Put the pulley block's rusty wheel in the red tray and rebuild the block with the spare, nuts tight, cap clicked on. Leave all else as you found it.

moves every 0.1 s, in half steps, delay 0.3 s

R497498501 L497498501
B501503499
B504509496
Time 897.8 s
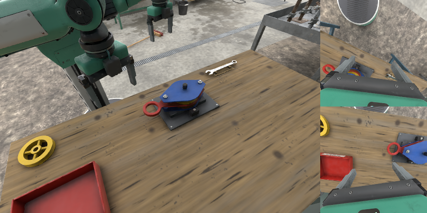C549 R468576329500600499570501572110e376535317 L500582434500600500570501572110e515542525

B508518491
B513528486
B517538482
B521545479
B523551475
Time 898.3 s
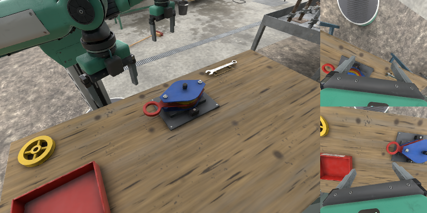C549 R470576329500600499571500571110e378535318 L504582434500600500571500571110e519542525

B526556473
B528561471
R497498501 B530563469
B530564468
B530564469
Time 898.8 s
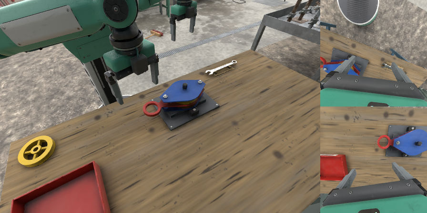C549 R486576331500600499577501564110e392535327 L528582432500600500577500564110e548542521

B529563470
B527559472
B525555474
B522548477
B519542479
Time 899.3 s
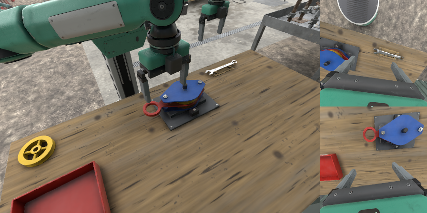C549 R505576330500600499583501555110e411535336 L559582426499600500583501555110e588542512

B515533483
B511525488
B507515493
hold
hold
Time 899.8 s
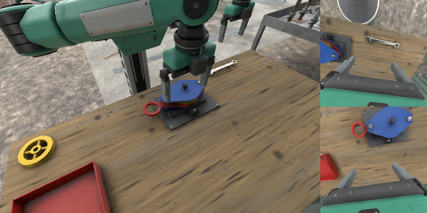C549 R518576328499600499587501549110e425535342 L578582420499600500587501549110e617542503

hold
hold
L502500501
hold
hold
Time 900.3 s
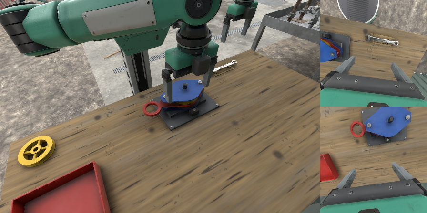C549 R519576328500600499588500548110e427535343 L580582419500600500588500548110e621542501

hold
R493500508501520498460 L490498494500520500460
R491502516501542498460 L483500486501542498460
R485502522500570500460 L473502478501570498460
R482502527500590500460 L466500471500590500460
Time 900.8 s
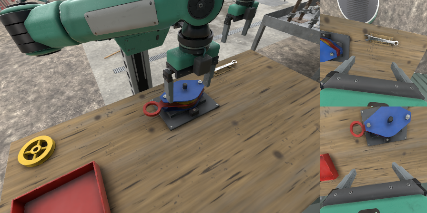C549 R519576328500600499588501547108e428535343 L580582419499600500588501547109e621542501

R480502530500600500465 L463500468500600500465e496494447
R480504535500602500500e482482503 L462500467500602500500e494492446
R480502535500604500500e484480504 L460500466500604500500e493496443
R480502535500606500500e484482504 L460500466500604500500e494502441
R481504533500604500500e486484504 L463500465500604500500e492504445
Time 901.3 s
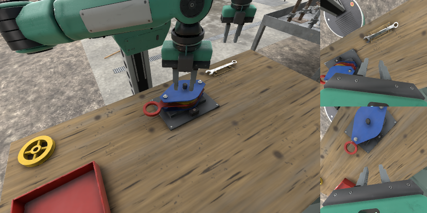C549 R516578334500600499597500477032e424533343 L573583412500600500597500477032e621541492

R481504533502604501500e485482505 L462500467499606502500e491506444
R481504533502604501500e485480505 L462500467499604502500e489506447
R483504534500606500500e487480506 L463500468500604500500e488508445
R483506534500606500500e486478508 L462500467500604500500e486510444
R481508533500606500500 L462502467500604500500e485510445
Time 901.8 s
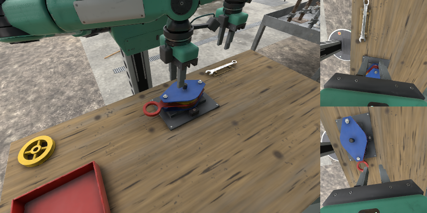C549 R511579343499600500539500408032e419528344 L564583402500600500539500408032e619541477

R482508531500606500500 L462502467498604499500e484510447
R482510531500604500500 L463504468500606500500e482514446
R484512532500604500500 L463506468500604500500e481516448
R485516531500604500500 L463508468499604502500e479516449
R486520529502604501500 L463508468499604502500e479516451
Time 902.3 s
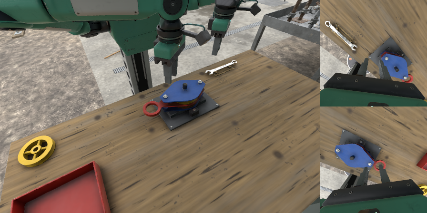C549 R507581351500600500448500414032e414521347 L554584393500600500449500414032e615543463

R486522524502604501500 L465510469500604500500e478518450
R488526521500604500500 L467518470500604500500e477522452
R491528516500602500500 L469524473500602500500e482524462
R494526510500588500500 L476526482499588502500e486526471
R498522508500570500500 L485526489499570502500e495524485
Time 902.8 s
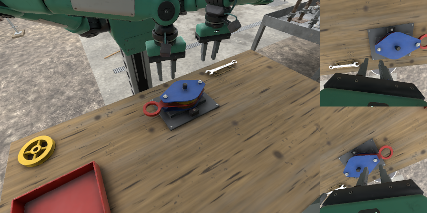C549 R504587358500600500400500491032e412515350 L545586384500600501400500491032e610547450

R499522506500544500500 L495524497498544499500
R498520503500522500500 L497520501498522499500
R499510502500508500500 L499512502
hold
L499498502500500500500
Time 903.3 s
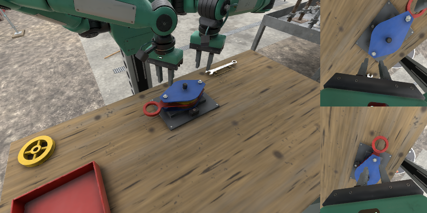C549 R503594360500600500414500551032e413511352 L541593380500600500414500551032e607552444

hold
L499498502
hold
L500498504
hold
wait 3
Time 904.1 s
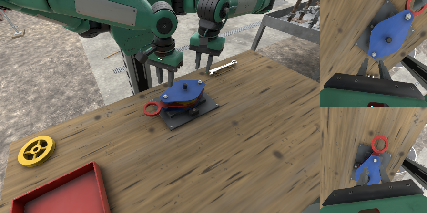C549 R503595360500600500415500552032e414511352 L541595380500600500415500552032e607553444

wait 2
R498498503
hold
R496504502 L499506502
R495520504 L499520502
R494540506 L497538501
R494558506 L497552501
R497562505 L499558502
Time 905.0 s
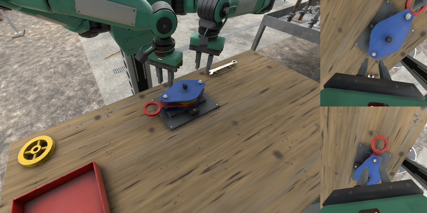C549 R502595360500600500415500552032e414511352 L541595381500600500415500552032e607553444

R498554503 L499550502
R499542502 L498540503
R499530502 L498528503
R498518503 L498518503
hold
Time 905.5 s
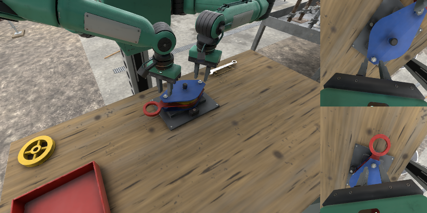C549 R502608361500600501415500552032e416517349 L541608380500600500415500552032e607560444

R499500502
R499498502500500500468 L499498502500500500468
hold
hold
hold
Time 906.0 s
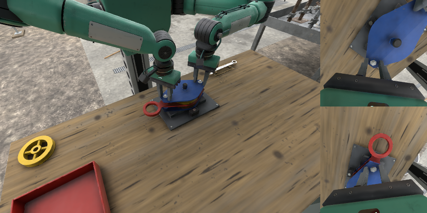C549 R502613361500600500415500552032e418519348 L541612381500600500415500552032e608563445

hold
hold
R497498501500490500500 L497498501500488500500e499494497
R497498501500476500500 L497498501500476500500
R497498501500464500500 L497498501500464500500
R497498501500458500500 L497498501500458500500
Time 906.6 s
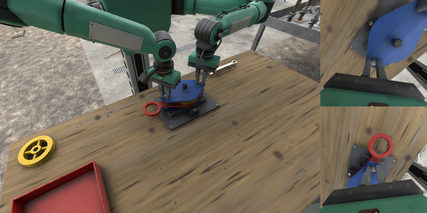C549 R502613361500600501414500552016e418519348 L541612381500600500414500552016e608563445

R497498501500450500500e500510496 L499498502500450500500
R497498501500448500500 L499498502500448500500
R497498501498466499500 L499498502500464500500
hold
R497500501500498500500
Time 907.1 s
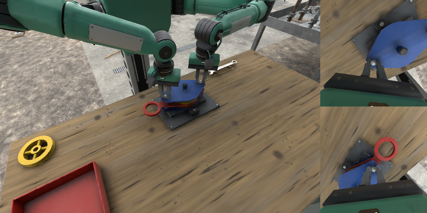C549 R502613361500600501402500518016e417521347 L541612381500600500402500518016e608562445

hold
hold
R497498501500458500500 L497498501500458500500
R497498501500416500500 L497498501500416500500e499498497
R497498501500396500500 L497498501500394500500
R497498501498394499500 L499498502498394499500
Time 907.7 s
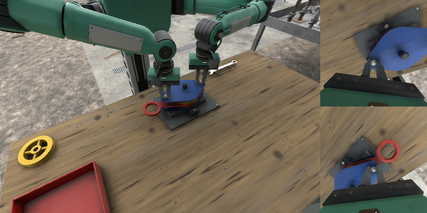C549 R502613361500600501400500508016e417522347 L541612381500600500400500507016e608562445

R497498501498392499500e498522492 L499498502498392499500e500498500
R497498501500392500500 L499498502500394500500
R497498501500394500500 L499498502500394500500
R497498501500394500500e497520494 L499498502500394500500e498498499
R497498501500392500500 L499498502500392500500
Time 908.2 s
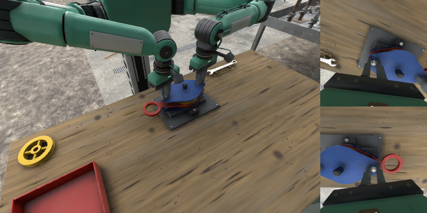C549 R502613361500600500429500429016e415528344 L541612381500600500430500429016e608562445

R497498501501392498500 L499498502500392500500
R497500501501394498500e497520494 L499498502500392500500
R497500501500394500500 L499498502500394500500
R497500501500392500500e502512497 L499498502500394500500e498494499
R497500501500392500500 L499498502500392500500
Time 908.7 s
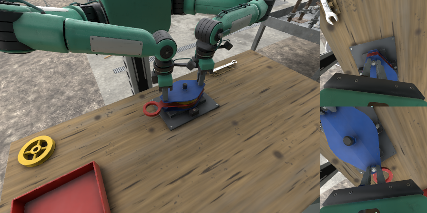C549 R502613361499600500518500402016e414533343 L541612380500600500518500402016e608561445

R497500501500394500500 L499498502500392500500
R497500501500394500500 L498498503500392500500
R497500501500392500500e502516497 L498498503500392500500e498496499
R496500502500392500500 L498498503500392500500
R496500502501394498500 L498498503500394500500
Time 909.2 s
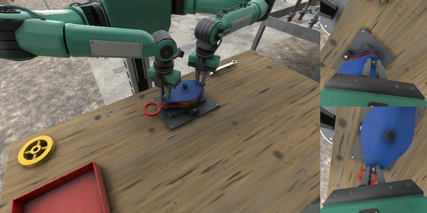C549 R502613361500600500591500458016e413537341 L541612380500600500591500458016e608561445

R496500502501392498500 L498498503500394500500
R496500502500392500500e499512497 L498498503500394500500e499496497
R496500502498394499500 L498498503500392500500
R496500502498394499500 L498498503500392500500
R496500502500396500500 L498498503500396500500e500498500
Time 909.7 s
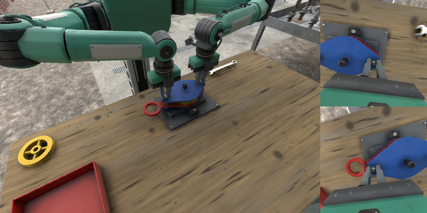C549 R502613361500600500586500551016e412541340 L541612380500600500586500551016e608560445

R496500502500412500500 L498498503500414500500
R495500501500434500510e503506499 L498498503500436500510
R495500501499462502500 L498498503500464500500
L497498501500486500500
R501498503 L497498501
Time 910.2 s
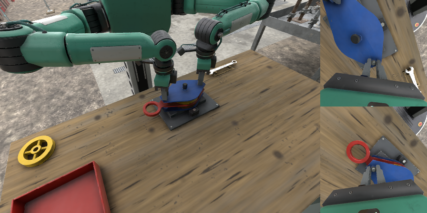C549 R502613361501600500513500599016e412544340 L541612380500600500513500599016e608559445

R502498501500508500500 L499498502500508500500
R499498502500544500500 L499498502500544500500
R499498502500582500500 L499498502500582500500
R499498502500604500500e503488502 L499498502500602500500
R499498502500608500500 L499498502500608500500
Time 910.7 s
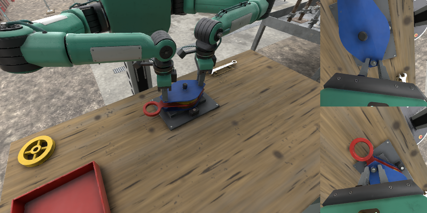C549 R502613361500600500498500600026e412544340 L541612381500600500498500600026e608559445

R499498502500608500500 L499498502500608500500e502502501
R499498502500608500500 L499500502500608500500
R499498502500608500500e507486504 L499498502500608500500
R499498502500608500500 L499498502500608500500e500498500
R499498502500606500500 L499498502500608500500
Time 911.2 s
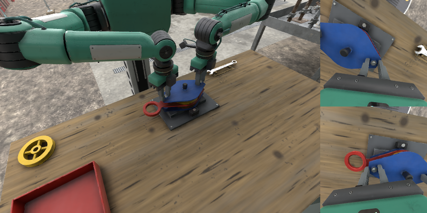C549 R502613361500600500574500567026e412541340 L541612381500600500574500567026e608560445

R499498502500606500500 L499498502500606500500
R499498502500608500500e508486502 L499498502500606500500
R499498502500608500500 L499498502500608500500
R501498503500608500500 L499498502500608500500
R498500503500608500500e509486505 L499500502500608500500
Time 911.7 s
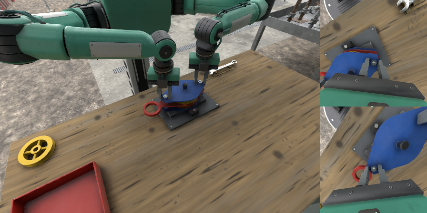C549 R502613361500600500597500477026e412538341 L541612381500600500597500477026e608560445

R499498502500608500500 L499498502500608500500
R499496502500608500500 L499498502500608500500e498500496
R499498502500606500500 L499498502500608500500
R499498502500608500500e508480507 L499498502498608499500
R499498502500608500500 L499500502498608499500
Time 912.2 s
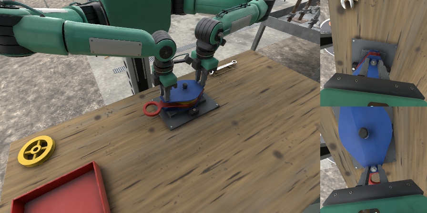C549 R502613361500600500536500407026e413534342 L541612381500600500536500407026e608561445

R501498503500608500500 L499498502500606500500
R498500503501608503500 L499498502500608500500e498500496
R499498502500606500500e511478509 L499498502500608500500
R499496502500606500500 L499498502500608500500
R499498502500608500500 L499498502500608500500
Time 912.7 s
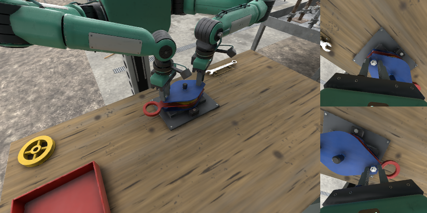C549 R502613361500600500444500417026e414529344 L541612381500600500444500417026e608562445

R499500502500608500500e513478510 L499498502500608500500
R499498502500604500500 L499498502500604500500
R499496502500588500500 L499498502500588500500e502496501
R499498502500566500500 L499500502500566500500
R499498502500538500500 L499498502500536500500
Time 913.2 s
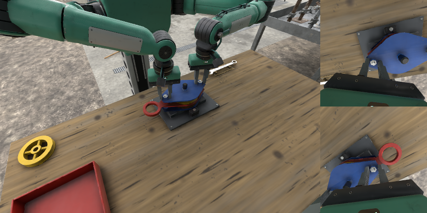C549 R502613361500600500400500509026e417521347 L541612381500600500400500509026e608562445

hold
hold
R499500502500498500474 L499498502500500500474
hold
hold
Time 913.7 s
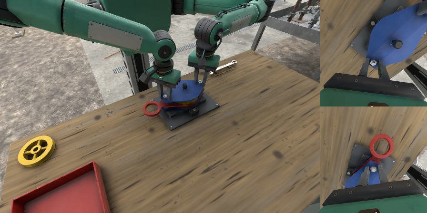C549 R502613361501600500412500547026e417519348 L541612381500600500412500547026e608562445

hold
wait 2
R499498502500458500500 L499500502500458500500
R499498502500414500500 L499500502500414500500
R497498501500394500500e497526489 L499500502500394500500
R497498501500394500500 L499500502498392499500
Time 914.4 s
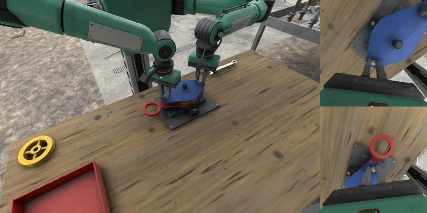C549 R502613361501600500412500547016e417519348 L541612381500600500412500547016e608562445

R497498501500394500500 L499500502498392499500e499496497
R497498501500392500500 L499500502500392500500
R497500501498392499500 L499500502500392500500
R497500501498392499500e499522493 L499500502500392500500e498498499
R497500501500392500500 L499500502500392500500
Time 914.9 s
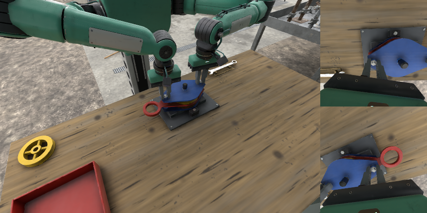C549 R502613361500600501407500463016e416525345 L541612381500600500407500463016e608562445

R497500501500392500500 L499500502500392500500
R497500501500392500500 L499500502500392500500
R497500501500394500500e499518495 L499500502500392500500e498498499
R497500501500394500500 L499500502500392500500
R497500501500392500500 L499500502500392500500
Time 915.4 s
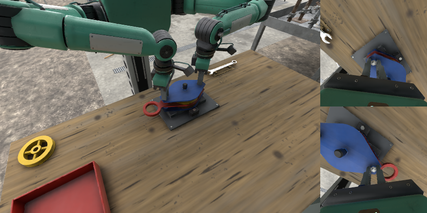C549 R502613361500600500478500402016e414531343 L541612381500600500478500402016e608561445

R497500501500392500500e494516494 L499500502500392500500e499498497
R497500501500392500500 L499500502500392500500
R497500501500392500500 L499500502500394500500
R497500501500392500500 L498500503500392500500
R497500501500392500500e498516496 L498500503500392500500e498498499
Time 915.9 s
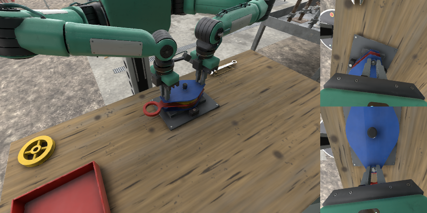C549 R502613361500600500568500426016e413535342 L541612380500600500568500427016e608561445

R497500501500392500500 L498500503500392500500
R497500501500394500500 L498500503500394500500
R497500501501392498500e498514496 L498500503500392500500e498498499
R497500501501392498500 L498500503500392500500
R497500501500392500500 L498500503500392500500
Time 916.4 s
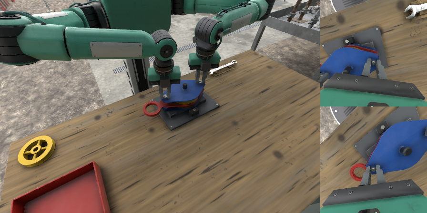C549 R502612361500600500599500514016e413539341 L541612380500600500599500514016e608560445

R497500501500394500500 L498500503500394500500
R497500501500396500500e501510498 L498500503500396500500e498496499
R497500501500412500500 L498500503500412500500
R497500501500434500510 L498500503500434500510
R497500501500462500500 L498500503500462500500
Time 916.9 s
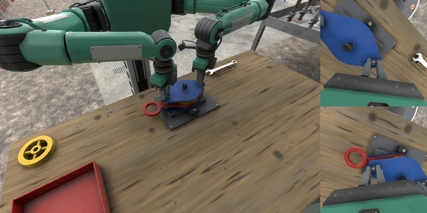C549 R502612361500600500545500589016e412543340 L541611380500600500545500589016e608560445

R497498501 L499498502
hold
R499498502498508499500 L499496502500508500500
R501498503498544499500 L497498501500544500500
R499498502500582500500e503490502 L497498501500582500500
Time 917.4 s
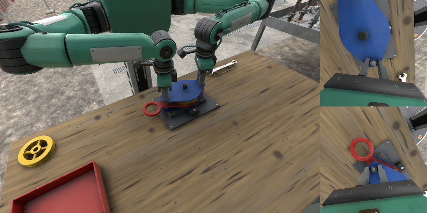C549 R502613361500600501496499600026e412545340 L541612381500600500496500600026e608559445

R499498502500604500500 L499498502500602500500
R499498502500608500500 L501498503500606500500e500500500
R498498503500608500500 L499500502500608500500
R499498502500608500500e505486503 L499498502500608500500
R499498502500608500500 L499498502500608500500
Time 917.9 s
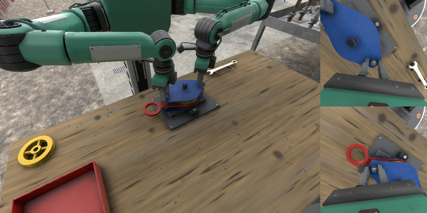C549 R502612360500600500544500590026e412543340 L541611381500600500543500590026e608560445

R501498503500606500500 L499498502500608500500
R499500502500606500500e505488503 L499500502500608500500e499502497
R499498502500608500500 L499498502500608500500
R499498502500608500500 L499498502500608500500
R498498503500608500500e505488503 L499498502500608500500
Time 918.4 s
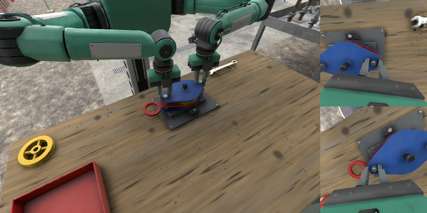C549 R502612361500600500599500515026e412540341 L541611381500600500599500516026e608560445

R499498502500608500500 L499498502500608500500
R499498502500608500500e507484504 L499498502500608500500e498498499
R499500502500608500500 L499500502500608500500
R499498502500608500500 L499498502498608499500
R499498502500606500500e506484506 L499498502500606500500
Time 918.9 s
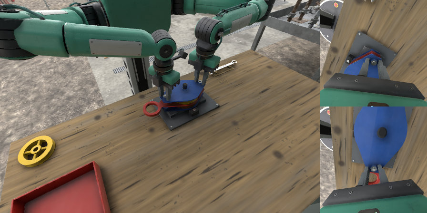C549 R502612361500600500569500427026e413535342 L541611381500600500569500427026e608561445

R499498502500606500500 L499498502500606500500
R499498502500608500500 L499498502500608500500e498500496
R499498502500608500500 L499498502500608500500
R501498503500608500500e509478508 L499498502500608500500
R499498502500608500500 L499500502500608500500
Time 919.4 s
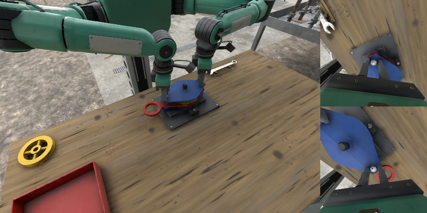C549 R502612361500600500480500402026e414531343 L541611381500600500480500402026e608562445

R501498503500608500500 L499498502500608500500e501502498
R498498503499608502500 L499498502499608502500
R499498502499606502500 L499498502499608502500
R499498502500604500500e510476510 L499500502500604500500e500500500
R499498502500588500500 L499498502498588499500
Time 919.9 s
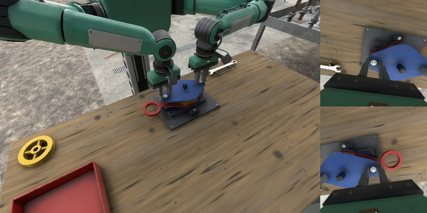C549 R502613361500600500408500462026e415525345 L541612381500600501408500462026e608562445

R499498502500566500500 L497498501498566499500
R499498502500536500500 L499498502500536500500
hold
R499498502500502500500
R499498502500500500474 L499498502500500500474
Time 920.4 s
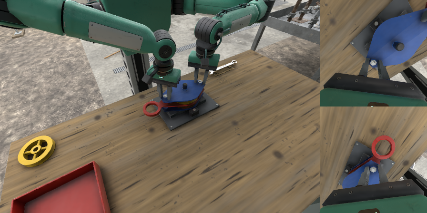C549 R502612361500600500409500542026e417520348 L541612381500600500409500542026e608562445

hold
hold
hold
hold
hold
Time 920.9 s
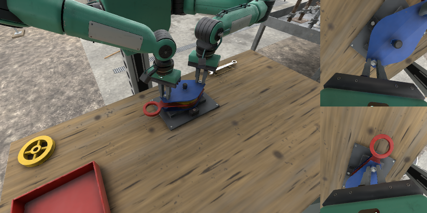C549 R502612361500600500412500547017e417519348 L541611381500600500412500547017e608562445

hold
hold
L496498502
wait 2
R499500502500458500500 L496498502500458500500
R499500502500414500500 L496498502500414500500
R499500502500394500500e494528487 L496498502500394500500e500496500
R497500501501392498500 L496498502500392500500
R497500501501392498500 L496498502500392500500
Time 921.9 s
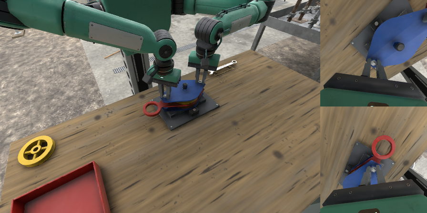C549 R502612361500600500404500529016e417520347 L541611381500600500404500529016e608562445

R497500501500392500500e496522491 L496498502500390500500
R497500501500392500500 L496498502500390500500
R497500501500392500500 L496498502500390500500e501496498
R497500501501392498500 L496498502500392500500
R497500501499392497500 L496498502500392500500
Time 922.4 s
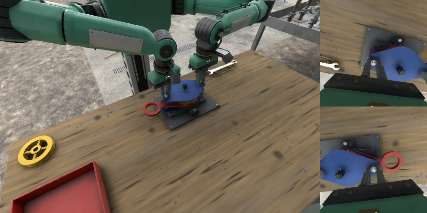C549 R502612361499600500422500438016e415526345 L541611381500600500421500438016e608562445

R497500501500394500500e494520494 L496498502500392500500e498498499
R497500501500394500500 L496498502500390500500
R497500501500392500500 L496498502500390500500
R497500501500392500500 L496498502500390500500
R497500501500392500500e499518495 L496498502500392500500e498496499
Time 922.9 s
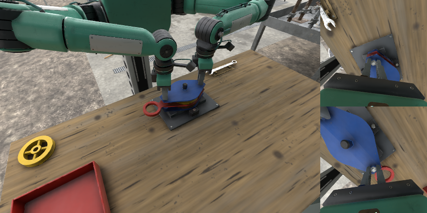C549 R502612361499600500506500400016e414532343 L541611381500600500506500400016e608561445

R497500501501392498500 L496498502500392500500
R497500501501392498500 L496498502500390500500
R497500501500392500500e500516496 L496498502500390500500
R497500501498392499500 L496498502500392500500
R497500501498392499500e498512496 L496498502500392500500e498496499
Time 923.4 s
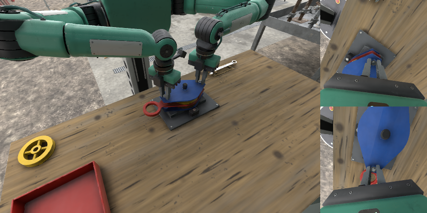C549 R502612361500600500586500449016e413536342 L541611381500600500586500448016e608560445

R497500501500392500500 L496498502500392500500
R497500501500394500500 L496498502500392500500
R497500501500394500500e498516496 L496498502500392500500e498498499
R497500501500392500500 L496498502500392500500
R497500501500392500500 L496498502500392500500
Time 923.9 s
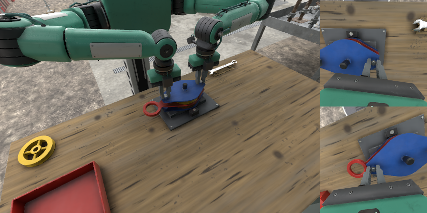C549 R502612361500600500591500542016e412540341 L541611381500600500591500541016e608560445

R497500501500396500500e499512497 L496498502500394500500e501496498
R497500501501412498500 L496498502500410500500
R497500501501434498510 L496498502500432500510
R497500501500464500500 L496498502500462500500
hold
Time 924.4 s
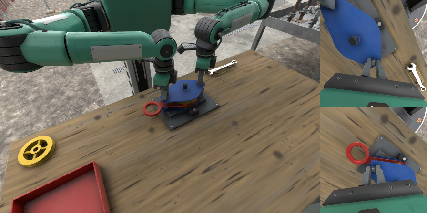C549 R502612361500600500519500598016e412543340 L541611381500600500520500598016e608559445

R499496502500498500500
R499496502500506500500 L501498503500508500500
R499498502500544500500 L499498502500544500500
R499500502500586500500e503488502 L499498502500584500500
R499498502500608500500 L499498502500606500500
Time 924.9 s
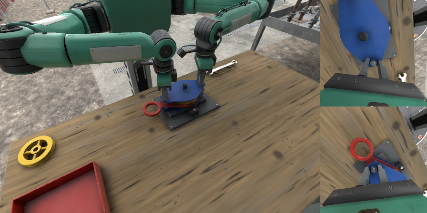C549 R502612361500600500497500600026e411545340 L541611381500600500497500600026e607558445

R501496503500610500500 L499498502500610500500e502502501
R498498503500610500500 L499500502500610500500
R499498502500610500500 L499498502500610500500
R499500502500612500500e505488503 L499498502500612500500e498502499
R499498502500610500500 L499498502500612500500
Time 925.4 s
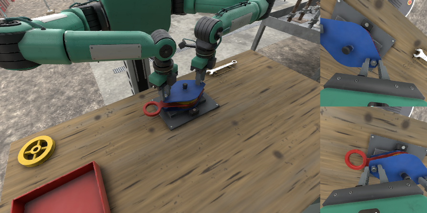C549 R502612361500600500569500572026e412542340 L541611381500600500569500573026e608559445

R499498502499610502500 L499498502500610500500
R499498502500612500500e507486504 L499498502500610500500
R499498502500612500500 L499498502500612500500
R499498502500610500500 L499498502500612500500e498500496
R499498502500610500500 L499498502500610500500
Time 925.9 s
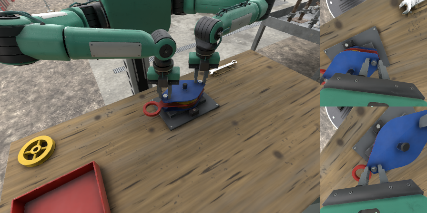C549 R502612361500600500598500482026e412539341 L541611381500600500598500482026e608560445

R499498502500610500500 L499500502500610500500
R498500503500610500500e508486507 L499500502500610500500
R501498503500610500500 L499498502498610499500e500498500
R499498502500610500500 L499498502498610499500
R499496502500612500500e506482506 L499498502500612500500
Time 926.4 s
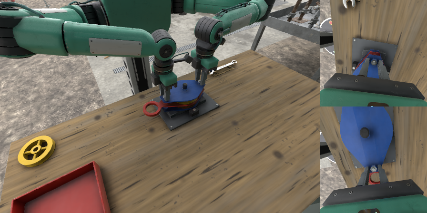C549 R502612361500600500538500407026e413535342 L541611381500600500538501407026e608561445

R499498502500612500500 L499498502500612500500
R499498502500608500500 L499498502500608500500
R499498502500590500500e509486505 L499498502500590500500
R499498502500566500500 L499498502500566500500
R499498502500536500500 L499498502500536500500
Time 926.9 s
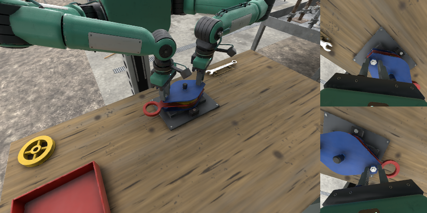C549 R502612361500600500443500418026e414529344 L541611381500600500443500418026e608561445

hold
R499498502
R499500502500500500474 L499498502500500500474
hold
L499500502
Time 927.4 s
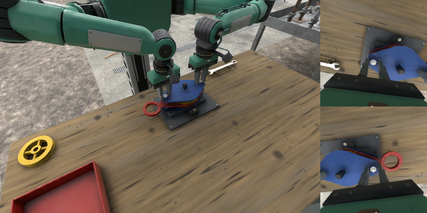C549 R502612361500600500415500447026e415527345 L541611381500600500415500447026e608562445

hold
hold
L499498502
R497498501500492500500 L497498501498492499500
R497498501500456500500 L497498501498456499500
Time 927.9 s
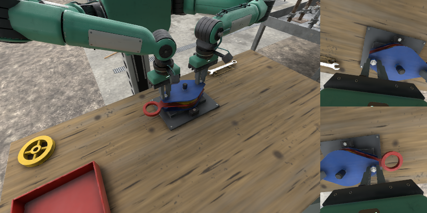C549 R502612361500600500415500447016e415527345 L541611381500600501415500447017e608562445

R497498501500418500500e499516495 L497496501500418500500e500496500
R497498501500396500500 L497496501500396500500
R497498501498390499500 L499496502500392500500
R497498501498390499500e501520494 L499496502500390500500e500496500
R497498501500390500500 L499496502500390500500
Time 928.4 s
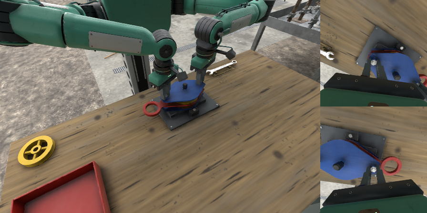C549 R502612361500600500450500413016e414529344 L541611381500600500450500413016e608561445

R497496501500390500500 L499496502500390500500
R497496501500392500500 L499496502500392500500
R497496501500392500500e496514495 L498494503500392500500e499494497
R497496501500392500500 L498494503500390500500
R497496501498390499500 L498494503500390500500
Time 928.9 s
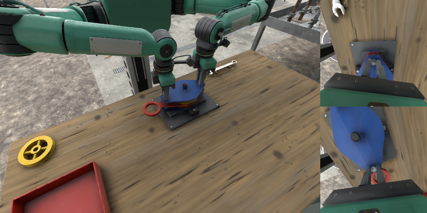C549 R502612361500600500536500407016e413534342 L541611380500600500535500406016e608561445

R497496501498390499500 L498494503500392500500
R497496501500392500500e498514496 L498494503500392500500e499492497
R497494501500392500500 L497494505500390500500
R497494501500392500500 L497494505500390500500
R497494501500394500500e498514496 L497492505500394500500
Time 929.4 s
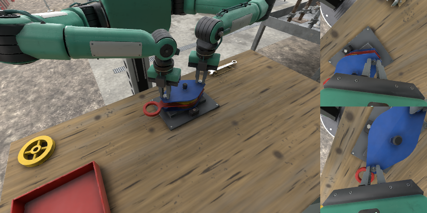C549 R502612361500600500597500477016e413538341 L541611380500600500597500477016e608560445

R497494501501410498500 L497492505500412500500
R497494501498434499500 L495492504502434501500
R497494501498464499500 L495492504502464501500
R497498501500486500500 L496498502500486500500
hold
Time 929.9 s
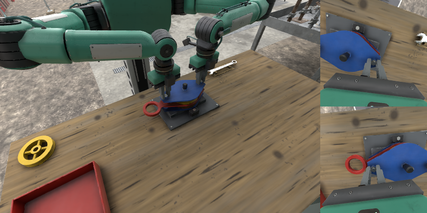C549 R502612361500600500579500561016e412541340 L541611380500600499579500561016e608559445

hold
hold
hold
R496478502 L496484502e500486500
R497462498500506500500 L498468503502504501500
R493462484498524499500 L508464502500512500500
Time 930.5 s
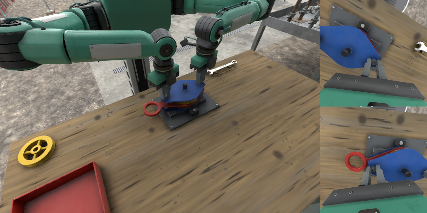C549 R502611361500600500572500569016e412542340 L541610380500600499572500570016e608559445

R489482466500548500500e486488504 L524476498500522500500
R486504444500572500500e483498502 L549496491500538500500
R483522428500588500500e479506500 L570516487501552498500
R482540423500596500500 L584536486501562498500
R482548427500598500500 L584550486500568500500
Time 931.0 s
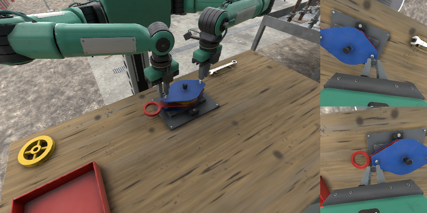C549 R500606354500600500590500543016e408539341 L546605380500600500582500557016e609556448

R482556435499600502500 L579562487500570500500
R484562440499600502500e500524496 L570570490498570499500
R487568451497596501500e507526495 L552574493498566499500
R490570465498590499500e510530494 L537574496498558499500
R492562482498574499500 L520562498500544500500
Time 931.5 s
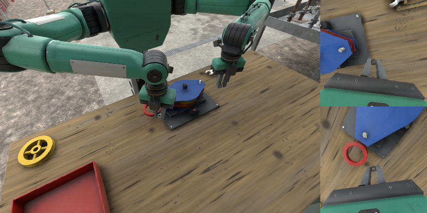C549 R496618337499600500594501465016e405543340 L565617376500600501600500508016e613562455

R496550491498552499500 L506548501500530500500
R498538499500528500500 L499532502
R499526502 L499522502
R498512503 L499512502
R499504502
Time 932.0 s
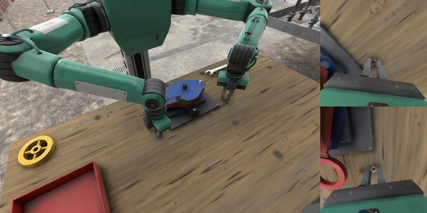C549 R494634330500600500554500416016e406549339 L572633375500600500595500467016e614570458

L497502501500502500500
hold
L499502502500500500500
R499504502500500500516 L499502502500500500516
hold
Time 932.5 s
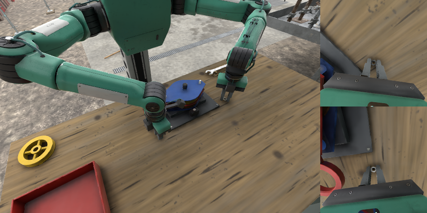C549 R494636330500600500552500415016e406551339 L572635375500600500594500466016e614571458

hold
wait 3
R500480500 L497482501
R500458500500506500500 L497464501500500500504e500478496
R499444502500538500500 L497440501500508500500
R495446504500574500500e497468505 L492424502500516500500
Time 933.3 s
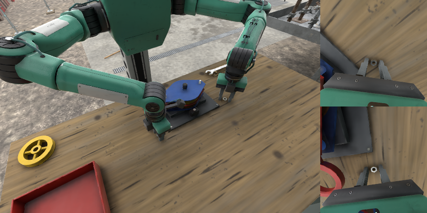C549 R494636330500600500552500414032e406551339 L572636375500600500594500466032e614572458

R492448502500596500500e494466506 L479412500500524500500
R489450503500604500500e492466507 L464410498500528500500
R483452502500606500500 L446416497500532500500
R477454503500606500500 L433426496500532500500
R471458502500608500500 L422438495501532498500
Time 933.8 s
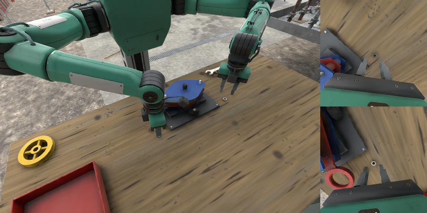C549 R494625330500600500510500401032e404544340 L570620375500600500590500457036e614564457

R466462504502606501500e473474510 L415446495500530500500
R461466503502606501500e470472513 L409456494500530500500
R457470503499606502500e467474513 L408462496500530500500
R456476505499608502500e464478514 L406468495500530500500
R454480504500606500500e464482514 L411470495500528500500
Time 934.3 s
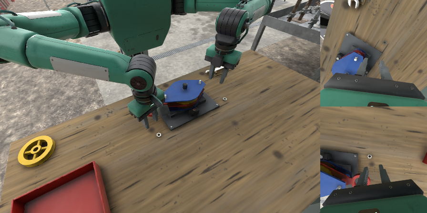C549 R487613330500600501419501442032e396535344 L551601373500600500573500431036e607555444

R459482504502596501500 L422476495500526500500
R463484504502582501500 L437480497499522502500
R473488503499562502500 L457486499499514502500
R484490504499542502500 L472488500500508500500
R494492503500520500500 L487492502500504500500
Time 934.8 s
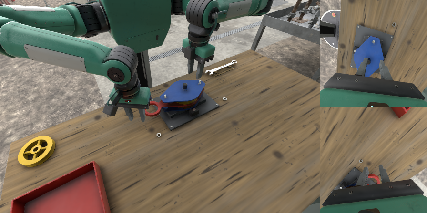C549 R476608330500600500402500522032e387531347 L530594372501600500555500416036e598551433

hold
R501498503500500500500 L501500503
hold
hold
hold
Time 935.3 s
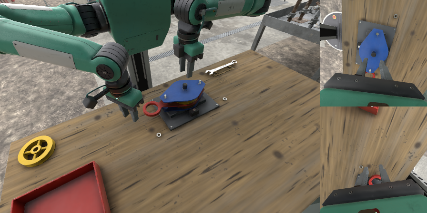C549 R472606330500600500415500552032e383530349 L523592371500600500548500412036e594550429

hold
R502498504 L502498504
hold
hold
hold
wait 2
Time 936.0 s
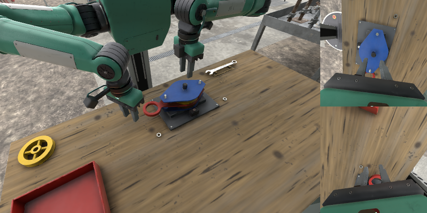C549 R473606331500600500415500552032e383530348 L523592371500600500548500412036e594550429

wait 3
L501524503e503508502
L501550503
L501566503
L501564503
L501552503
L500536504
L500518504
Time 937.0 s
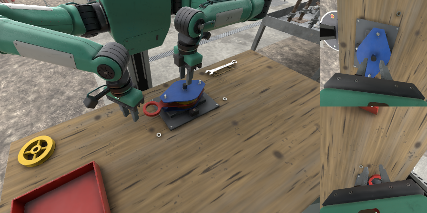C549 R472606331500600500415500552032e383530348 L523602371500600500548500412036e595554429

hold
hold
L501498503500502500464
hold
hold
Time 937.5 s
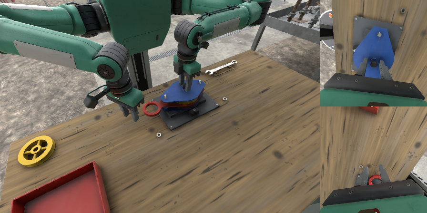C549 R472606331500600500415500552032e383530348 L523609371500600500548500412036e595559429

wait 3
L499490502
L499482502
L499474502
L501468503
L500482504
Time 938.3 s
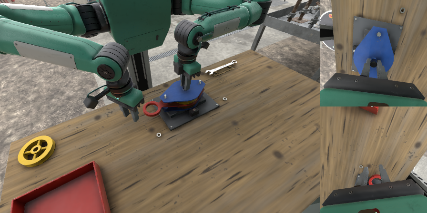C549 R473606330500600500415500552032e383530348 L523609371500600501548500412019e595559429

hold
hold
hold
R516492516 L504484500
R535484531 L514474499
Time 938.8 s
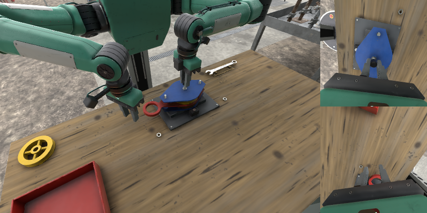C549 R472606331500600500415500552032e383530348 L523605371500600500547500412019e595557429

R560478553e557474493 L543480493
R578474565e575468494 L573498484
R587472573 L596514477
R591472575 L605528473e533512539
R590474577 L606538471
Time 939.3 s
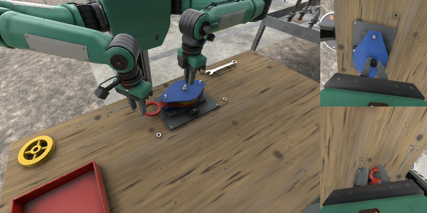C549 R481603338500600500415500552032e389527348 L529602369500600500547500412019e597555431

R588476576 L604544474
R588478576 L600552474
R586482575e598480514 L594562476
R579486568 L584572479
R569488557 L567580483
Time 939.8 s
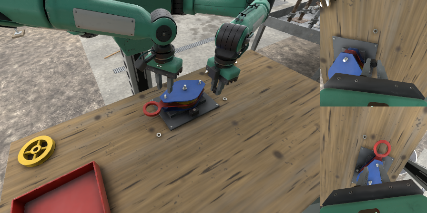C549 R504597357500600500415500552032e412519348 L556611362500600500547501412019e605559440

R547492543 L540574491
R528494528 L518562497
R511494513 L503542499e497518498
L497528501e496510495
L496512500
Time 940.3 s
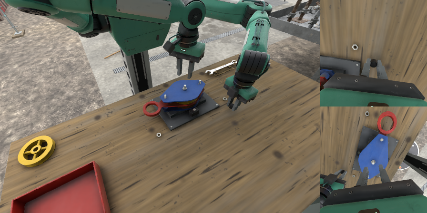C549 R522594371500600500415500552032e433515352 L574630358500600500548500412019e607569444

L497504501
R497500501
hold
hold
hold
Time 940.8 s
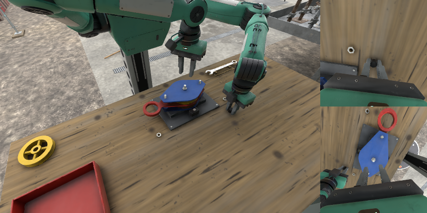C549 R523594372500600500415500552032e435515353 L574635357500600500548500412019e607571444

R498498499
R497498498
hold
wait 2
L497502501500500500517
hold
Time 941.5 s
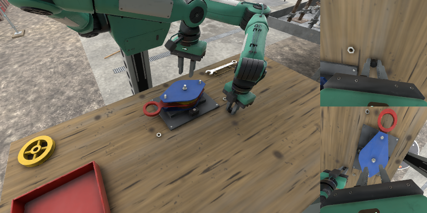C549 R523594372500600500415500552032e434515352 L574635357500600500548500412019e607571444

hold
hold
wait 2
R497516501 L497478501
R497536501 L499454502500500500530
R497554501 L501426505
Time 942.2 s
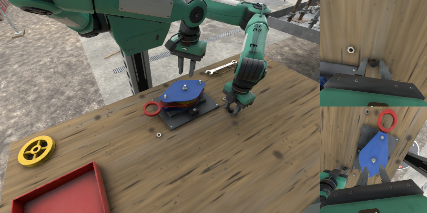C549 R523594372500600500415500552032e434515352 L574635357500600500548500412036e607571444

R499562502 L504412516
R499558502 L513406542e523456536
R498550503 L522414570e534458561
R498536503 L532432594e542470584
R498526503 L535454605e539484589
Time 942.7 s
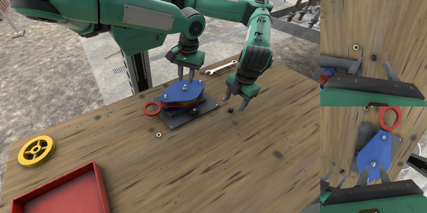C549 R523604372500600500415500552032e436520351 L575623359500600500547500412066e608566446

R500512500 L532470601
L527478589
L521484565
R496498500500500500468 L511488541
L504492521
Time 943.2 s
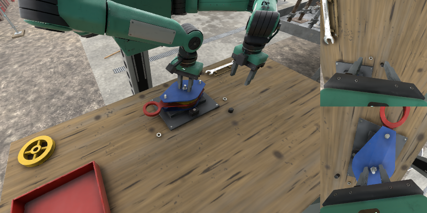C549 R523613372500600500415500552032e438524349 L582607381500600499547499412066e618559467

hold
hold
hold
hold
hold
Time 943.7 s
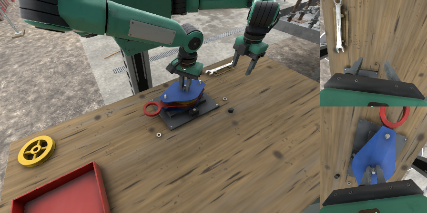C549 R523613372500600500415500552016e438524349 L586605391500600500547500412066e621558477

hold
L494498499
hold
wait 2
R498500499500488500500
R498500499500476500500
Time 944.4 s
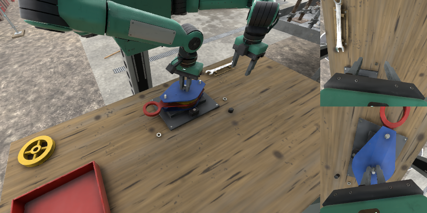C549 R523613372500600500415500552016e438524349 L585605391500600500547500412066e621558476

R498500499500464500500
R498500499500458500500
R498500499500450500500
R498500499498448499500e501512494
R498500499499464497500
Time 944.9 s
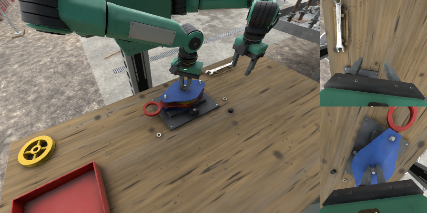C549 R523613372500600500407499536016e438526349 L585605391500600500547500412066e621558476

hold
R498500499500496500500
hold
hold
R498500499500456500500
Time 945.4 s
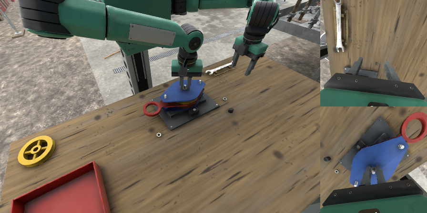C549 R523613372500600500400500508016e438528348 L585605391500600500547500412066e621558476

R498500499501412498500
R498500499501392498500e496524491
R498500499499390497500
R498500499499390497500 L497498501
R498500499499388497500
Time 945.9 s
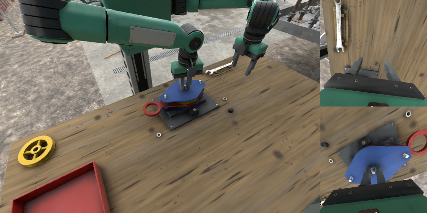C549 R523613372499600501405499469016e438530347 L585605391500600500547500412066e621558476

R498500499501390498500
R498500499501390498500
R498500499501390498500e497518494
R498500499501390498500
R498500499501390498500
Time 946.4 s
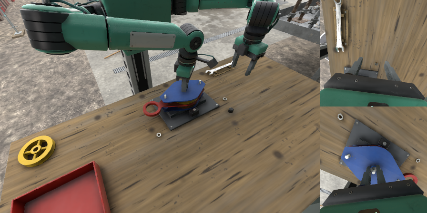C549 R523613372499600500473500404016e437536345 L585605391500600500547500412066e621558476

R497500498501390498500
R497500498501388498500
R497500498501388498500e498516496
R497500498501390498500
R497500498498390499500
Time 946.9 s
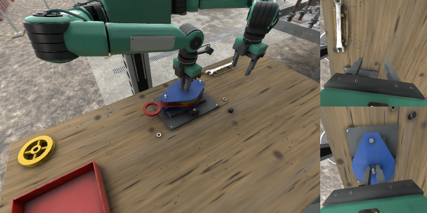C549 R523613372499600500565500424016e436540343 L585605391500600500547500412066e621558476

R497500498498390499500
R497500498500390500500
R497500498500390500500e499514497
R497500498501388498500
R497500498501388498500
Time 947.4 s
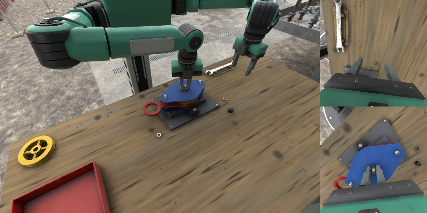C549 R523613372500600500599500512016e435544342 L585605391500600500547500412066e621558476

R497500498498390499500
R497500498498390499500e503510499
R497500498500394500500
R497500498500410500500
R497500498500432500510
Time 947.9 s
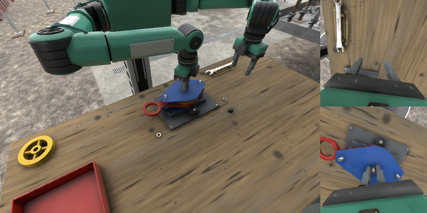C549 R523613372500600500544500590016e435548342 L585605391500600500547500412066e621558476

R497500498500462500500
hold
hold
R496498502498506499500
R496498502500542500500
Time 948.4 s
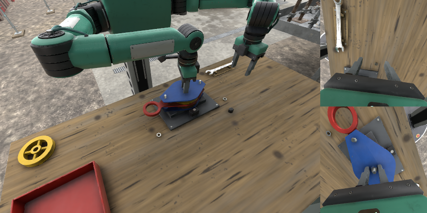C549 R523613372500600500486500599026e435550341 L585605390500600500547500412066e621558476

R497498501500582500500e499488502
R497498501500604500500
R499496502500608500500
R499498502500608500500
R497500501500608500500
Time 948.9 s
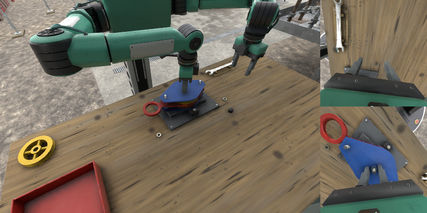C549 R523613372500600500533500594026e435548342 L585605391500600500547500412066e621558476

R497498501500606500500e503490502
R497498501500608500500
R497498501500608500500
R496498502500608500500e502486504
R497498501500608500500
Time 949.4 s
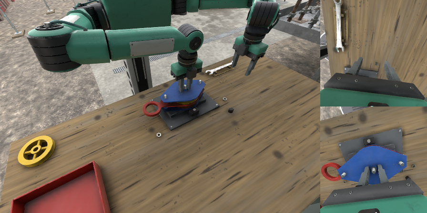C549 R523613372500600500593500536026e435546342 L585605391500600500547500412066e621558476

R497498501500606500500
R497498501500606500500
R497498501500608500500e504482505
R499498502500608500500
R499498502500608500500
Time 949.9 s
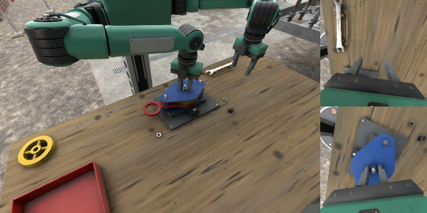C549 R523613372500600500582500443026e435542343 L585605391500600500547500412066e621558476

R497498501500608500500
R497498501500608500500
R497498501499608502500e506482506
R496498502499608502500
R497498501500606500500
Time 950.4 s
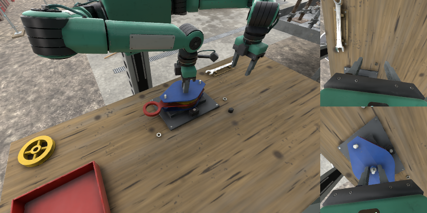C549 R523613372500600500500500400026e436538344 L585605391500600500547500412066e621558476

R497498501500606500500e505480507
R497498501500608500500
R499498502500608500500
R499498502500608500500
R497498501500604500500e507476511
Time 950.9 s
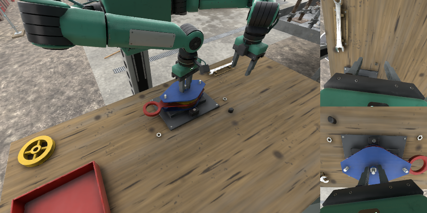C549 R523613372500600500418500443026e437533345 L585605391500600500547500412066e621558476

R497498501500588500500
R497498501500566500500
R497498501500536500500
hold
R497498501500502500500
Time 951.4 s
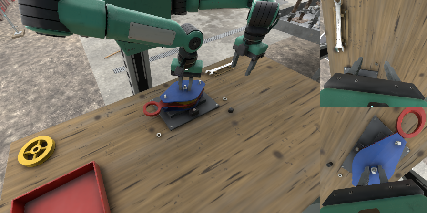C549 R523613372500600500404500527026e438526348 L585605391500600500547500412066e621558476

R497498501500500500474
hold
hold
hold
hold
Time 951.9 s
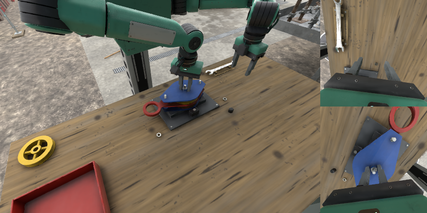C549 R523613372500600500407500537017e438525349 L585605391500600500547500412066e621558476

hold
R499498502500458500500
R497498501500414500500
R497498501501392498500
R497498501501392498500
R497498501501392498500e498524492
R497498501499392497500
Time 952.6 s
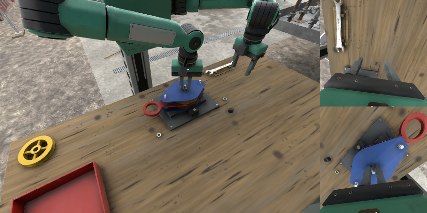C549 R523613372499600500400499499016e438528348 L585605391500600500547500412066e621558476

R497498501499392497500
R497498501500394500500
R496498500500392500500
R496498500501392498500e499518495
R496500500501394498500
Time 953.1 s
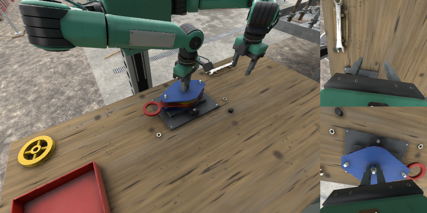C549 R523613372500600500444500417016e437534345 L585605391500600500547500412066e621558476

R496500500500394500500
R496500500500392500500
R497500498500392500500
R497500498500392500500e496514495
R497500498501392498500
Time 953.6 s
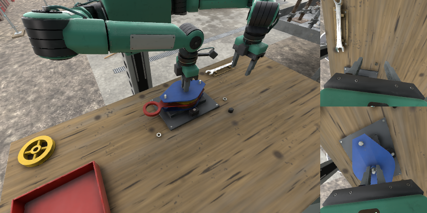C549 R523613372500600500536500407016e436539344 L585605391500600500547500412066e621558476

R497500498501392498500
R497500498498394499500
R497500498498394499500
R497500498498392499500e499514497
R497500498500392500500
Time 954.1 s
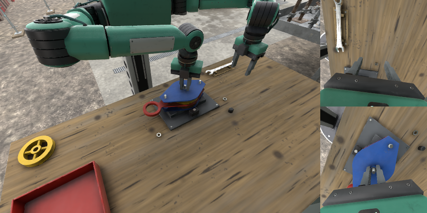C549 R523613372500600500597500477016e435543343 L585605391500600500547500412066e621558476

R497500498500392500500
R497500498501392498500e497510498
R497500498501394498500
R497500498498394499500
R497500498498396499500
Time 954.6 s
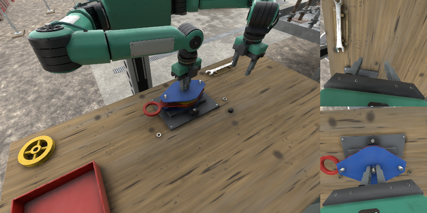C549 R523613372500600500574500567016e435547342 L585605391500600500547500412066e621558476

R498500499500412500500
R498500499500434500510
R498500499500462500500
hold
R497498501
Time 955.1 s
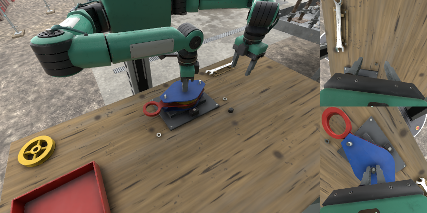C549 R523613372500600500496500600016e435549341 L585605391500600500547500412066e621558476

R496498502501508498500
R496498502500544500500e502492501
R497498501500582500500
R498498499498602499500
R497498501500608500500
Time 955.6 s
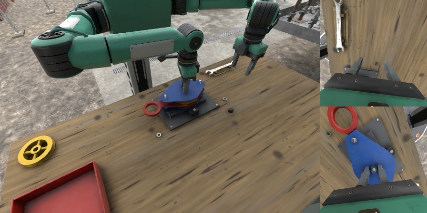C549 R523613372500600501490499600026e435550341 L585605391500600500547500412066e621558476

R497498501500608500500e505488503
R497498501500608500500
R497498501500608500500
R497498501500608500500
R499498502500608500500e502484504
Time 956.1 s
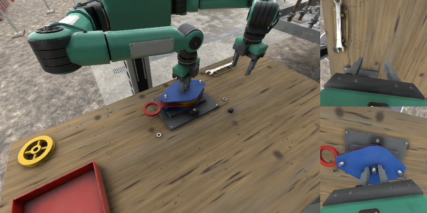C549 R523613372500600500573500568026e435547342 L585605391500600500547500412066e621558476

R499498502500608500500
R497498501500606500500
R496498502500606500500
R497498501500608500500
R497498501500608500500e504484505
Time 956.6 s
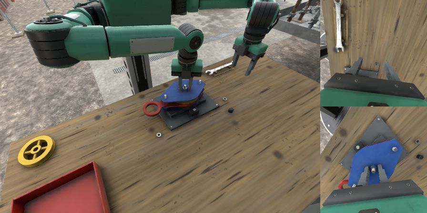C549 R523613372500600500598500478026e435543343 L585605391500600500547500412066e621558476

R497498501500608500500
R498498503500608500500
R497498501500608500500
R497498501500606500500e504482505
R497498501500606500500
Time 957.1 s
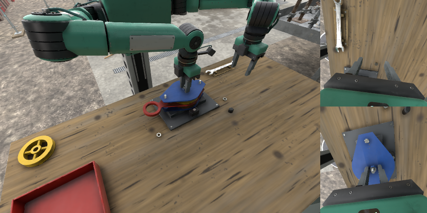C549 R523613372500600500538500407026e436540343 L585605391500600500547500412066e621558476

R497498501500608500500
R497498501500608500500
R497498501500608500500e507478508
R497498501500608500500
R499498502500608500500
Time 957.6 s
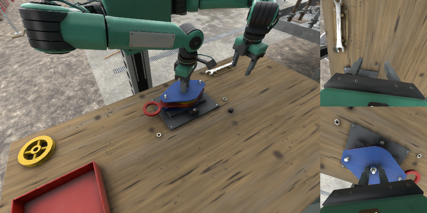C549 R523613372500600500445500416026e436535345 L585605391500600500547500412066e621558476

R499498502500608500500
R497498501500604500500
R496498502500588500500e507478511
R497498501500566500500
R497498501500536500500
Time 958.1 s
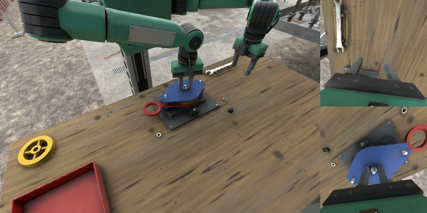C549 R523613372500600500400500498026e437529347 L585605391500600500547500412066e621558476

hold
R497498501500502500500
R497498501500500500474
hold
hold
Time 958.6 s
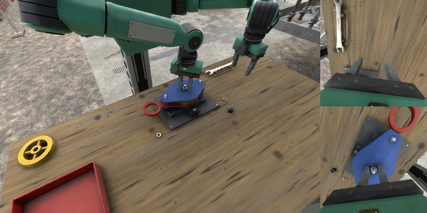C549 R523613372500600500407500537026e438525349 L585605391500600500547500412066e621558476

hold
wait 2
R497498501500458500500
R497498501500414500500
R497498501500394500500
R497498501500392500500
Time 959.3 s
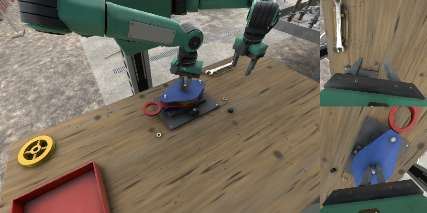C549 R523613372500600500404500527016e438526348 L585605391500600500547500412066e621558476

R497500501501392498500
R497500501501392498500e498522492
R497500501500394500500
R497500501500394500500
R497500501501392498500
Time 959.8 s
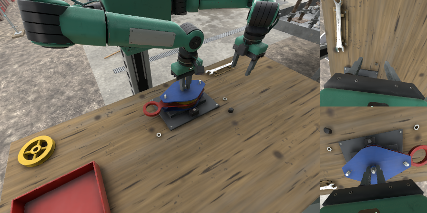C549 R523613372500600500417500444016e437532346 L585605391500600500547500412066e621558476

R496500500501392498500
R496500500501392498500
R496500500500392500500e496514495
R496500500500392500500
R497500498500392500500
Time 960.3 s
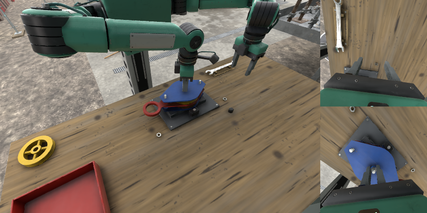C549 R523612372499600500499500400016e436537344 L585605391500600500547500412066e621558476

R497500498501394498500
R497500498501394498500
R497500498500392500500e499514497
R497500498498392499500
R497500498498392499500
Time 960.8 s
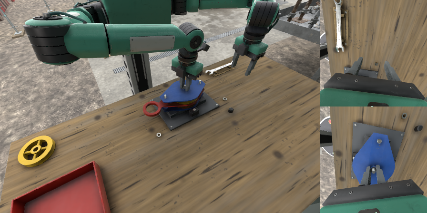C549 R523612372500600500587500450016e435543343 L585605391500600500547500412066e621558476

R497500498500392500500
R497500498500394500500e499512497
R497500498501394498500
R497500498501392498500
R497500498499392497500
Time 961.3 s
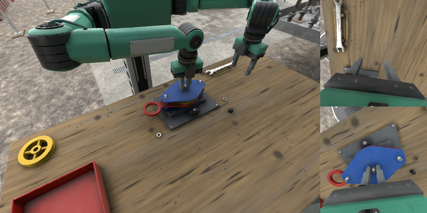C549 R523612372500600500594500534016e435546342 L585605391500600500547500412066e621558476

R497500498498392499500e503510499
R497500498498396499500
R497500498500412500500
R497500498500434500510
R497500498500464500500
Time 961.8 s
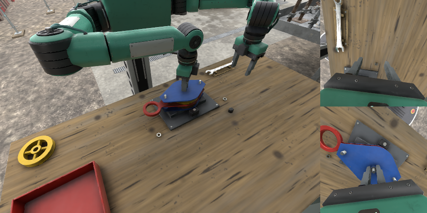C549 R523612372500600500525500597016e435549341 L585605391500600500547500412066e621558476

hold
R499498502
R498498503498506499500
R498498503498544499500e503492502
R497498501500584500500
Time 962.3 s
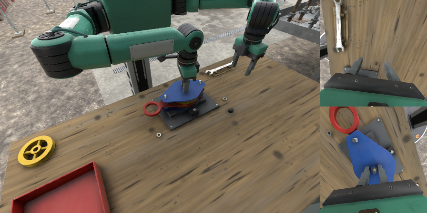C549 R523612372500600500486500599026e435550341 L585605390500600500547500412066e621558476

R497498501500606500500
R497498501500610500500e503490502
R497498501500612500500
R497496501500612500500
R497498501500610500500e501488503
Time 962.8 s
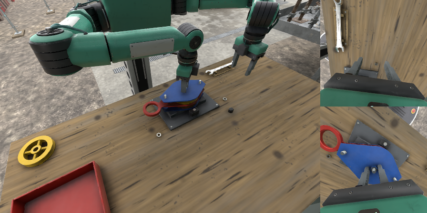C549 R523613372500600500544500590026e435548342 L585605391500600500547500412066e621558476

R497498501500610500500
R497498501500612500500
R497498501500612500500
R497500501500610500500e501484503
R499498502500610500500
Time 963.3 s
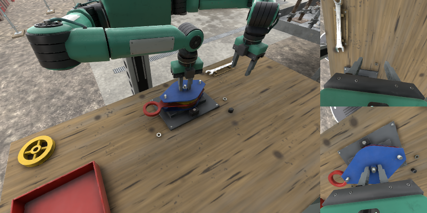C549 R523612372500600500599500512026e435545342 L585605391500600500547500412066e621558476

R499496502500610500500
R496498502500610500500
R497498501500610500500
R497498501500610500500e504482505
R497498501500610500500
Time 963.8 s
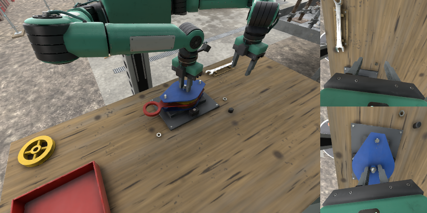C549 R523612372499600500564500423026e436541343 L585605391500600500547500412066e621558476

R497498501500612500500
R497500501500612500500
R497498501499606502500
R497498501500588500500e507480508
R497498501500568500500
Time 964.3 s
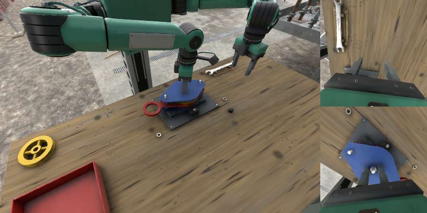C549 R523612372500600500471500404026e436537344 L585605391500600500547500412066e621558476

R496498502500538500500
hold
R497498501
R498498499500500500474
hold
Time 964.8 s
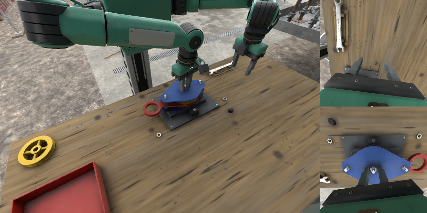C549 R523612372500600501421500438026e436532346 L585605391500600500547500412066e621558476

hold
hold
R497500501498492499500
R497498501498458499500
R497498501500420500500
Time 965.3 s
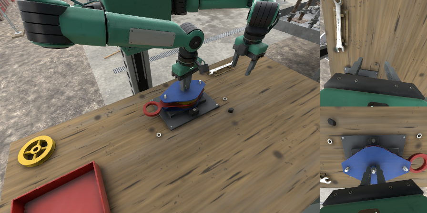C549 R523612372500600501421500438016e437532346 L585605391500600500547500412066e621558476

R496498500500400500500
R496498500500396500500
R496498500500394500500
R496498500501394498500e500518496
R496498500501394498500
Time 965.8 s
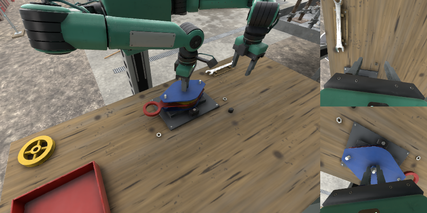C549 R523612372500600500467500406016e436535345 L585605391500600500547500412066e621558476

R496496500500396500500
R497496498500396500500
R497496498500396500500
R497496498498396499500e499512497
R495496497498396499500
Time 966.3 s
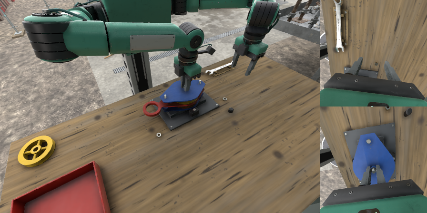C549 R523612372500600500557500418016e436540343 L585605391500600500547500412066e621558476

R497496498500394500500
R497496498500394500500
R497496498501396498500e501512498
R498494496501398498500
R498494496499414497500
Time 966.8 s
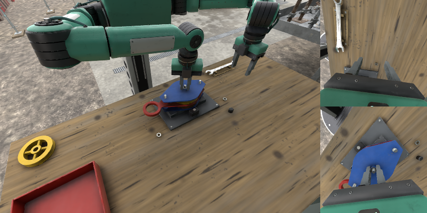C549 R523612372500600500600500499016e435544342 L585605391500600500547500412066e621558476

R498494496498434499500
R498494496498464499500
hold
hold
hold
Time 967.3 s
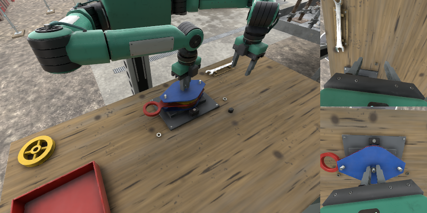C549 R523612372500600500574500568016e435547342 L585605391500600500547500412066e621558476

R498476499
R497454498
R485442489500510500500
R471448474500520500500e466470499
R442462453500534500500e432476494
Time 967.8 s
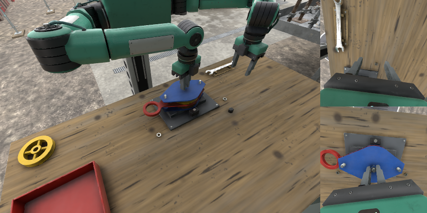C549 R523609372500600500572500569016e435547342 L585605391500600500547500412066e621558476

R417480432500544500500e406490490
R403498419500550500500e392504491
R400512417500552500500e394510497
R403528419500552500500
R407542424499552502500
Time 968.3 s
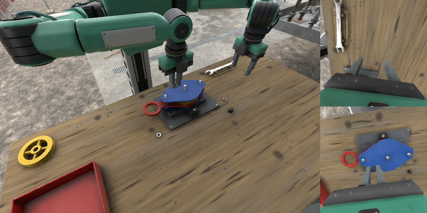C549 R510600360500600500588500548016e421540341 L585605391500600500547500412066e621558476

R415560431499550502500
R423576438499550502500
R438592451500550500500
R453600462500550500500e468542503
R473592478497542501500
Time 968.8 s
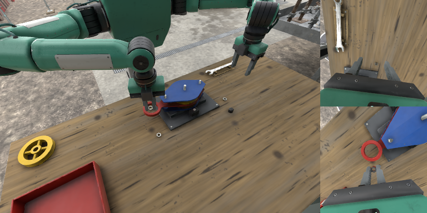C549 R486611340500600500600500503016e395546341 L585605391500600500547500412066e621558476

R487576490497530501500
R496554500500516500500
R499534502
R499514502
hold
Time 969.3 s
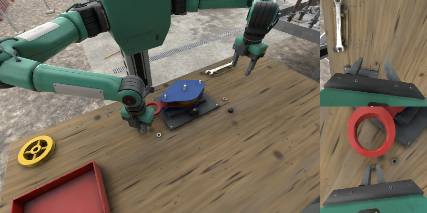C549 R478634333500600500595500467016e387556342 L585605390500600500547500412066e621558476

hold
R498506503500500500516
hold
hold
hold
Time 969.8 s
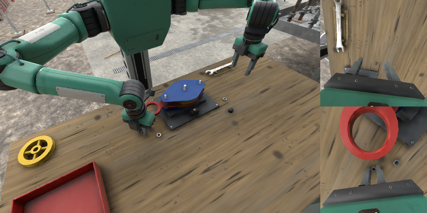C549 R478636333500600500594500466016e388558342 L585605391500600500547500412066e621558476

R502504501500498500500
hold
hold
R502484501 L485498498
R501460503 L471498495
R502438501 L449496492
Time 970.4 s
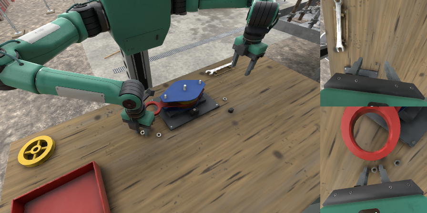C549 R478636333500600500594500467033e387559342 L585605391500600500547500412066e621558476

R499426502 L434492490
R498424503e498466503 L422490488
R501424505500504500528e502460504 L415490484
R514424520500522500500 L413490483e475488435
R531426538500540500500 L415492484
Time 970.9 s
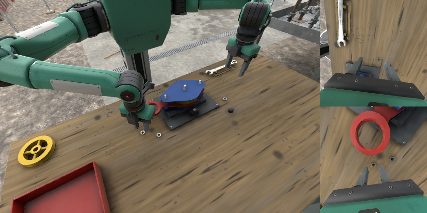C549 R478626333500600500594500467032e386554342 L576604389500600500547500412066e619558471

R549440560500552500500 L417494485
R564456578500558500500 L422498488
R571472586500558500500 L435504488
R567486584502556501500e580476493 L449512492
R554504567500548500500e569484496 L468522496
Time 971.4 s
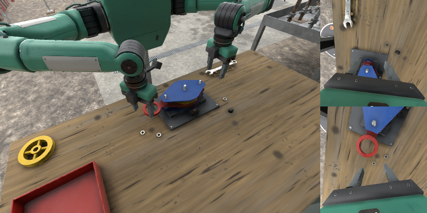C549 R485607342500600499580500440060e394543342 L552603383500600500547500412066e612556452

R538518550500536500500 L482530499
R519536527500520500500 L495536501
R506544510501508498500 L497534501
R499542502 L499528502
R499532502 L499518502
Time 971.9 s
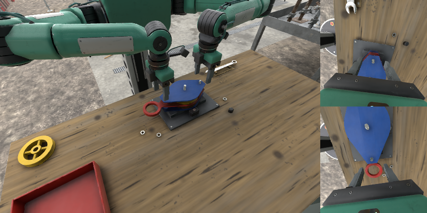C549 R499606358499600499551500414060e408540341 L543607381500600500547500412066e608558446

R499516502500500500500 L499510502
R501504503 L497502501
R506498506 L492498498
R511498509 L487498495
R513498510 L485500494
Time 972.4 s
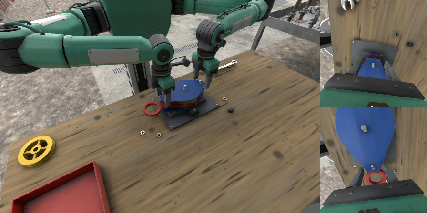C549 R500615360500600500548500412060e410544340 L543614381500600500547500412066e609561446

R511498509 L485498494
R512498507 L482498495499500502500
R511498509501500498493 L482498495498500503494e495496493
R511498509
L482498495498500503493
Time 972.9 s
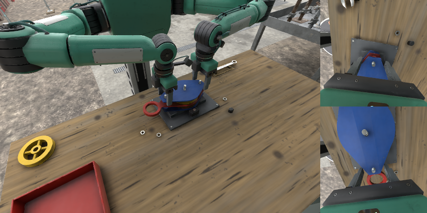C549 R502615361499600500548500412062e413544340 L541614380501600501548500412068e607561444

R511498509500500496504 L482498495498500503504
hold
hold
hold
hold
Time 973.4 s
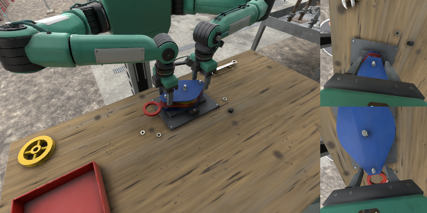C549 R502615361497600499548500412063e414544340 L541614380503600502548500412068e607560443

R511488509 L482488495
R511478509e502488501 L482478495
R511458509e501480503 L482458495
R511444509e500476504 L482444495
R513440505e500480504 L485440489
R518446497e502484504 L489446482
R531460474e511492501 L502460460
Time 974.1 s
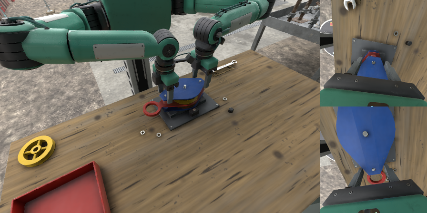C549 R502611360497600499548500412063e414542340 L541609380503600502548501412068e607558443

R545476450e523502499 L516476435
R556494430e533512498 L527494416
R561506422502500492500e540520498 L532506408
R561520422e548528497 L533518406
R557528424 L529526408
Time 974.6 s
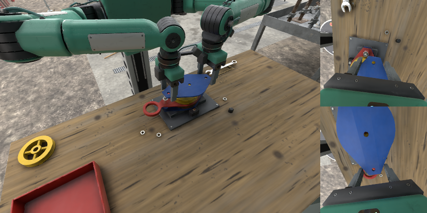C549 R506602352497600499548501412062e415538341 L546601371502600502548501412068e605553441

R554542430 L526542414
R553554436 L524554422
R549568447 L520566433
R539576460 L511576444
R530578476 L501578462495500504500e474544476
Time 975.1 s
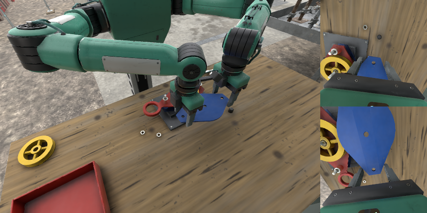C549 R518611329497600499547501412062e426544341 L557610349502600502548501412068e599557433

R521572491 L492570477e481536485
R517556503 L488554489
R514540508 L485538494
R513524510 L484522496
R512514511 L483514497
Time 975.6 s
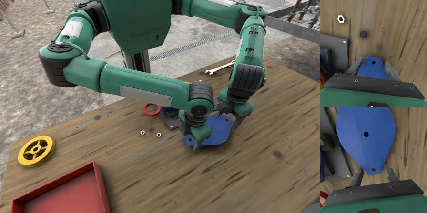C549 R524631320498600499548500412062e435556341 L563630340502600502548501412068e593567427

R512506511502500497500 L481504496
hold
hold
R507502508 L487500499
R503500506502500497510 L490498501497500505510
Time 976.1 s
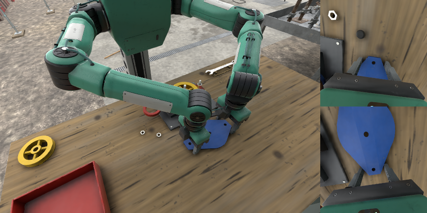C549 R524636319498600499548500412062e436560341 L563635339502600501548500412068e592571427

R498498503 L496498502
R491498500 L503498506
R488498498 L508496507
R490496497 L508496507
hold
R497496501
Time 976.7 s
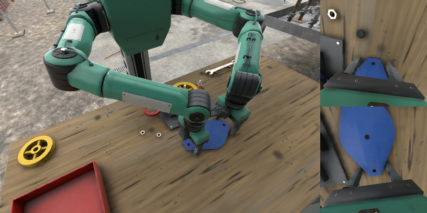C549 R524636320500600499548500412072e435560341 L563635340500600500548500412078e593572428

hold
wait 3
L501496503
hold
hold
hold
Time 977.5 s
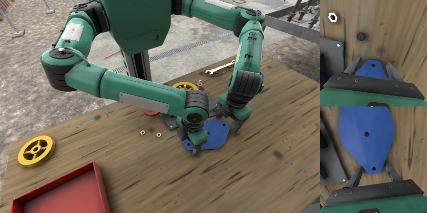C549 R523636319500600499548500412072e434560340 L564635340500600500548500412078e594572428

R501478503 L499478502
R499454506500500500466 L498454503500500500460
R492426518 L494426515e506462501
R483410534e475450500 L484414532
R470410557e466444499 L469410554
R462422575 L459420571
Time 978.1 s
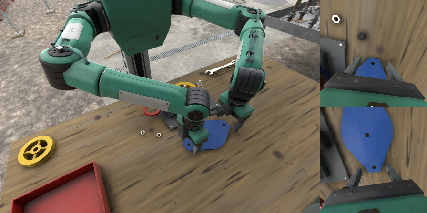C549 R523632319500600500548500412071e433558340 L564631340500600500548500412077e595570429

R457438588 L453436586
R453448595 L447448592
R449460598 L445458597e526484535
R450468600 L445468597e520480530
R455482592 L448482590
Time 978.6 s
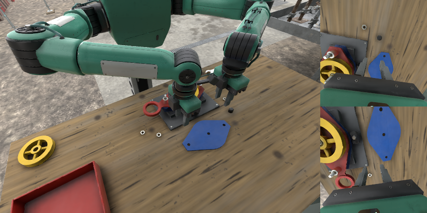C549 R514610337500600499548499412038e420543340 L555609357500600499548499412038e603558438

R463496578 L456496576
R476516551 L471516550
R487532527 L484532528
R494548510 L493546512
R497554505e507524495 L495552504
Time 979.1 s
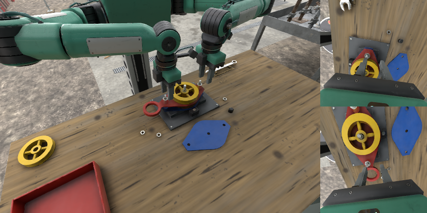C549 R503605357500600499548499412038e412540341 L543604377500600499548499412038e607556444

R498544503 L497546501
R499530502 L499530502
R499514502 L499514502
R499504502 L499504502
hold
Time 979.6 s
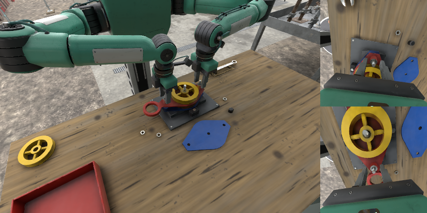C549 R502616361499600500548500412038e413544340 L541615380500600500548500412038e608562445

R499498502500500500462 L499498502500500500462
hold
hold
hold
hold
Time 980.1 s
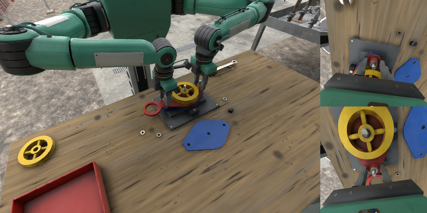C549 R502618361499600500548500412035e413545340 L541617381500600500548500412028e608563445

hold
R499474502 L499476502
R499450502 L499454502
R498432503 L499436502
R494432503 L501434503
R477444501 L514446508e502468508
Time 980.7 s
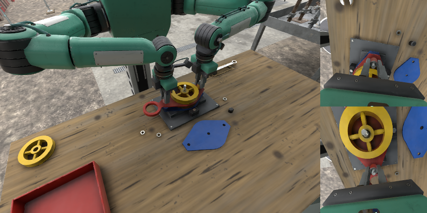C549 R502615361499600500548500412021e413545340 L541614380500600500548500412021e608562445

R451464497e450484506 L532470513
R418492495e415500507 L558500524
R391518493e390516511 L581528532
R387548493e386536513 L590554535
R396566493e401544517 L587568533
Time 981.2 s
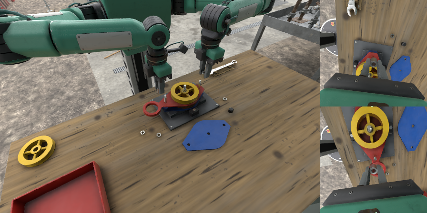C549 R495602360500600500548500412021e406538341 L546603382500600500548500412021e609555448

R418588495e423548514 L574582528
R437598497e448550510 L559588522
R463592500e476546502 L536580514
R481576501e497536498 L516566509
R495554501 L504546505
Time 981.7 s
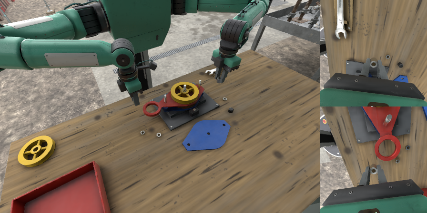C549 R470619358500600500548500412021e380546345 L567619390499600500548500412021e618562466

R499534502 L501530503
R499514502 L499514502
hold
R499502502
hold
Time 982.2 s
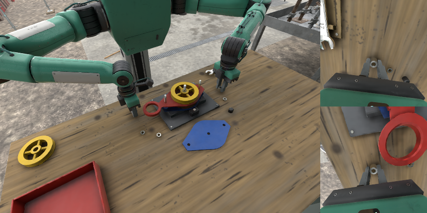C549 R466634358500600500548500412021e377555345 L571633391500600500548500412021e619569470

R499502502500500500517 L499502502500500500517
hold
L499500502
hold
hold
hold
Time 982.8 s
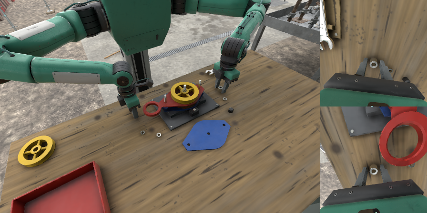C549 R466635358500600500548500412038e377555345 L571634391500600500548500412038e619569470

hold
R500480500 L500474500
R500458500 L497448501500498500511
R500436500 L490420497500486500500
R501424494 L478406494500472500500
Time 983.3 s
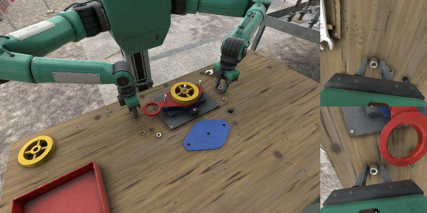C549 R466635358500600500548500412038e377555345 L571633391500600500548500412038e619569470

R507416472e494462506 L454402480500462500500
R512418447e504462505 L427410470500458500500e478458430
R516434424 L405428460501456498500e464462410
R518452411 L394444456500456500500e453466402
R519470414 L386460453500456500500e446476400
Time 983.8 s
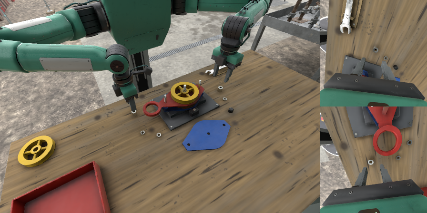C549 R467617354500600500548500412038e375549347 L564612388500600500565500424049e618562466

R517480429 L387468456500456500500e438474403
R512486451 L394474460500458500500
R506488469 L410478465500464500500
R503492486 L434482474499474502500
L458488485499482502500
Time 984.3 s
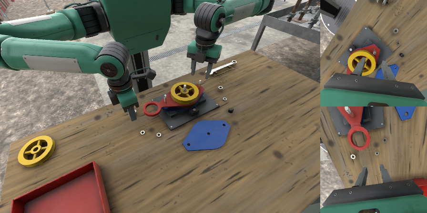C549 R472607333499600500548501412038e379544346 L536600376500600500589500455049e605553442

R502498504 L480492495
hold
hold
hold
hold
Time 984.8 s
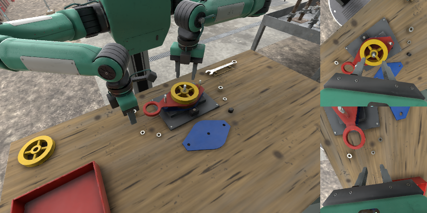C549 R472606330500600500548500412038e381544345 L523596371500600501596500472049e595550429

hold
L502500504
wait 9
R502498504
hold
hold
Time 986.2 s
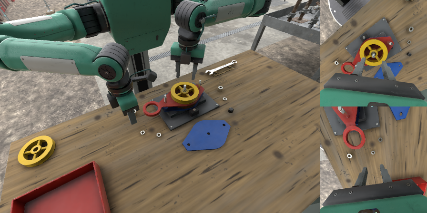C549 R472606330500600500548500412038e381544345 L523597371500600500596500472049e595550430

hold
L501520503498498499500
L501542503
L501558503500498500500
L501562503e503530499
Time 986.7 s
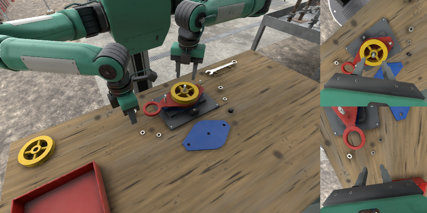C549 R473606330500600500548500412038e381544345 L523597371500600500596500472049e595550430

L501562503
L500558504
L500546504
L501532503
L499514502
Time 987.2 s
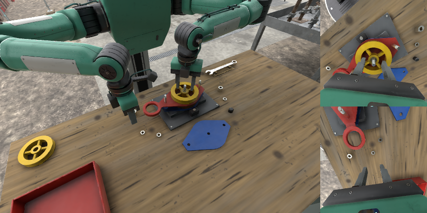C549 R473606330500600500548500412038e381544345 L523612371500600500596500473049e596557429

hold
hold
L501498503500500500460
L501498503500500500460
L501498503500500500463
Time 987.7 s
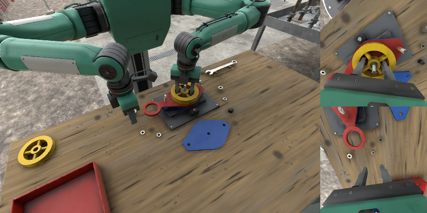C549 R473606330500600500548500412038e381544345 L523618371500600500596500473049e596561429

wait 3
L501476503
L501452503
L499426502
L502414501
L511426497e503462506
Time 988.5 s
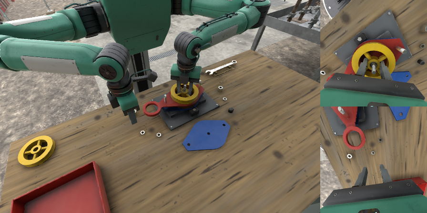C549 R473606330500600500548500412038e381544345 L523618371500600500596500473036e596561429

L527450490500504500500e507472511
L558476475500508500500e517494519
L586494462500512500500e523506525
L605506454500514500500e523512525
L610514452498516499500e519518520
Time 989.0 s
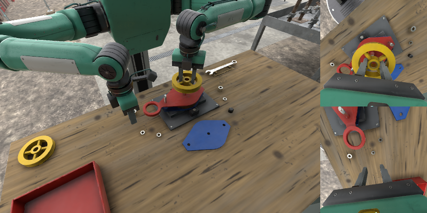C549 R473606330500600500548500412038e381544345 L526602370500600500596500472036e596552430

L609520450498516499500e514520515
L609524450498516499500e511518513
L608530451498518499500e504516505
L608534451498518499500e500520500
L606538452500516500500e493522492
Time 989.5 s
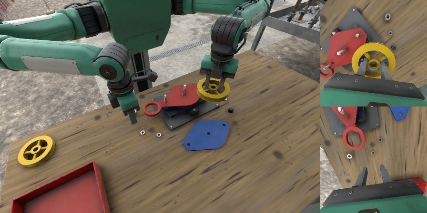C549 R473606330500600500548500412038e381544345 L551605358500600500591500460036e601556436

L600546454500516500500e486526480
L593556458498516499500e482532476
L581564463499516497500e477538475
L556564474499512497500e477534475
L530560487498510499500e482530478
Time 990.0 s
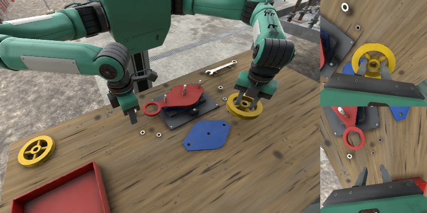C549 R473606330500600500548500412038e381544345 L579616345499600501584501446036e601561436

L509542496
L499524502
L496508502
hold
hold
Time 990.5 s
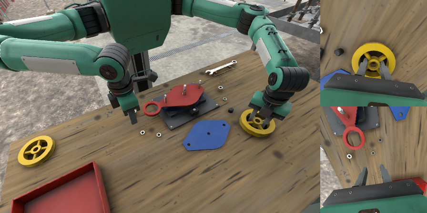C549 R473606330500600500548500412038e381544345 L593633339500600500578500438036e598569432

hold
L499504502500500500513
R499498502
hold
hold
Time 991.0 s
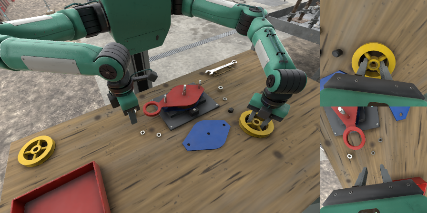C549 R473606331500600500548500412038e381544345 L593634339500600500578500438036e598570432

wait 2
R507498511500500500522 L499476502
R518498522 L498454503500500500517
R530494533 L493430508500504500500
R540492543 L485422519500508500500
R548490553 L460420537500514500500e520458521
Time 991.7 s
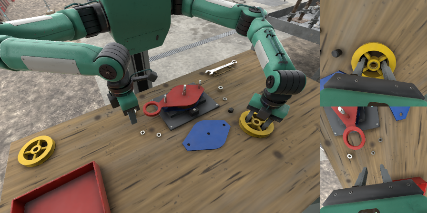C549 R473606331500600500548500412046e381544345 L592634339500600500578500438049e598570432

R553492560 L439428555500516500500
R555490561 L425438568500518500500
R555490561e561486491 L416450574500518500500
R551492559e561484493 L414462578502518501500
R549496556e560488495 L412468578502518501500
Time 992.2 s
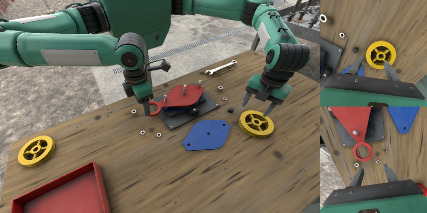C549 R484605342499600500548500412060e391542343 L585615345500600500573500431066e603561437

R542502547 L411474580502520501500
R536506539 L409478579502520501500e508492514
R522516526 L411486576501518503500e506490510
R510526515 L417494573501516503500
R503536506 L431504560502514501500
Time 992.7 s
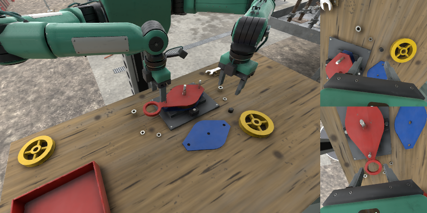C549 R497604356499600500548500412060e406539341 L563605365501600500560499420066e608557446

R501540503 L450514543502510501500
R499542502 L471534523502506501500
R497542501 L490552510
R499536502 L498558503
R499530502 L499556502
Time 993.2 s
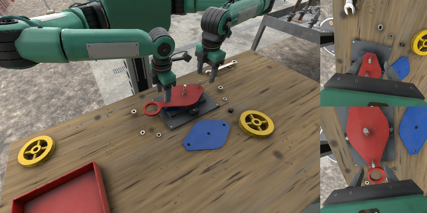C549 R500612360500600500548500412060e411542340 L544605381500600500549499413066e609556447

R499522502 L498544503
R499518502 L498532503
L497516501
R501502503
R506498506 L492498498
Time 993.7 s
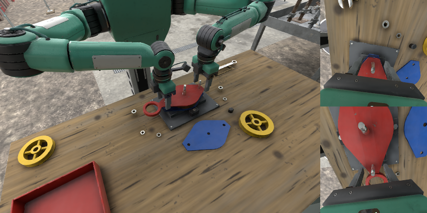C549 R500621360500600500548500412060e411547339 L543619382500600501548500412066e609563447

R511498509 L487498495e492494486
R513498510 L485498494
R513498510 L485498494
R513498510 L485498494
R513498510501500498493 L485498494498502503494
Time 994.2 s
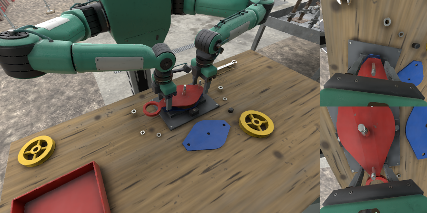C549 R501622361499600500548500412060e413548339 L542621381500600500548500412066e608564446

hold
hold
R513498510501498494504
hold
hold
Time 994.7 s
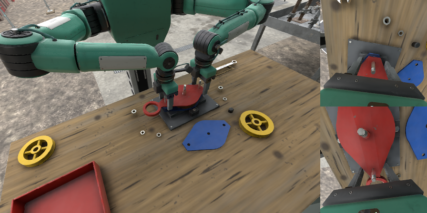C549 R502622361497600499547500412063e415547339 L541621380501600501548501412068e607563444

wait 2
R513488510 L484488496
R513476510 L484476496
R511456509e500478504 L484458496495500504500
R510440510 L484444496
R512432511 L486436497
R512432511 L486434497
R514434508 L488438493
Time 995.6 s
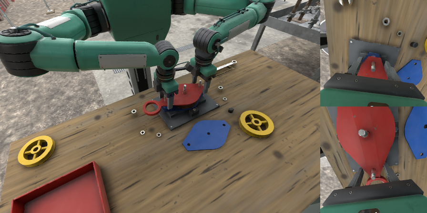C549 R502619361497600499547500412063e415545340 L541618380502600502548501412068e607562444

R515440502 L489444487e492476491
R523454481 L496458466e487480483
R532472456 L504476440e483490477
R540492431 L514494416497500505500
R545502417 L519506402
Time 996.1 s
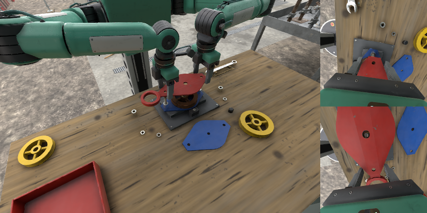C549 R502605360497600498547500412062e413538341 L542604380502600501548500412068e607555444

R547514414e537522496 L521518399
R548522417e539524497 L519528402
R545534422501500494500e543532497 L518538409
R543544428 L515548414
R539556435 L512560422
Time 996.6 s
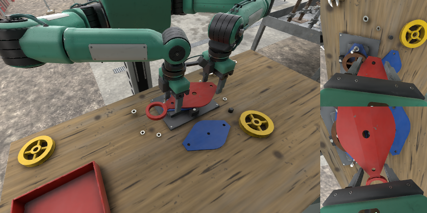C549 R510605340497600499548501412062e418541341 L549604360502600502548501412068e601555436

R535566446 L508570433
R529572466 L500574452e467538470
R522568485 L494572471
R516552500 L487556486
R513534510 L484540496
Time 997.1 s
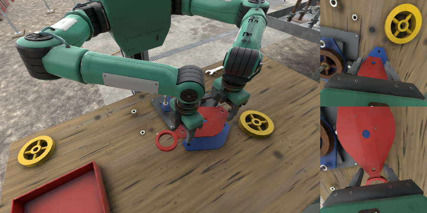C549 R517620320498600499548501412062e428551340 L557619340501600502548501412068e592563425

R512520511 L485524498
R512514511 L483516497
R512510511 L484504496
hold
hold
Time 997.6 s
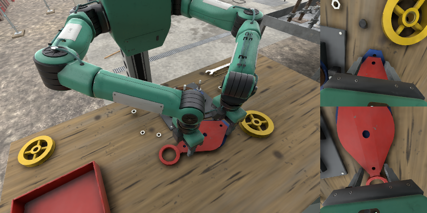C549 R519634316498600499548500412062e431559340 L558634337502600501549500413068e589570423

hold
R507502508 L488500498
R503498506502500497510 L494498499497502505510
R498498503 L497498501
R492498498 L503500506
R490496497 L507498508
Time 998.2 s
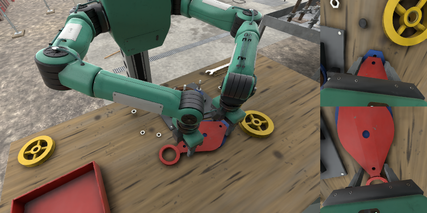C549 R519634316499600499547500412062e431559340 L558634337502600501549500413068e589570423

R491494500 L507496508
L504496505
R497496501
hold
hold
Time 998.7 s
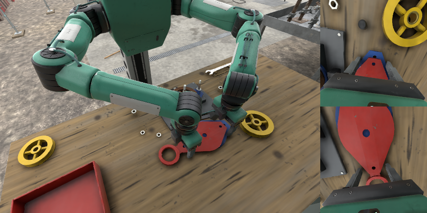C549 R518634316500600500548500412072e429559340 L559634337500600500548500412078e591571425

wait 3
R497498501
L499498502
hold
hold
R499474502500496500477 L499472502
R501446507500492500500e499472502 L501446507
R504418530500480500500e496458502 L512418528
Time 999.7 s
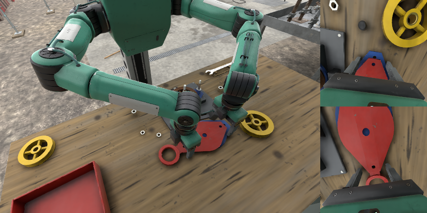C549 R517634316500600500547500412072e429559340 L559634337500600500548500412078e591570425

R506406559500466500500e494454503 L525408553
R509412586500460500500e495458504 L540420580
R511424601500458500500e501460505 L548438597
R512440613500458500500e508466507 L555456610
R512450617500458500500 L556466612
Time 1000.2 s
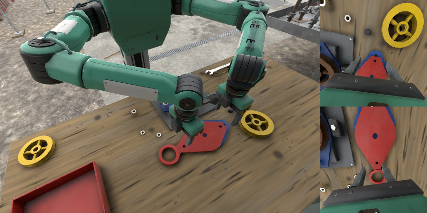C549 R518620321500600500559500420049e427551340 L561620342500600500548500412078e596563430

R510462623502458501500 L556474615
R512470624502458501500 L555480614e549492604
R511482614502462501500 L550484607e539490598
R508490599500466500500 L544486592
R505504567500476500500 L532488569
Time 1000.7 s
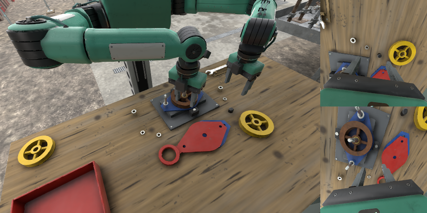C549 R521605350500600499585499447049e428542341 L575608369500600499548499412078e613559455

R502512538501486498500 L519490543
R498514515503494499500 L507496520
hold
hold
hold
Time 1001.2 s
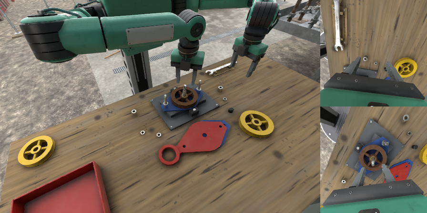C549 R523604372500600499596500471049e434541343 L585605390499600499548500412078e620557476

hold
hold
R496498500
L496498500
hold
hold
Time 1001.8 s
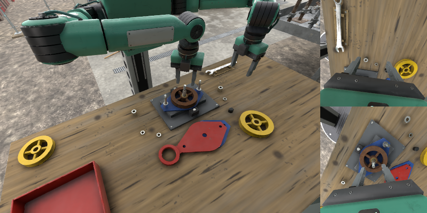C549 R523605372500600500596500472049e434541343 L586605391499600500548500412078e621557477

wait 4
R497518501500498500500
R497538501e506516497
R497556501500498500500
R499560502
R496564502
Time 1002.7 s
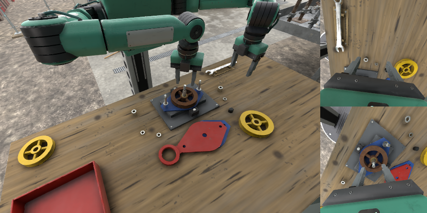C549 R523606372500600500596500472049e434542343 L585605391499600500548500412078e621557477

R497560501 L497496501
R497548501
R497532501
R497514501
R497504501
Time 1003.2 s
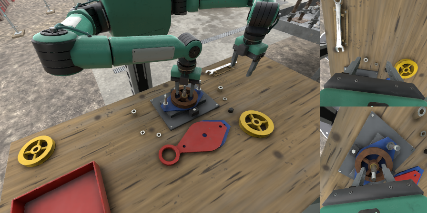C549 R523622372500600500596500473049e436550342 L585605391499600500548500412078e621557477

hold
R499498502500500500460
R499498502500500500460
R497498501500500500460
R497498501500500500490
R497498501500500500490
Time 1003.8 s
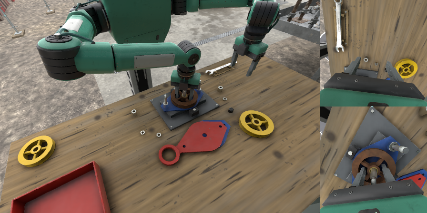C549 R523626372500600500596500473049e436552341 L585605391499600500548500412078e621557477

R497498501500500500490
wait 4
R497476501
R497452501
R497426501
R496410502e493454505
R497408501e496454507
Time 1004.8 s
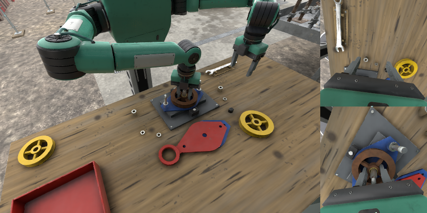C549 R523624372500600500596500473036e436552342 L585605390499600500548500412078e621557477

R496416500e494462506
R486438488e483474502
R475456472e467482497
R450474446e439496490
R430484425e419504488
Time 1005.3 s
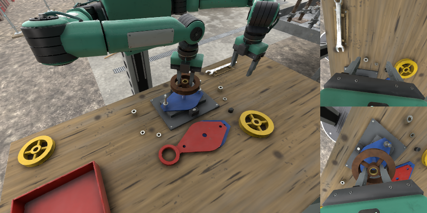C549 R522605372500600500596500473036e434542343 L585605391499600500548500412078e621557477

R417490411e405510489
R415494408e404510494
R415496408e409512499
R416498409e416512503
R417498407e421516506
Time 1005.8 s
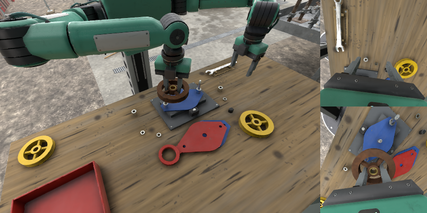C549 R507601354500600500596500473036e417540341 L585605390499600500548500412078e621557477

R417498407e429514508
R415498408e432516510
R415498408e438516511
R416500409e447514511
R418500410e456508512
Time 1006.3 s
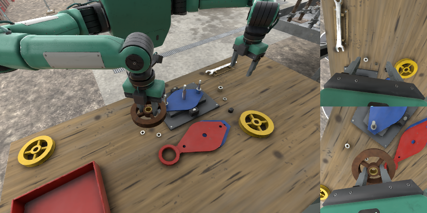C549 R486602329500600500596500473036e395544342 L585605390499600500548500412078e621557477

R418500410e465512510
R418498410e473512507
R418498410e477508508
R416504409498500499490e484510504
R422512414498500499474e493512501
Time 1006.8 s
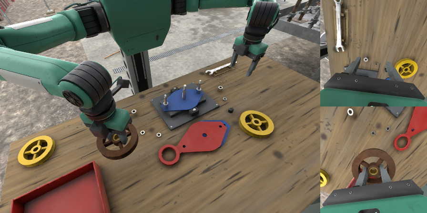C549 R464603305500600500596500473036e380548345 L585605390500600500548500412078e621557477

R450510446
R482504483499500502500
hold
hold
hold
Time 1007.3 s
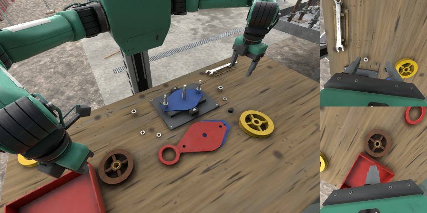C549 R447605285501600500596499473000e375550346 L585605390500600500548500412078e621557477

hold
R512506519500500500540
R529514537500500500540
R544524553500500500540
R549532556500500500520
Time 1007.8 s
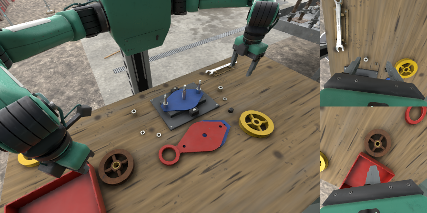C549 R448605286500600500596500473000e376550346 L585605390500600500548500412078e621557477

R539532545
R526522531
R512510516
hold
hold
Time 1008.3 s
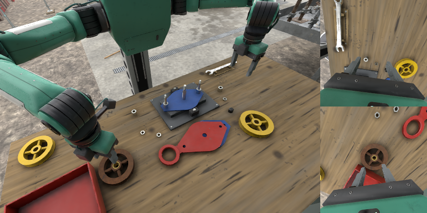C549 R458612297500600500596500473049e377552346 L585605391500600500548500412078e621557477

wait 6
R501496503
hold
hold
hold
R499518502
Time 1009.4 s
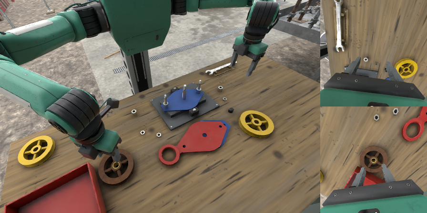C549 R459613299500600500596500473049e377552345 L585605391500600500548500412078e621557477

R499538502
R499562502
R500570500e513522494
R499570502
R499554502
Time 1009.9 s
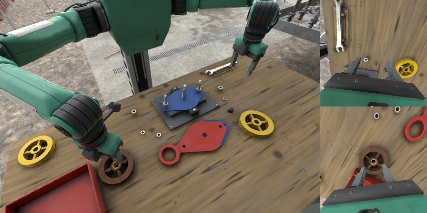C549 R459618299500600500596500473049e378554345 L585605391500600500548500412078e621557477

R498540503
R499526502
R499514502
hold
hold
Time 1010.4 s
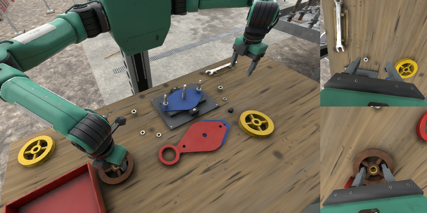C549 R459633299500600500596500473049e379559344 L585605390500600500548500412078e621557477

R499496502500500500460
R499496502500500500460
R499498502500500500463
hold
hold
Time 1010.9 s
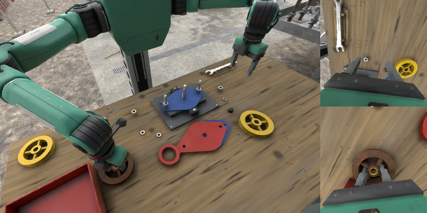C549 R459635299500600500596500473036e379560344 L585605391500600500548500412078e621557477

hold
R499476502
R499452502
R498416496
R491388492
R480378482
R468386471e497456505
R454402455
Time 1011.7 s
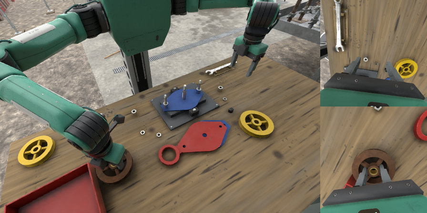C549 R458627298500600501596500473036e378558345 L585605390500600500548500412078e621557477

R443418442
R430442433
R424466427
R420490422
R424508424
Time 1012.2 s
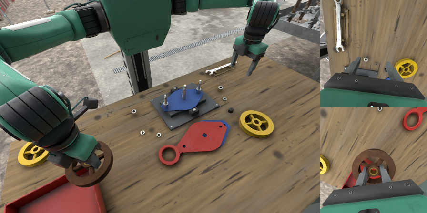C549 R449602288500600501596500473036e375548347 L585605390500600500548500412078e621557477

R434522435
R446528449
R464522466
R479514481
R492504493
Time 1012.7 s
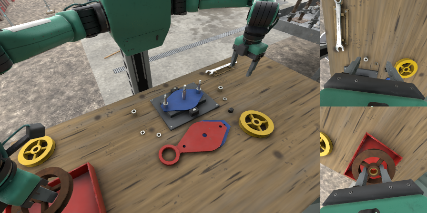C549 R430601268500600501596500473036e377550346 L585605390500600500548500412078e621557477

hold
R501492503
hold
hold
hold
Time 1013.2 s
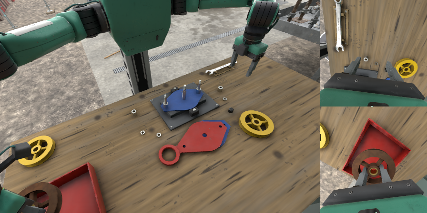C549 R424606263500600500596500473036e379552345 L585605390500600500548500412078e621557477

hold
hold
R503490506
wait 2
R500490504
hold
R500494504
R501512503
R500532500e512512495
R498554499e513520494
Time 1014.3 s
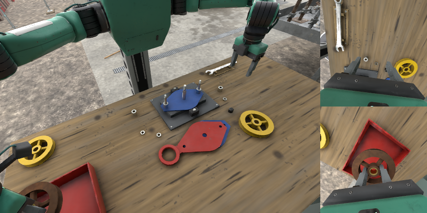C549 R424606263500600500596500473036e378552345 L585605390500600500548500412078e621557477

R498566499e512526495
R501568503
R501558503
R501548505
R500542504
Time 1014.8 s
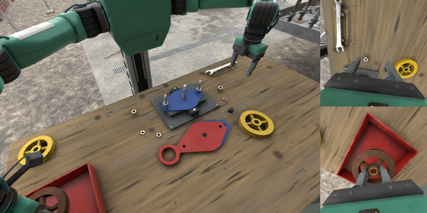C549 R424618262500600500596500473036e379556344 L585605390500600500548500412078e621557477

R501530505
R500518504
R501504503
hold
hold
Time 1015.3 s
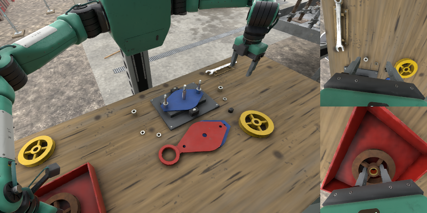C549 R424633262500600500596500473036e380563344 L585605390500600500548500412078e621557477

hold
R500506504500500500513
hold
hold
hold
hold
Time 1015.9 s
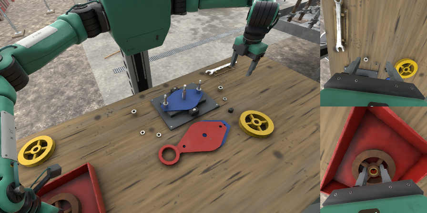C549 R424633262500600500596500473036e380563344 L585605391500600500548500412078e621557477

hold
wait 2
R500496500
hold
hold
R499498502
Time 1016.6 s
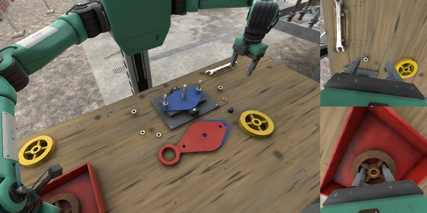C549 R424635262500600500596500473049e380564344 L585605390500600500548500412078e621557477

hold
R501494503
R501476503
R501452503
R498434503
R496426507
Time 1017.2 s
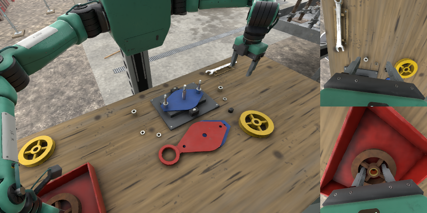C549 R424634262500600500596500473049e381564344 L585605390500600500548500412078e621557477

R484432521500506500500
R468444539500512500500
R444462562500516500500
R426474582500518500500e398490554
R417484593500520500500e394492564
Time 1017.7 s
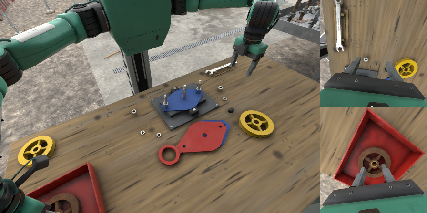C549 R423619263500600500596500472049e377558345 L585605390500600500548500412078e621557477

R418492596500520500500
R419498594502520501500
R419496594502520501500
R418498596502522501500
R419500594500520500500
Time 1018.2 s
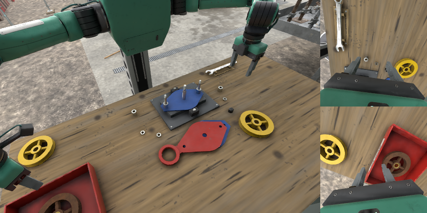C549 R405614283500600499590500457049e351555360 L585605391500600500548500412078e621557477

R425500586501518498500
R437498574503516499500
R452498556502512501500
R470496536502508501500
R487496518
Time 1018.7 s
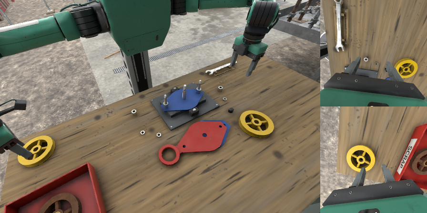C549 R384613306500600499581499442049e330561383 L585605391500600500548500412078e621557476

R496498507
R501498503500500500500
R501498503
hold
hold
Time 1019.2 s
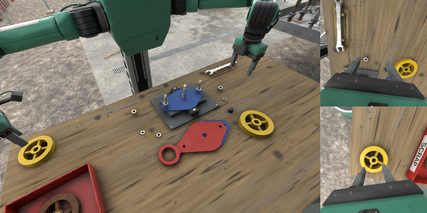C549 R377613315500600500577500436049e324564392 L585605390500600500548500412078e621557476

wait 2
R501516503500492500500
R499538502500484500500
R499560502500474500500
R500568500498470499500
R500566500497478501500
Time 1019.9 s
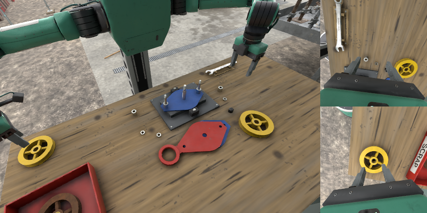C549 R377616315500600500579500439049e324564392 L585605390500600500548500412078e621557476

R499556502499490502500
R501540503
R501526503
R501512503
R501502503
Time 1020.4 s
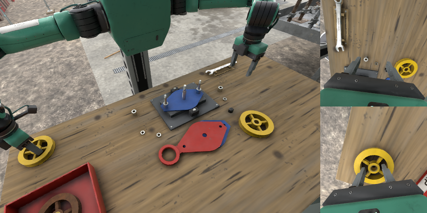C549 R377632314499600500589501454049e325564391 L585605390500600500548500412078e621557476

hold
R501496503500500500460
R501496503500500500460
R501496503498500499460
R501496503498500499490
R501496503500500500490
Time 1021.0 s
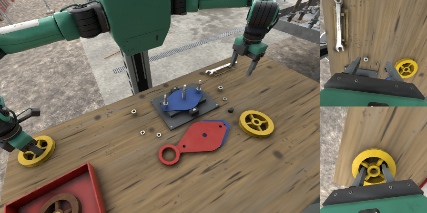C549 R377635314500600500589501454043e325564391 L585605390500600500548500412078e621557476

R501496503500500500490
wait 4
R503472502
R510446506500502500500
R541422517500506500500
R574412531500508500500
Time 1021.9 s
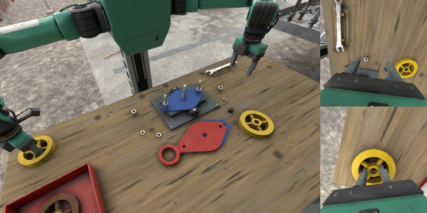C549 R377635314500600500589500454036e325564391 L585605390500600500548500412078e621557476

R602422540500508500500
R611438543500508500500
R617456546500508500500e531484449
R618462547498508499500e539478444
R619468550498510499500e547474437 Le498496499
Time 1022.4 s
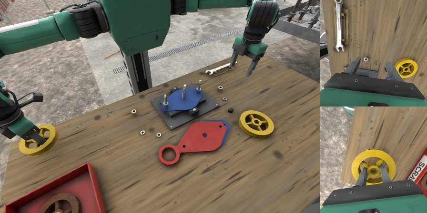C549 R390619319500600500586500449036e326563388 L585605390500600500548500412078e621557477

R621472551500510500500e556478430
R622472549500510500500e565476427
R622474549500508500500e576474424
R624478550500508500500e586472422
R623480551501508498500e593472426
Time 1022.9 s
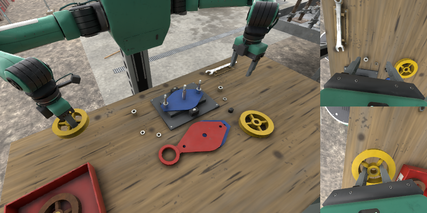C549 R419612331500600500582500442036e337558374 L585605390500600500548500412078e621557476

R623482551499510497500e601470431
R622482549498510499500e611468434
R622482549500508500500e618472438
R624482550501508498500e625472447
R623484551501510498500e630480454
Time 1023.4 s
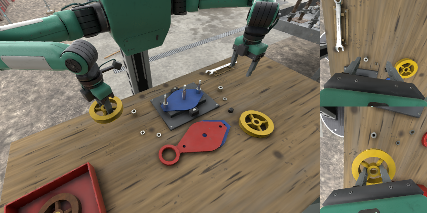C549 R450608343500600500576500436036e358551355 L585605390500600500548500412078e621557476

R621484551498510499500e629482463
R621486551498508499500e633482472
R622484549501508498500e636480483
R622484549501510498500e636484492
R620484548499510497500e631486501
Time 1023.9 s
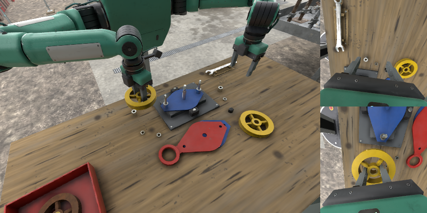C549 R482605356499600500571501429036e390545343 L585605390500600500548500412078e621557477

R609486546499508497500e624492509
R595484540501506498500e603492513
R568486530500506500500e578498512
R545488519e550496510
R520490509499502497500e527500506
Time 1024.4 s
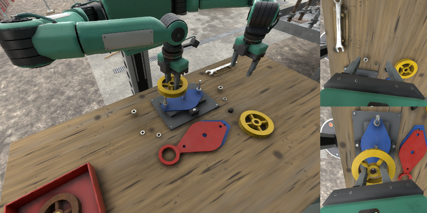C549 R512603368499600500565500424036e423541341 L585605391499600500548500412078e621557477

R505492503e508500502
Re502498501
hold
R497494501
R497504501
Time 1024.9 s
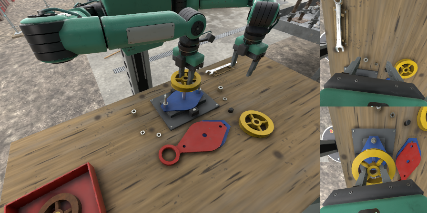C549 R523602372500600500563500422036e434540343 L585605391499600500548500412078e621557477

R497512498
R496518500
R496520500
R496532502
R497540501
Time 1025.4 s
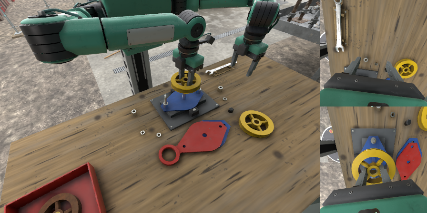C549 R523604372500600500563500422036e435541343 L585605391499600500548500412078e621557477

R497546501
R497548501
R497550498
R497546498
R498532499
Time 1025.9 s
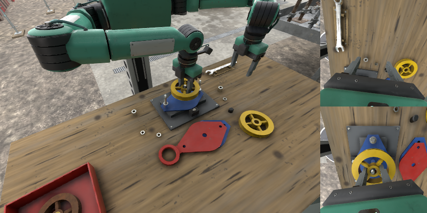C549 R523615372500600500563500422036e435546342 L585605391499600500548500412078e621557477

R498522499
R498508499
hold
hold
R498502499500500500513
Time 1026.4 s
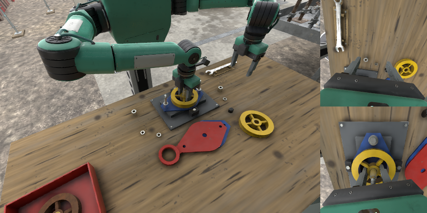C549 R523626372500600500563500422036e436553341 L585605391499600500548500412078e621557477

hold
hold
R496498502
hold
hold
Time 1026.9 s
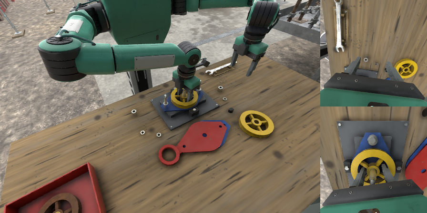C549 R523627371500600500563500422049e436553341 L585605391499600500548500412078e621557477

R497498501
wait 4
R496500500
hold
hold
hold
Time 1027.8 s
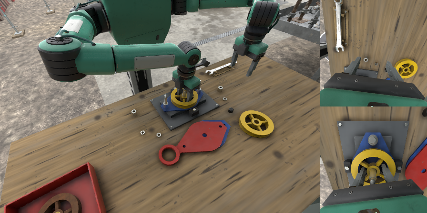C549 R523627372500600500563500422049e436553341 L585605391499600500548500412078e621557477

R497474501 L492498491500500500488
R497450501e496468502 L485500478
R497430501 L475502458
R497422501 L469506445
R497420501 L464508434
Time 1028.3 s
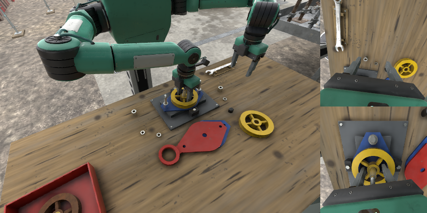C549 R523624372500600500563500422049e436553341 L585605389499600500548500412066e620557476

R498426496500500500511 L463508428
R494444483500502500500 L459508426
R492466461500504500500 L459510426
R489492427502508501500 L459512426e460504424
R488510396500510500500 L461514427e456502424
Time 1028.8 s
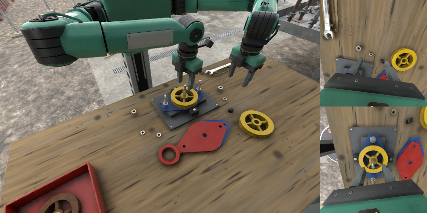C549 R523605371500600500563500422049e434542342 L577607373499600500548501412066e615558460

R485524381500510500500 L461516427e455504430
R483532380500510500500 L461516427
R483532380498512499500 L463512431
R484534383498512499500 L467514440
R487532394498510499500 L473512450
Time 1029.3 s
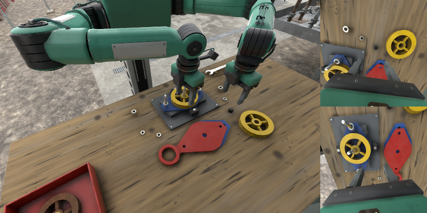C549 R520606348500600501557501418060e428544341 L567611354499600500548501412066e605559441

R489528406500508500500e510520499 L479510460
R492520433497506501500 L484506472
R494512458497504501500 L489502482
R497504482
hold
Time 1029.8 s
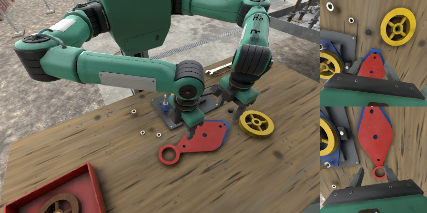C549 R517615319500600501549501413060e426550340 L560615339499600500548501412066e594561427

R501498503
hold
L499500502
hold
R501498503
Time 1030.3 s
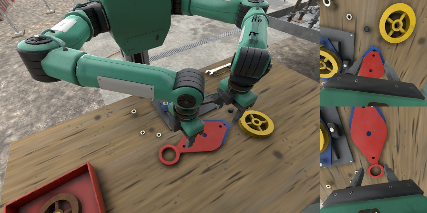C549 R516616315500600500548500412060e426551340 L559615338499600500548500412066e592561425

L501498503
hold
R500498504
hold
hold
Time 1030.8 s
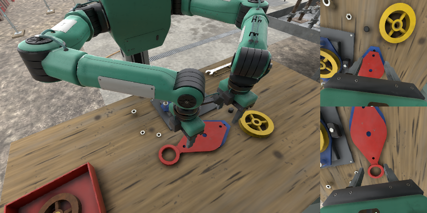C549 R517616315500600500548500412060e427551340 L559615338499600500548500412066e592561425

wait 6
L498496503
hold
hold
hold
R499514502 L499514502
R499532502 L499534502
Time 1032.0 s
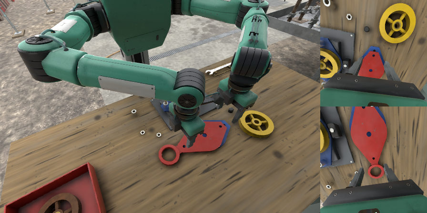C549 R517616316500600500548500412060e427551340 L559615338499600500548500412066e592561425

R498552499 L497556501
R498562499 L498564499e493530496
R499560502 L497560501
R499546502 L499546502
R499532502 L498534503
R498522503 L500524504
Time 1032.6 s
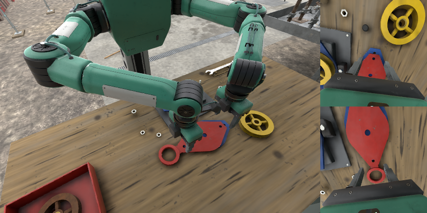C549 R516626315499600500548500412060e427556339 L559626338499600500548501412066e591566425

R500510504 L499510502
R501502503 L498502499
R507498504 L492500498
R512498507 L487500495
R513498510 L483500493
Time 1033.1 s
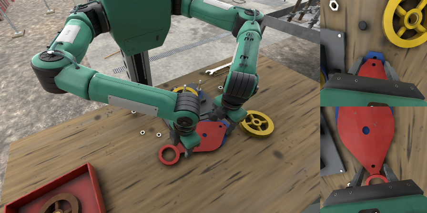C549 R517634315500600500548500412060e428561339 L559634338499600500548500412066e591570425

R513498510 L482500495
R513498510 L481500494
R515498511501500498494 L481500494499502502495
hold
L481500494498502503494
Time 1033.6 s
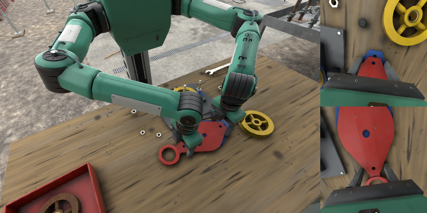C549 R518634316498600499548500412062e430561340 L558634337501600501548500413067e589570423

hold
hold
hold
R513488510 L481490496
R513476510 L481480496
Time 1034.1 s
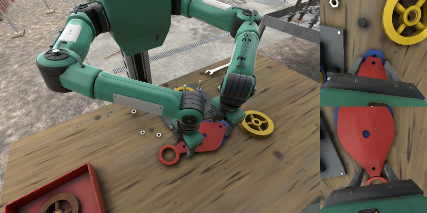C549 R518634316497600499547500412062e431561340 L558634336502600501548500412068e588570423

R514454512 L480456498
R511430520 L479434504e502470501
R506410533 L476414518e509458505
R502402549 L471406532
R495406566e474454501 L464410551
R491414580e471454502 L459416564
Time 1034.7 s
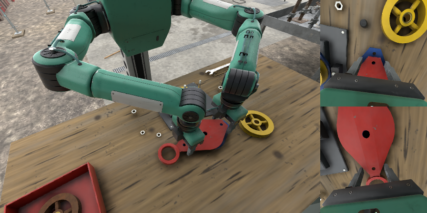C549 R518627317497600499547501412062e429555340 L557626337502600501548500412067e590564424

R487424592504498493500 L455428575
R483434598 L453438582
R482444605 L450448587
R481454606 L451458590e528482536
R481466606 L451468590
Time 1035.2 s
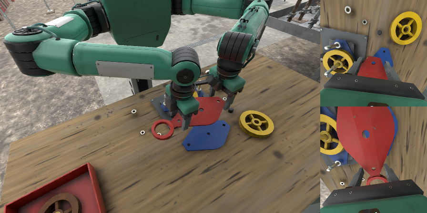C549 R513609330497600498547500412062e421546340 L552608351502600501548500412067e597556431

R482474600 L452478583
R487488583 L458492566
R495500562e497498501 L465504545
R503510539 L474512522
R510510522 L481514505
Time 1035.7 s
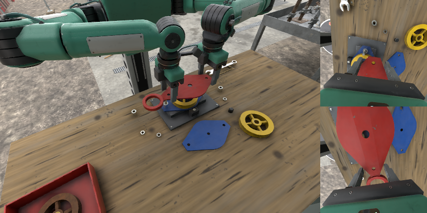C549 R504601354497600498546500411062e414540341 L544600374503600501548500412067e605552441

R513502514 L483508497
hold
hold
R514490512502496492500
R514490512
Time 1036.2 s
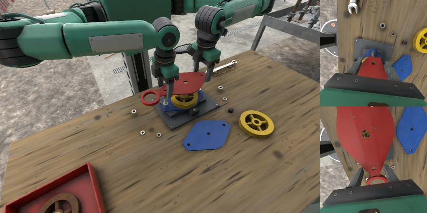C549 R502604360497600499547501411062e413540341 L541603380502600502548501412067e607554444

hold
L484494496496502507500
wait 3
R513498514 L484502496
R513504514 L483512497
R513510514 L483518497
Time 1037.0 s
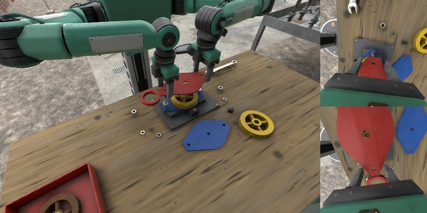C549 R502604361497600499547501412062e413540341 L541603381502600502548500412067e607554444

R513510514 L484518496
R513512514 L484516496
R514512512 L484516496
R514520512 L484522496
R514528512 L484532496
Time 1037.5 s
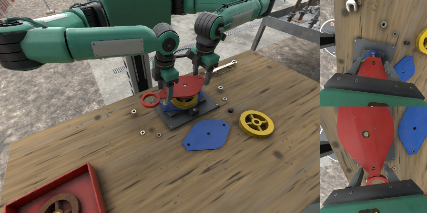C549 R502608361497600499547500411062e413542340 L541608381502600502548501412067e607557444

R514532512 L484536496e499520497
R514532512 L484536496
R514526512 L484530496
R514518512 L484522496
R514504512 L484508496
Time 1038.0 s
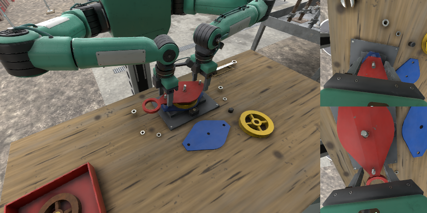C549 R502617361497600499547500412062e414546339 L541617381502600502548501412067e607561444

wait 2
R514496512
R512496511
R508496509 L488500498
R505496507503498495510 L493500501496500507511
R500496504 L496500502
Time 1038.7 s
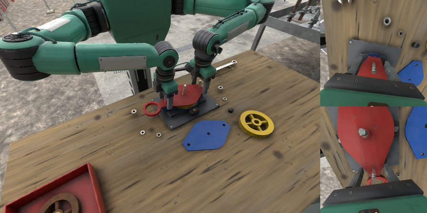C549 R502621361497600499547500412062e415549339 L541621381502600501548500412067e607563444

R496496502 L506498506
R492496498 L508496507
R492496498 L506496506
hold
hold
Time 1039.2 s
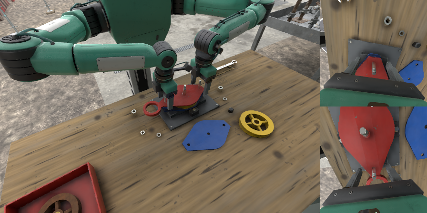C549 R501621361499600500548500412072e413550339 L542621381499600500548500412078e608564446

hold
R499478502 L499478502
R499454502 L499456502
R499436502e497466505 L499438502
R496434502500498500466e494464506 L501432503501500498460
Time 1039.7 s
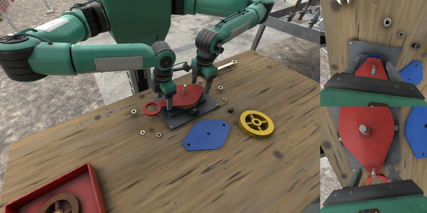C549 R501621361499600500548500412072e412550339 L542621381499600500548500412078e609564447

R487444502 L505438503
R475462500500500500500 L515454506
R446490497 L538482515
R418514495 L563508522e529504554
R399536495 L582532530e537516572
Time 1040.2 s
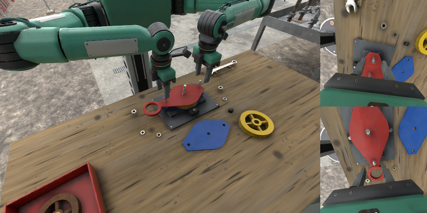C549 R499606361500600500548500412038e410542340 L543606382500600500548500412039e609557447

R395544495 L589542534e536522578
R405542497 L581544532
R419538497 L567542524
R442526497 L548528516
R462518499 L530520512
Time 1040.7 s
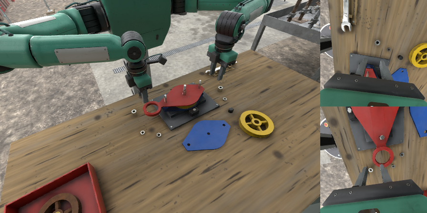C549 R477613359500600500548500412038e389546343 L562611388499600500548500412038e616558461

R481508501 L514510508
hold
hold
hold
hold
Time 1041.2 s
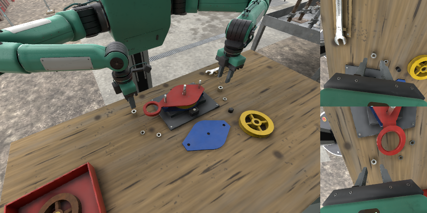C549 R466618358500600500548500412038e374551347 L571617392499600500548500412038e619562471

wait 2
R499522502 L497520501
R499544502e507516495 L497544498
R499560502e510518494 L498560499
R500562500 L497562501
R499552502 L498550503e500518500
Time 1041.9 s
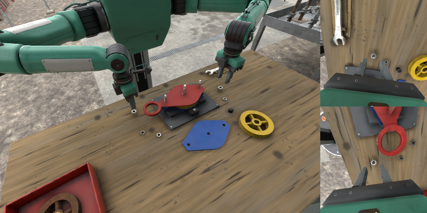C549 R466621358499600500548500412038e375551347 L571620391500600500548500412038e619563471

R499532502 L498532503
R498516503 L499514502
L499506502
hold
R499498502500500500462 L501498503500500500462
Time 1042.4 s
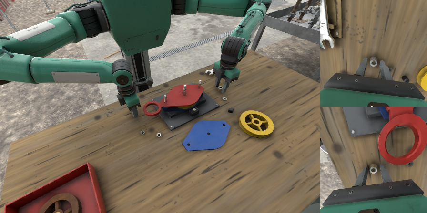C549 R466634358500600500548501412038e377556345 L570633391500600500548500412038e619568470

hold
L499498502
hold
hold
hold
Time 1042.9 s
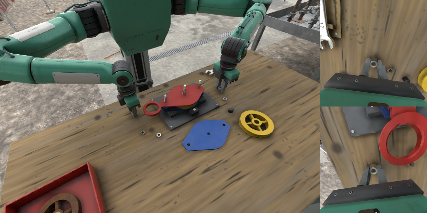C549 R466634358500600500548500412021e377557345 L571633391500600500548500412021e619569470

R500476500 L499478502
R503450502 L497454501
R512420502 L492426498
R527404506 L481408496
R550402505 L463404488
R575414506e575452481 L442412481e480456450
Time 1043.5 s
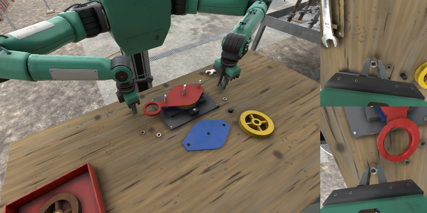C549 R467628358500600500548500412021e376555346 L570627391500600500548500412021e619567470

R596436506e600458479 L424430473
R605456509e610472480 L411450470
R600474511e605482486 L413470471
R585484509 L424482475
R562490508499500497500 L444490482
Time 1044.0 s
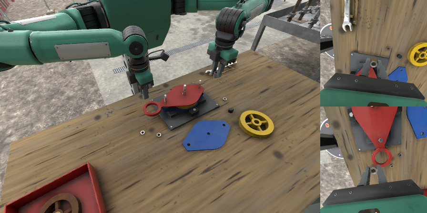C549 R484607359499600500548501412021e390544343 L556606386500600500548500412021e616557460

R540494507 L462494490
R519496504 L481496496
hold
hold
hold
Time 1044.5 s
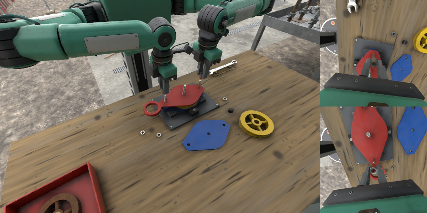C549 R502604361500600500548500412021e410541341 L541603381500600500548501412021e608554446

hold
hold
R497500501
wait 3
R501508503 L496508502
R502520501 L496520502
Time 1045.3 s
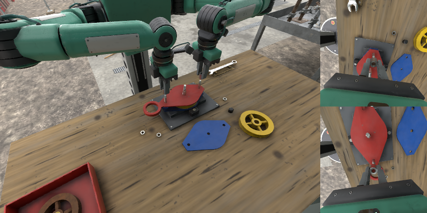C549 R502604361500600500548500412021e411541341 L541603380499600500548501412021e608554445

R500528500 L497528501
R499532502 L499532502
R498542503 L499540502
R499548502 L498548503
R500542500 L499542502
R499530502 L499528502
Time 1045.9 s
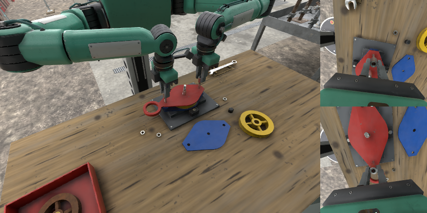C549 R502610361500600500548500412021e412544340 L541608380499600500548501412021e608558445

R499514502 L499514502e502504501
hold
hold
R499504502500500500517 L499502502500500500517
hold
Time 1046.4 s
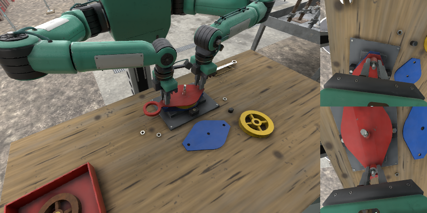C549 R502618361500600500548500412021e412549339 L541617380500600500548500412021e608562445

L499500502
hold
R498496503
hold
hold
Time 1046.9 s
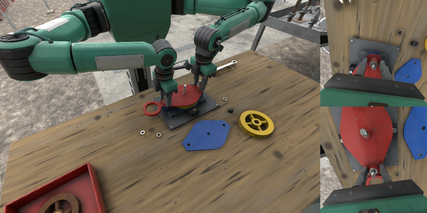C549 R502619361500600500548500412038e413549339 L541618380499600500548500412038e608562445

hold
R499484502e503488502 L499478502
R499468502 L499456502
R499452502 L499440502
R497446501 L503438499500500500511
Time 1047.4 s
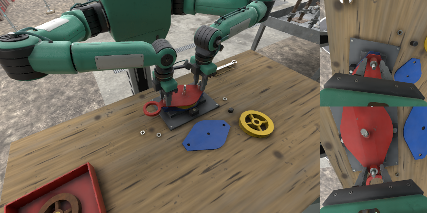C549 R502619361500600500548500412038e412549339 L541618380499600500548500412038e608562445

R497448501 L517450487500496500500
R493456496 L534470473500492500500
R480468482 L559490453500486500500
R465480464 L578502436500482500500e500500500
R449490448 L589512429498480499500e498502496
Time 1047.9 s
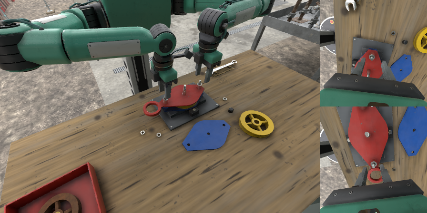C549 R502607361500600500548500412038e411543340 L543604379499600500550500413049e608556445

R438498439e434506506 L590514427499480497500
R433504436e433508508 L589516429499480497500
R434508437 L590518427498480499500
R438510439 L592520428498480499500
R443506442 L589520429498480499500
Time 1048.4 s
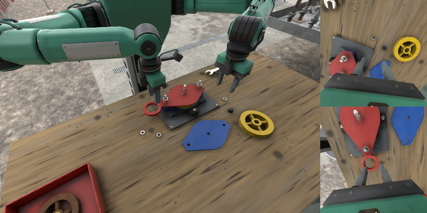C549 R490604349500600500548500412038e399543341 L564606362499600500563501422049e607556445

R450504451 L580516437498482499500
R458502460 L567514446498486499500
R471500474 L550508462499490497500
R481498485 L533506475499492497500
R492498493 L516502488
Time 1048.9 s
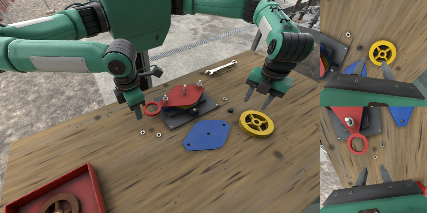C549 R476606333500600500548500412038e384546344 L587611344499600500575501434049e602559437

R498496499
hold
hold
hold
hold
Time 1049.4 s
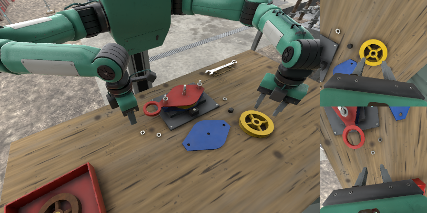C549 R472606330500600500548500412038e380547345 L593612339500600500578500438049e598560432

R501498503
R502498504
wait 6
L499516502e495502497
L498538503
L498562503500502500500
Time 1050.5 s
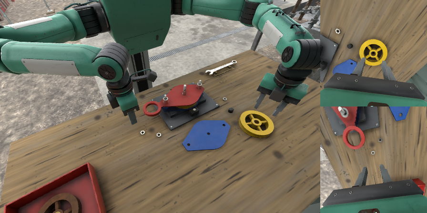C549 R473606330500600500548500412038e380547345 L593612339500600500578500438049e598560432

L498574503499504502500
L498570503
L501556503
L499540502
L498528503
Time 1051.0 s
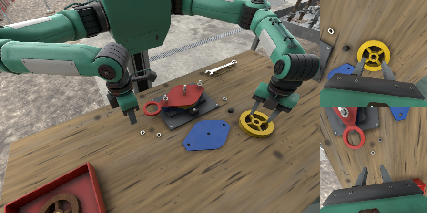C549 R473606330500600500548500412038e380547345 L592624339500600500577500437049e598565432

hold
L501502503
hold
L501498503500500500460
L499498502500500500460
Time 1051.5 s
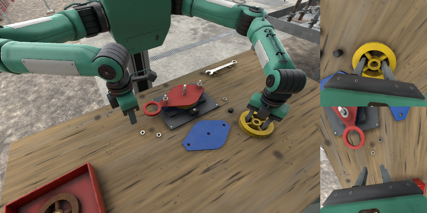C549 R473606330500600500548500412038e380547345 L592634339499600500577500436049e598571432

L499498502500500500463
hold
hold
hold
L499476502
L495452504500502500500e499476497
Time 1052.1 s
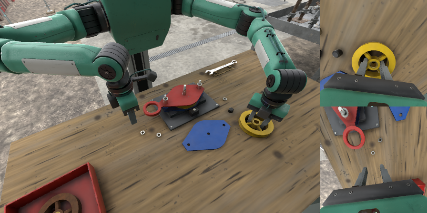C549 R473606330500600500548500412038e380547345 L592634339499600500577500436036e598571432

L482418511498506499500e507458504
Re505500499 L463394520498508499500e509450508
L438396532500510500500e510458510
L420412540500510500500e509462512
L407436546500510500500e507472508
L399450548500510500500e502480504
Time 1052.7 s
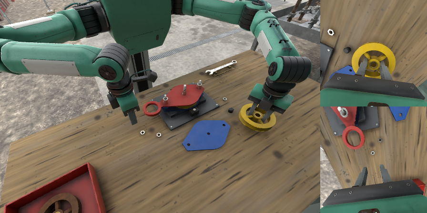C549 R473606330500600500548500412038e380547345 L589621341500600499575500434036e600564434

L395460551502512501500e498486499
L391466553502512501500e497486498
L390472555499510502500e492486491
L391476553499510502500e489490487
L391482553500510500500e482494478
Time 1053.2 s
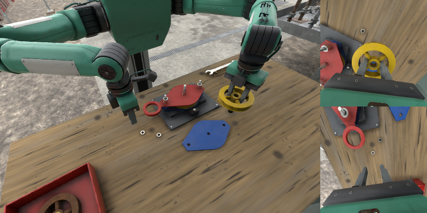C549 R473606330500600500548500412038e380546345 L565606351500600500568500427036e602557437

L394484552500510500500e478496474
L402486547500510500500e476494473
L417486540501508503500e479494476
L438488532501506503500e481496480
L460490521500504500500e487500486
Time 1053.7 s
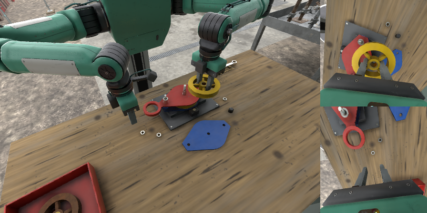C549 R473606330500600500548500412038e380547345 L538603365500600499562499421036e599554434

L481492512e490498490
Le496500495
hold
hold
hold
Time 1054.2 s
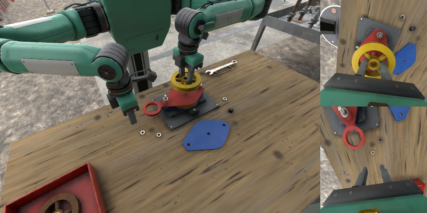C549 R473606330500600500548500412038e380547345 L523601371500600500558500418036e595553430

hold
L499502502
L499512502
L499518502
L501520503
L500526504e503514502
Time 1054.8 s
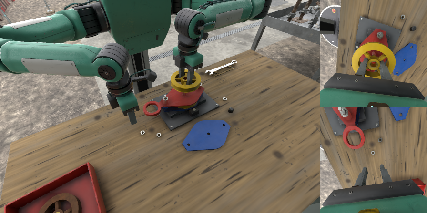C549 R473606330500600500548500412038e380546345 L523602371500600500558500418036e595553429

L500536504e503516502
L500540504e502520501
Re505498499 L501538503e500524500
L501528503e501524498
L500516504e501514498
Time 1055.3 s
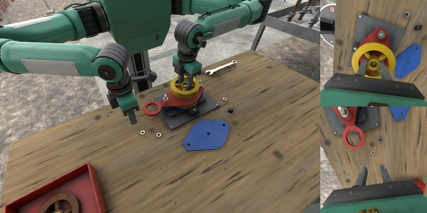C549 R473606330500600500548500412038e380547345 L523612371500600500558500418036e596559429

L500508504e500506500
hold
hold
hold
L500500504500500500513
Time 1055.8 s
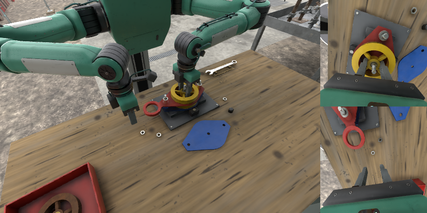C549 R473606330500600500548500412038e380546345 L523618371500600500558500418036e596562429

hold
L501500503
hold
hold
hold
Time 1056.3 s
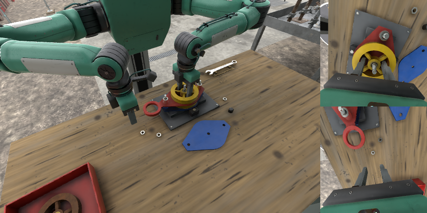C549 R473606330500600500548500412038e380546345 L523618371500600500558500418049e596562429

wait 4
R512500500500500500522 L501476503
R528502495 L501452503
R548504493 L502432501
R562506489 L504430500500500500517
R573510484 L512440495
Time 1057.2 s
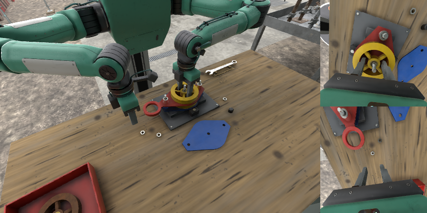C549 R474606330500600500548500412048e381546345 L523616371500600500558500418049e596561429

R579512483 L524460486500502500500e505476507
R583514483 L549486466500504500500
R583514483 L574508448500506500500
R583518483 L590526439500506500500
R582518482 L595534434500508500500
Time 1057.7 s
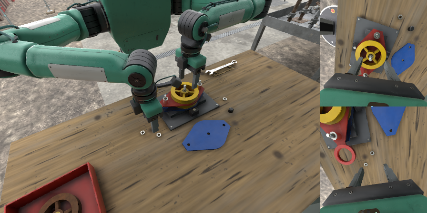C549 R492609325500600500548500412060e398547341 L527602369500600500557500418066e596554430

R576520484 L596538433498508499500e499520497
R570518487e580510504 L593540433498508499500e495518493
R557514489 L585538440498506499500
R546510492 L574534448498506499500
R531510495 L554524462
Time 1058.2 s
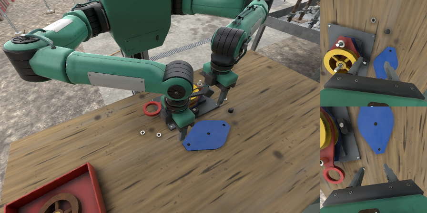C549 R513615321500600500548501412060e419550339 L550610352499600500551501414066e598558432

R521506496 L533514475498504499500
L513506489
hold
hold
hold
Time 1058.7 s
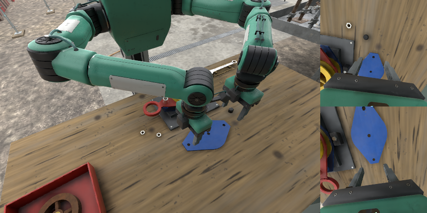C549 R523617318500600500548500412060e431552340 L565617341499600500548501412066e596562430

hold
hold
hold
R497498501 L497498501
hold
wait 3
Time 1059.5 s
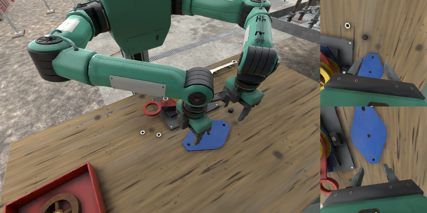C549 R522617318500600500548500412060e432552340 L565617341499600500548500412066e596562429

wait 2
R497514501 L495514501
R494532499 L491532500500498500500
R492554498 L489552499
R494564499 L490562497e489528491
R496560502500498500500 L493560501
R498546503 L496546502
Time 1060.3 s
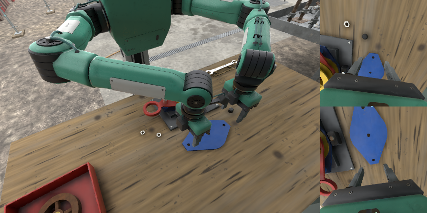C549 R522620318500600500548500412060e431554340 L564620340499600500548500412066e595564429

R499532502 L498534503
R499524502 L499522502
R499512502 L497512501
R501502503
R506498506 L492498498
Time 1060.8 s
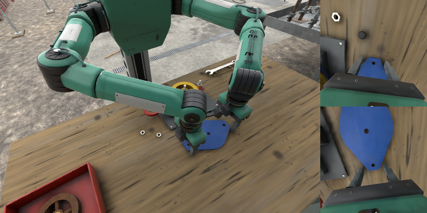C549 R521634318500600500549500413060e432561340 L563634340500600500548500412066e594570428

R511498509 L487498495
R513498510 L483498493
R513498510 L485498494
R515498511 L482498495
R515498511501500498494 L482498495499500502494
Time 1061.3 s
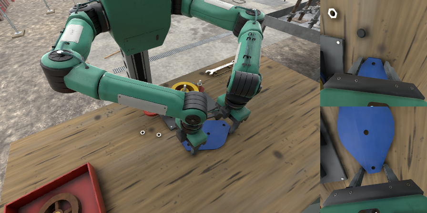C549 R522636318500600500549500413060e434562340 L562635339500600500549500413066e592571427

hold
hold
hold
hold
hold
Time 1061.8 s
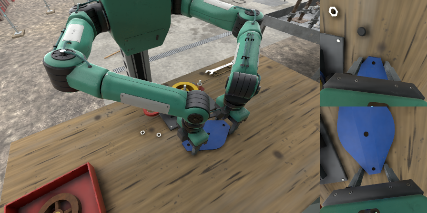C549 R523636318498600499548500413062e435561341 L562635339501600501549500413068e592571426

R514490512 L482490495
R514478512 L482476495
R513454514 L481454496
R510430519 L478430502e501466498
R504410532 L474410513
R499400546 L469400526
R491400560e472448500 L460400542
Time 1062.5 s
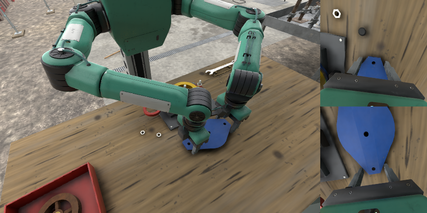C549 R523631318497600499548500412062e434560341 L562631339502600502549501413067e592569426

R485410574 L455410555
R478422587 L448422567497502505500
R473434595 L443434576
R470446600 L439446583e525480533
R470456605 L439456587e523484532
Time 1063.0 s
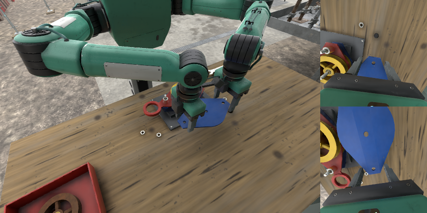C549 R517610329497600498548500412062e427547340 L557609350502600501549500413067e597558431

R470468605 L440468585e522488531
R471480599 L441480579
R478494582 L448494563
R489506560 L459506543
R502512538e501506498 L470512520
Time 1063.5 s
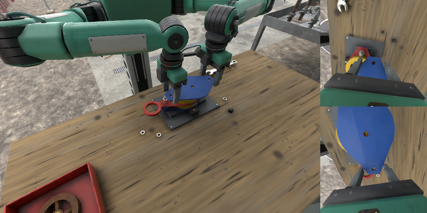C549 R506600352497600498547500412062e416540341 L546599372503600501549500413067e604552440

R510514522504498493500 L479514504496502507500
R513506514
L482498495
hold
hold
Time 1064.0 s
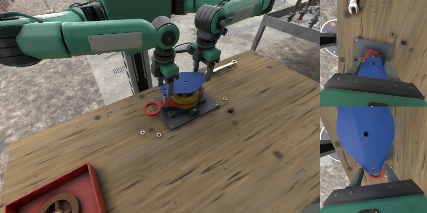C549 R502604360497600499547500412062e413540341 L541603380503600502549500413067e607554444

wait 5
R514500515 L483502497
R514508515 L483510497
R514512515 L483514497496502507500
R514512512 L484514496
R514512512 L483514497
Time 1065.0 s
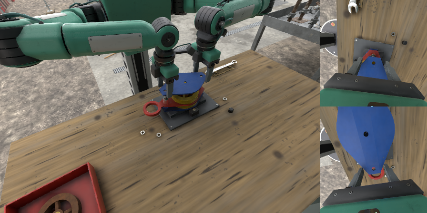C549 R502605361497600499547500412062e413540341 L541604381503600502549500413067e607554444

R514514512 L481514496
R514514512 L482516495
R514516512 L482518495
R514518512 L484518496
R514516512 L484514496
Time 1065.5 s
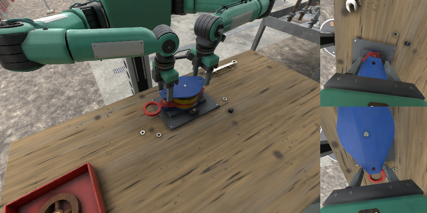C549 R502610361497600499547500412062e413543340 L541609381502600502549500413067e607557444

R514506512 L482506495
hold
hold
R510498510 L488498498
R505498507503498495510 L491498500496502507511
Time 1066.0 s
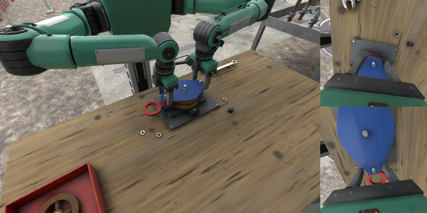C549 R502614361497600499547500412062e414546340 L541614381503600501548500413067e607560444

R501498505 L496498502
R496498502 L501498505
R492498498 L508496507
R490496497 L506496506
hold
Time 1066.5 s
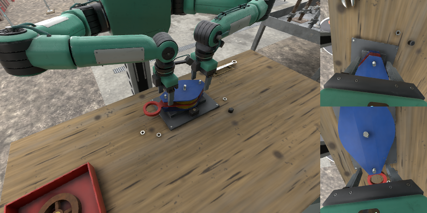C549 R502614361499600500548500412072e413546340 L541614381500600500548500412078e608561445

L501498503
hold
hold
R499482502 L499474502e500484500
R499464502500498500460 L502452501500496500460e498472499
R497452501500494500500 L510448499500478500460e499470502
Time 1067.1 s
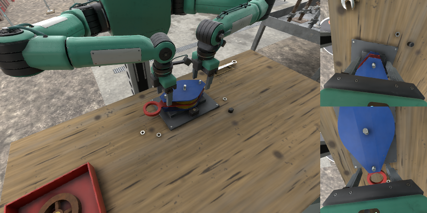C549 R501614361499600500548500412072e411546339 L542613382499600500548500412078e609561447

R497456494500488500500 L523464497500454500460
R494472474500472500500 L544486491500426500479
R490494453500456500500e482508499 L560510488500406500500
R485516434501438498500e478516499 L565528487500396500500
R481532420501424498500 L565534487500392500500
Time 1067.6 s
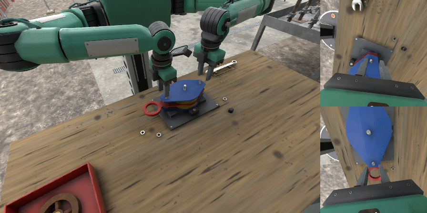C549 R500606359499600500554500416032e410543340 L546604381499600500566500425032e609555448

R480542417498418499500 L563538487500392500500e512514523
R480546422498420499500 L560538488501394498500e509514517
R484544436498428499500 L554536490501402498500e506512513
R486538448500440500500 L546532492498414499500
R490528465500458500500 L535526495498436499500
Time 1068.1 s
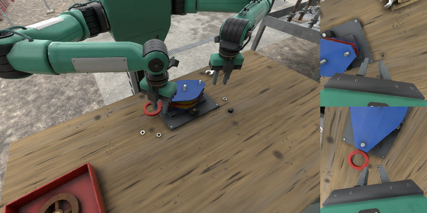C549 R497612341500600500592500462032e404548340 L563613377500600500600501510032e613558455

R496516479498474499500 L523516497498458499500
R498508492498486499500 L509506500500478500500
hold
hold
hold
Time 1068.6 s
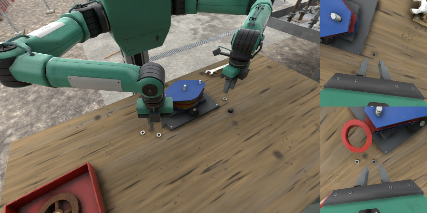C549 R494620330500600500600500502032e402554339 L572620375500600500577500564032e615561458

hold
R499498502
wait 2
R499520502 L499522502
R499544502 L498546503
R499564502 L498564503
R502564501 L499564502
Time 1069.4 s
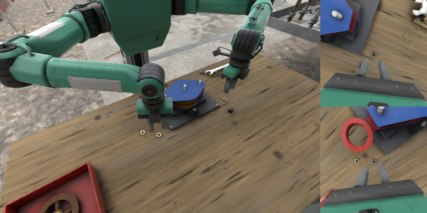C549 R494621330500600500600500503032e402554339 L572620375500600500576500565032e615562458

R499552502e513520498 L498552503e495522493
R499534502 L498534503e498510496
R496516502 L499514502
hold
hold
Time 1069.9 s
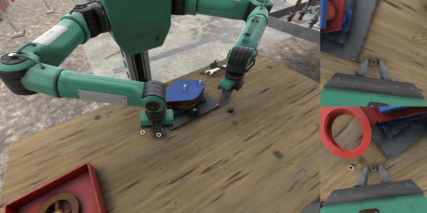C549 R495635329500600500600500503032e403561339 L572635375500600500576500565032e614568458

R498502503500500500469 L499504502500502500468
hold
hold
hold
hold
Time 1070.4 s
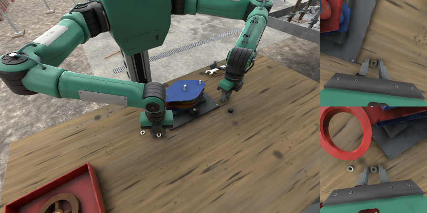C549 R494636330500600500600500503018e403561339 L572636375500600500576500565018e614568458

hold
R500482500500494500500 L497482501500496500500
R501456503500482500500 L497458501500490500500
R502422513500454500500 L489422503498474499500
R504400525500426500500 L477400508500458500500
R508394542500408500500e504478500 L460392509500448500500e493452484
R512400555500402500500e511456504 L446398510500444500500e491450476
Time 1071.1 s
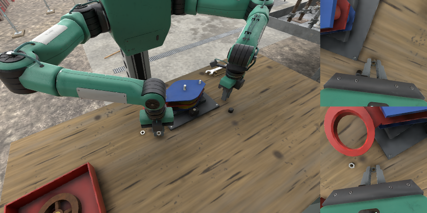C549 R495628330500600500598500518016e403558339 L572628375500600499570500571016e615565458

R515412571502402501500e519450504 L429410512500444500500e483454470
R518420582500402500500e523456504 L418422515500444500500
R519436587500408500500 L414436518500446500500
R520454585500416500500 L415454516502452501500
R518478570502432501500 L430480513502462501500
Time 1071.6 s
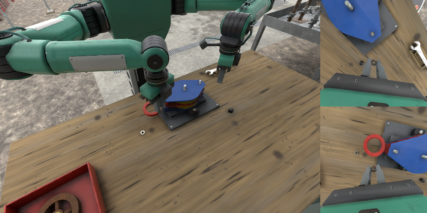C549 R498606343500600500558500582016e404548340 L559605378500600499533500594016e613555454

R511500550502450501500 L451502509500472500500
R505516528500474500500 L476516505
R502522513501490498500 L491520504
L498514503
R497504501
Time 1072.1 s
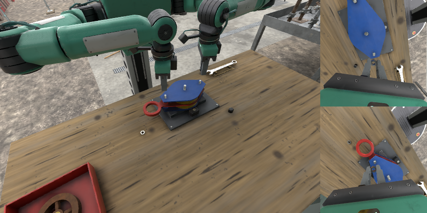C549 R502599360500600500500500600016e411545340 L541598380501600500499500600016e607549446

L499498502500498500500
R499500502
L499498502500500500500
hold
hold
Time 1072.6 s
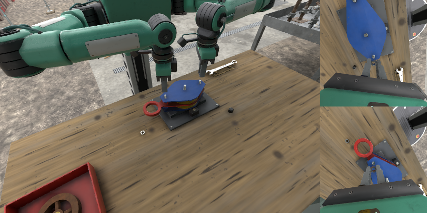C549 R502602361500600500498500600016e411547339 L541601381501600500498500600016e607551445

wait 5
R499506502 L499508502
R500518500 L499518502
R500528500e501510498 L499528502
R500530500 L499532502
R499528502 L498530503
R498526503 L499526502
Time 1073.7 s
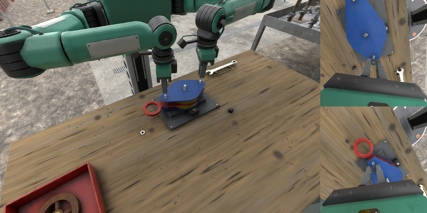C549 R502604361500600500498500600016e411548339 L541603381501600500498500600016e607552445

R498522503 L499520502
R499518502 L499518502
R499510502 L499510502
L501504503
hold
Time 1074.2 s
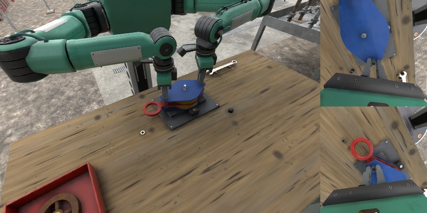C549 R502611361500600501498499600016e411551339 L541611381501600500498500600016e607556445

hold
R499502502499544502500 L501504503500544500500e500500500
R499502502499588502500 L501504503500588500500
R499502502500610500500 L501504503500610500500
R499502502500612500500e502494501 L501504503500612500500e500506500
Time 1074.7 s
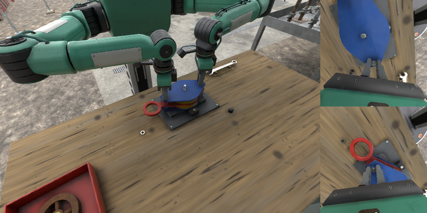C549 R502612361500600500500500600016e411551339 L541611380501600500501500600016e608557445

R499502502500614500500 L501504503500612500500
R499502502500612500500 L501504503500612500500
R499502502502612501500e502492501 L501504503500614500500
R499502502502614501500 L501504503500614500500
R499502502501612503500 L499504502500612500500e500502500
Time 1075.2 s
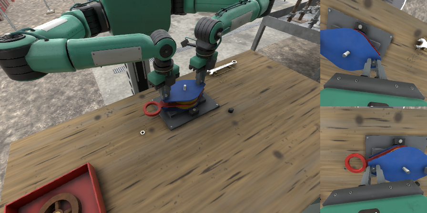C549 R502612361501600500583500556016e411549339 L541611381500600499583500556016e608557445

R499502502499612502500 L500504500501612498500
R499502502500612500500e506494501 L500502500501612498500
R499502502500614500500 L500502500500612500500
R499500502500612500500 L499502502500612500500
R499500502502612501500e503490502 L499502502500612500500
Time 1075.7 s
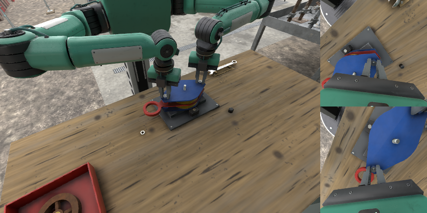C549 R502612361500600500588500452016e412547339 L541612381500600499587500451016e608558445

R499500502500612500500 L499502502500612500500
R499500502500612500500 L499502502500614500500e498504496
R499500502500610500500 L499502502500612500500
R499500502500612500500 L499502502500612500500
R499500502502612501500e503488502 L499502502500612500500e497504498
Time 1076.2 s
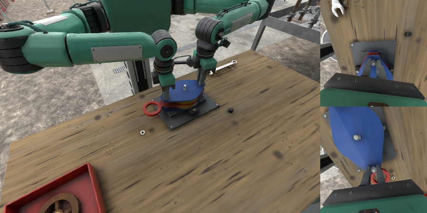C549 R502612361500600500516500401016e412544340 L541612381499600500517500401016e608559445

R499500502502610501500 L499502502500612500500
R499500502500610500500 L499502502500612500500
R499500502500612500500 L499502502500612500500
R499500502502612501500e507486504 L499502502500612500500e497500498
R499500502502612501500 L499500502500612500500
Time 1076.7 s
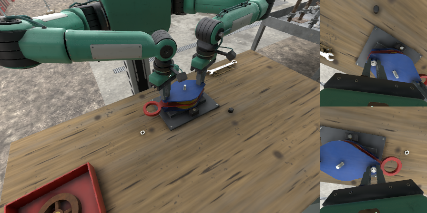C549 R502612361500600500426500433016e412541340 L541612380499600500426500433016e608560445

R499498502500610500500 L499500502500612500500
R499498502499608502500 L499500502500610500500
R499498502502590501500 L499500502500592500500
R499498502500568500510 L499500502500568500510e502500501
R499498502500538500500 L499500502500536500500
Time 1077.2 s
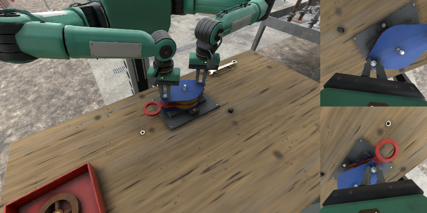C549 R502613361500600500406500535016e413537341 L541612380500600501406500535016e608561445

hold
L498498503500502500500
R499498502500492500500 L499498502500494500500
R499498502500456500500 L499498502500458500500
R499498502500418500500 L499498502500416500500
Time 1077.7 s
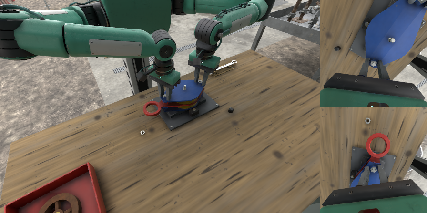C549 R502613361500600500422500563026e413536342 L541612380500600501422500562026e607561445

R499500502500398500500e504514498 L499498502500396500500e500496500
R499500502500392500500 L499498502498392499500
R499498502500392500500 L499498502498392499500
R499498502498392499500 L499498502500392500500
R499498502499392497500e499512497 L499498502500392500500e498496499
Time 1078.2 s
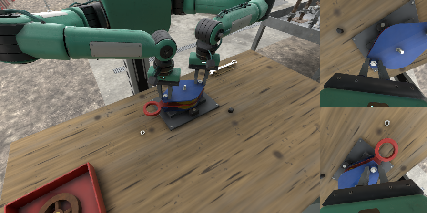C549 R502613361500600500400500510026e413538341 L541612380500600501400500510026e608561445

R499498502500392500500 L499498502500392500500
R499498502500392500500 L499498502500392500500
R499500502500392500500 L499500502500392500500e500496500
R499498502501392498500 L499500502500394500500
R499498502501394498500e501510498 L499498502500394500500
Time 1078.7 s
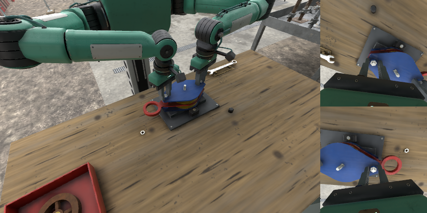C549 R502612361499600500436500423026e412541340 L541612380500600500436500423026e608560445

R499498502500394500500 L499498502500392500500
R499498502498392499500 L499498502500392500500
R499498502498392499500 L499498502500392500500e500496500
R497498501500392500500e501512498 L499498502500392500500
R499498502500392500500 L499496502500392500500
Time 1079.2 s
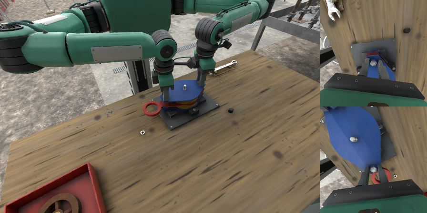C549 R502612361499600500526500404026e412544340 L541612380499600500527500404026e608559445

R499498502501394498500 L499496502500394500500
R499500502500394500500e501510498 L499500502500394500500
R499498502500392500500 L499500502500392500500
R499498502500390500500 L499498502500392500500
R499500502500392500500e501510498 L499498502500392500500e498496499
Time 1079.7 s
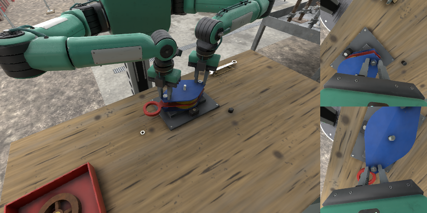C549 R502612361500600500597500476026e412548339 L541612380500600499597500476026e608558445

R499500502500394500500 L499498502500392500500
R499498502500392500500 L499498502500392500500
R499498502500392500500 L499498502500392500500e500494500
R499498502500396500500e498502499 L499498502500396500500
R498498503500412500500 L499498502498412499500
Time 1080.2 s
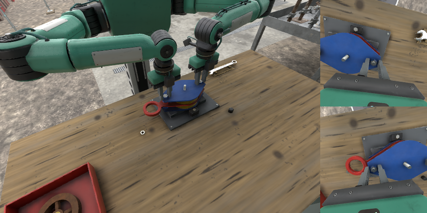C549 R502612361500600500581500559026e412549339 L541612380500600500581500559026e608557445

R499496502500434500500 L498498503500434500500
R499498502500464500500 L498500503500464500500
R499500502500486500500
L499498502
R499498502500500500474 L501498503500500500474
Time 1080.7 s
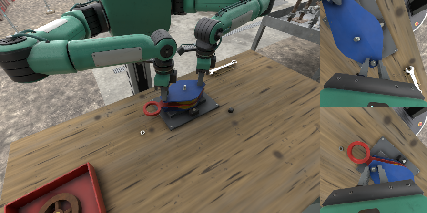C549 R502612361500600500517500598026e412551339 L541612381500600500517500598026e608555445

hold
hold
hold
hold
hold
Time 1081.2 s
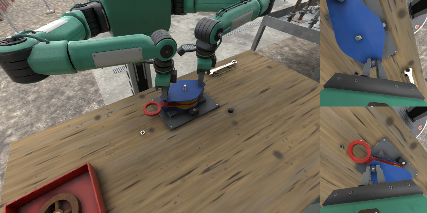C549 R502612361500600500514500599016e412551339 L541612380500600500515500599016e608556445

R499498502498544499500 L499498502500544500500
R499498502498586499500 L499498502500586500500
R499500502500606500500e502492501 L499498502500606500500
R499500502500608500500 L499498502500606500500
R499498502500608500500 L499498502500608500500e500500500
R499498502500608500500 L499498502500608500500
R499498502500608500500e506492501 L499498502500608500500
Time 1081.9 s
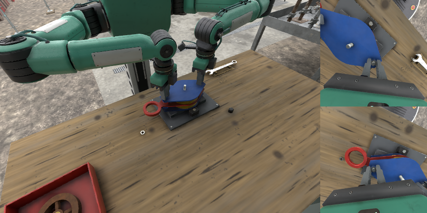C549 R502612361500600500559500581016e411550339 L541612380500600500559500580016e608557445

R499498502500608500500 L499498502500608500500
R499498502500606500500 L499498502500606500500
R499498502500608500500 L499498502500606500500
R499498502502608501500e506490501 L499498502500608500500e496504500
R499498502502608501500 L499498502500608500500
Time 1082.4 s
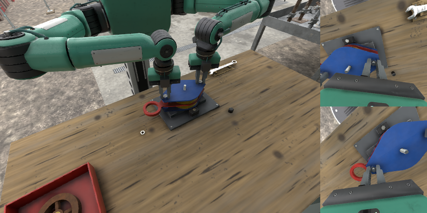C549 R502612361500600500600500497016e412548339 L541612380500600500600500497016e608557445

R499498502499608502500 L499498502500608500500
R499498502499608502500 L499498502500608500500e498504496
R499498502500606500500 L499498502500608500500
R499498502500606500500e503488502 L499498502500608500500
R499498502500608500500 L499498502500608500500
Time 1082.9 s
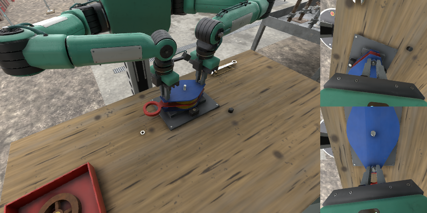C549 R502612361500600500554500416016e412546340 L541612380500600500554500416016e608559445

R499498502500608500500 L499498502500608500500e498502496
R499498502500608500500 L499498502500606500500
R499498502502608501500 L499498502500606500500
R499498502502608501500e507488504 L499498502500608500500
R499498502500608500500 L499498502500608500500e498500496
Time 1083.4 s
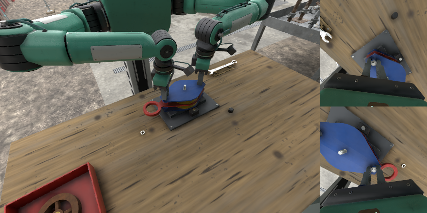C549 R502612361500600500462500408016e412543340 L541612381500600500461500408016e608560445

R499498502500608500500 L499498502500608500500
R499498502500606500500 L499498502500608500500
R499498502499606502500 L499498502500608500500
R499498502499604502500 L499498502500604500500
R501498503500588500500 L499498502500588500500e498498499
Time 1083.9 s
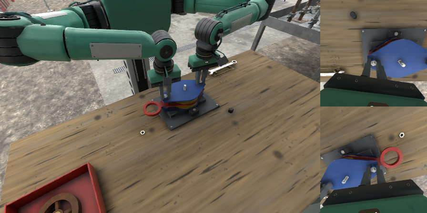C549 R502613361500600500402500479016e412539341 L541612381500600500402500479016e608560445

R501498503500566500510e504490505 L499498502500566500510
R501498503500538500500 L499498502500536500500
L499498502500514500500
hold
R497500501500492500500 L499498502500492500500
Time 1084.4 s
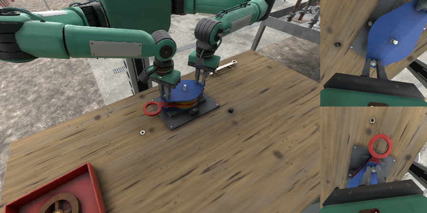C549 R502613361500600500418500557024e413537342 L541612381500600500418500558027e608561445

R497498501500456500500 L499498502500456500500
R499498502500418500500 L499498502500418500500
R499498502500398500500 L499500502500398500500e498498499
R499498502500392500500 L499500502500392500500
R499498502500392500500 L499498502500392500500
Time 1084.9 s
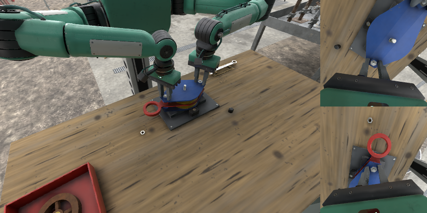C549 R502613361500600500415500553026e413536342 L541612381500600500415500553026e608561445

R499500502500392500500e499512497 L499498502500392500500e498498499
R499498502500392500500 L499498502500392500500
R499498502501392498500 L499498502500392500500
R499498502501394498500 L499498502500394500500e500498500
R497500501498394499500 L499498502501394498500
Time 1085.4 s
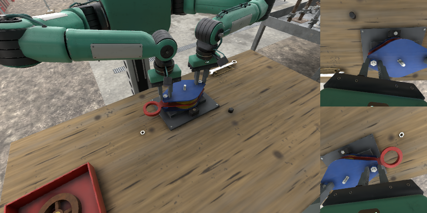C549 R502613361500600500408500462026e413540341 L541612380499600500407500462026e608560445

R497498501498392499500e501508498 L499498502501392498500
R499498502500392500500 L499498502500392500500
R499498502500394500500 L499498502500392500500e500496500
R499500502500394500500 L499498502500392500500
R499498502501392498500 L499498502500392500500
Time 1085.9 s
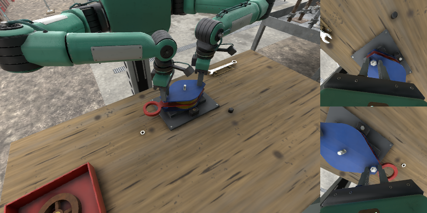C549 R502613361500600500479500402026e412544340 L541612380500600500479500402026e608559445

R499498502501392498500e503508499 L499498502500394500500
R499498502500392500500 L499498502500394500500
R499498502500392500500 L499498502500392500500e500490500
R499500502500392500500 L498500503500392500500
R499498502500394500500 L499498502500392500500
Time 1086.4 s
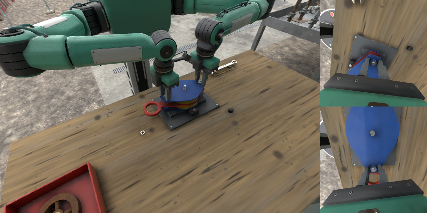C549 R502613361500600500575500434026e412546339 L541612380499600500575500434026e608559445

R499498502500392500500 L499498502500392500500
R499498502500392500500e503506499 L499498502500392500500
R499500502501392498500 L499500502500392500500
R499498502499392497500 L499498502500394500500e496494495
R499498502498392499500 L499498502500392500500
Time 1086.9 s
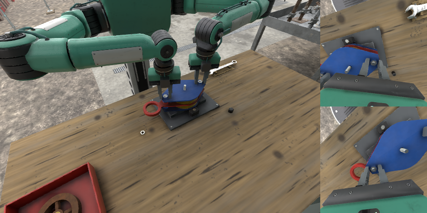C549 R502612361500600500599500515026e412549339 L541612380500600500599500515026e608558445

R499498502500396500500 L499498502500396500500
R500498504500412500500e503504499 L499498502500412500500e500496500
R499500502500434500500 L499498502500434500500
R499498502500464500500 L499498502498464499500
hold
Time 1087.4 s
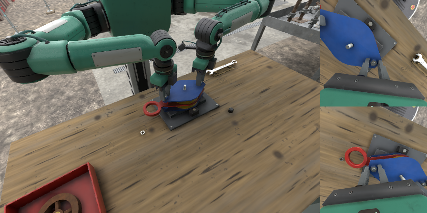C549 R502612361500600500544500590026e411551339 L541612381500600500545500589026e608557445

R499498502500498500500 L499498502500498500500
R499498502500500500474 L499498502500500500474
hold
hold
hold
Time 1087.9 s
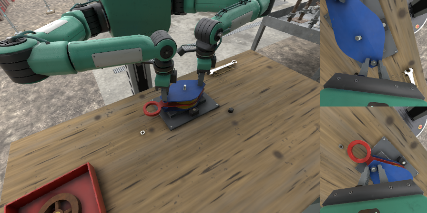C549 R502613361500600500515500599026e411551339 L541612380500600500515500599026e608556445

hold
hold
R499500502497542501500 L499500502500542500500
R499500502499586502500 L499500502500584500500
R499500502500606500500e502492501 L499500502500606500500e498504496
R499500502500608500500 L499500502500608500500
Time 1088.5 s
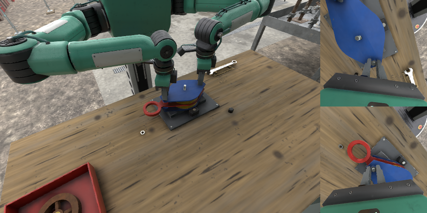C549 R502613361500600500517499598016e411551339 L541612380500600500518500598016e608556445

R499500502500608500500 L499500502500608500500
R499498502500608500500 L499500502500608500500
R499498502500606500500e502492501 L499500502500608500500e498502499
R499498502500608500500 L499500502500608500500
R499498502500608500500 L499500502500608500500
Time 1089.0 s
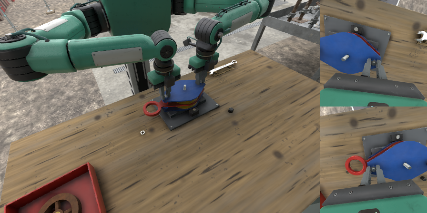C549 R502613361500600500590500544016e412550339 L541612380500600499590500544016e608557445

R499498502500608500500e506494501 L499500502500608500500
R499498502500608500500 L499500502500608500500
R499498502500608500500 L499500502500608500500
R499498502502606501500e503488502 L499500502500608500500e498502499
R499498502502608501500 L499500502500608500500
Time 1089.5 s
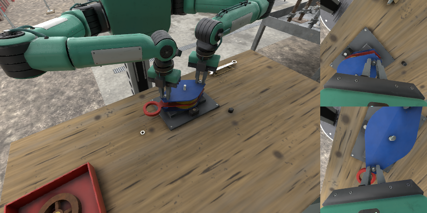C549 R502613361500600500587500451016e412548339 L541612380500600500587500451016e608558445

R499498502500608500500 L499500502500606500500
R499498502499608502500 L499500502500606500500
R499498502499606502500 L499500502500608500500e498502496
R499498502500606500500 L499498502500608500500
R499498502500608500500e505488503 L499500502500608500500
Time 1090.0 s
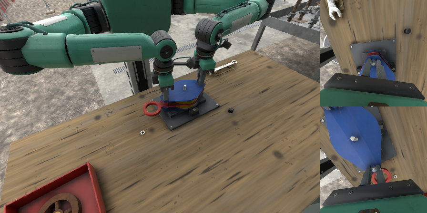C549 R502613361500600500509500400016e412545340 L541612380500600500509500400016e608559445

R499498502500608500500 L499498502500608500500
R499498502500608500500 L499498502500608500500e498502496
R499498502500608500500 L499498502500608500500
R499498502500608500500 L499500502500606500500
R499498502502608501500e509488505 L499498502500606500500
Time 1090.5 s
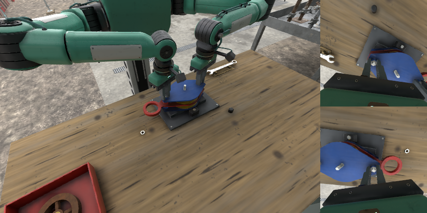C549 R502613361500600500423500436016e412542340 L541612381500600500423500436016e608560445

R499498502502606501500 L499498502500608500500e498500496
R499498502500604500500 L499498502500606500500
R499498502499588502500 L499500502500588500500
R499498502499566502510 L499498502500566500510
R499498502500536500500 L499498502500536500500
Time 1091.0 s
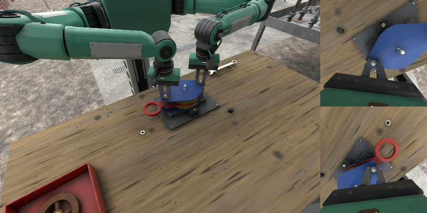C549 R502613361501600500404500527016e413538341 L541612381500600500404500527016e608561445

R499498502500514500500 L499498502500514500500
hold
R499498502500492500500 L499498502500492500500
R499498502500454500500e500504500 L499498502500454500500e498496499
R499498502500414500500 L499498502500414500500
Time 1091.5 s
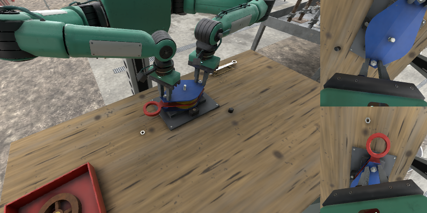C549 R502613361500600500422500563026e413536341 L541612380500600500422500563026e608561445

R499498502500394500500 L499498502500394500500
R499498502500390500500e502514497 L499498502500390500500e498498499
R499500502500390500500 L499500502500390500500
R499498502498390499500 L499498502500388500500
R499498502498390499500e499512497 L499500502500390500500e498498499
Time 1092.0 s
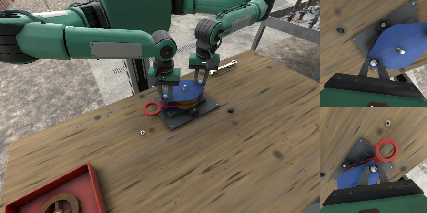C549 R502613361500600500400500508026e413538341 L541612381500600501400500508026e608561445

R499498502500388500500 L499498502500390500500
R499500502500388500500 L499498502500388500500
R499500502501388498500 L499498502500388500500e500498500
R499498502501390498500 L499498502501390498500
R497498501500390500500 L499498502501390498500
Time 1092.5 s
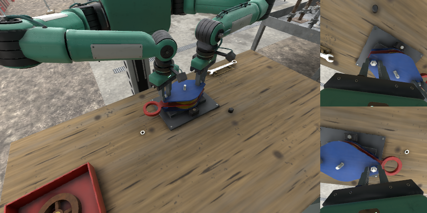C549 R502613361499600500439500420026e413541341 L541612381499600500439500421026e608560445

R497500501500390500500 L499498502500390500500e500498500
R499498502500390500500 L499498502500390500500
R499498502498388499500 L499498502500388500500
R499498502499388497500e501510498 L499498502500388500500e496498500
R499500502500390500500 L499498502500390500500
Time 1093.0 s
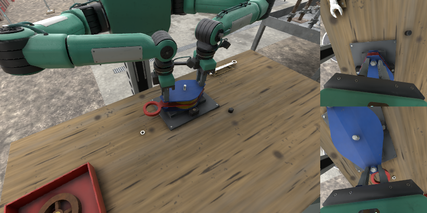C549 R502613361499600500543500409026e412546340 L541612380500600500542500409026e608559445

R499498502500390500500 L499498502500390500500
R499498502500388500500 L498500503500388500500e500496500
R499498502500392500500e503508499 L499498502500392500500
R499498502500410500500 L499498502500410500500
R499498502500434500500 L499498502500434500500
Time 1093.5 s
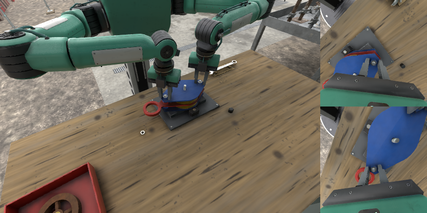C549 R502613361500600500597500477026e412548339 L541612380500600500597500476026e608559445

R499500502500464500500 L499500502500462500500
R499500502500486500500
R499498502
R499498502500500500474 L499498502498502499474
hold
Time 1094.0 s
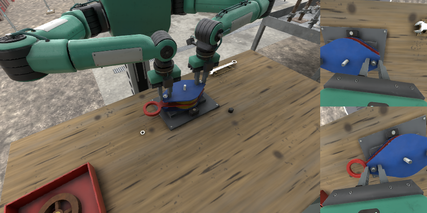C549 R502613361500600500593500536026e412550339 L541612380500600500593500537026e608557445

L499498502500500500500
hold
R499498502500508500500 L499498502500506500500
R499498502500542500500 L499498502500542500500
R499498502500580500500e502492501 L499498502500580500500
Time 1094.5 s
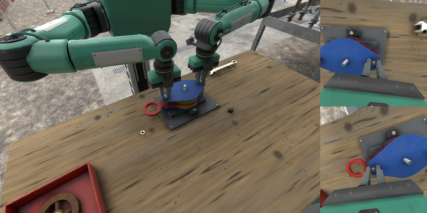C549 R502613361500600500593500537016e412550339 L541612380500600499593500536016e608557445

R499498502500600500500 L499498502500600500500
R499498502500604500500 L499498502500604500500
R499498502500604500500 L499498502500604500500e500500500
R499498502500604500500e502490501 L499498502500604500500
R499498502499604502500 L499498502500604500500
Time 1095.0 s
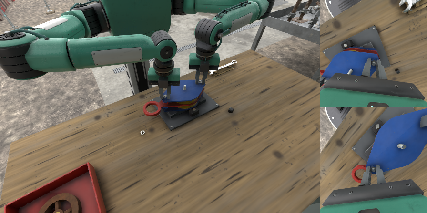C549 R502613361500600500598500481016e412548339 L541612380500600499598500481016e608558445

R499498502499604502500 L499498502500604500500
R499498502500604500500 L499498502500604500500
R499498502500604500500e503490502 L499498502500604500500
R499498502500604500500 L499498502500604500500
R499498502500604500500 L499498502500604500500
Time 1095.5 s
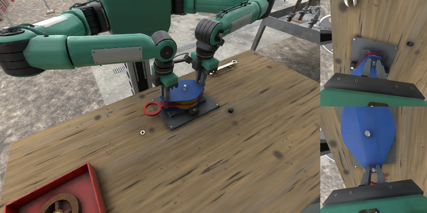C549 R502613361500600500543500410016e412546339 L541612380499600500543500410016e608559445

R499498502500606500500 L499498502500604500500e498502496
R499498502500602500500 L499498502500602500500
R499498502500586500500 L499498502500586500500
R499498502500564500500e505490503 L499498502500566500500
R500498500500536500500 L499498502500538500500
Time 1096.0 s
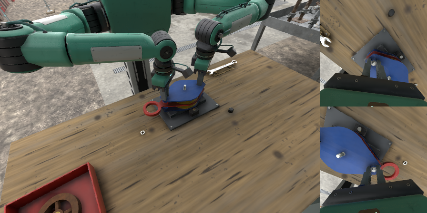C549 R502613361500600500453500412016e412544340 L541612381499600500453500412016e608560445

R500498500500514500500
hold
hold
R500498500500520500500 L499498502500520500500
R500498500500542500500 L499498502500542500500e500494500
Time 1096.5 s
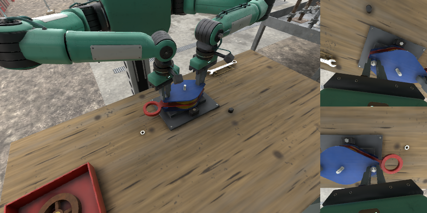C549 R502613361500600500422500437016e412542340 L541613381500600500422500437016e608561445

R500498500500548500500 L499498502500550500500
R499498502500546500500 L499498502500546500500
R499498502500542500500 L499498502500542500500
R499498502500538500500 L499498502500538500500
R499498502500532500500 L499498502500532500500
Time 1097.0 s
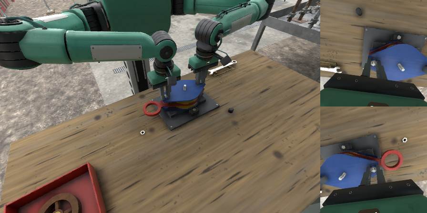C549 R502613361500600500409500459016e412542340 L541613381500600501409500459016e608560445

R499498502500524500500e504492500 L499498502500524500500
R499498502500514500500 L499498502500514500500
hold
hold
R499498502500502500514 L499498502500502500514
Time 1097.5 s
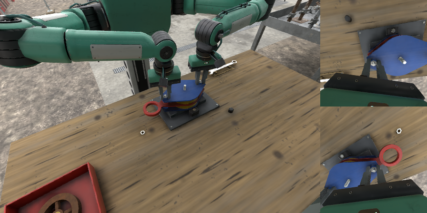C549 R502613361500600500401500484018e412540341 L541613380500600501401500485018e608560445

hold
hold
hold
hold
hold
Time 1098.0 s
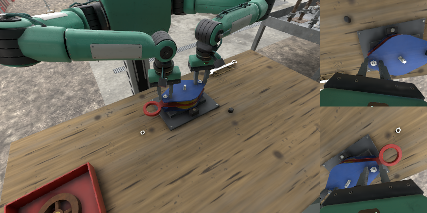C549 R502613361500600500401500486032e413540341 L541612380500600501401500486032e608560445

R499484502 L499476502
R499468502500498500500 L500456504498496499504
R497458501500488500500 L505452512498470499500
R496460500500472500500 L511466520500438500500
R491470492500450500500 L519480527500414500500e515488527
R484480484500432500500 L524492534500404500500e520490537
R480488479500424500500 L525498537500400500500e521496540
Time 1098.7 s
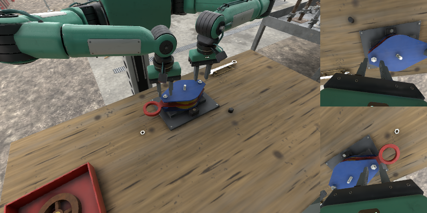C549 R502608361500600500402500483032e412538341 L541606381500600500402500478036e608557446

R478492478498422499500 L525500537500398500500e522496542
R478498478500422500500 L525502537500396500500e520500541
R478502478500422500500 L524504539502398501500e517500539
R478504478500422500500 L525504537502398501500e517496542
R478506478500422500500 L525504537500398500500
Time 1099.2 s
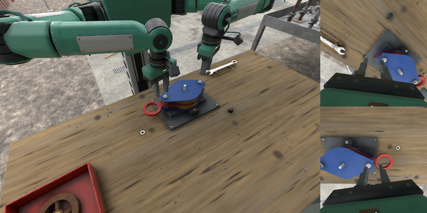C549 R498603356500600500427500432032e406539341 L548604389500600500451500413036e613555455

R478506478500422500500 L525504537501398498500
R478508478500422500500 L525506537500398500500
R478508478498422499500e481514501 L523506536500398500500
R480510479499422497500e478512502 L525506537500398500500e510498543
R480510479501420498500e481514501 L524506539500398500500e509498544
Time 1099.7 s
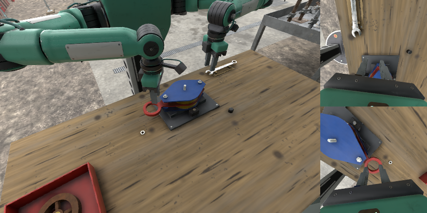C549 R493605350499600500489500401032e400543341 L554605399500600500540500409036e618554467

R480512479500420500500e484516500 L524506539500398500500e510502547
R480514479500422500500e486516501 L525506537500398500500e509502544
R481514480500422500500 L526504535500396500500e506502542
R480516482500422500500 L523504536500398500500e506504545
R480516482498420499500 L523506536502398501500e505504544
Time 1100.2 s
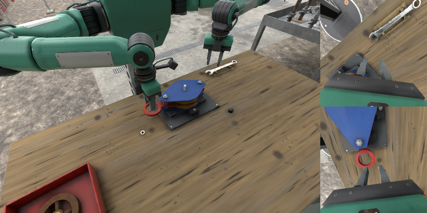C549 R488608344500600500556500417032e394547341 L561607408500600499597500476036e621555479

R482518483498422499500 L525508537500398500500e505506549
R482518483500422500500 L525506537500398500500e504504550
R484520484500422500500 L524506539500398500500e503504552
R484520484500422500500 L525506537500398500500
R484522484500424500500 L523506536500398500500
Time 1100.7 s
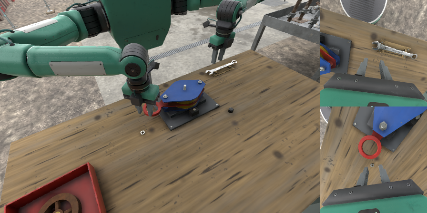C549 R483612339500600500596500473032e390551342 L568609417500600500577500563036e623555492

R485520487500428500500 L523506536500400500500
R487518490498438499500 L521506532500408500500
R491514492498450499500 L518504529500422500500
R494510494500466500500e500500500 L513502521500444500500e497500526
R495506497500478500500 L508500514501462498500e499498513
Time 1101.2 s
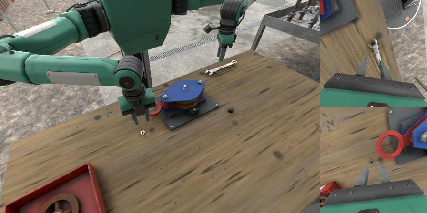C549 R479618335500600500592500540032e386555342 L574611427500600500497500600036e623557506

R497502501500488500500 L503500506501480498500e498496499
R497500501 L499500502500494500500
hold
hold
L498498503
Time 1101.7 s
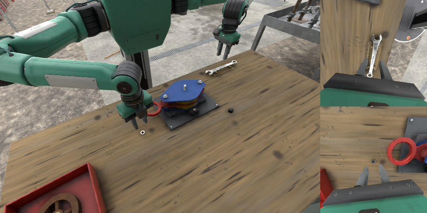C549 R478621333500600500576500565032e385556342 L578612432501600500452500588036e622558513

hold
hold
hold
R497522501 L501516503499500502500
R497546501500502500500 L501534505497500505500
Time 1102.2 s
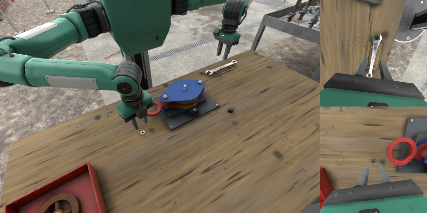C549 R478620333500600500576500565032e385556342 L578612432500600500452500588036e622558513

R496564502 L501554505496500507500
R499564502e509524496 L500566504496502507500
R499552502 L498564503
R497534501 L499550502
R497516501 L499536502
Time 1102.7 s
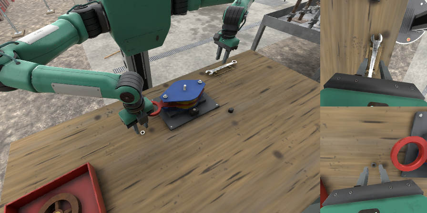C549 R478630333500600500576500565032e386560342 L578621432497600498452500588036e621560516

L499524502
L497512501
L498502499
hold
R497504501500502500468 L499498502500500500464
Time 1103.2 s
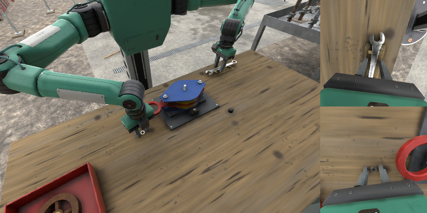C549 R478636333500600500576500565032e387563342 L578632433496600498453500588036e621563516

hold
hold
hold
hold
hold
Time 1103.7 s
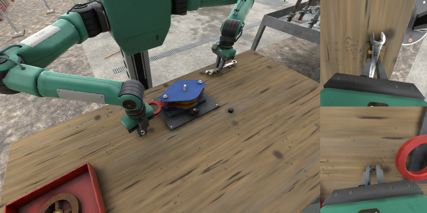C549 R478636333500600500577500564016e386563342 L578632432496600498453500588018e621563516

R499482502500496500500
R501458503500492500500
R509424508500480500500
R518402517500468500500
R533394530500460500500e528452495
R547402543500458500500e543454493
R559414554500456500500e558458492
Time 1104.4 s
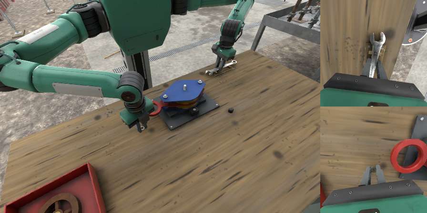C549 R479626334500600500570500571016e386560342 L578632432496600498453500588018e621563516

R567426561500456500500e569466491
R574438568500458500500e585468493
R579448571501458498500e588476495
R583460573501458498500e595478499
R582468574500458500500
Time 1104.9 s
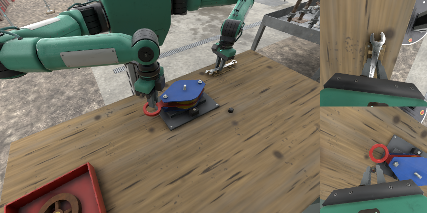C549 R493603346500600499538501593016e398548340 L578632432496600498453500588018e621563516

R580478573500460500500
R576488569501462498500
R559502554501470498500
R541512537501478498500
R519522520500488500500
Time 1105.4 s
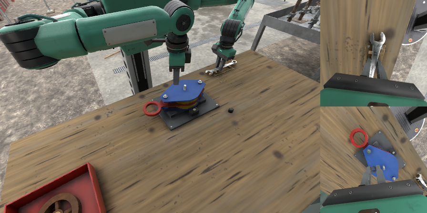C549 R515595365500600500502500600016e422542341 L579632432496600498453500588018e621563516

R505522507500494500500
R497514501
hold
R497500501
L497498501
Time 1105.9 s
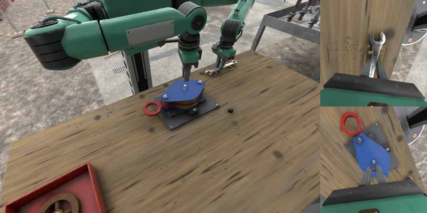C549 R523599372500600500487500599016e434545342 L579632432496600498453500588018e621563516

hold
hold
R496498500
hold
R496498500
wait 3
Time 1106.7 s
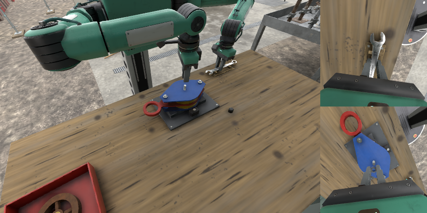C549 R523600372500600500487500599016e434545342 L578632432496600498453500588018e621563516

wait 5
R496506502
R498516503
R496526502e503510499
R496530502e503510499
R497528501
R497524501
R497524501
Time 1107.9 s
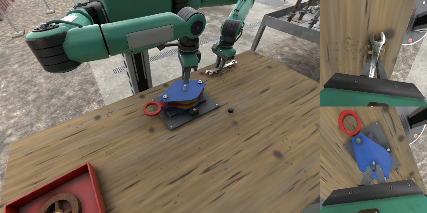C549 R523603372500600500487500599016e434547342 L578632432496600498453500588018e621563516

R497524501
R497524501
R497520501
R497510501
hold
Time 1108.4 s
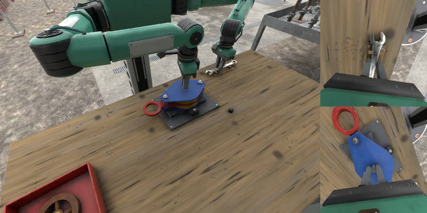C549 R523610372500600500487500599016e434550341 L578632432495600498453500588018e621563516

hold
R497502501500546500500
R497502501500590500500
R497502501500610500500
R497502501500612500500e503490502
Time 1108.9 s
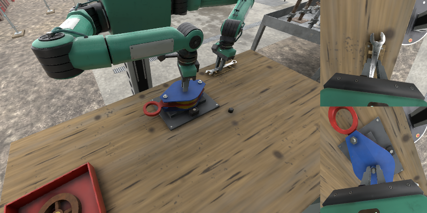C549 R523612372500600500489500599016e435551341 L578632432496600498453500588018e621563516

R497502501500614500500
R497502501500614500500
R497502501499612502500
R497502501499612502500e505488503
R497502501500612500500
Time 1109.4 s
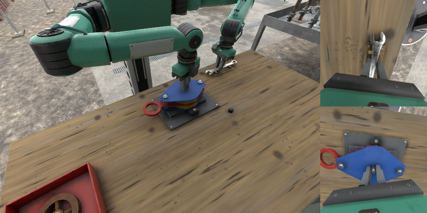C549 R523612372500600500583500556016e435549341 L578632432496600498453500588018e621563516

R497502501500614500500
R497502501502614501500e505488503
R497500501502612501500
R497500501500612500500
R497500501500612500500
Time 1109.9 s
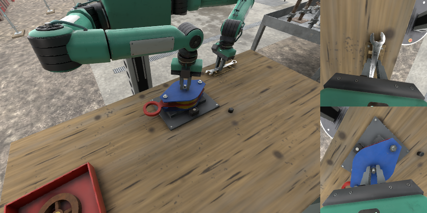C549 R523612372500600500595500470016e435546342 L578632432496600498453500588018e621563516

R497500501500612500500
R497500501502612501500e504484505
R497500501502612501500
R497500501499612502500
R497500501499610502500
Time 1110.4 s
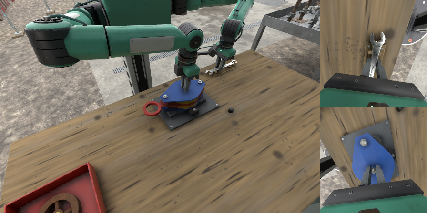C549 R523612372500600500526500403016e435543343 L578632432496600498453500588018e622563516

R497500501502610501500
R497500501500612500500e504484505
R497500501500612500500
R497500501500610500500e505478507
R497498501500610500500
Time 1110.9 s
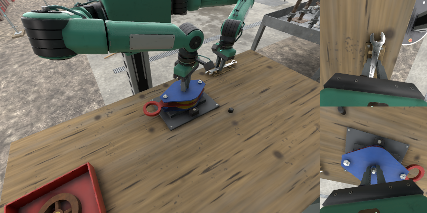C549 R523613372500600500433500426016e436539344 L578632432496600498453500588018e621563516

R497498501500612500500
R497498501502612501500
R496498502502612501500
R496498502500608500500e507474511
R498498503500590500500
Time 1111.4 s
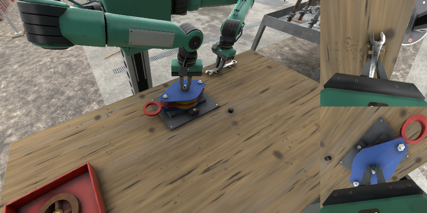C549 R523613372500600500401500517016e436533345 L578632432496600498453500588018e621563516

R498498503500566500510
R499498502500536500500
R497498501500514500500
hold
R496498500500492500500
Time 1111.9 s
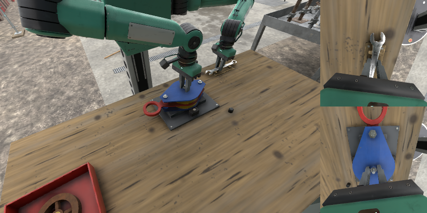C549 R523613372500600500442500581026e437527348 L578632432496600498453500588018e621563516

R497498501500456500500
R497498501500418500500
R497498501500398500500
R497498501500392500500
R497500501500392500500e499520493
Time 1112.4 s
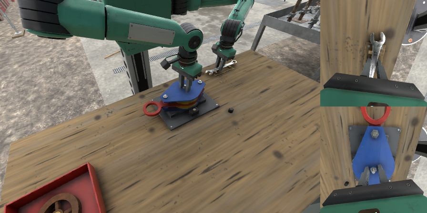C549 R523613372500600500429500570026e437528347 L578632432495600498453500588018e621563516

R497498501501392498500
R497498501501392498500
R497500501499392497500
R497498501498394499500
R497498501500394500500
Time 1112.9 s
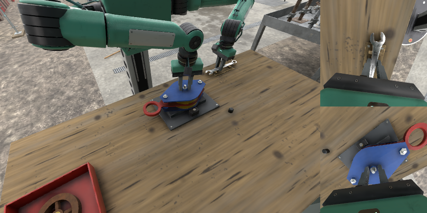C549 R523612372500600501402500481026e436533345 L578632432496600498453500588018e621563516

R497498501500392500500e502516497
R497500501501392498500
R497498501501392498500
R497498501500392500500
R499498502498392499500
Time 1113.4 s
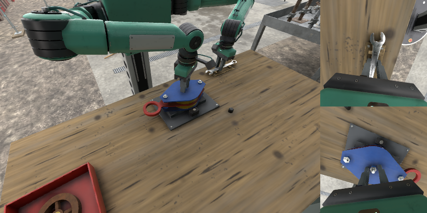C549 R523612372499600500459500409026e436539344 L578632432495600498453500588018e621563516

R498500503499392497500e499512497
R497498501501394498500
R497496501500392500500
R497498501500392500500
R497500501500394500500
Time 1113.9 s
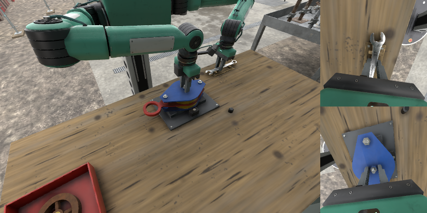C549 R523613372500600500552500415026e435543343 L578632432495600498453500588018e621563516

R497500501500394500500e501510498
R497498501501392498500
R497498501501392498500
R497498501500392500500
R497498501498392499500
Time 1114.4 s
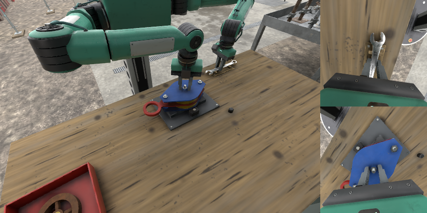C549 R523612372500600500600500494026e435547342 L578632432496600498453500588018e621563516

R497498501498396499500e504508500
R497500501500412500500
R497498501500434500500
R497498501500464500500
hold
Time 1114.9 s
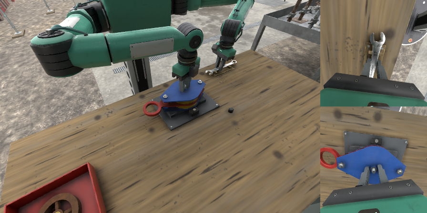C549 R523612372500600499563500578026e435550341 L578632432496600498453500588018e621563516

R497498501500498500500
R497498501500500500474
hold
hold
hold
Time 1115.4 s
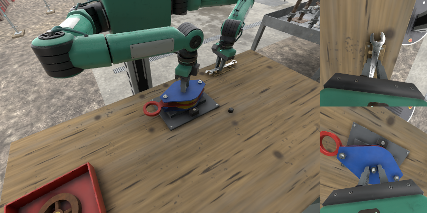C549 R523612372500600500543500590026e435550341 L578632432495600498453500588018e621563516

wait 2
R497500501500542500500
R497500501500586500500e503492502
R497500501500608500500
R497500501500606500500
R497500501500608500500
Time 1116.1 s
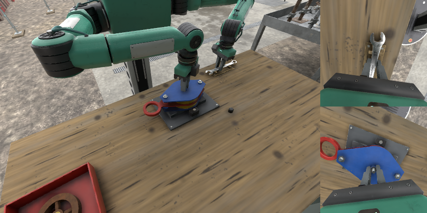C549 R523612372500600500560500580016e435550341 L578632432496600498453500588018e621563516

R497500501500608500500e505490503
R497500501500608500500
R497500501500608500500
R497500501500608500500e501486503
R497498501500608500500
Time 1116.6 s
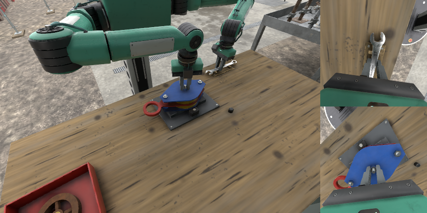C549 R523612372500600500600500496016e435548342 L578632432495600498453500588018e621563516

R497498501499606502500
R497498501500606500500
R497498501500608500500
R497498501500608500500e502482504
R497498501502608501500
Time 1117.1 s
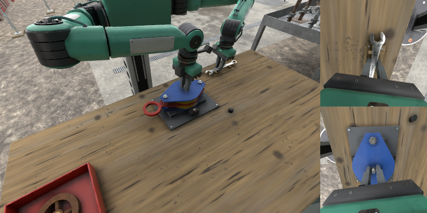C549 R523612372500600500553500415016e435544342 L578632432495600498453500588018e621563516

R497498501502608501500
R497498501500608500500
R497498501500606500500
R497498501500606500500e508482507
R497498501500608500500
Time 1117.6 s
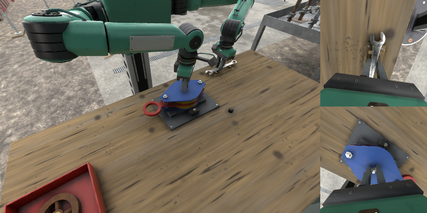C549 R523613372500600500460500408016e436540343 L578632432495600498453500588018e621563516

R496498502502608501500
R496498502502608501500
R498498503502608501500e508476509
R499498502500608500500
R499498502499608502500
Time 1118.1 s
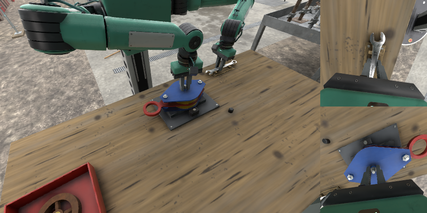C549 R523613372500600500402500480016e436536344 L578632432495600498453500588018e621563516

R499498502502604501500
R499498502502588501500
R499498502500566500510
R499498502500536500500
hold
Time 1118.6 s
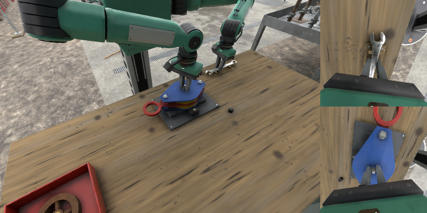C549 R523613372500600500427500568016e437529347 L578632432495600498453500588018e621563516

hold
R496498500500494500500
R497498501500458500500
R497498501500418500500
R497500501500396500500
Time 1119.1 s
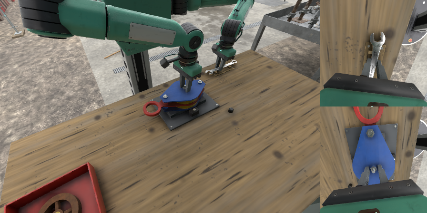C549 R523613372500600500444500583026e438527348 L578632432495600498453500588018e621563516

R497498501499392497500
R496498502501392498500e498522492
R496498500500394500500
R497500501500392500500
R497500501499392497500
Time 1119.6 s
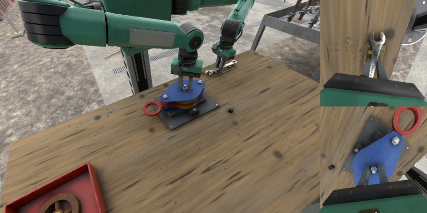C549 R523613372500600500402500520026e437533346 L578632432495600498453500588018e621563516

R497498501499392497500
R497498501500394500500e502518497
R497498501500392500500
R499498502500392500500
R497498501499392497500
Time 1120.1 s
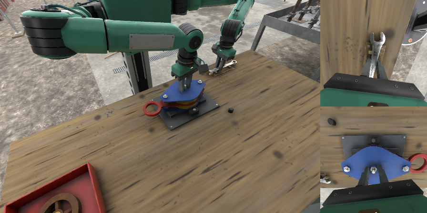C549 R523613372500600500428500431026e436538344 L578632432496600498453500588018e621563516

R497500501501392498500e498514496
R497500501500392500500
R497498501500394500500
R497498501500392500500
R496498500501392498500
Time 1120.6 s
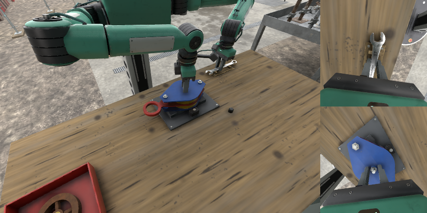C549 R523613372500600500516500401026e435542343 L578632432495600498453500588018e621563516

R497500501501392498500e499512497
R497498501498394499500
R497498501498394499500
R497498501500392500500
R497498501500392500500
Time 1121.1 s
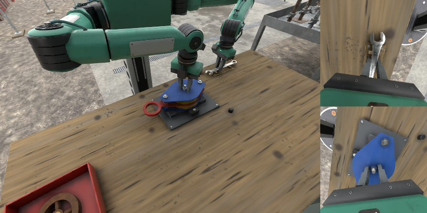C549 R523613372500600500594500466026e435546342 L578632432496600498453500588018e621563516

R497498501500394500500
R497498501500394500500e498506499
R497500501501396498500
R497500501500412500500
R497498501500434500500
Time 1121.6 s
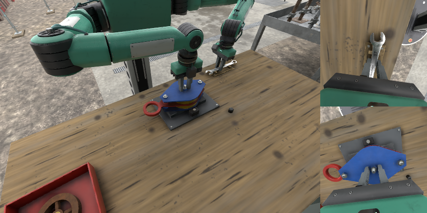C549 R523612372500600500587500550026e435549341 L578632432495600498453500588018e621563516

R497498501500462500500
hold
hold
R497498501500500500474
hold
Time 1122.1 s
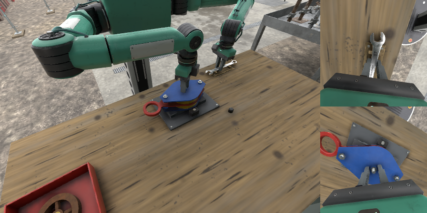C549 R523613372500600500544500590026e435551341 L578632432495600498453500588018e621563516

hold
hold
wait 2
R497498501500544500500
R497498501500586500500
R497498501500606500500e505486503
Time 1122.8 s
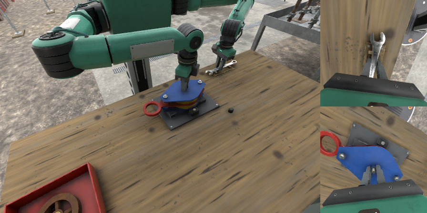C549 R523613372500600500544500590016e435551341 L578632432495600498453500588018e621563516

R497498501500606500500
R497498501500608500500
R497498501499608502500
R497498501499608502500
R497498501499608502500
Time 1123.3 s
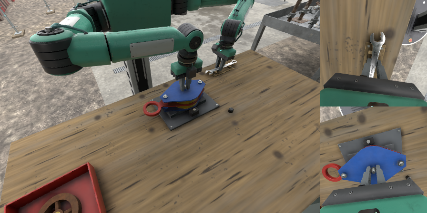C549 R523613372500600500594500534016e435549342 L578632432496600498453500588018e621563516

R497498501500608500500e501484503
R497498501500606500500
R497498501500606500500
R497498501499608502500
R497498501499608502500
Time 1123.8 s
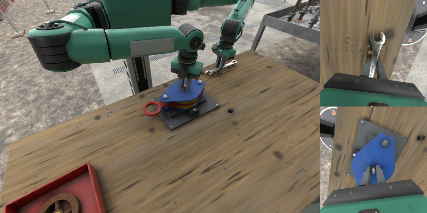C549 R523613372500600500581500441016e435546342 L578632432495600498453500588018e621563516

R497498501500608500500e502484504
R497498501500608500500
R497498501500608500500
R497498501500608500500
R497498501500606500500
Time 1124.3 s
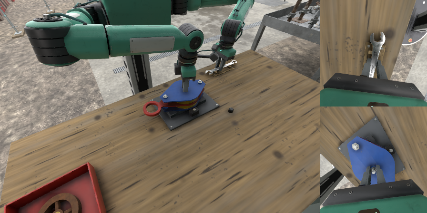C549 R523613372500600500498500400016e435542343 L578632432495600498453500588018e621563516

R496498502500606500500e506482506
R496498502502608501500
R496498502502608501500
R496498502502608501500e505478507
R498498503502608501500
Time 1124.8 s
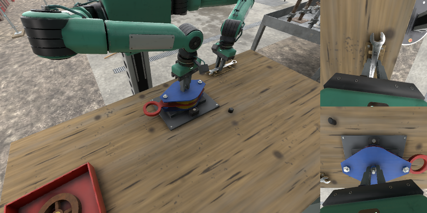C549 R523613372500600500417500445016e436538344 L578632432495600498453500588018e621563516

R498498503501608503500
R499498502501606503500
R499498502500604500500
R499498502500588500500
R499498502500566500510
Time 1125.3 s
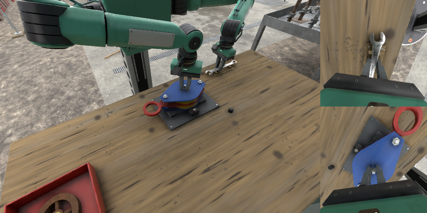C549 R523613372500600500407500538016e437532346 L578632432496600498453500588018e621563516

R499498502500536500500
R497498501500514500500
hold
R497498501500492500500
R497498501500456500500
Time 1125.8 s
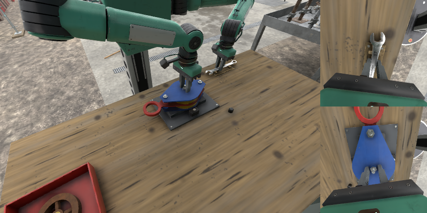C549 R523613372500600500444500583026e438529347 L578632432495600498453500588018e621563516

R497498501500416500500
R497498501501394498500
R497500501501390498500e498522492
R497498501498388499500
R497498501498390499500
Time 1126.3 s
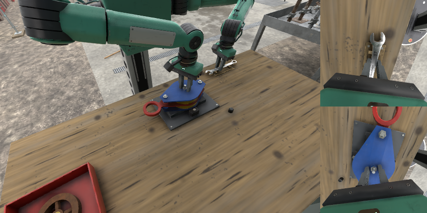C549 R523613372500600500416500555026e437531346 L578632432495600498453500588018e621563516

R497498501500388500500
R496500500500390500500
R497500501501390498500
R497498501501390498500e500520496
R497498501500388500500
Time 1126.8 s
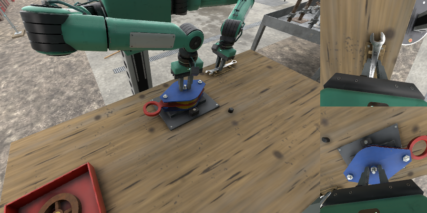C549 R523613372499600500409500459026e436536344 L578632432495600498453500588018e621563516

R497498501498388499500
R497500501501390498500
R497498501501390498500e499514497
R497498501500390500500
R497498501498390499500
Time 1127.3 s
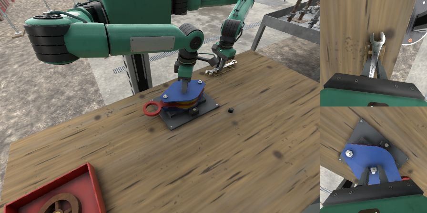C549 R523613372500600500494500400026e435543343 L578632432495600498453500588018e621563516

R497500501501390498500
R497498501501388498500
R497498501500388500500e501510498
R497498501498392499500
R497498501500410500500
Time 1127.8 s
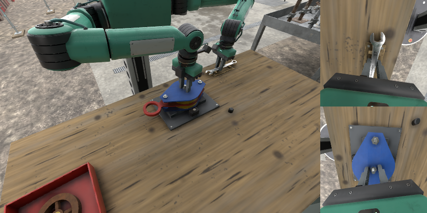C549 R523613372500600500574500433026e435545342 L578632432495600498453500588018e621563516

R496500502500434500500
R497500501500464500500
R497498501500486500500
hold
R497498501500500500474
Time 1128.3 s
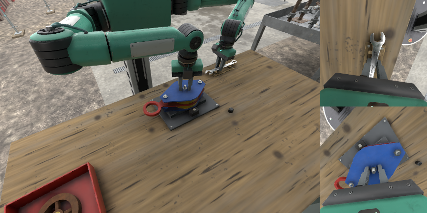C549 R523613372500600500600500505026e435548342 L578632432495600498453500588018e621563516

hold
hold
hold
R497498501500508500500
R497498501500542500500
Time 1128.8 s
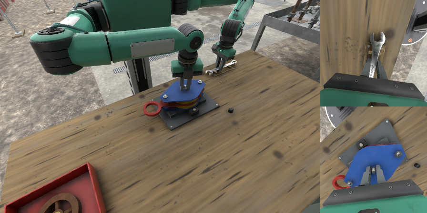C549 R523613372500600500600500507016e435548342 L578632432495600498453500588018e621563516

R497498501500578500500e503492502
R497498501500598500500
R497498501500602500500
R497498501500602500500e501486503
R497498501500602500500
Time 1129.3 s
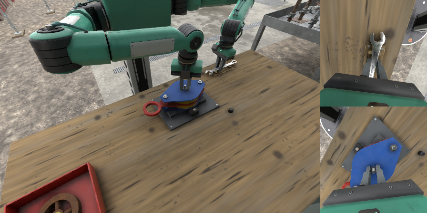C549 R523613372500600500596500470016e435547342 L578632432496600498453500588018e621563516

R497498501500604500500
R497498501499604502500
R497498501499602502500
R497498501500602500500e504482505
R497498501500602500500
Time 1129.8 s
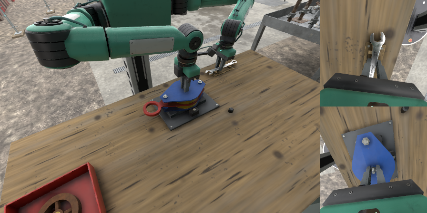C549 R523613372500600500534500406016e435544342 L578632432495600498453500588018e621563516

R497498501500600500500
R497498501500586500500
R497498501500564500500
R497498501500536500500
R497498501500514500500
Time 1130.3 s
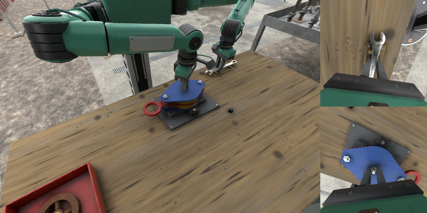C549 R523613372500600500447500415016e435540343 L578632432495600498453500588018e621563516

hold
hold
R497498501500520500500
R497498501500542500500
R497498501500548500500
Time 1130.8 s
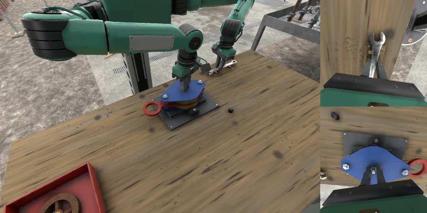C549 R523613372500600500429500429016e436539344 L578632432495600498453500588018e621563516

R497498501500546500500
R497498501500542500500
R497498501500538500500
R497498501500532500500
R497498501500524500500
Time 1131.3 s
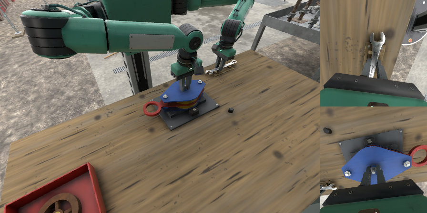C549 R523613372500600500410500456016e436538344 L578632432495600498453500588018e621563516

R497498501500514500500e505494503
hold
hold
R498498499500502500514
hold
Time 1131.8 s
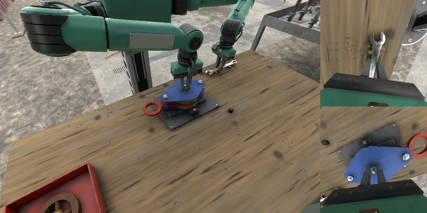C549 R523613372500600500403500474018e436537344 L578632432496600498453500588018e621563516

R497498501
hold
hold
hold
R497478501 L497476501
R497456501500500500528 L499454497501502498500
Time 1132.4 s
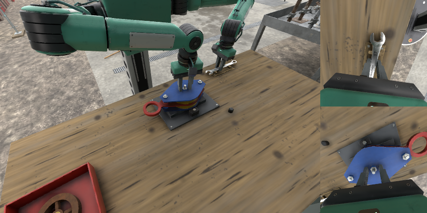C549 R523613372500600500403500475032e436536344 L578632432495600498453500588018e621563516

R492436498 L495430485502512497500
R481430494 L488420468502526497500
R456432477 L482422439499536497500
R428442461 L476432413501542498500
R407458449 L471446398501544498500e499466373
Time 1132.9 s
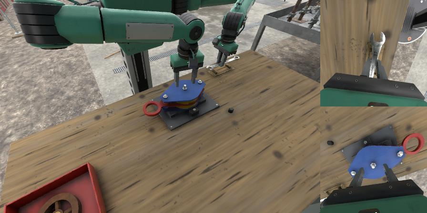C549 R521602371500600500403500475060e433531345 L578620429497600499461500592018e622560512

R397472446 L468456390499544497500
R393480446e387502500 L468466390499544497500
R395484447e389506506 L468472390499544497500
R395488447e388514510 L469478388498544496500
R393492446e393520515 L470486391498544496500
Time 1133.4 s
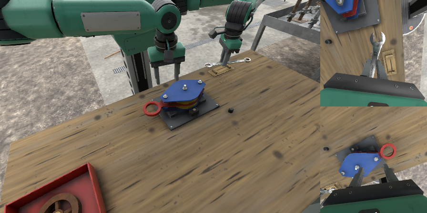C549 R502592360500600500403500475060e413529344 L572608406498600500495500600018e622554488

R394492444e397522519 L473494402499540497500
R396492445e401524524 L478504418498532499500
R396494448e405528529 L486518448498520499500
R398494449e413528531 L495530476498512499500
R408494455e428524530 L500532496
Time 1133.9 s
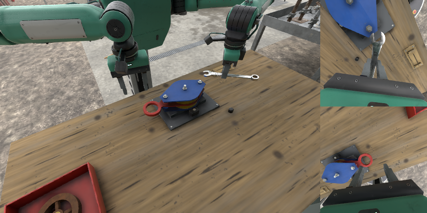C549 R475590345500600500403500475060e384532347 L564604379500600501533499594018e614551459

R423492461 L501528503
R444494473 L501516503
R464494482 L501506503
R483496493 L501498503
hold
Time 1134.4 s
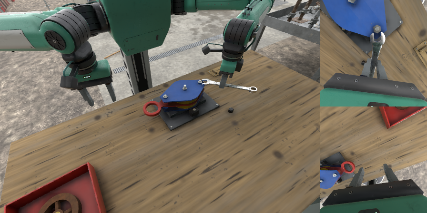C549 R451589333500600500403500475060e362538356 L563611373500600500540500592018e612554452

R501498503
hold
hold
hold
R502498504 L501498503
R504498505
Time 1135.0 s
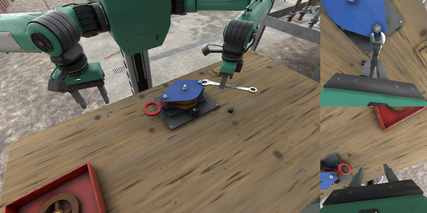C549 R448588331500600500403500475060e358540358 L563611373500600500540500592018e612554452

hold
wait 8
L500496504
L494496506
L490496506
L486498504
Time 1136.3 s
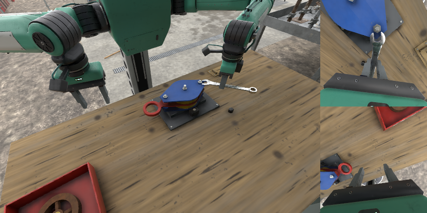C549 R448588331500600500403500475060e359540357 L563612373500600500540500592018e612554452

L481498505
L484498504
L486498504500502500500
L490498497500508500500
L492498491500518500500
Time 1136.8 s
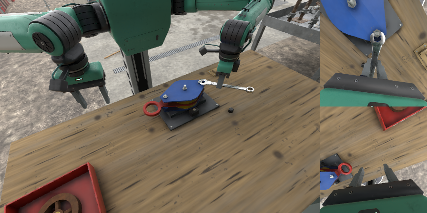C549 R448588331500600500403500475060e359540357 L560611374500600500540500592018e611554452

L491498483500528500500
L487498479500534500500
L483498477500538500500
L482498476497538501500
L480498479497538501500
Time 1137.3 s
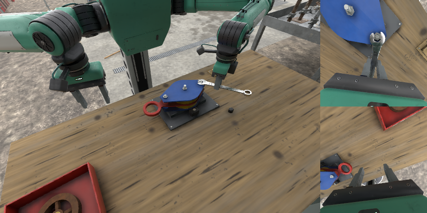C549 R448588332500600500403500475060e359540357 L558611372500600501553499585018e610555449

L478498478497538501500
L474498481499538502500e485498478
L471498481499538502500
L470498483499540502500
L468498484499540502500
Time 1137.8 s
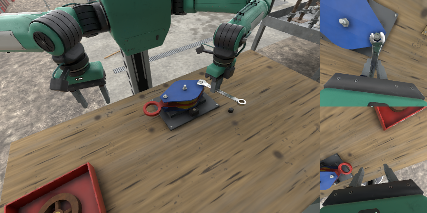C549 R449588332500600500403500475060e359540357 L554611367501600501578499563018e606555443

L466498487499538502500
L467498490498538503500
L468498491498534503500
L471500495498526503500
L477500496498516503500
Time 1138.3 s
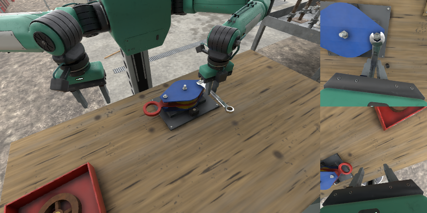C549 R449588332500600500403500475060e359540357 L548611363502600501594498533018e603555438

hold
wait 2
L493500501498498503500
L499500502498494503500
L502500504499494502500
L505498503499494502500
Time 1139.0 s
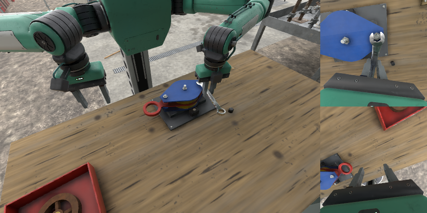C549 R449588332500600500403500475060e359540357 L546611363502600500598498519018e601555436

L507498499499494502500
L508498493
L509498489e496494495
L510498487
L510496487
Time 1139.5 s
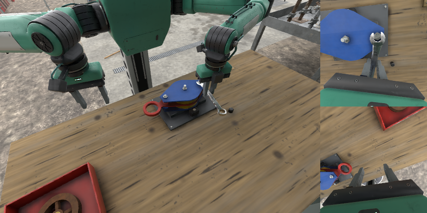C549 R448588331500600500403500475060e358540357 L546611362500600500597500523018e602556437

L509494489
L506474494
L502456501498496499500
L498450508498474499500
L496458516500446500500
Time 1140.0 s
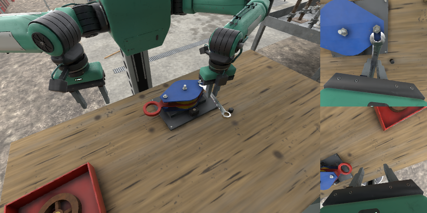C549 R448588331500600500403500475060e359540357 L549611359500600500597500524018e601555436

L493474524500420500500e501480505
L492488530500404500500e508484514
L491500532500402500500e507492511
L493510528500408500500e509500512
L495526520500438500500e506510506
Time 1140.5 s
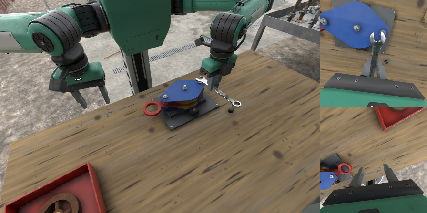C549 R448588331500600500403500475060e359540357 L548602361501600500583500555018e601550437

L499540511499468502500e505520503
L500540504499488502500
L501532503500496500500
L501516503
hold
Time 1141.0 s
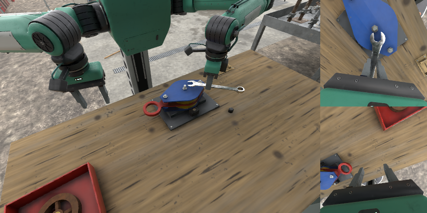C549 R448588331500600500403500475060e359540357 L546607366500600500533500594018e603550440

hold
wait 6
L499496502
L495496501500498500500
L492496502
L489498503
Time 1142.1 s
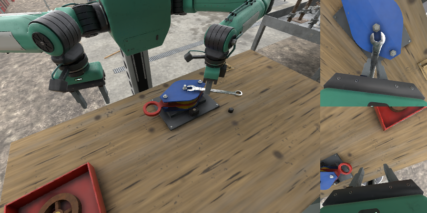C549 R448588331500600500403500475060e359540357 L546611366500600500531500595018e604553439

L486498504
L482498503
L485496503
L487496502500502500500
L492498498500508500500
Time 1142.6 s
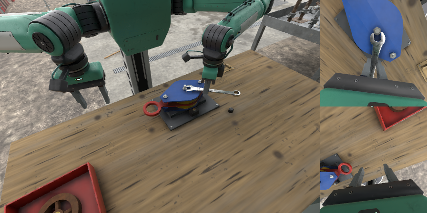C549 R448588331500600500403500475060e359540357 L544611366500600500530500595018e603553438

L494498490500516500500
L494498483498526499500
L491498476497534501500
L487498474497538501500
L484498475497538501500
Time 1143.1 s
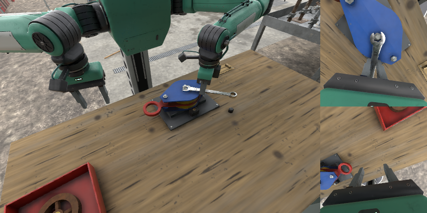C549 R448588331500600500403500475060e359540357 L541611365500600501536499593018e601553436

L483498474497538501500e479498476
L480498475497538501500
L477498475497538501500
L474498476497538501500
L473498478497538501500
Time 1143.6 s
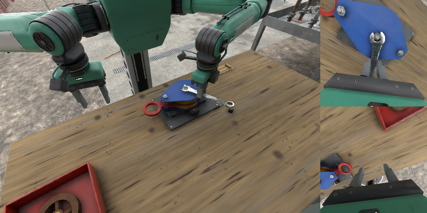C549 R449588332500600500403500475060e359540357 L538611360501600501564499577018e597554431

L471498479497540501500
L467496481496540502500
L466496483496540502500
L467496486496534502500
L470496488496528502500
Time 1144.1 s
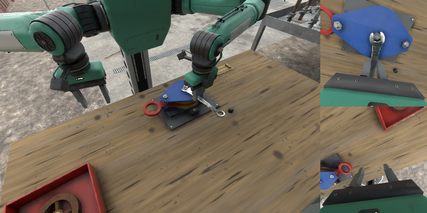C549 R449588332500600500403500475060e359540357 L534611356501600501585498552018e592554426

L475496491
hold
hold
L490496497497500505500e500498500
L497496498497494505500
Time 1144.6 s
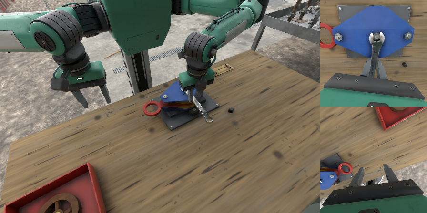C549 R449588332500600500403500475060e359540357 L530611354502600501595498530018e589555424

L502496501496492502500
L504496500497492501500
L505496499
L507498495499496502500
L509498489
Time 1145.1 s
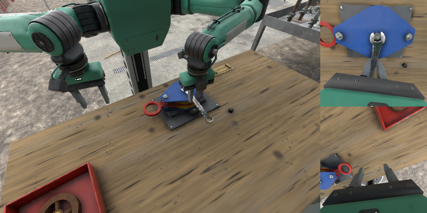C549 R448588331500600500403500475060e359540357 L530611354501600500594499533018e590554424

L512496486
L510496487
L509494492
L505478496
L502460501498496499500
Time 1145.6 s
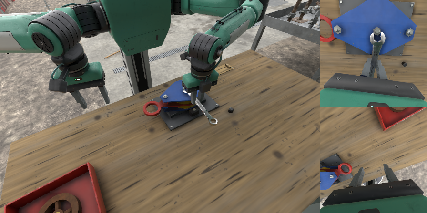C549 R448588331500600500403500475060e359540357 L533611351500600500594500535018e590554424

L495452504498482499500
L488456505500462500500e490476494
L474470508500438500500e484478488
L465486512500420500500e484484488
L464502514500416500500e485492489
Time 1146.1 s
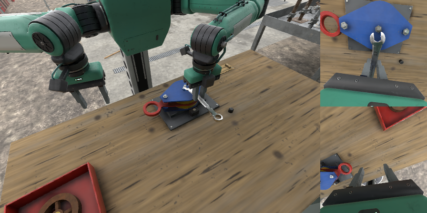C549 R448588331500600500403500475060e359540357 L533604350500600499590500543018e590552424

L471514511499424502500
L482528508499452502500
L493540505
L500538504500496500500
L501528503
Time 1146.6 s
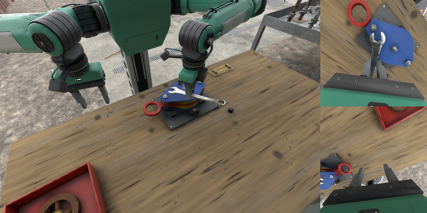C549 R448588331500600500403500475060e359540357 L525605352500600500543500590018e586549422

L501512503
hold
hold
hold
hold
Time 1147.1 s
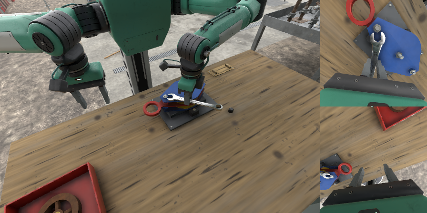C549 R448588331500600500403500475060e359540357 L525611352500600500541500591018e587552421

hold
hold
L501498503
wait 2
L500498504500498500500
L494498506
L490498506
L485498505
L485498505
L485498505
L489496503
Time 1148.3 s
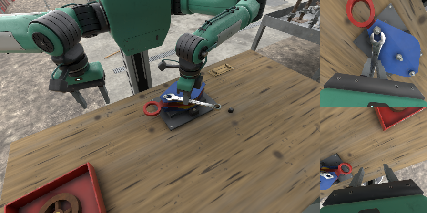C549 R448588331500600500403500475060e359540357 L523611353500600500540500592018e586553421

L490496497500508500500
L493496492500518500500
L490498485498526499500e484496488
L487498479497534501500
L483498474497540501500
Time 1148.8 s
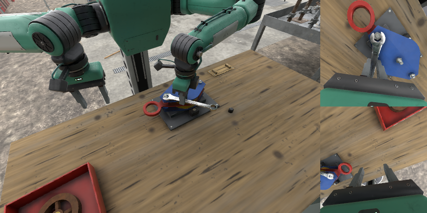C549 R448588331500600500403500475060e359540357 L520611352501600501544499590018e584553419

L480498475499540502500
L477498475497540501500
L474498476497540501500
L473498478496538502500
L472498480496538502500
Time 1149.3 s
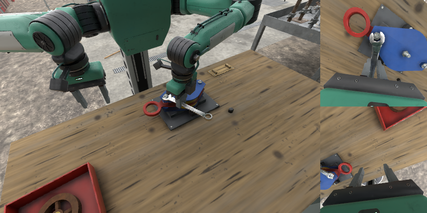C549 R448588332500600500403500475060e359540357 L517611348501600501568498573018e580553416

L469498482496540502500
L466498483496540502500e476500486
L465498485498540503500
L463498488498540503500
L465498489498536503500
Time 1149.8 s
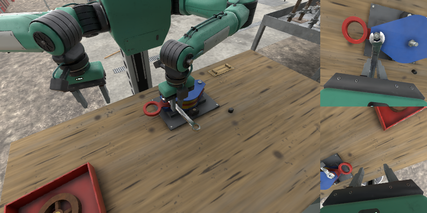C549 R449588332500600500403500475060e359540357 L512611344502600501589498546018e574554412

L467498493498528503500
L473498494498518503500
L479496497
hold
hold
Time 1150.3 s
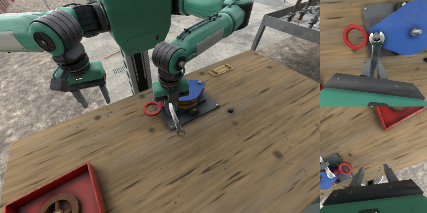C549 R449588332500600500403500475060e359540357 L508611342502600501598498520018e569554409

L491496500495498504500
L497496501495494504500
L502496504498492503500
L505498503499492502500
L507498499
L507496495499496502500
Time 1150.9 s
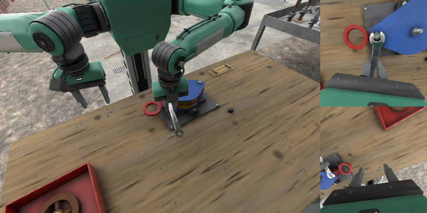C549 R448588331500600500403500475060e359540357 L508611342501600500598499521018e570554410

L509496489
L511498485
L510498487
L508492491
L505474496
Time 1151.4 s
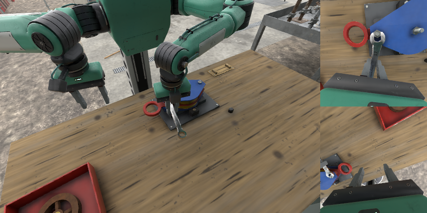C549 R448588331500600500403500475060e359540357 L509611340500600500597500525018e570555410

L503454502e496474500
L508448514500494500500e504470505
L520456530500484500500e523476516
L541472558502470501500e557486537
L563480584502458501500e583488556
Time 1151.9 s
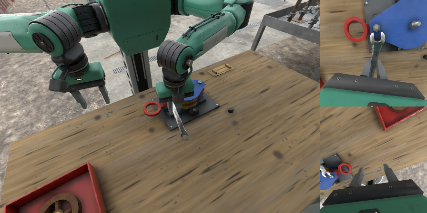C549 R448588331500600500403500475060e359540357 L511607337500600500597500525018e570553410

L573488602502450501500e592492569
L576492610502448501500e593496579
L576496610502446501500e589500586
L576500610502446501500e586498595
L576504610502446501500e580500601
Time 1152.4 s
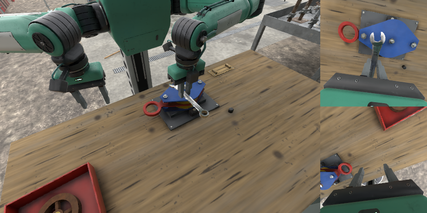C549 R448588331500600500403500475060e359540357 L522600353500600500586500551018e586548421

L576506610502446501500e575504607
L576510610503446502500e569508613
L576512608503446502500e562514618
L576514608502446501500e556514628
L575520607500446500500e547516635
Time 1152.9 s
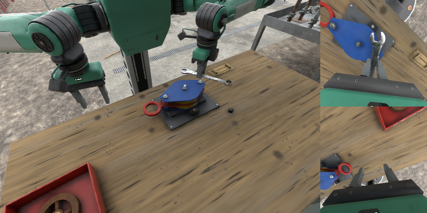C549 R448588331500600500403500475060e359540357 L541601381498600500552501585018e608547447

L575524607502446501500
L572528603501446503500
L572536601501446503500
L567548596500448500500
L557564586500450500500
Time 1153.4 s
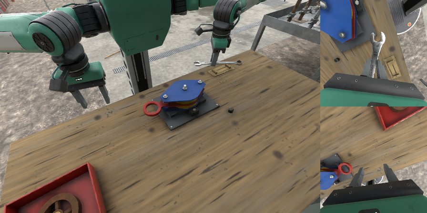C549 R448588331500600500403500475060e359540357 L561606408497600500507500600018e621551481

L546574568500454500500
L527574541500466500500
L509566517500482500500e499514513
L499548502500492500500e501506494
L498530499500498500500
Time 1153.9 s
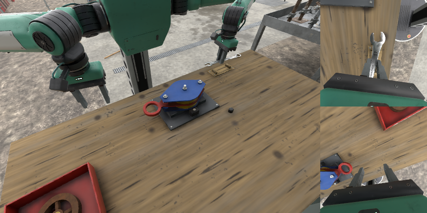C549 R448588332500600500403500475060e359540357 L577620431496600498461500592018e622560515

L499514502
hold
hold
hold
R499498502 L499500502500500500518
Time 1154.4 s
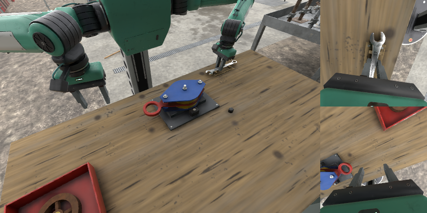C549 R448588331500600500403500475060e359540357 L579632433496600498453500588018e621562516

hold
hold
hold
hold
hold
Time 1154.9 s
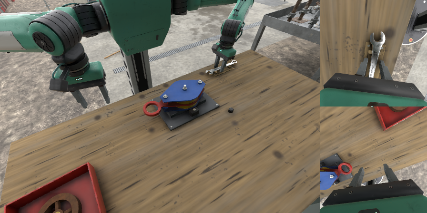C549 R448588332500600500403500475060e359540357 L579632433496600498453500588036e621563517

hold
hold
hold
L498498499
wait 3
L499478502
L499458502501502498500
L499446490501506498500
L499448474501514498500
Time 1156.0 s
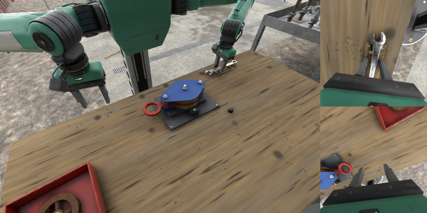C549 R448588332500600500403500475060e359540357 L579632432496600498453500588036e621563516

L497458441501524498500
L494472409502534497500e510482393
L492484389502540497500e505482374
L492490385499542497500e495482375
L492494385499540497500e489492381
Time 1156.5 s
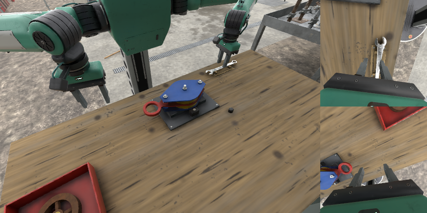C549 R448588332500600500403500475060e359540357 L578620424497600499465500594036e622560510

L491496387499540497500e481496381
L491500387499540497500e474498384
L492502385498542499500e471502394
L493500383498542499500e464500394
L494500386497540498500
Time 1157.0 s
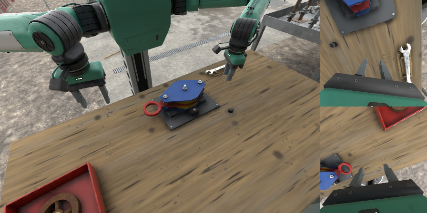C549 R448588332500600500403500475060e359540357 L576619394499600501501499600036e621556478

L495500400498536496500
L496498415498530499500
L498498439498522499500
L498498462498514499500
L500498484
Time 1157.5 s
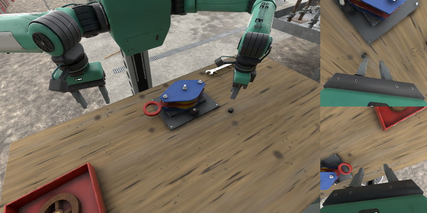C549 R448588331500600500403500475060e359540357 L574619365500600501536499593036e612556452

hold
hold
hold
hold
hold
L502498504
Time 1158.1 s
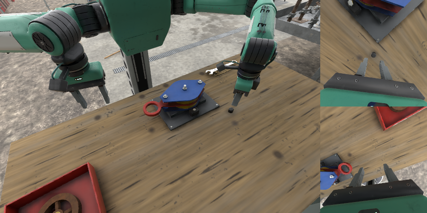C549 R448588331500600500403500475060e359540357 L574619357501600500543500590036e607557444

hold
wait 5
L499514502
L499532502
L499550502
L499556502e497524494
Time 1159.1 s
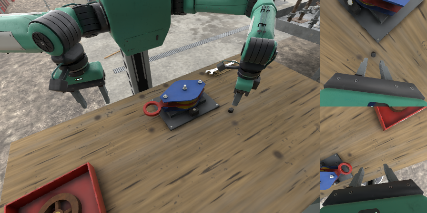C549 R448588331500600500403500475060e359540357 L574619357501600500543500590036e607557444

L500554504e497520494
L500544504
L498534503
L499524502
hold
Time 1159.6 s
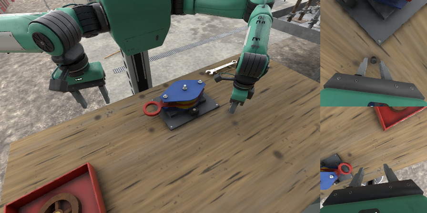C549 R448589331500600500403500475060e359541357 L574633358501600500543500590036e607563443

L501506503
L501506503500502500464
hold
hold
hold
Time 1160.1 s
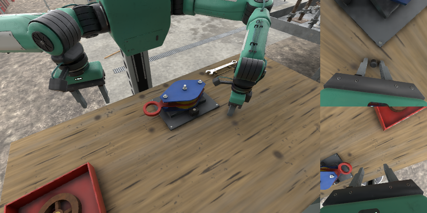C549 R448588332500600500403500475060e359540357 L574635357500600500543500590036e607565443

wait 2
L500484500
L497456501
L485420505
L470398513e498450499
L448394519e494448494
L428404521e487452486
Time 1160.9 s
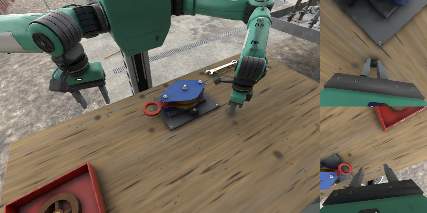C549 R448589331500600500403500475060e359541357 L574632357500600500544500590019e607563444

L412418526e483462481
L404426528e477460475
L397438531
L394446532
L394458532
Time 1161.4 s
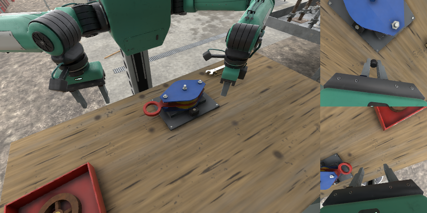C549 R448588331500600500403500475060e359540357 L559608361501600499544500590019e605551442

L400468530
L416488526
L438502520
L468516512
L489522507e495506493
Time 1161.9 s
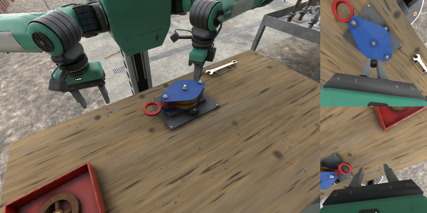C549 R448588331500600500403500475060e359540357 L532595369501600500544500590019e598543434

hold
L501504503
hold
hold
hold
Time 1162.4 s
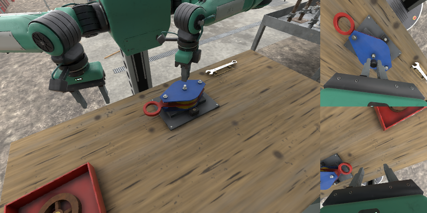C549 R448588331500600500403500475060e359540357 L523598371501600500544500590019e594543431

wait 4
L503508502
L503518502
L501528503
L501530503
L501528503
L501526503
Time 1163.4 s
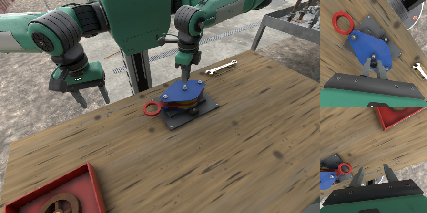C549 R448588331500600500403500475060e359540357 L524600371501600500544500590019e595544431

L500522504
L500518504
L501512503
hold
hold
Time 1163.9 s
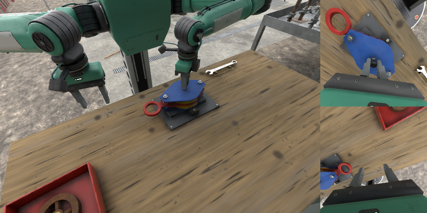C549 R448588331500600500403500475060e359540357 L523608371501600500544500590019e595548430

L501506503
L501512503
L501518503
L501524503
hold
L501524503
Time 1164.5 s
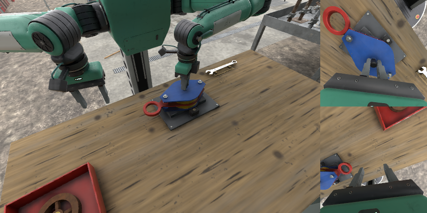C549 R448588332500600500403500475060e359540357 L523609371501600499544500590019e595549430

hold
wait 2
L501514503
L501506503
L501500503
L501496503
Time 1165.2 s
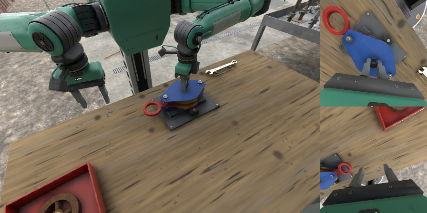C549 R448588332500600500403500475060e359540357 L523610371501600499544500590019e595550430

L501494503
hold
hold
hold
hold
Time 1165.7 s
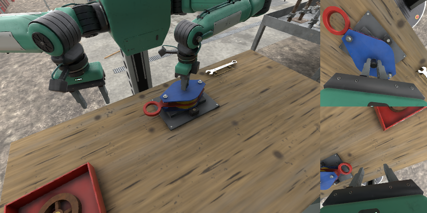C549 R448588331500600500403500475060e359540357 L523609371501600500544500590019e595550430

L501490503
L501482503
L501480503
L502486504
L502500504
L501514503e500500500
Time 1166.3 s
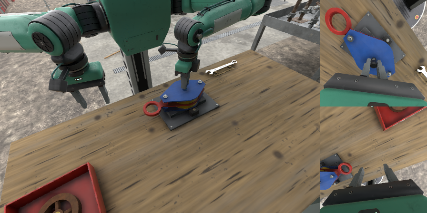C549 R448588331500600500403500475060e359540357 L523607371500600500544500590019e595549430

L501522503e498508496
L501520503e499512497
L501520503
L501518503
L501524503
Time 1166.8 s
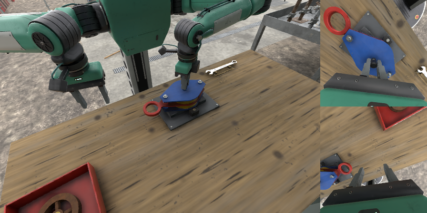C549 R448588331500600500403500475060e359540357 L523609371501600500544500590019e595548430

L501530503
hold
hold
hold
hold
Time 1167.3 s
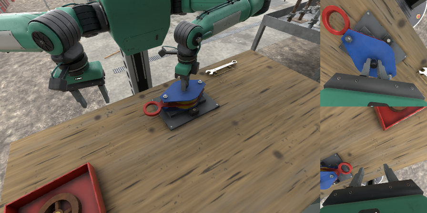C549 R448588332500600500403500475060e359540357 L523611371501600499544501590020e595550430

hold
L501508503
L501500503502498501510
L501498503500498500509
L500498504500500500500
hold
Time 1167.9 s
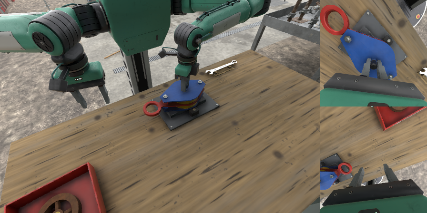C549 R448588331500600500403500475060e359540357 L523611371501600500544500590019e595550430

L500494504
L501478503
L502462501
L502458501
L501466503
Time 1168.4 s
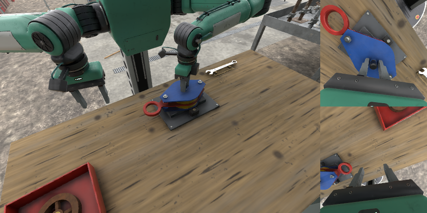C549 R448588331500600500403500475060e359540357 L523611371501600500544500590028e595550430

L501480503
hold
hold
L501498503500500500472
hold
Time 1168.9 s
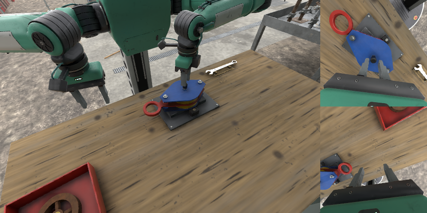C549 R448588331500600500403500475060e359540357 L523603371501600500544500590028e595546430

hold
hold
L501500503
L501506503
L501514503
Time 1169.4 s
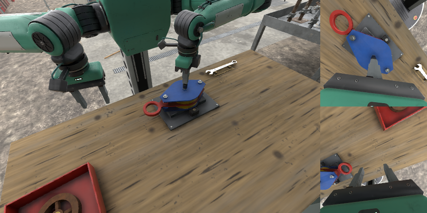C549 R448588331500600500403500475060e359540357 L523603371501600500544500590000e595546430

L501518503
L501518503e499508497
L501524503e499508497
L501530503
hold
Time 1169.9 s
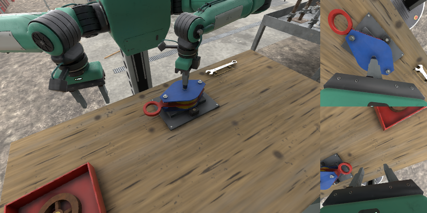C549 R448588332500600500403500475060e359540357 L523604371501600500544500590000e595547430

L502530504
hold
hold
L501518503
L501508503
L501500503
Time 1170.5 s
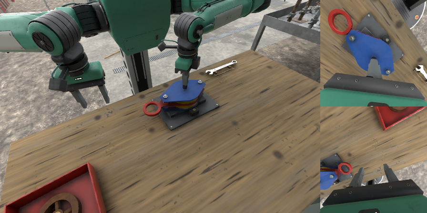C549 R448588332500600500403500475060e359540357 L523605371501600499544500590000e595547430

L501494503500500500532
L501492503
hold
hold
L501500503
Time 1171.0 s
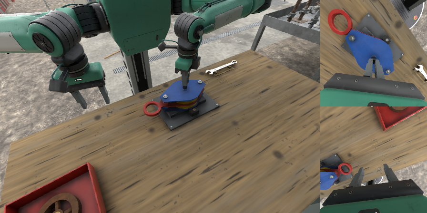C549 R448588331500600500403500475060e359540357 L523604371501600500544499590019e595547430

L501510503
L501520503
L501524503
L501520503
L501510503
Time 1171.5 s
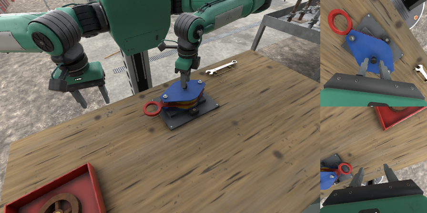C549 R448588331500600500403500475060e359540357 L523605371501600500544500590032e595547430

hold
hold
L501498503499500502468
hold
hold
L501500503
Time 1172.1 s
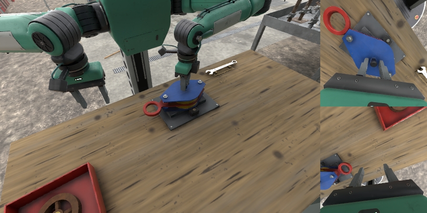C549 R448588331500600500403500475060e359540357 L523609371501600500544499590032e595549430

hold
hold
L501496503
L501494503
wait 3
L501496503
L501498503498500499517
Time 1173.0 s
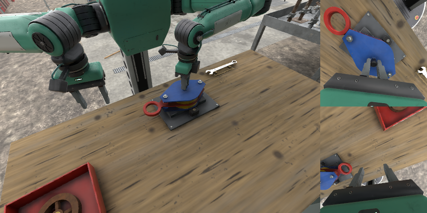C549 R448588331500600500403500475060e359540357 L523609371500600500544500590019e595549430

hold
hold
hold
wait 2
L501478503
L502456504500500500524
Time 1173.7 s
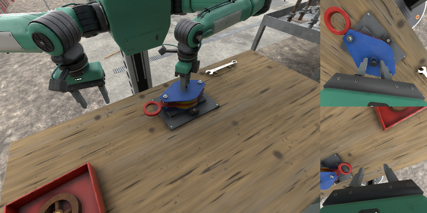C549 R448588331500600500403500475060e359540357 L523609371500600499544500590036e595549430

L510436510e501464510
L523428520
L550434538
L574450556
L588466568
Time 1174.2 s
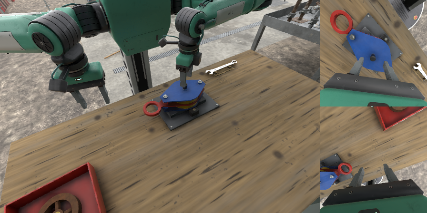C549 R448588331500600500403500475060e359540357 L525599372500600499544500590060e595545431

L593480571e558502593
L595488572e554502600
L593490571503500499500
L582492565
L570494556
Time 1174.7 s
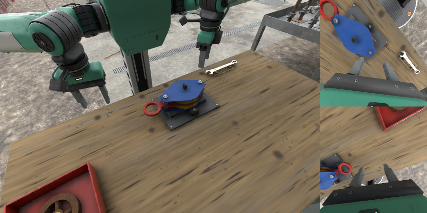C549 R448588332500600500403500475060e359540357 L545589387500600499544501590060e608541450

L551494540
L532496525
L514496512
L504498505
hold
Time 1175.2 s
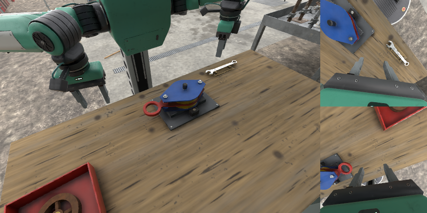C549 R448588332500600500403500475060e359540357 L563588401500600500544500590060e618544473

hold
hold
hold
hold
hold
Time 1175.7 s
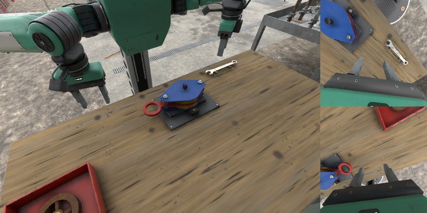C549 R448588331500600500403500475060e359540357 L564587401500600500544500590060e619544475

hold
hold
hold
hold
hold
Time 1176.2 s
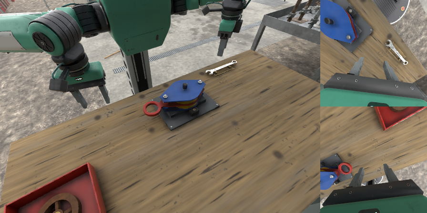C549 R448588331500600500403500475060e359540357 L564587401500600500544500590060e619544475

done
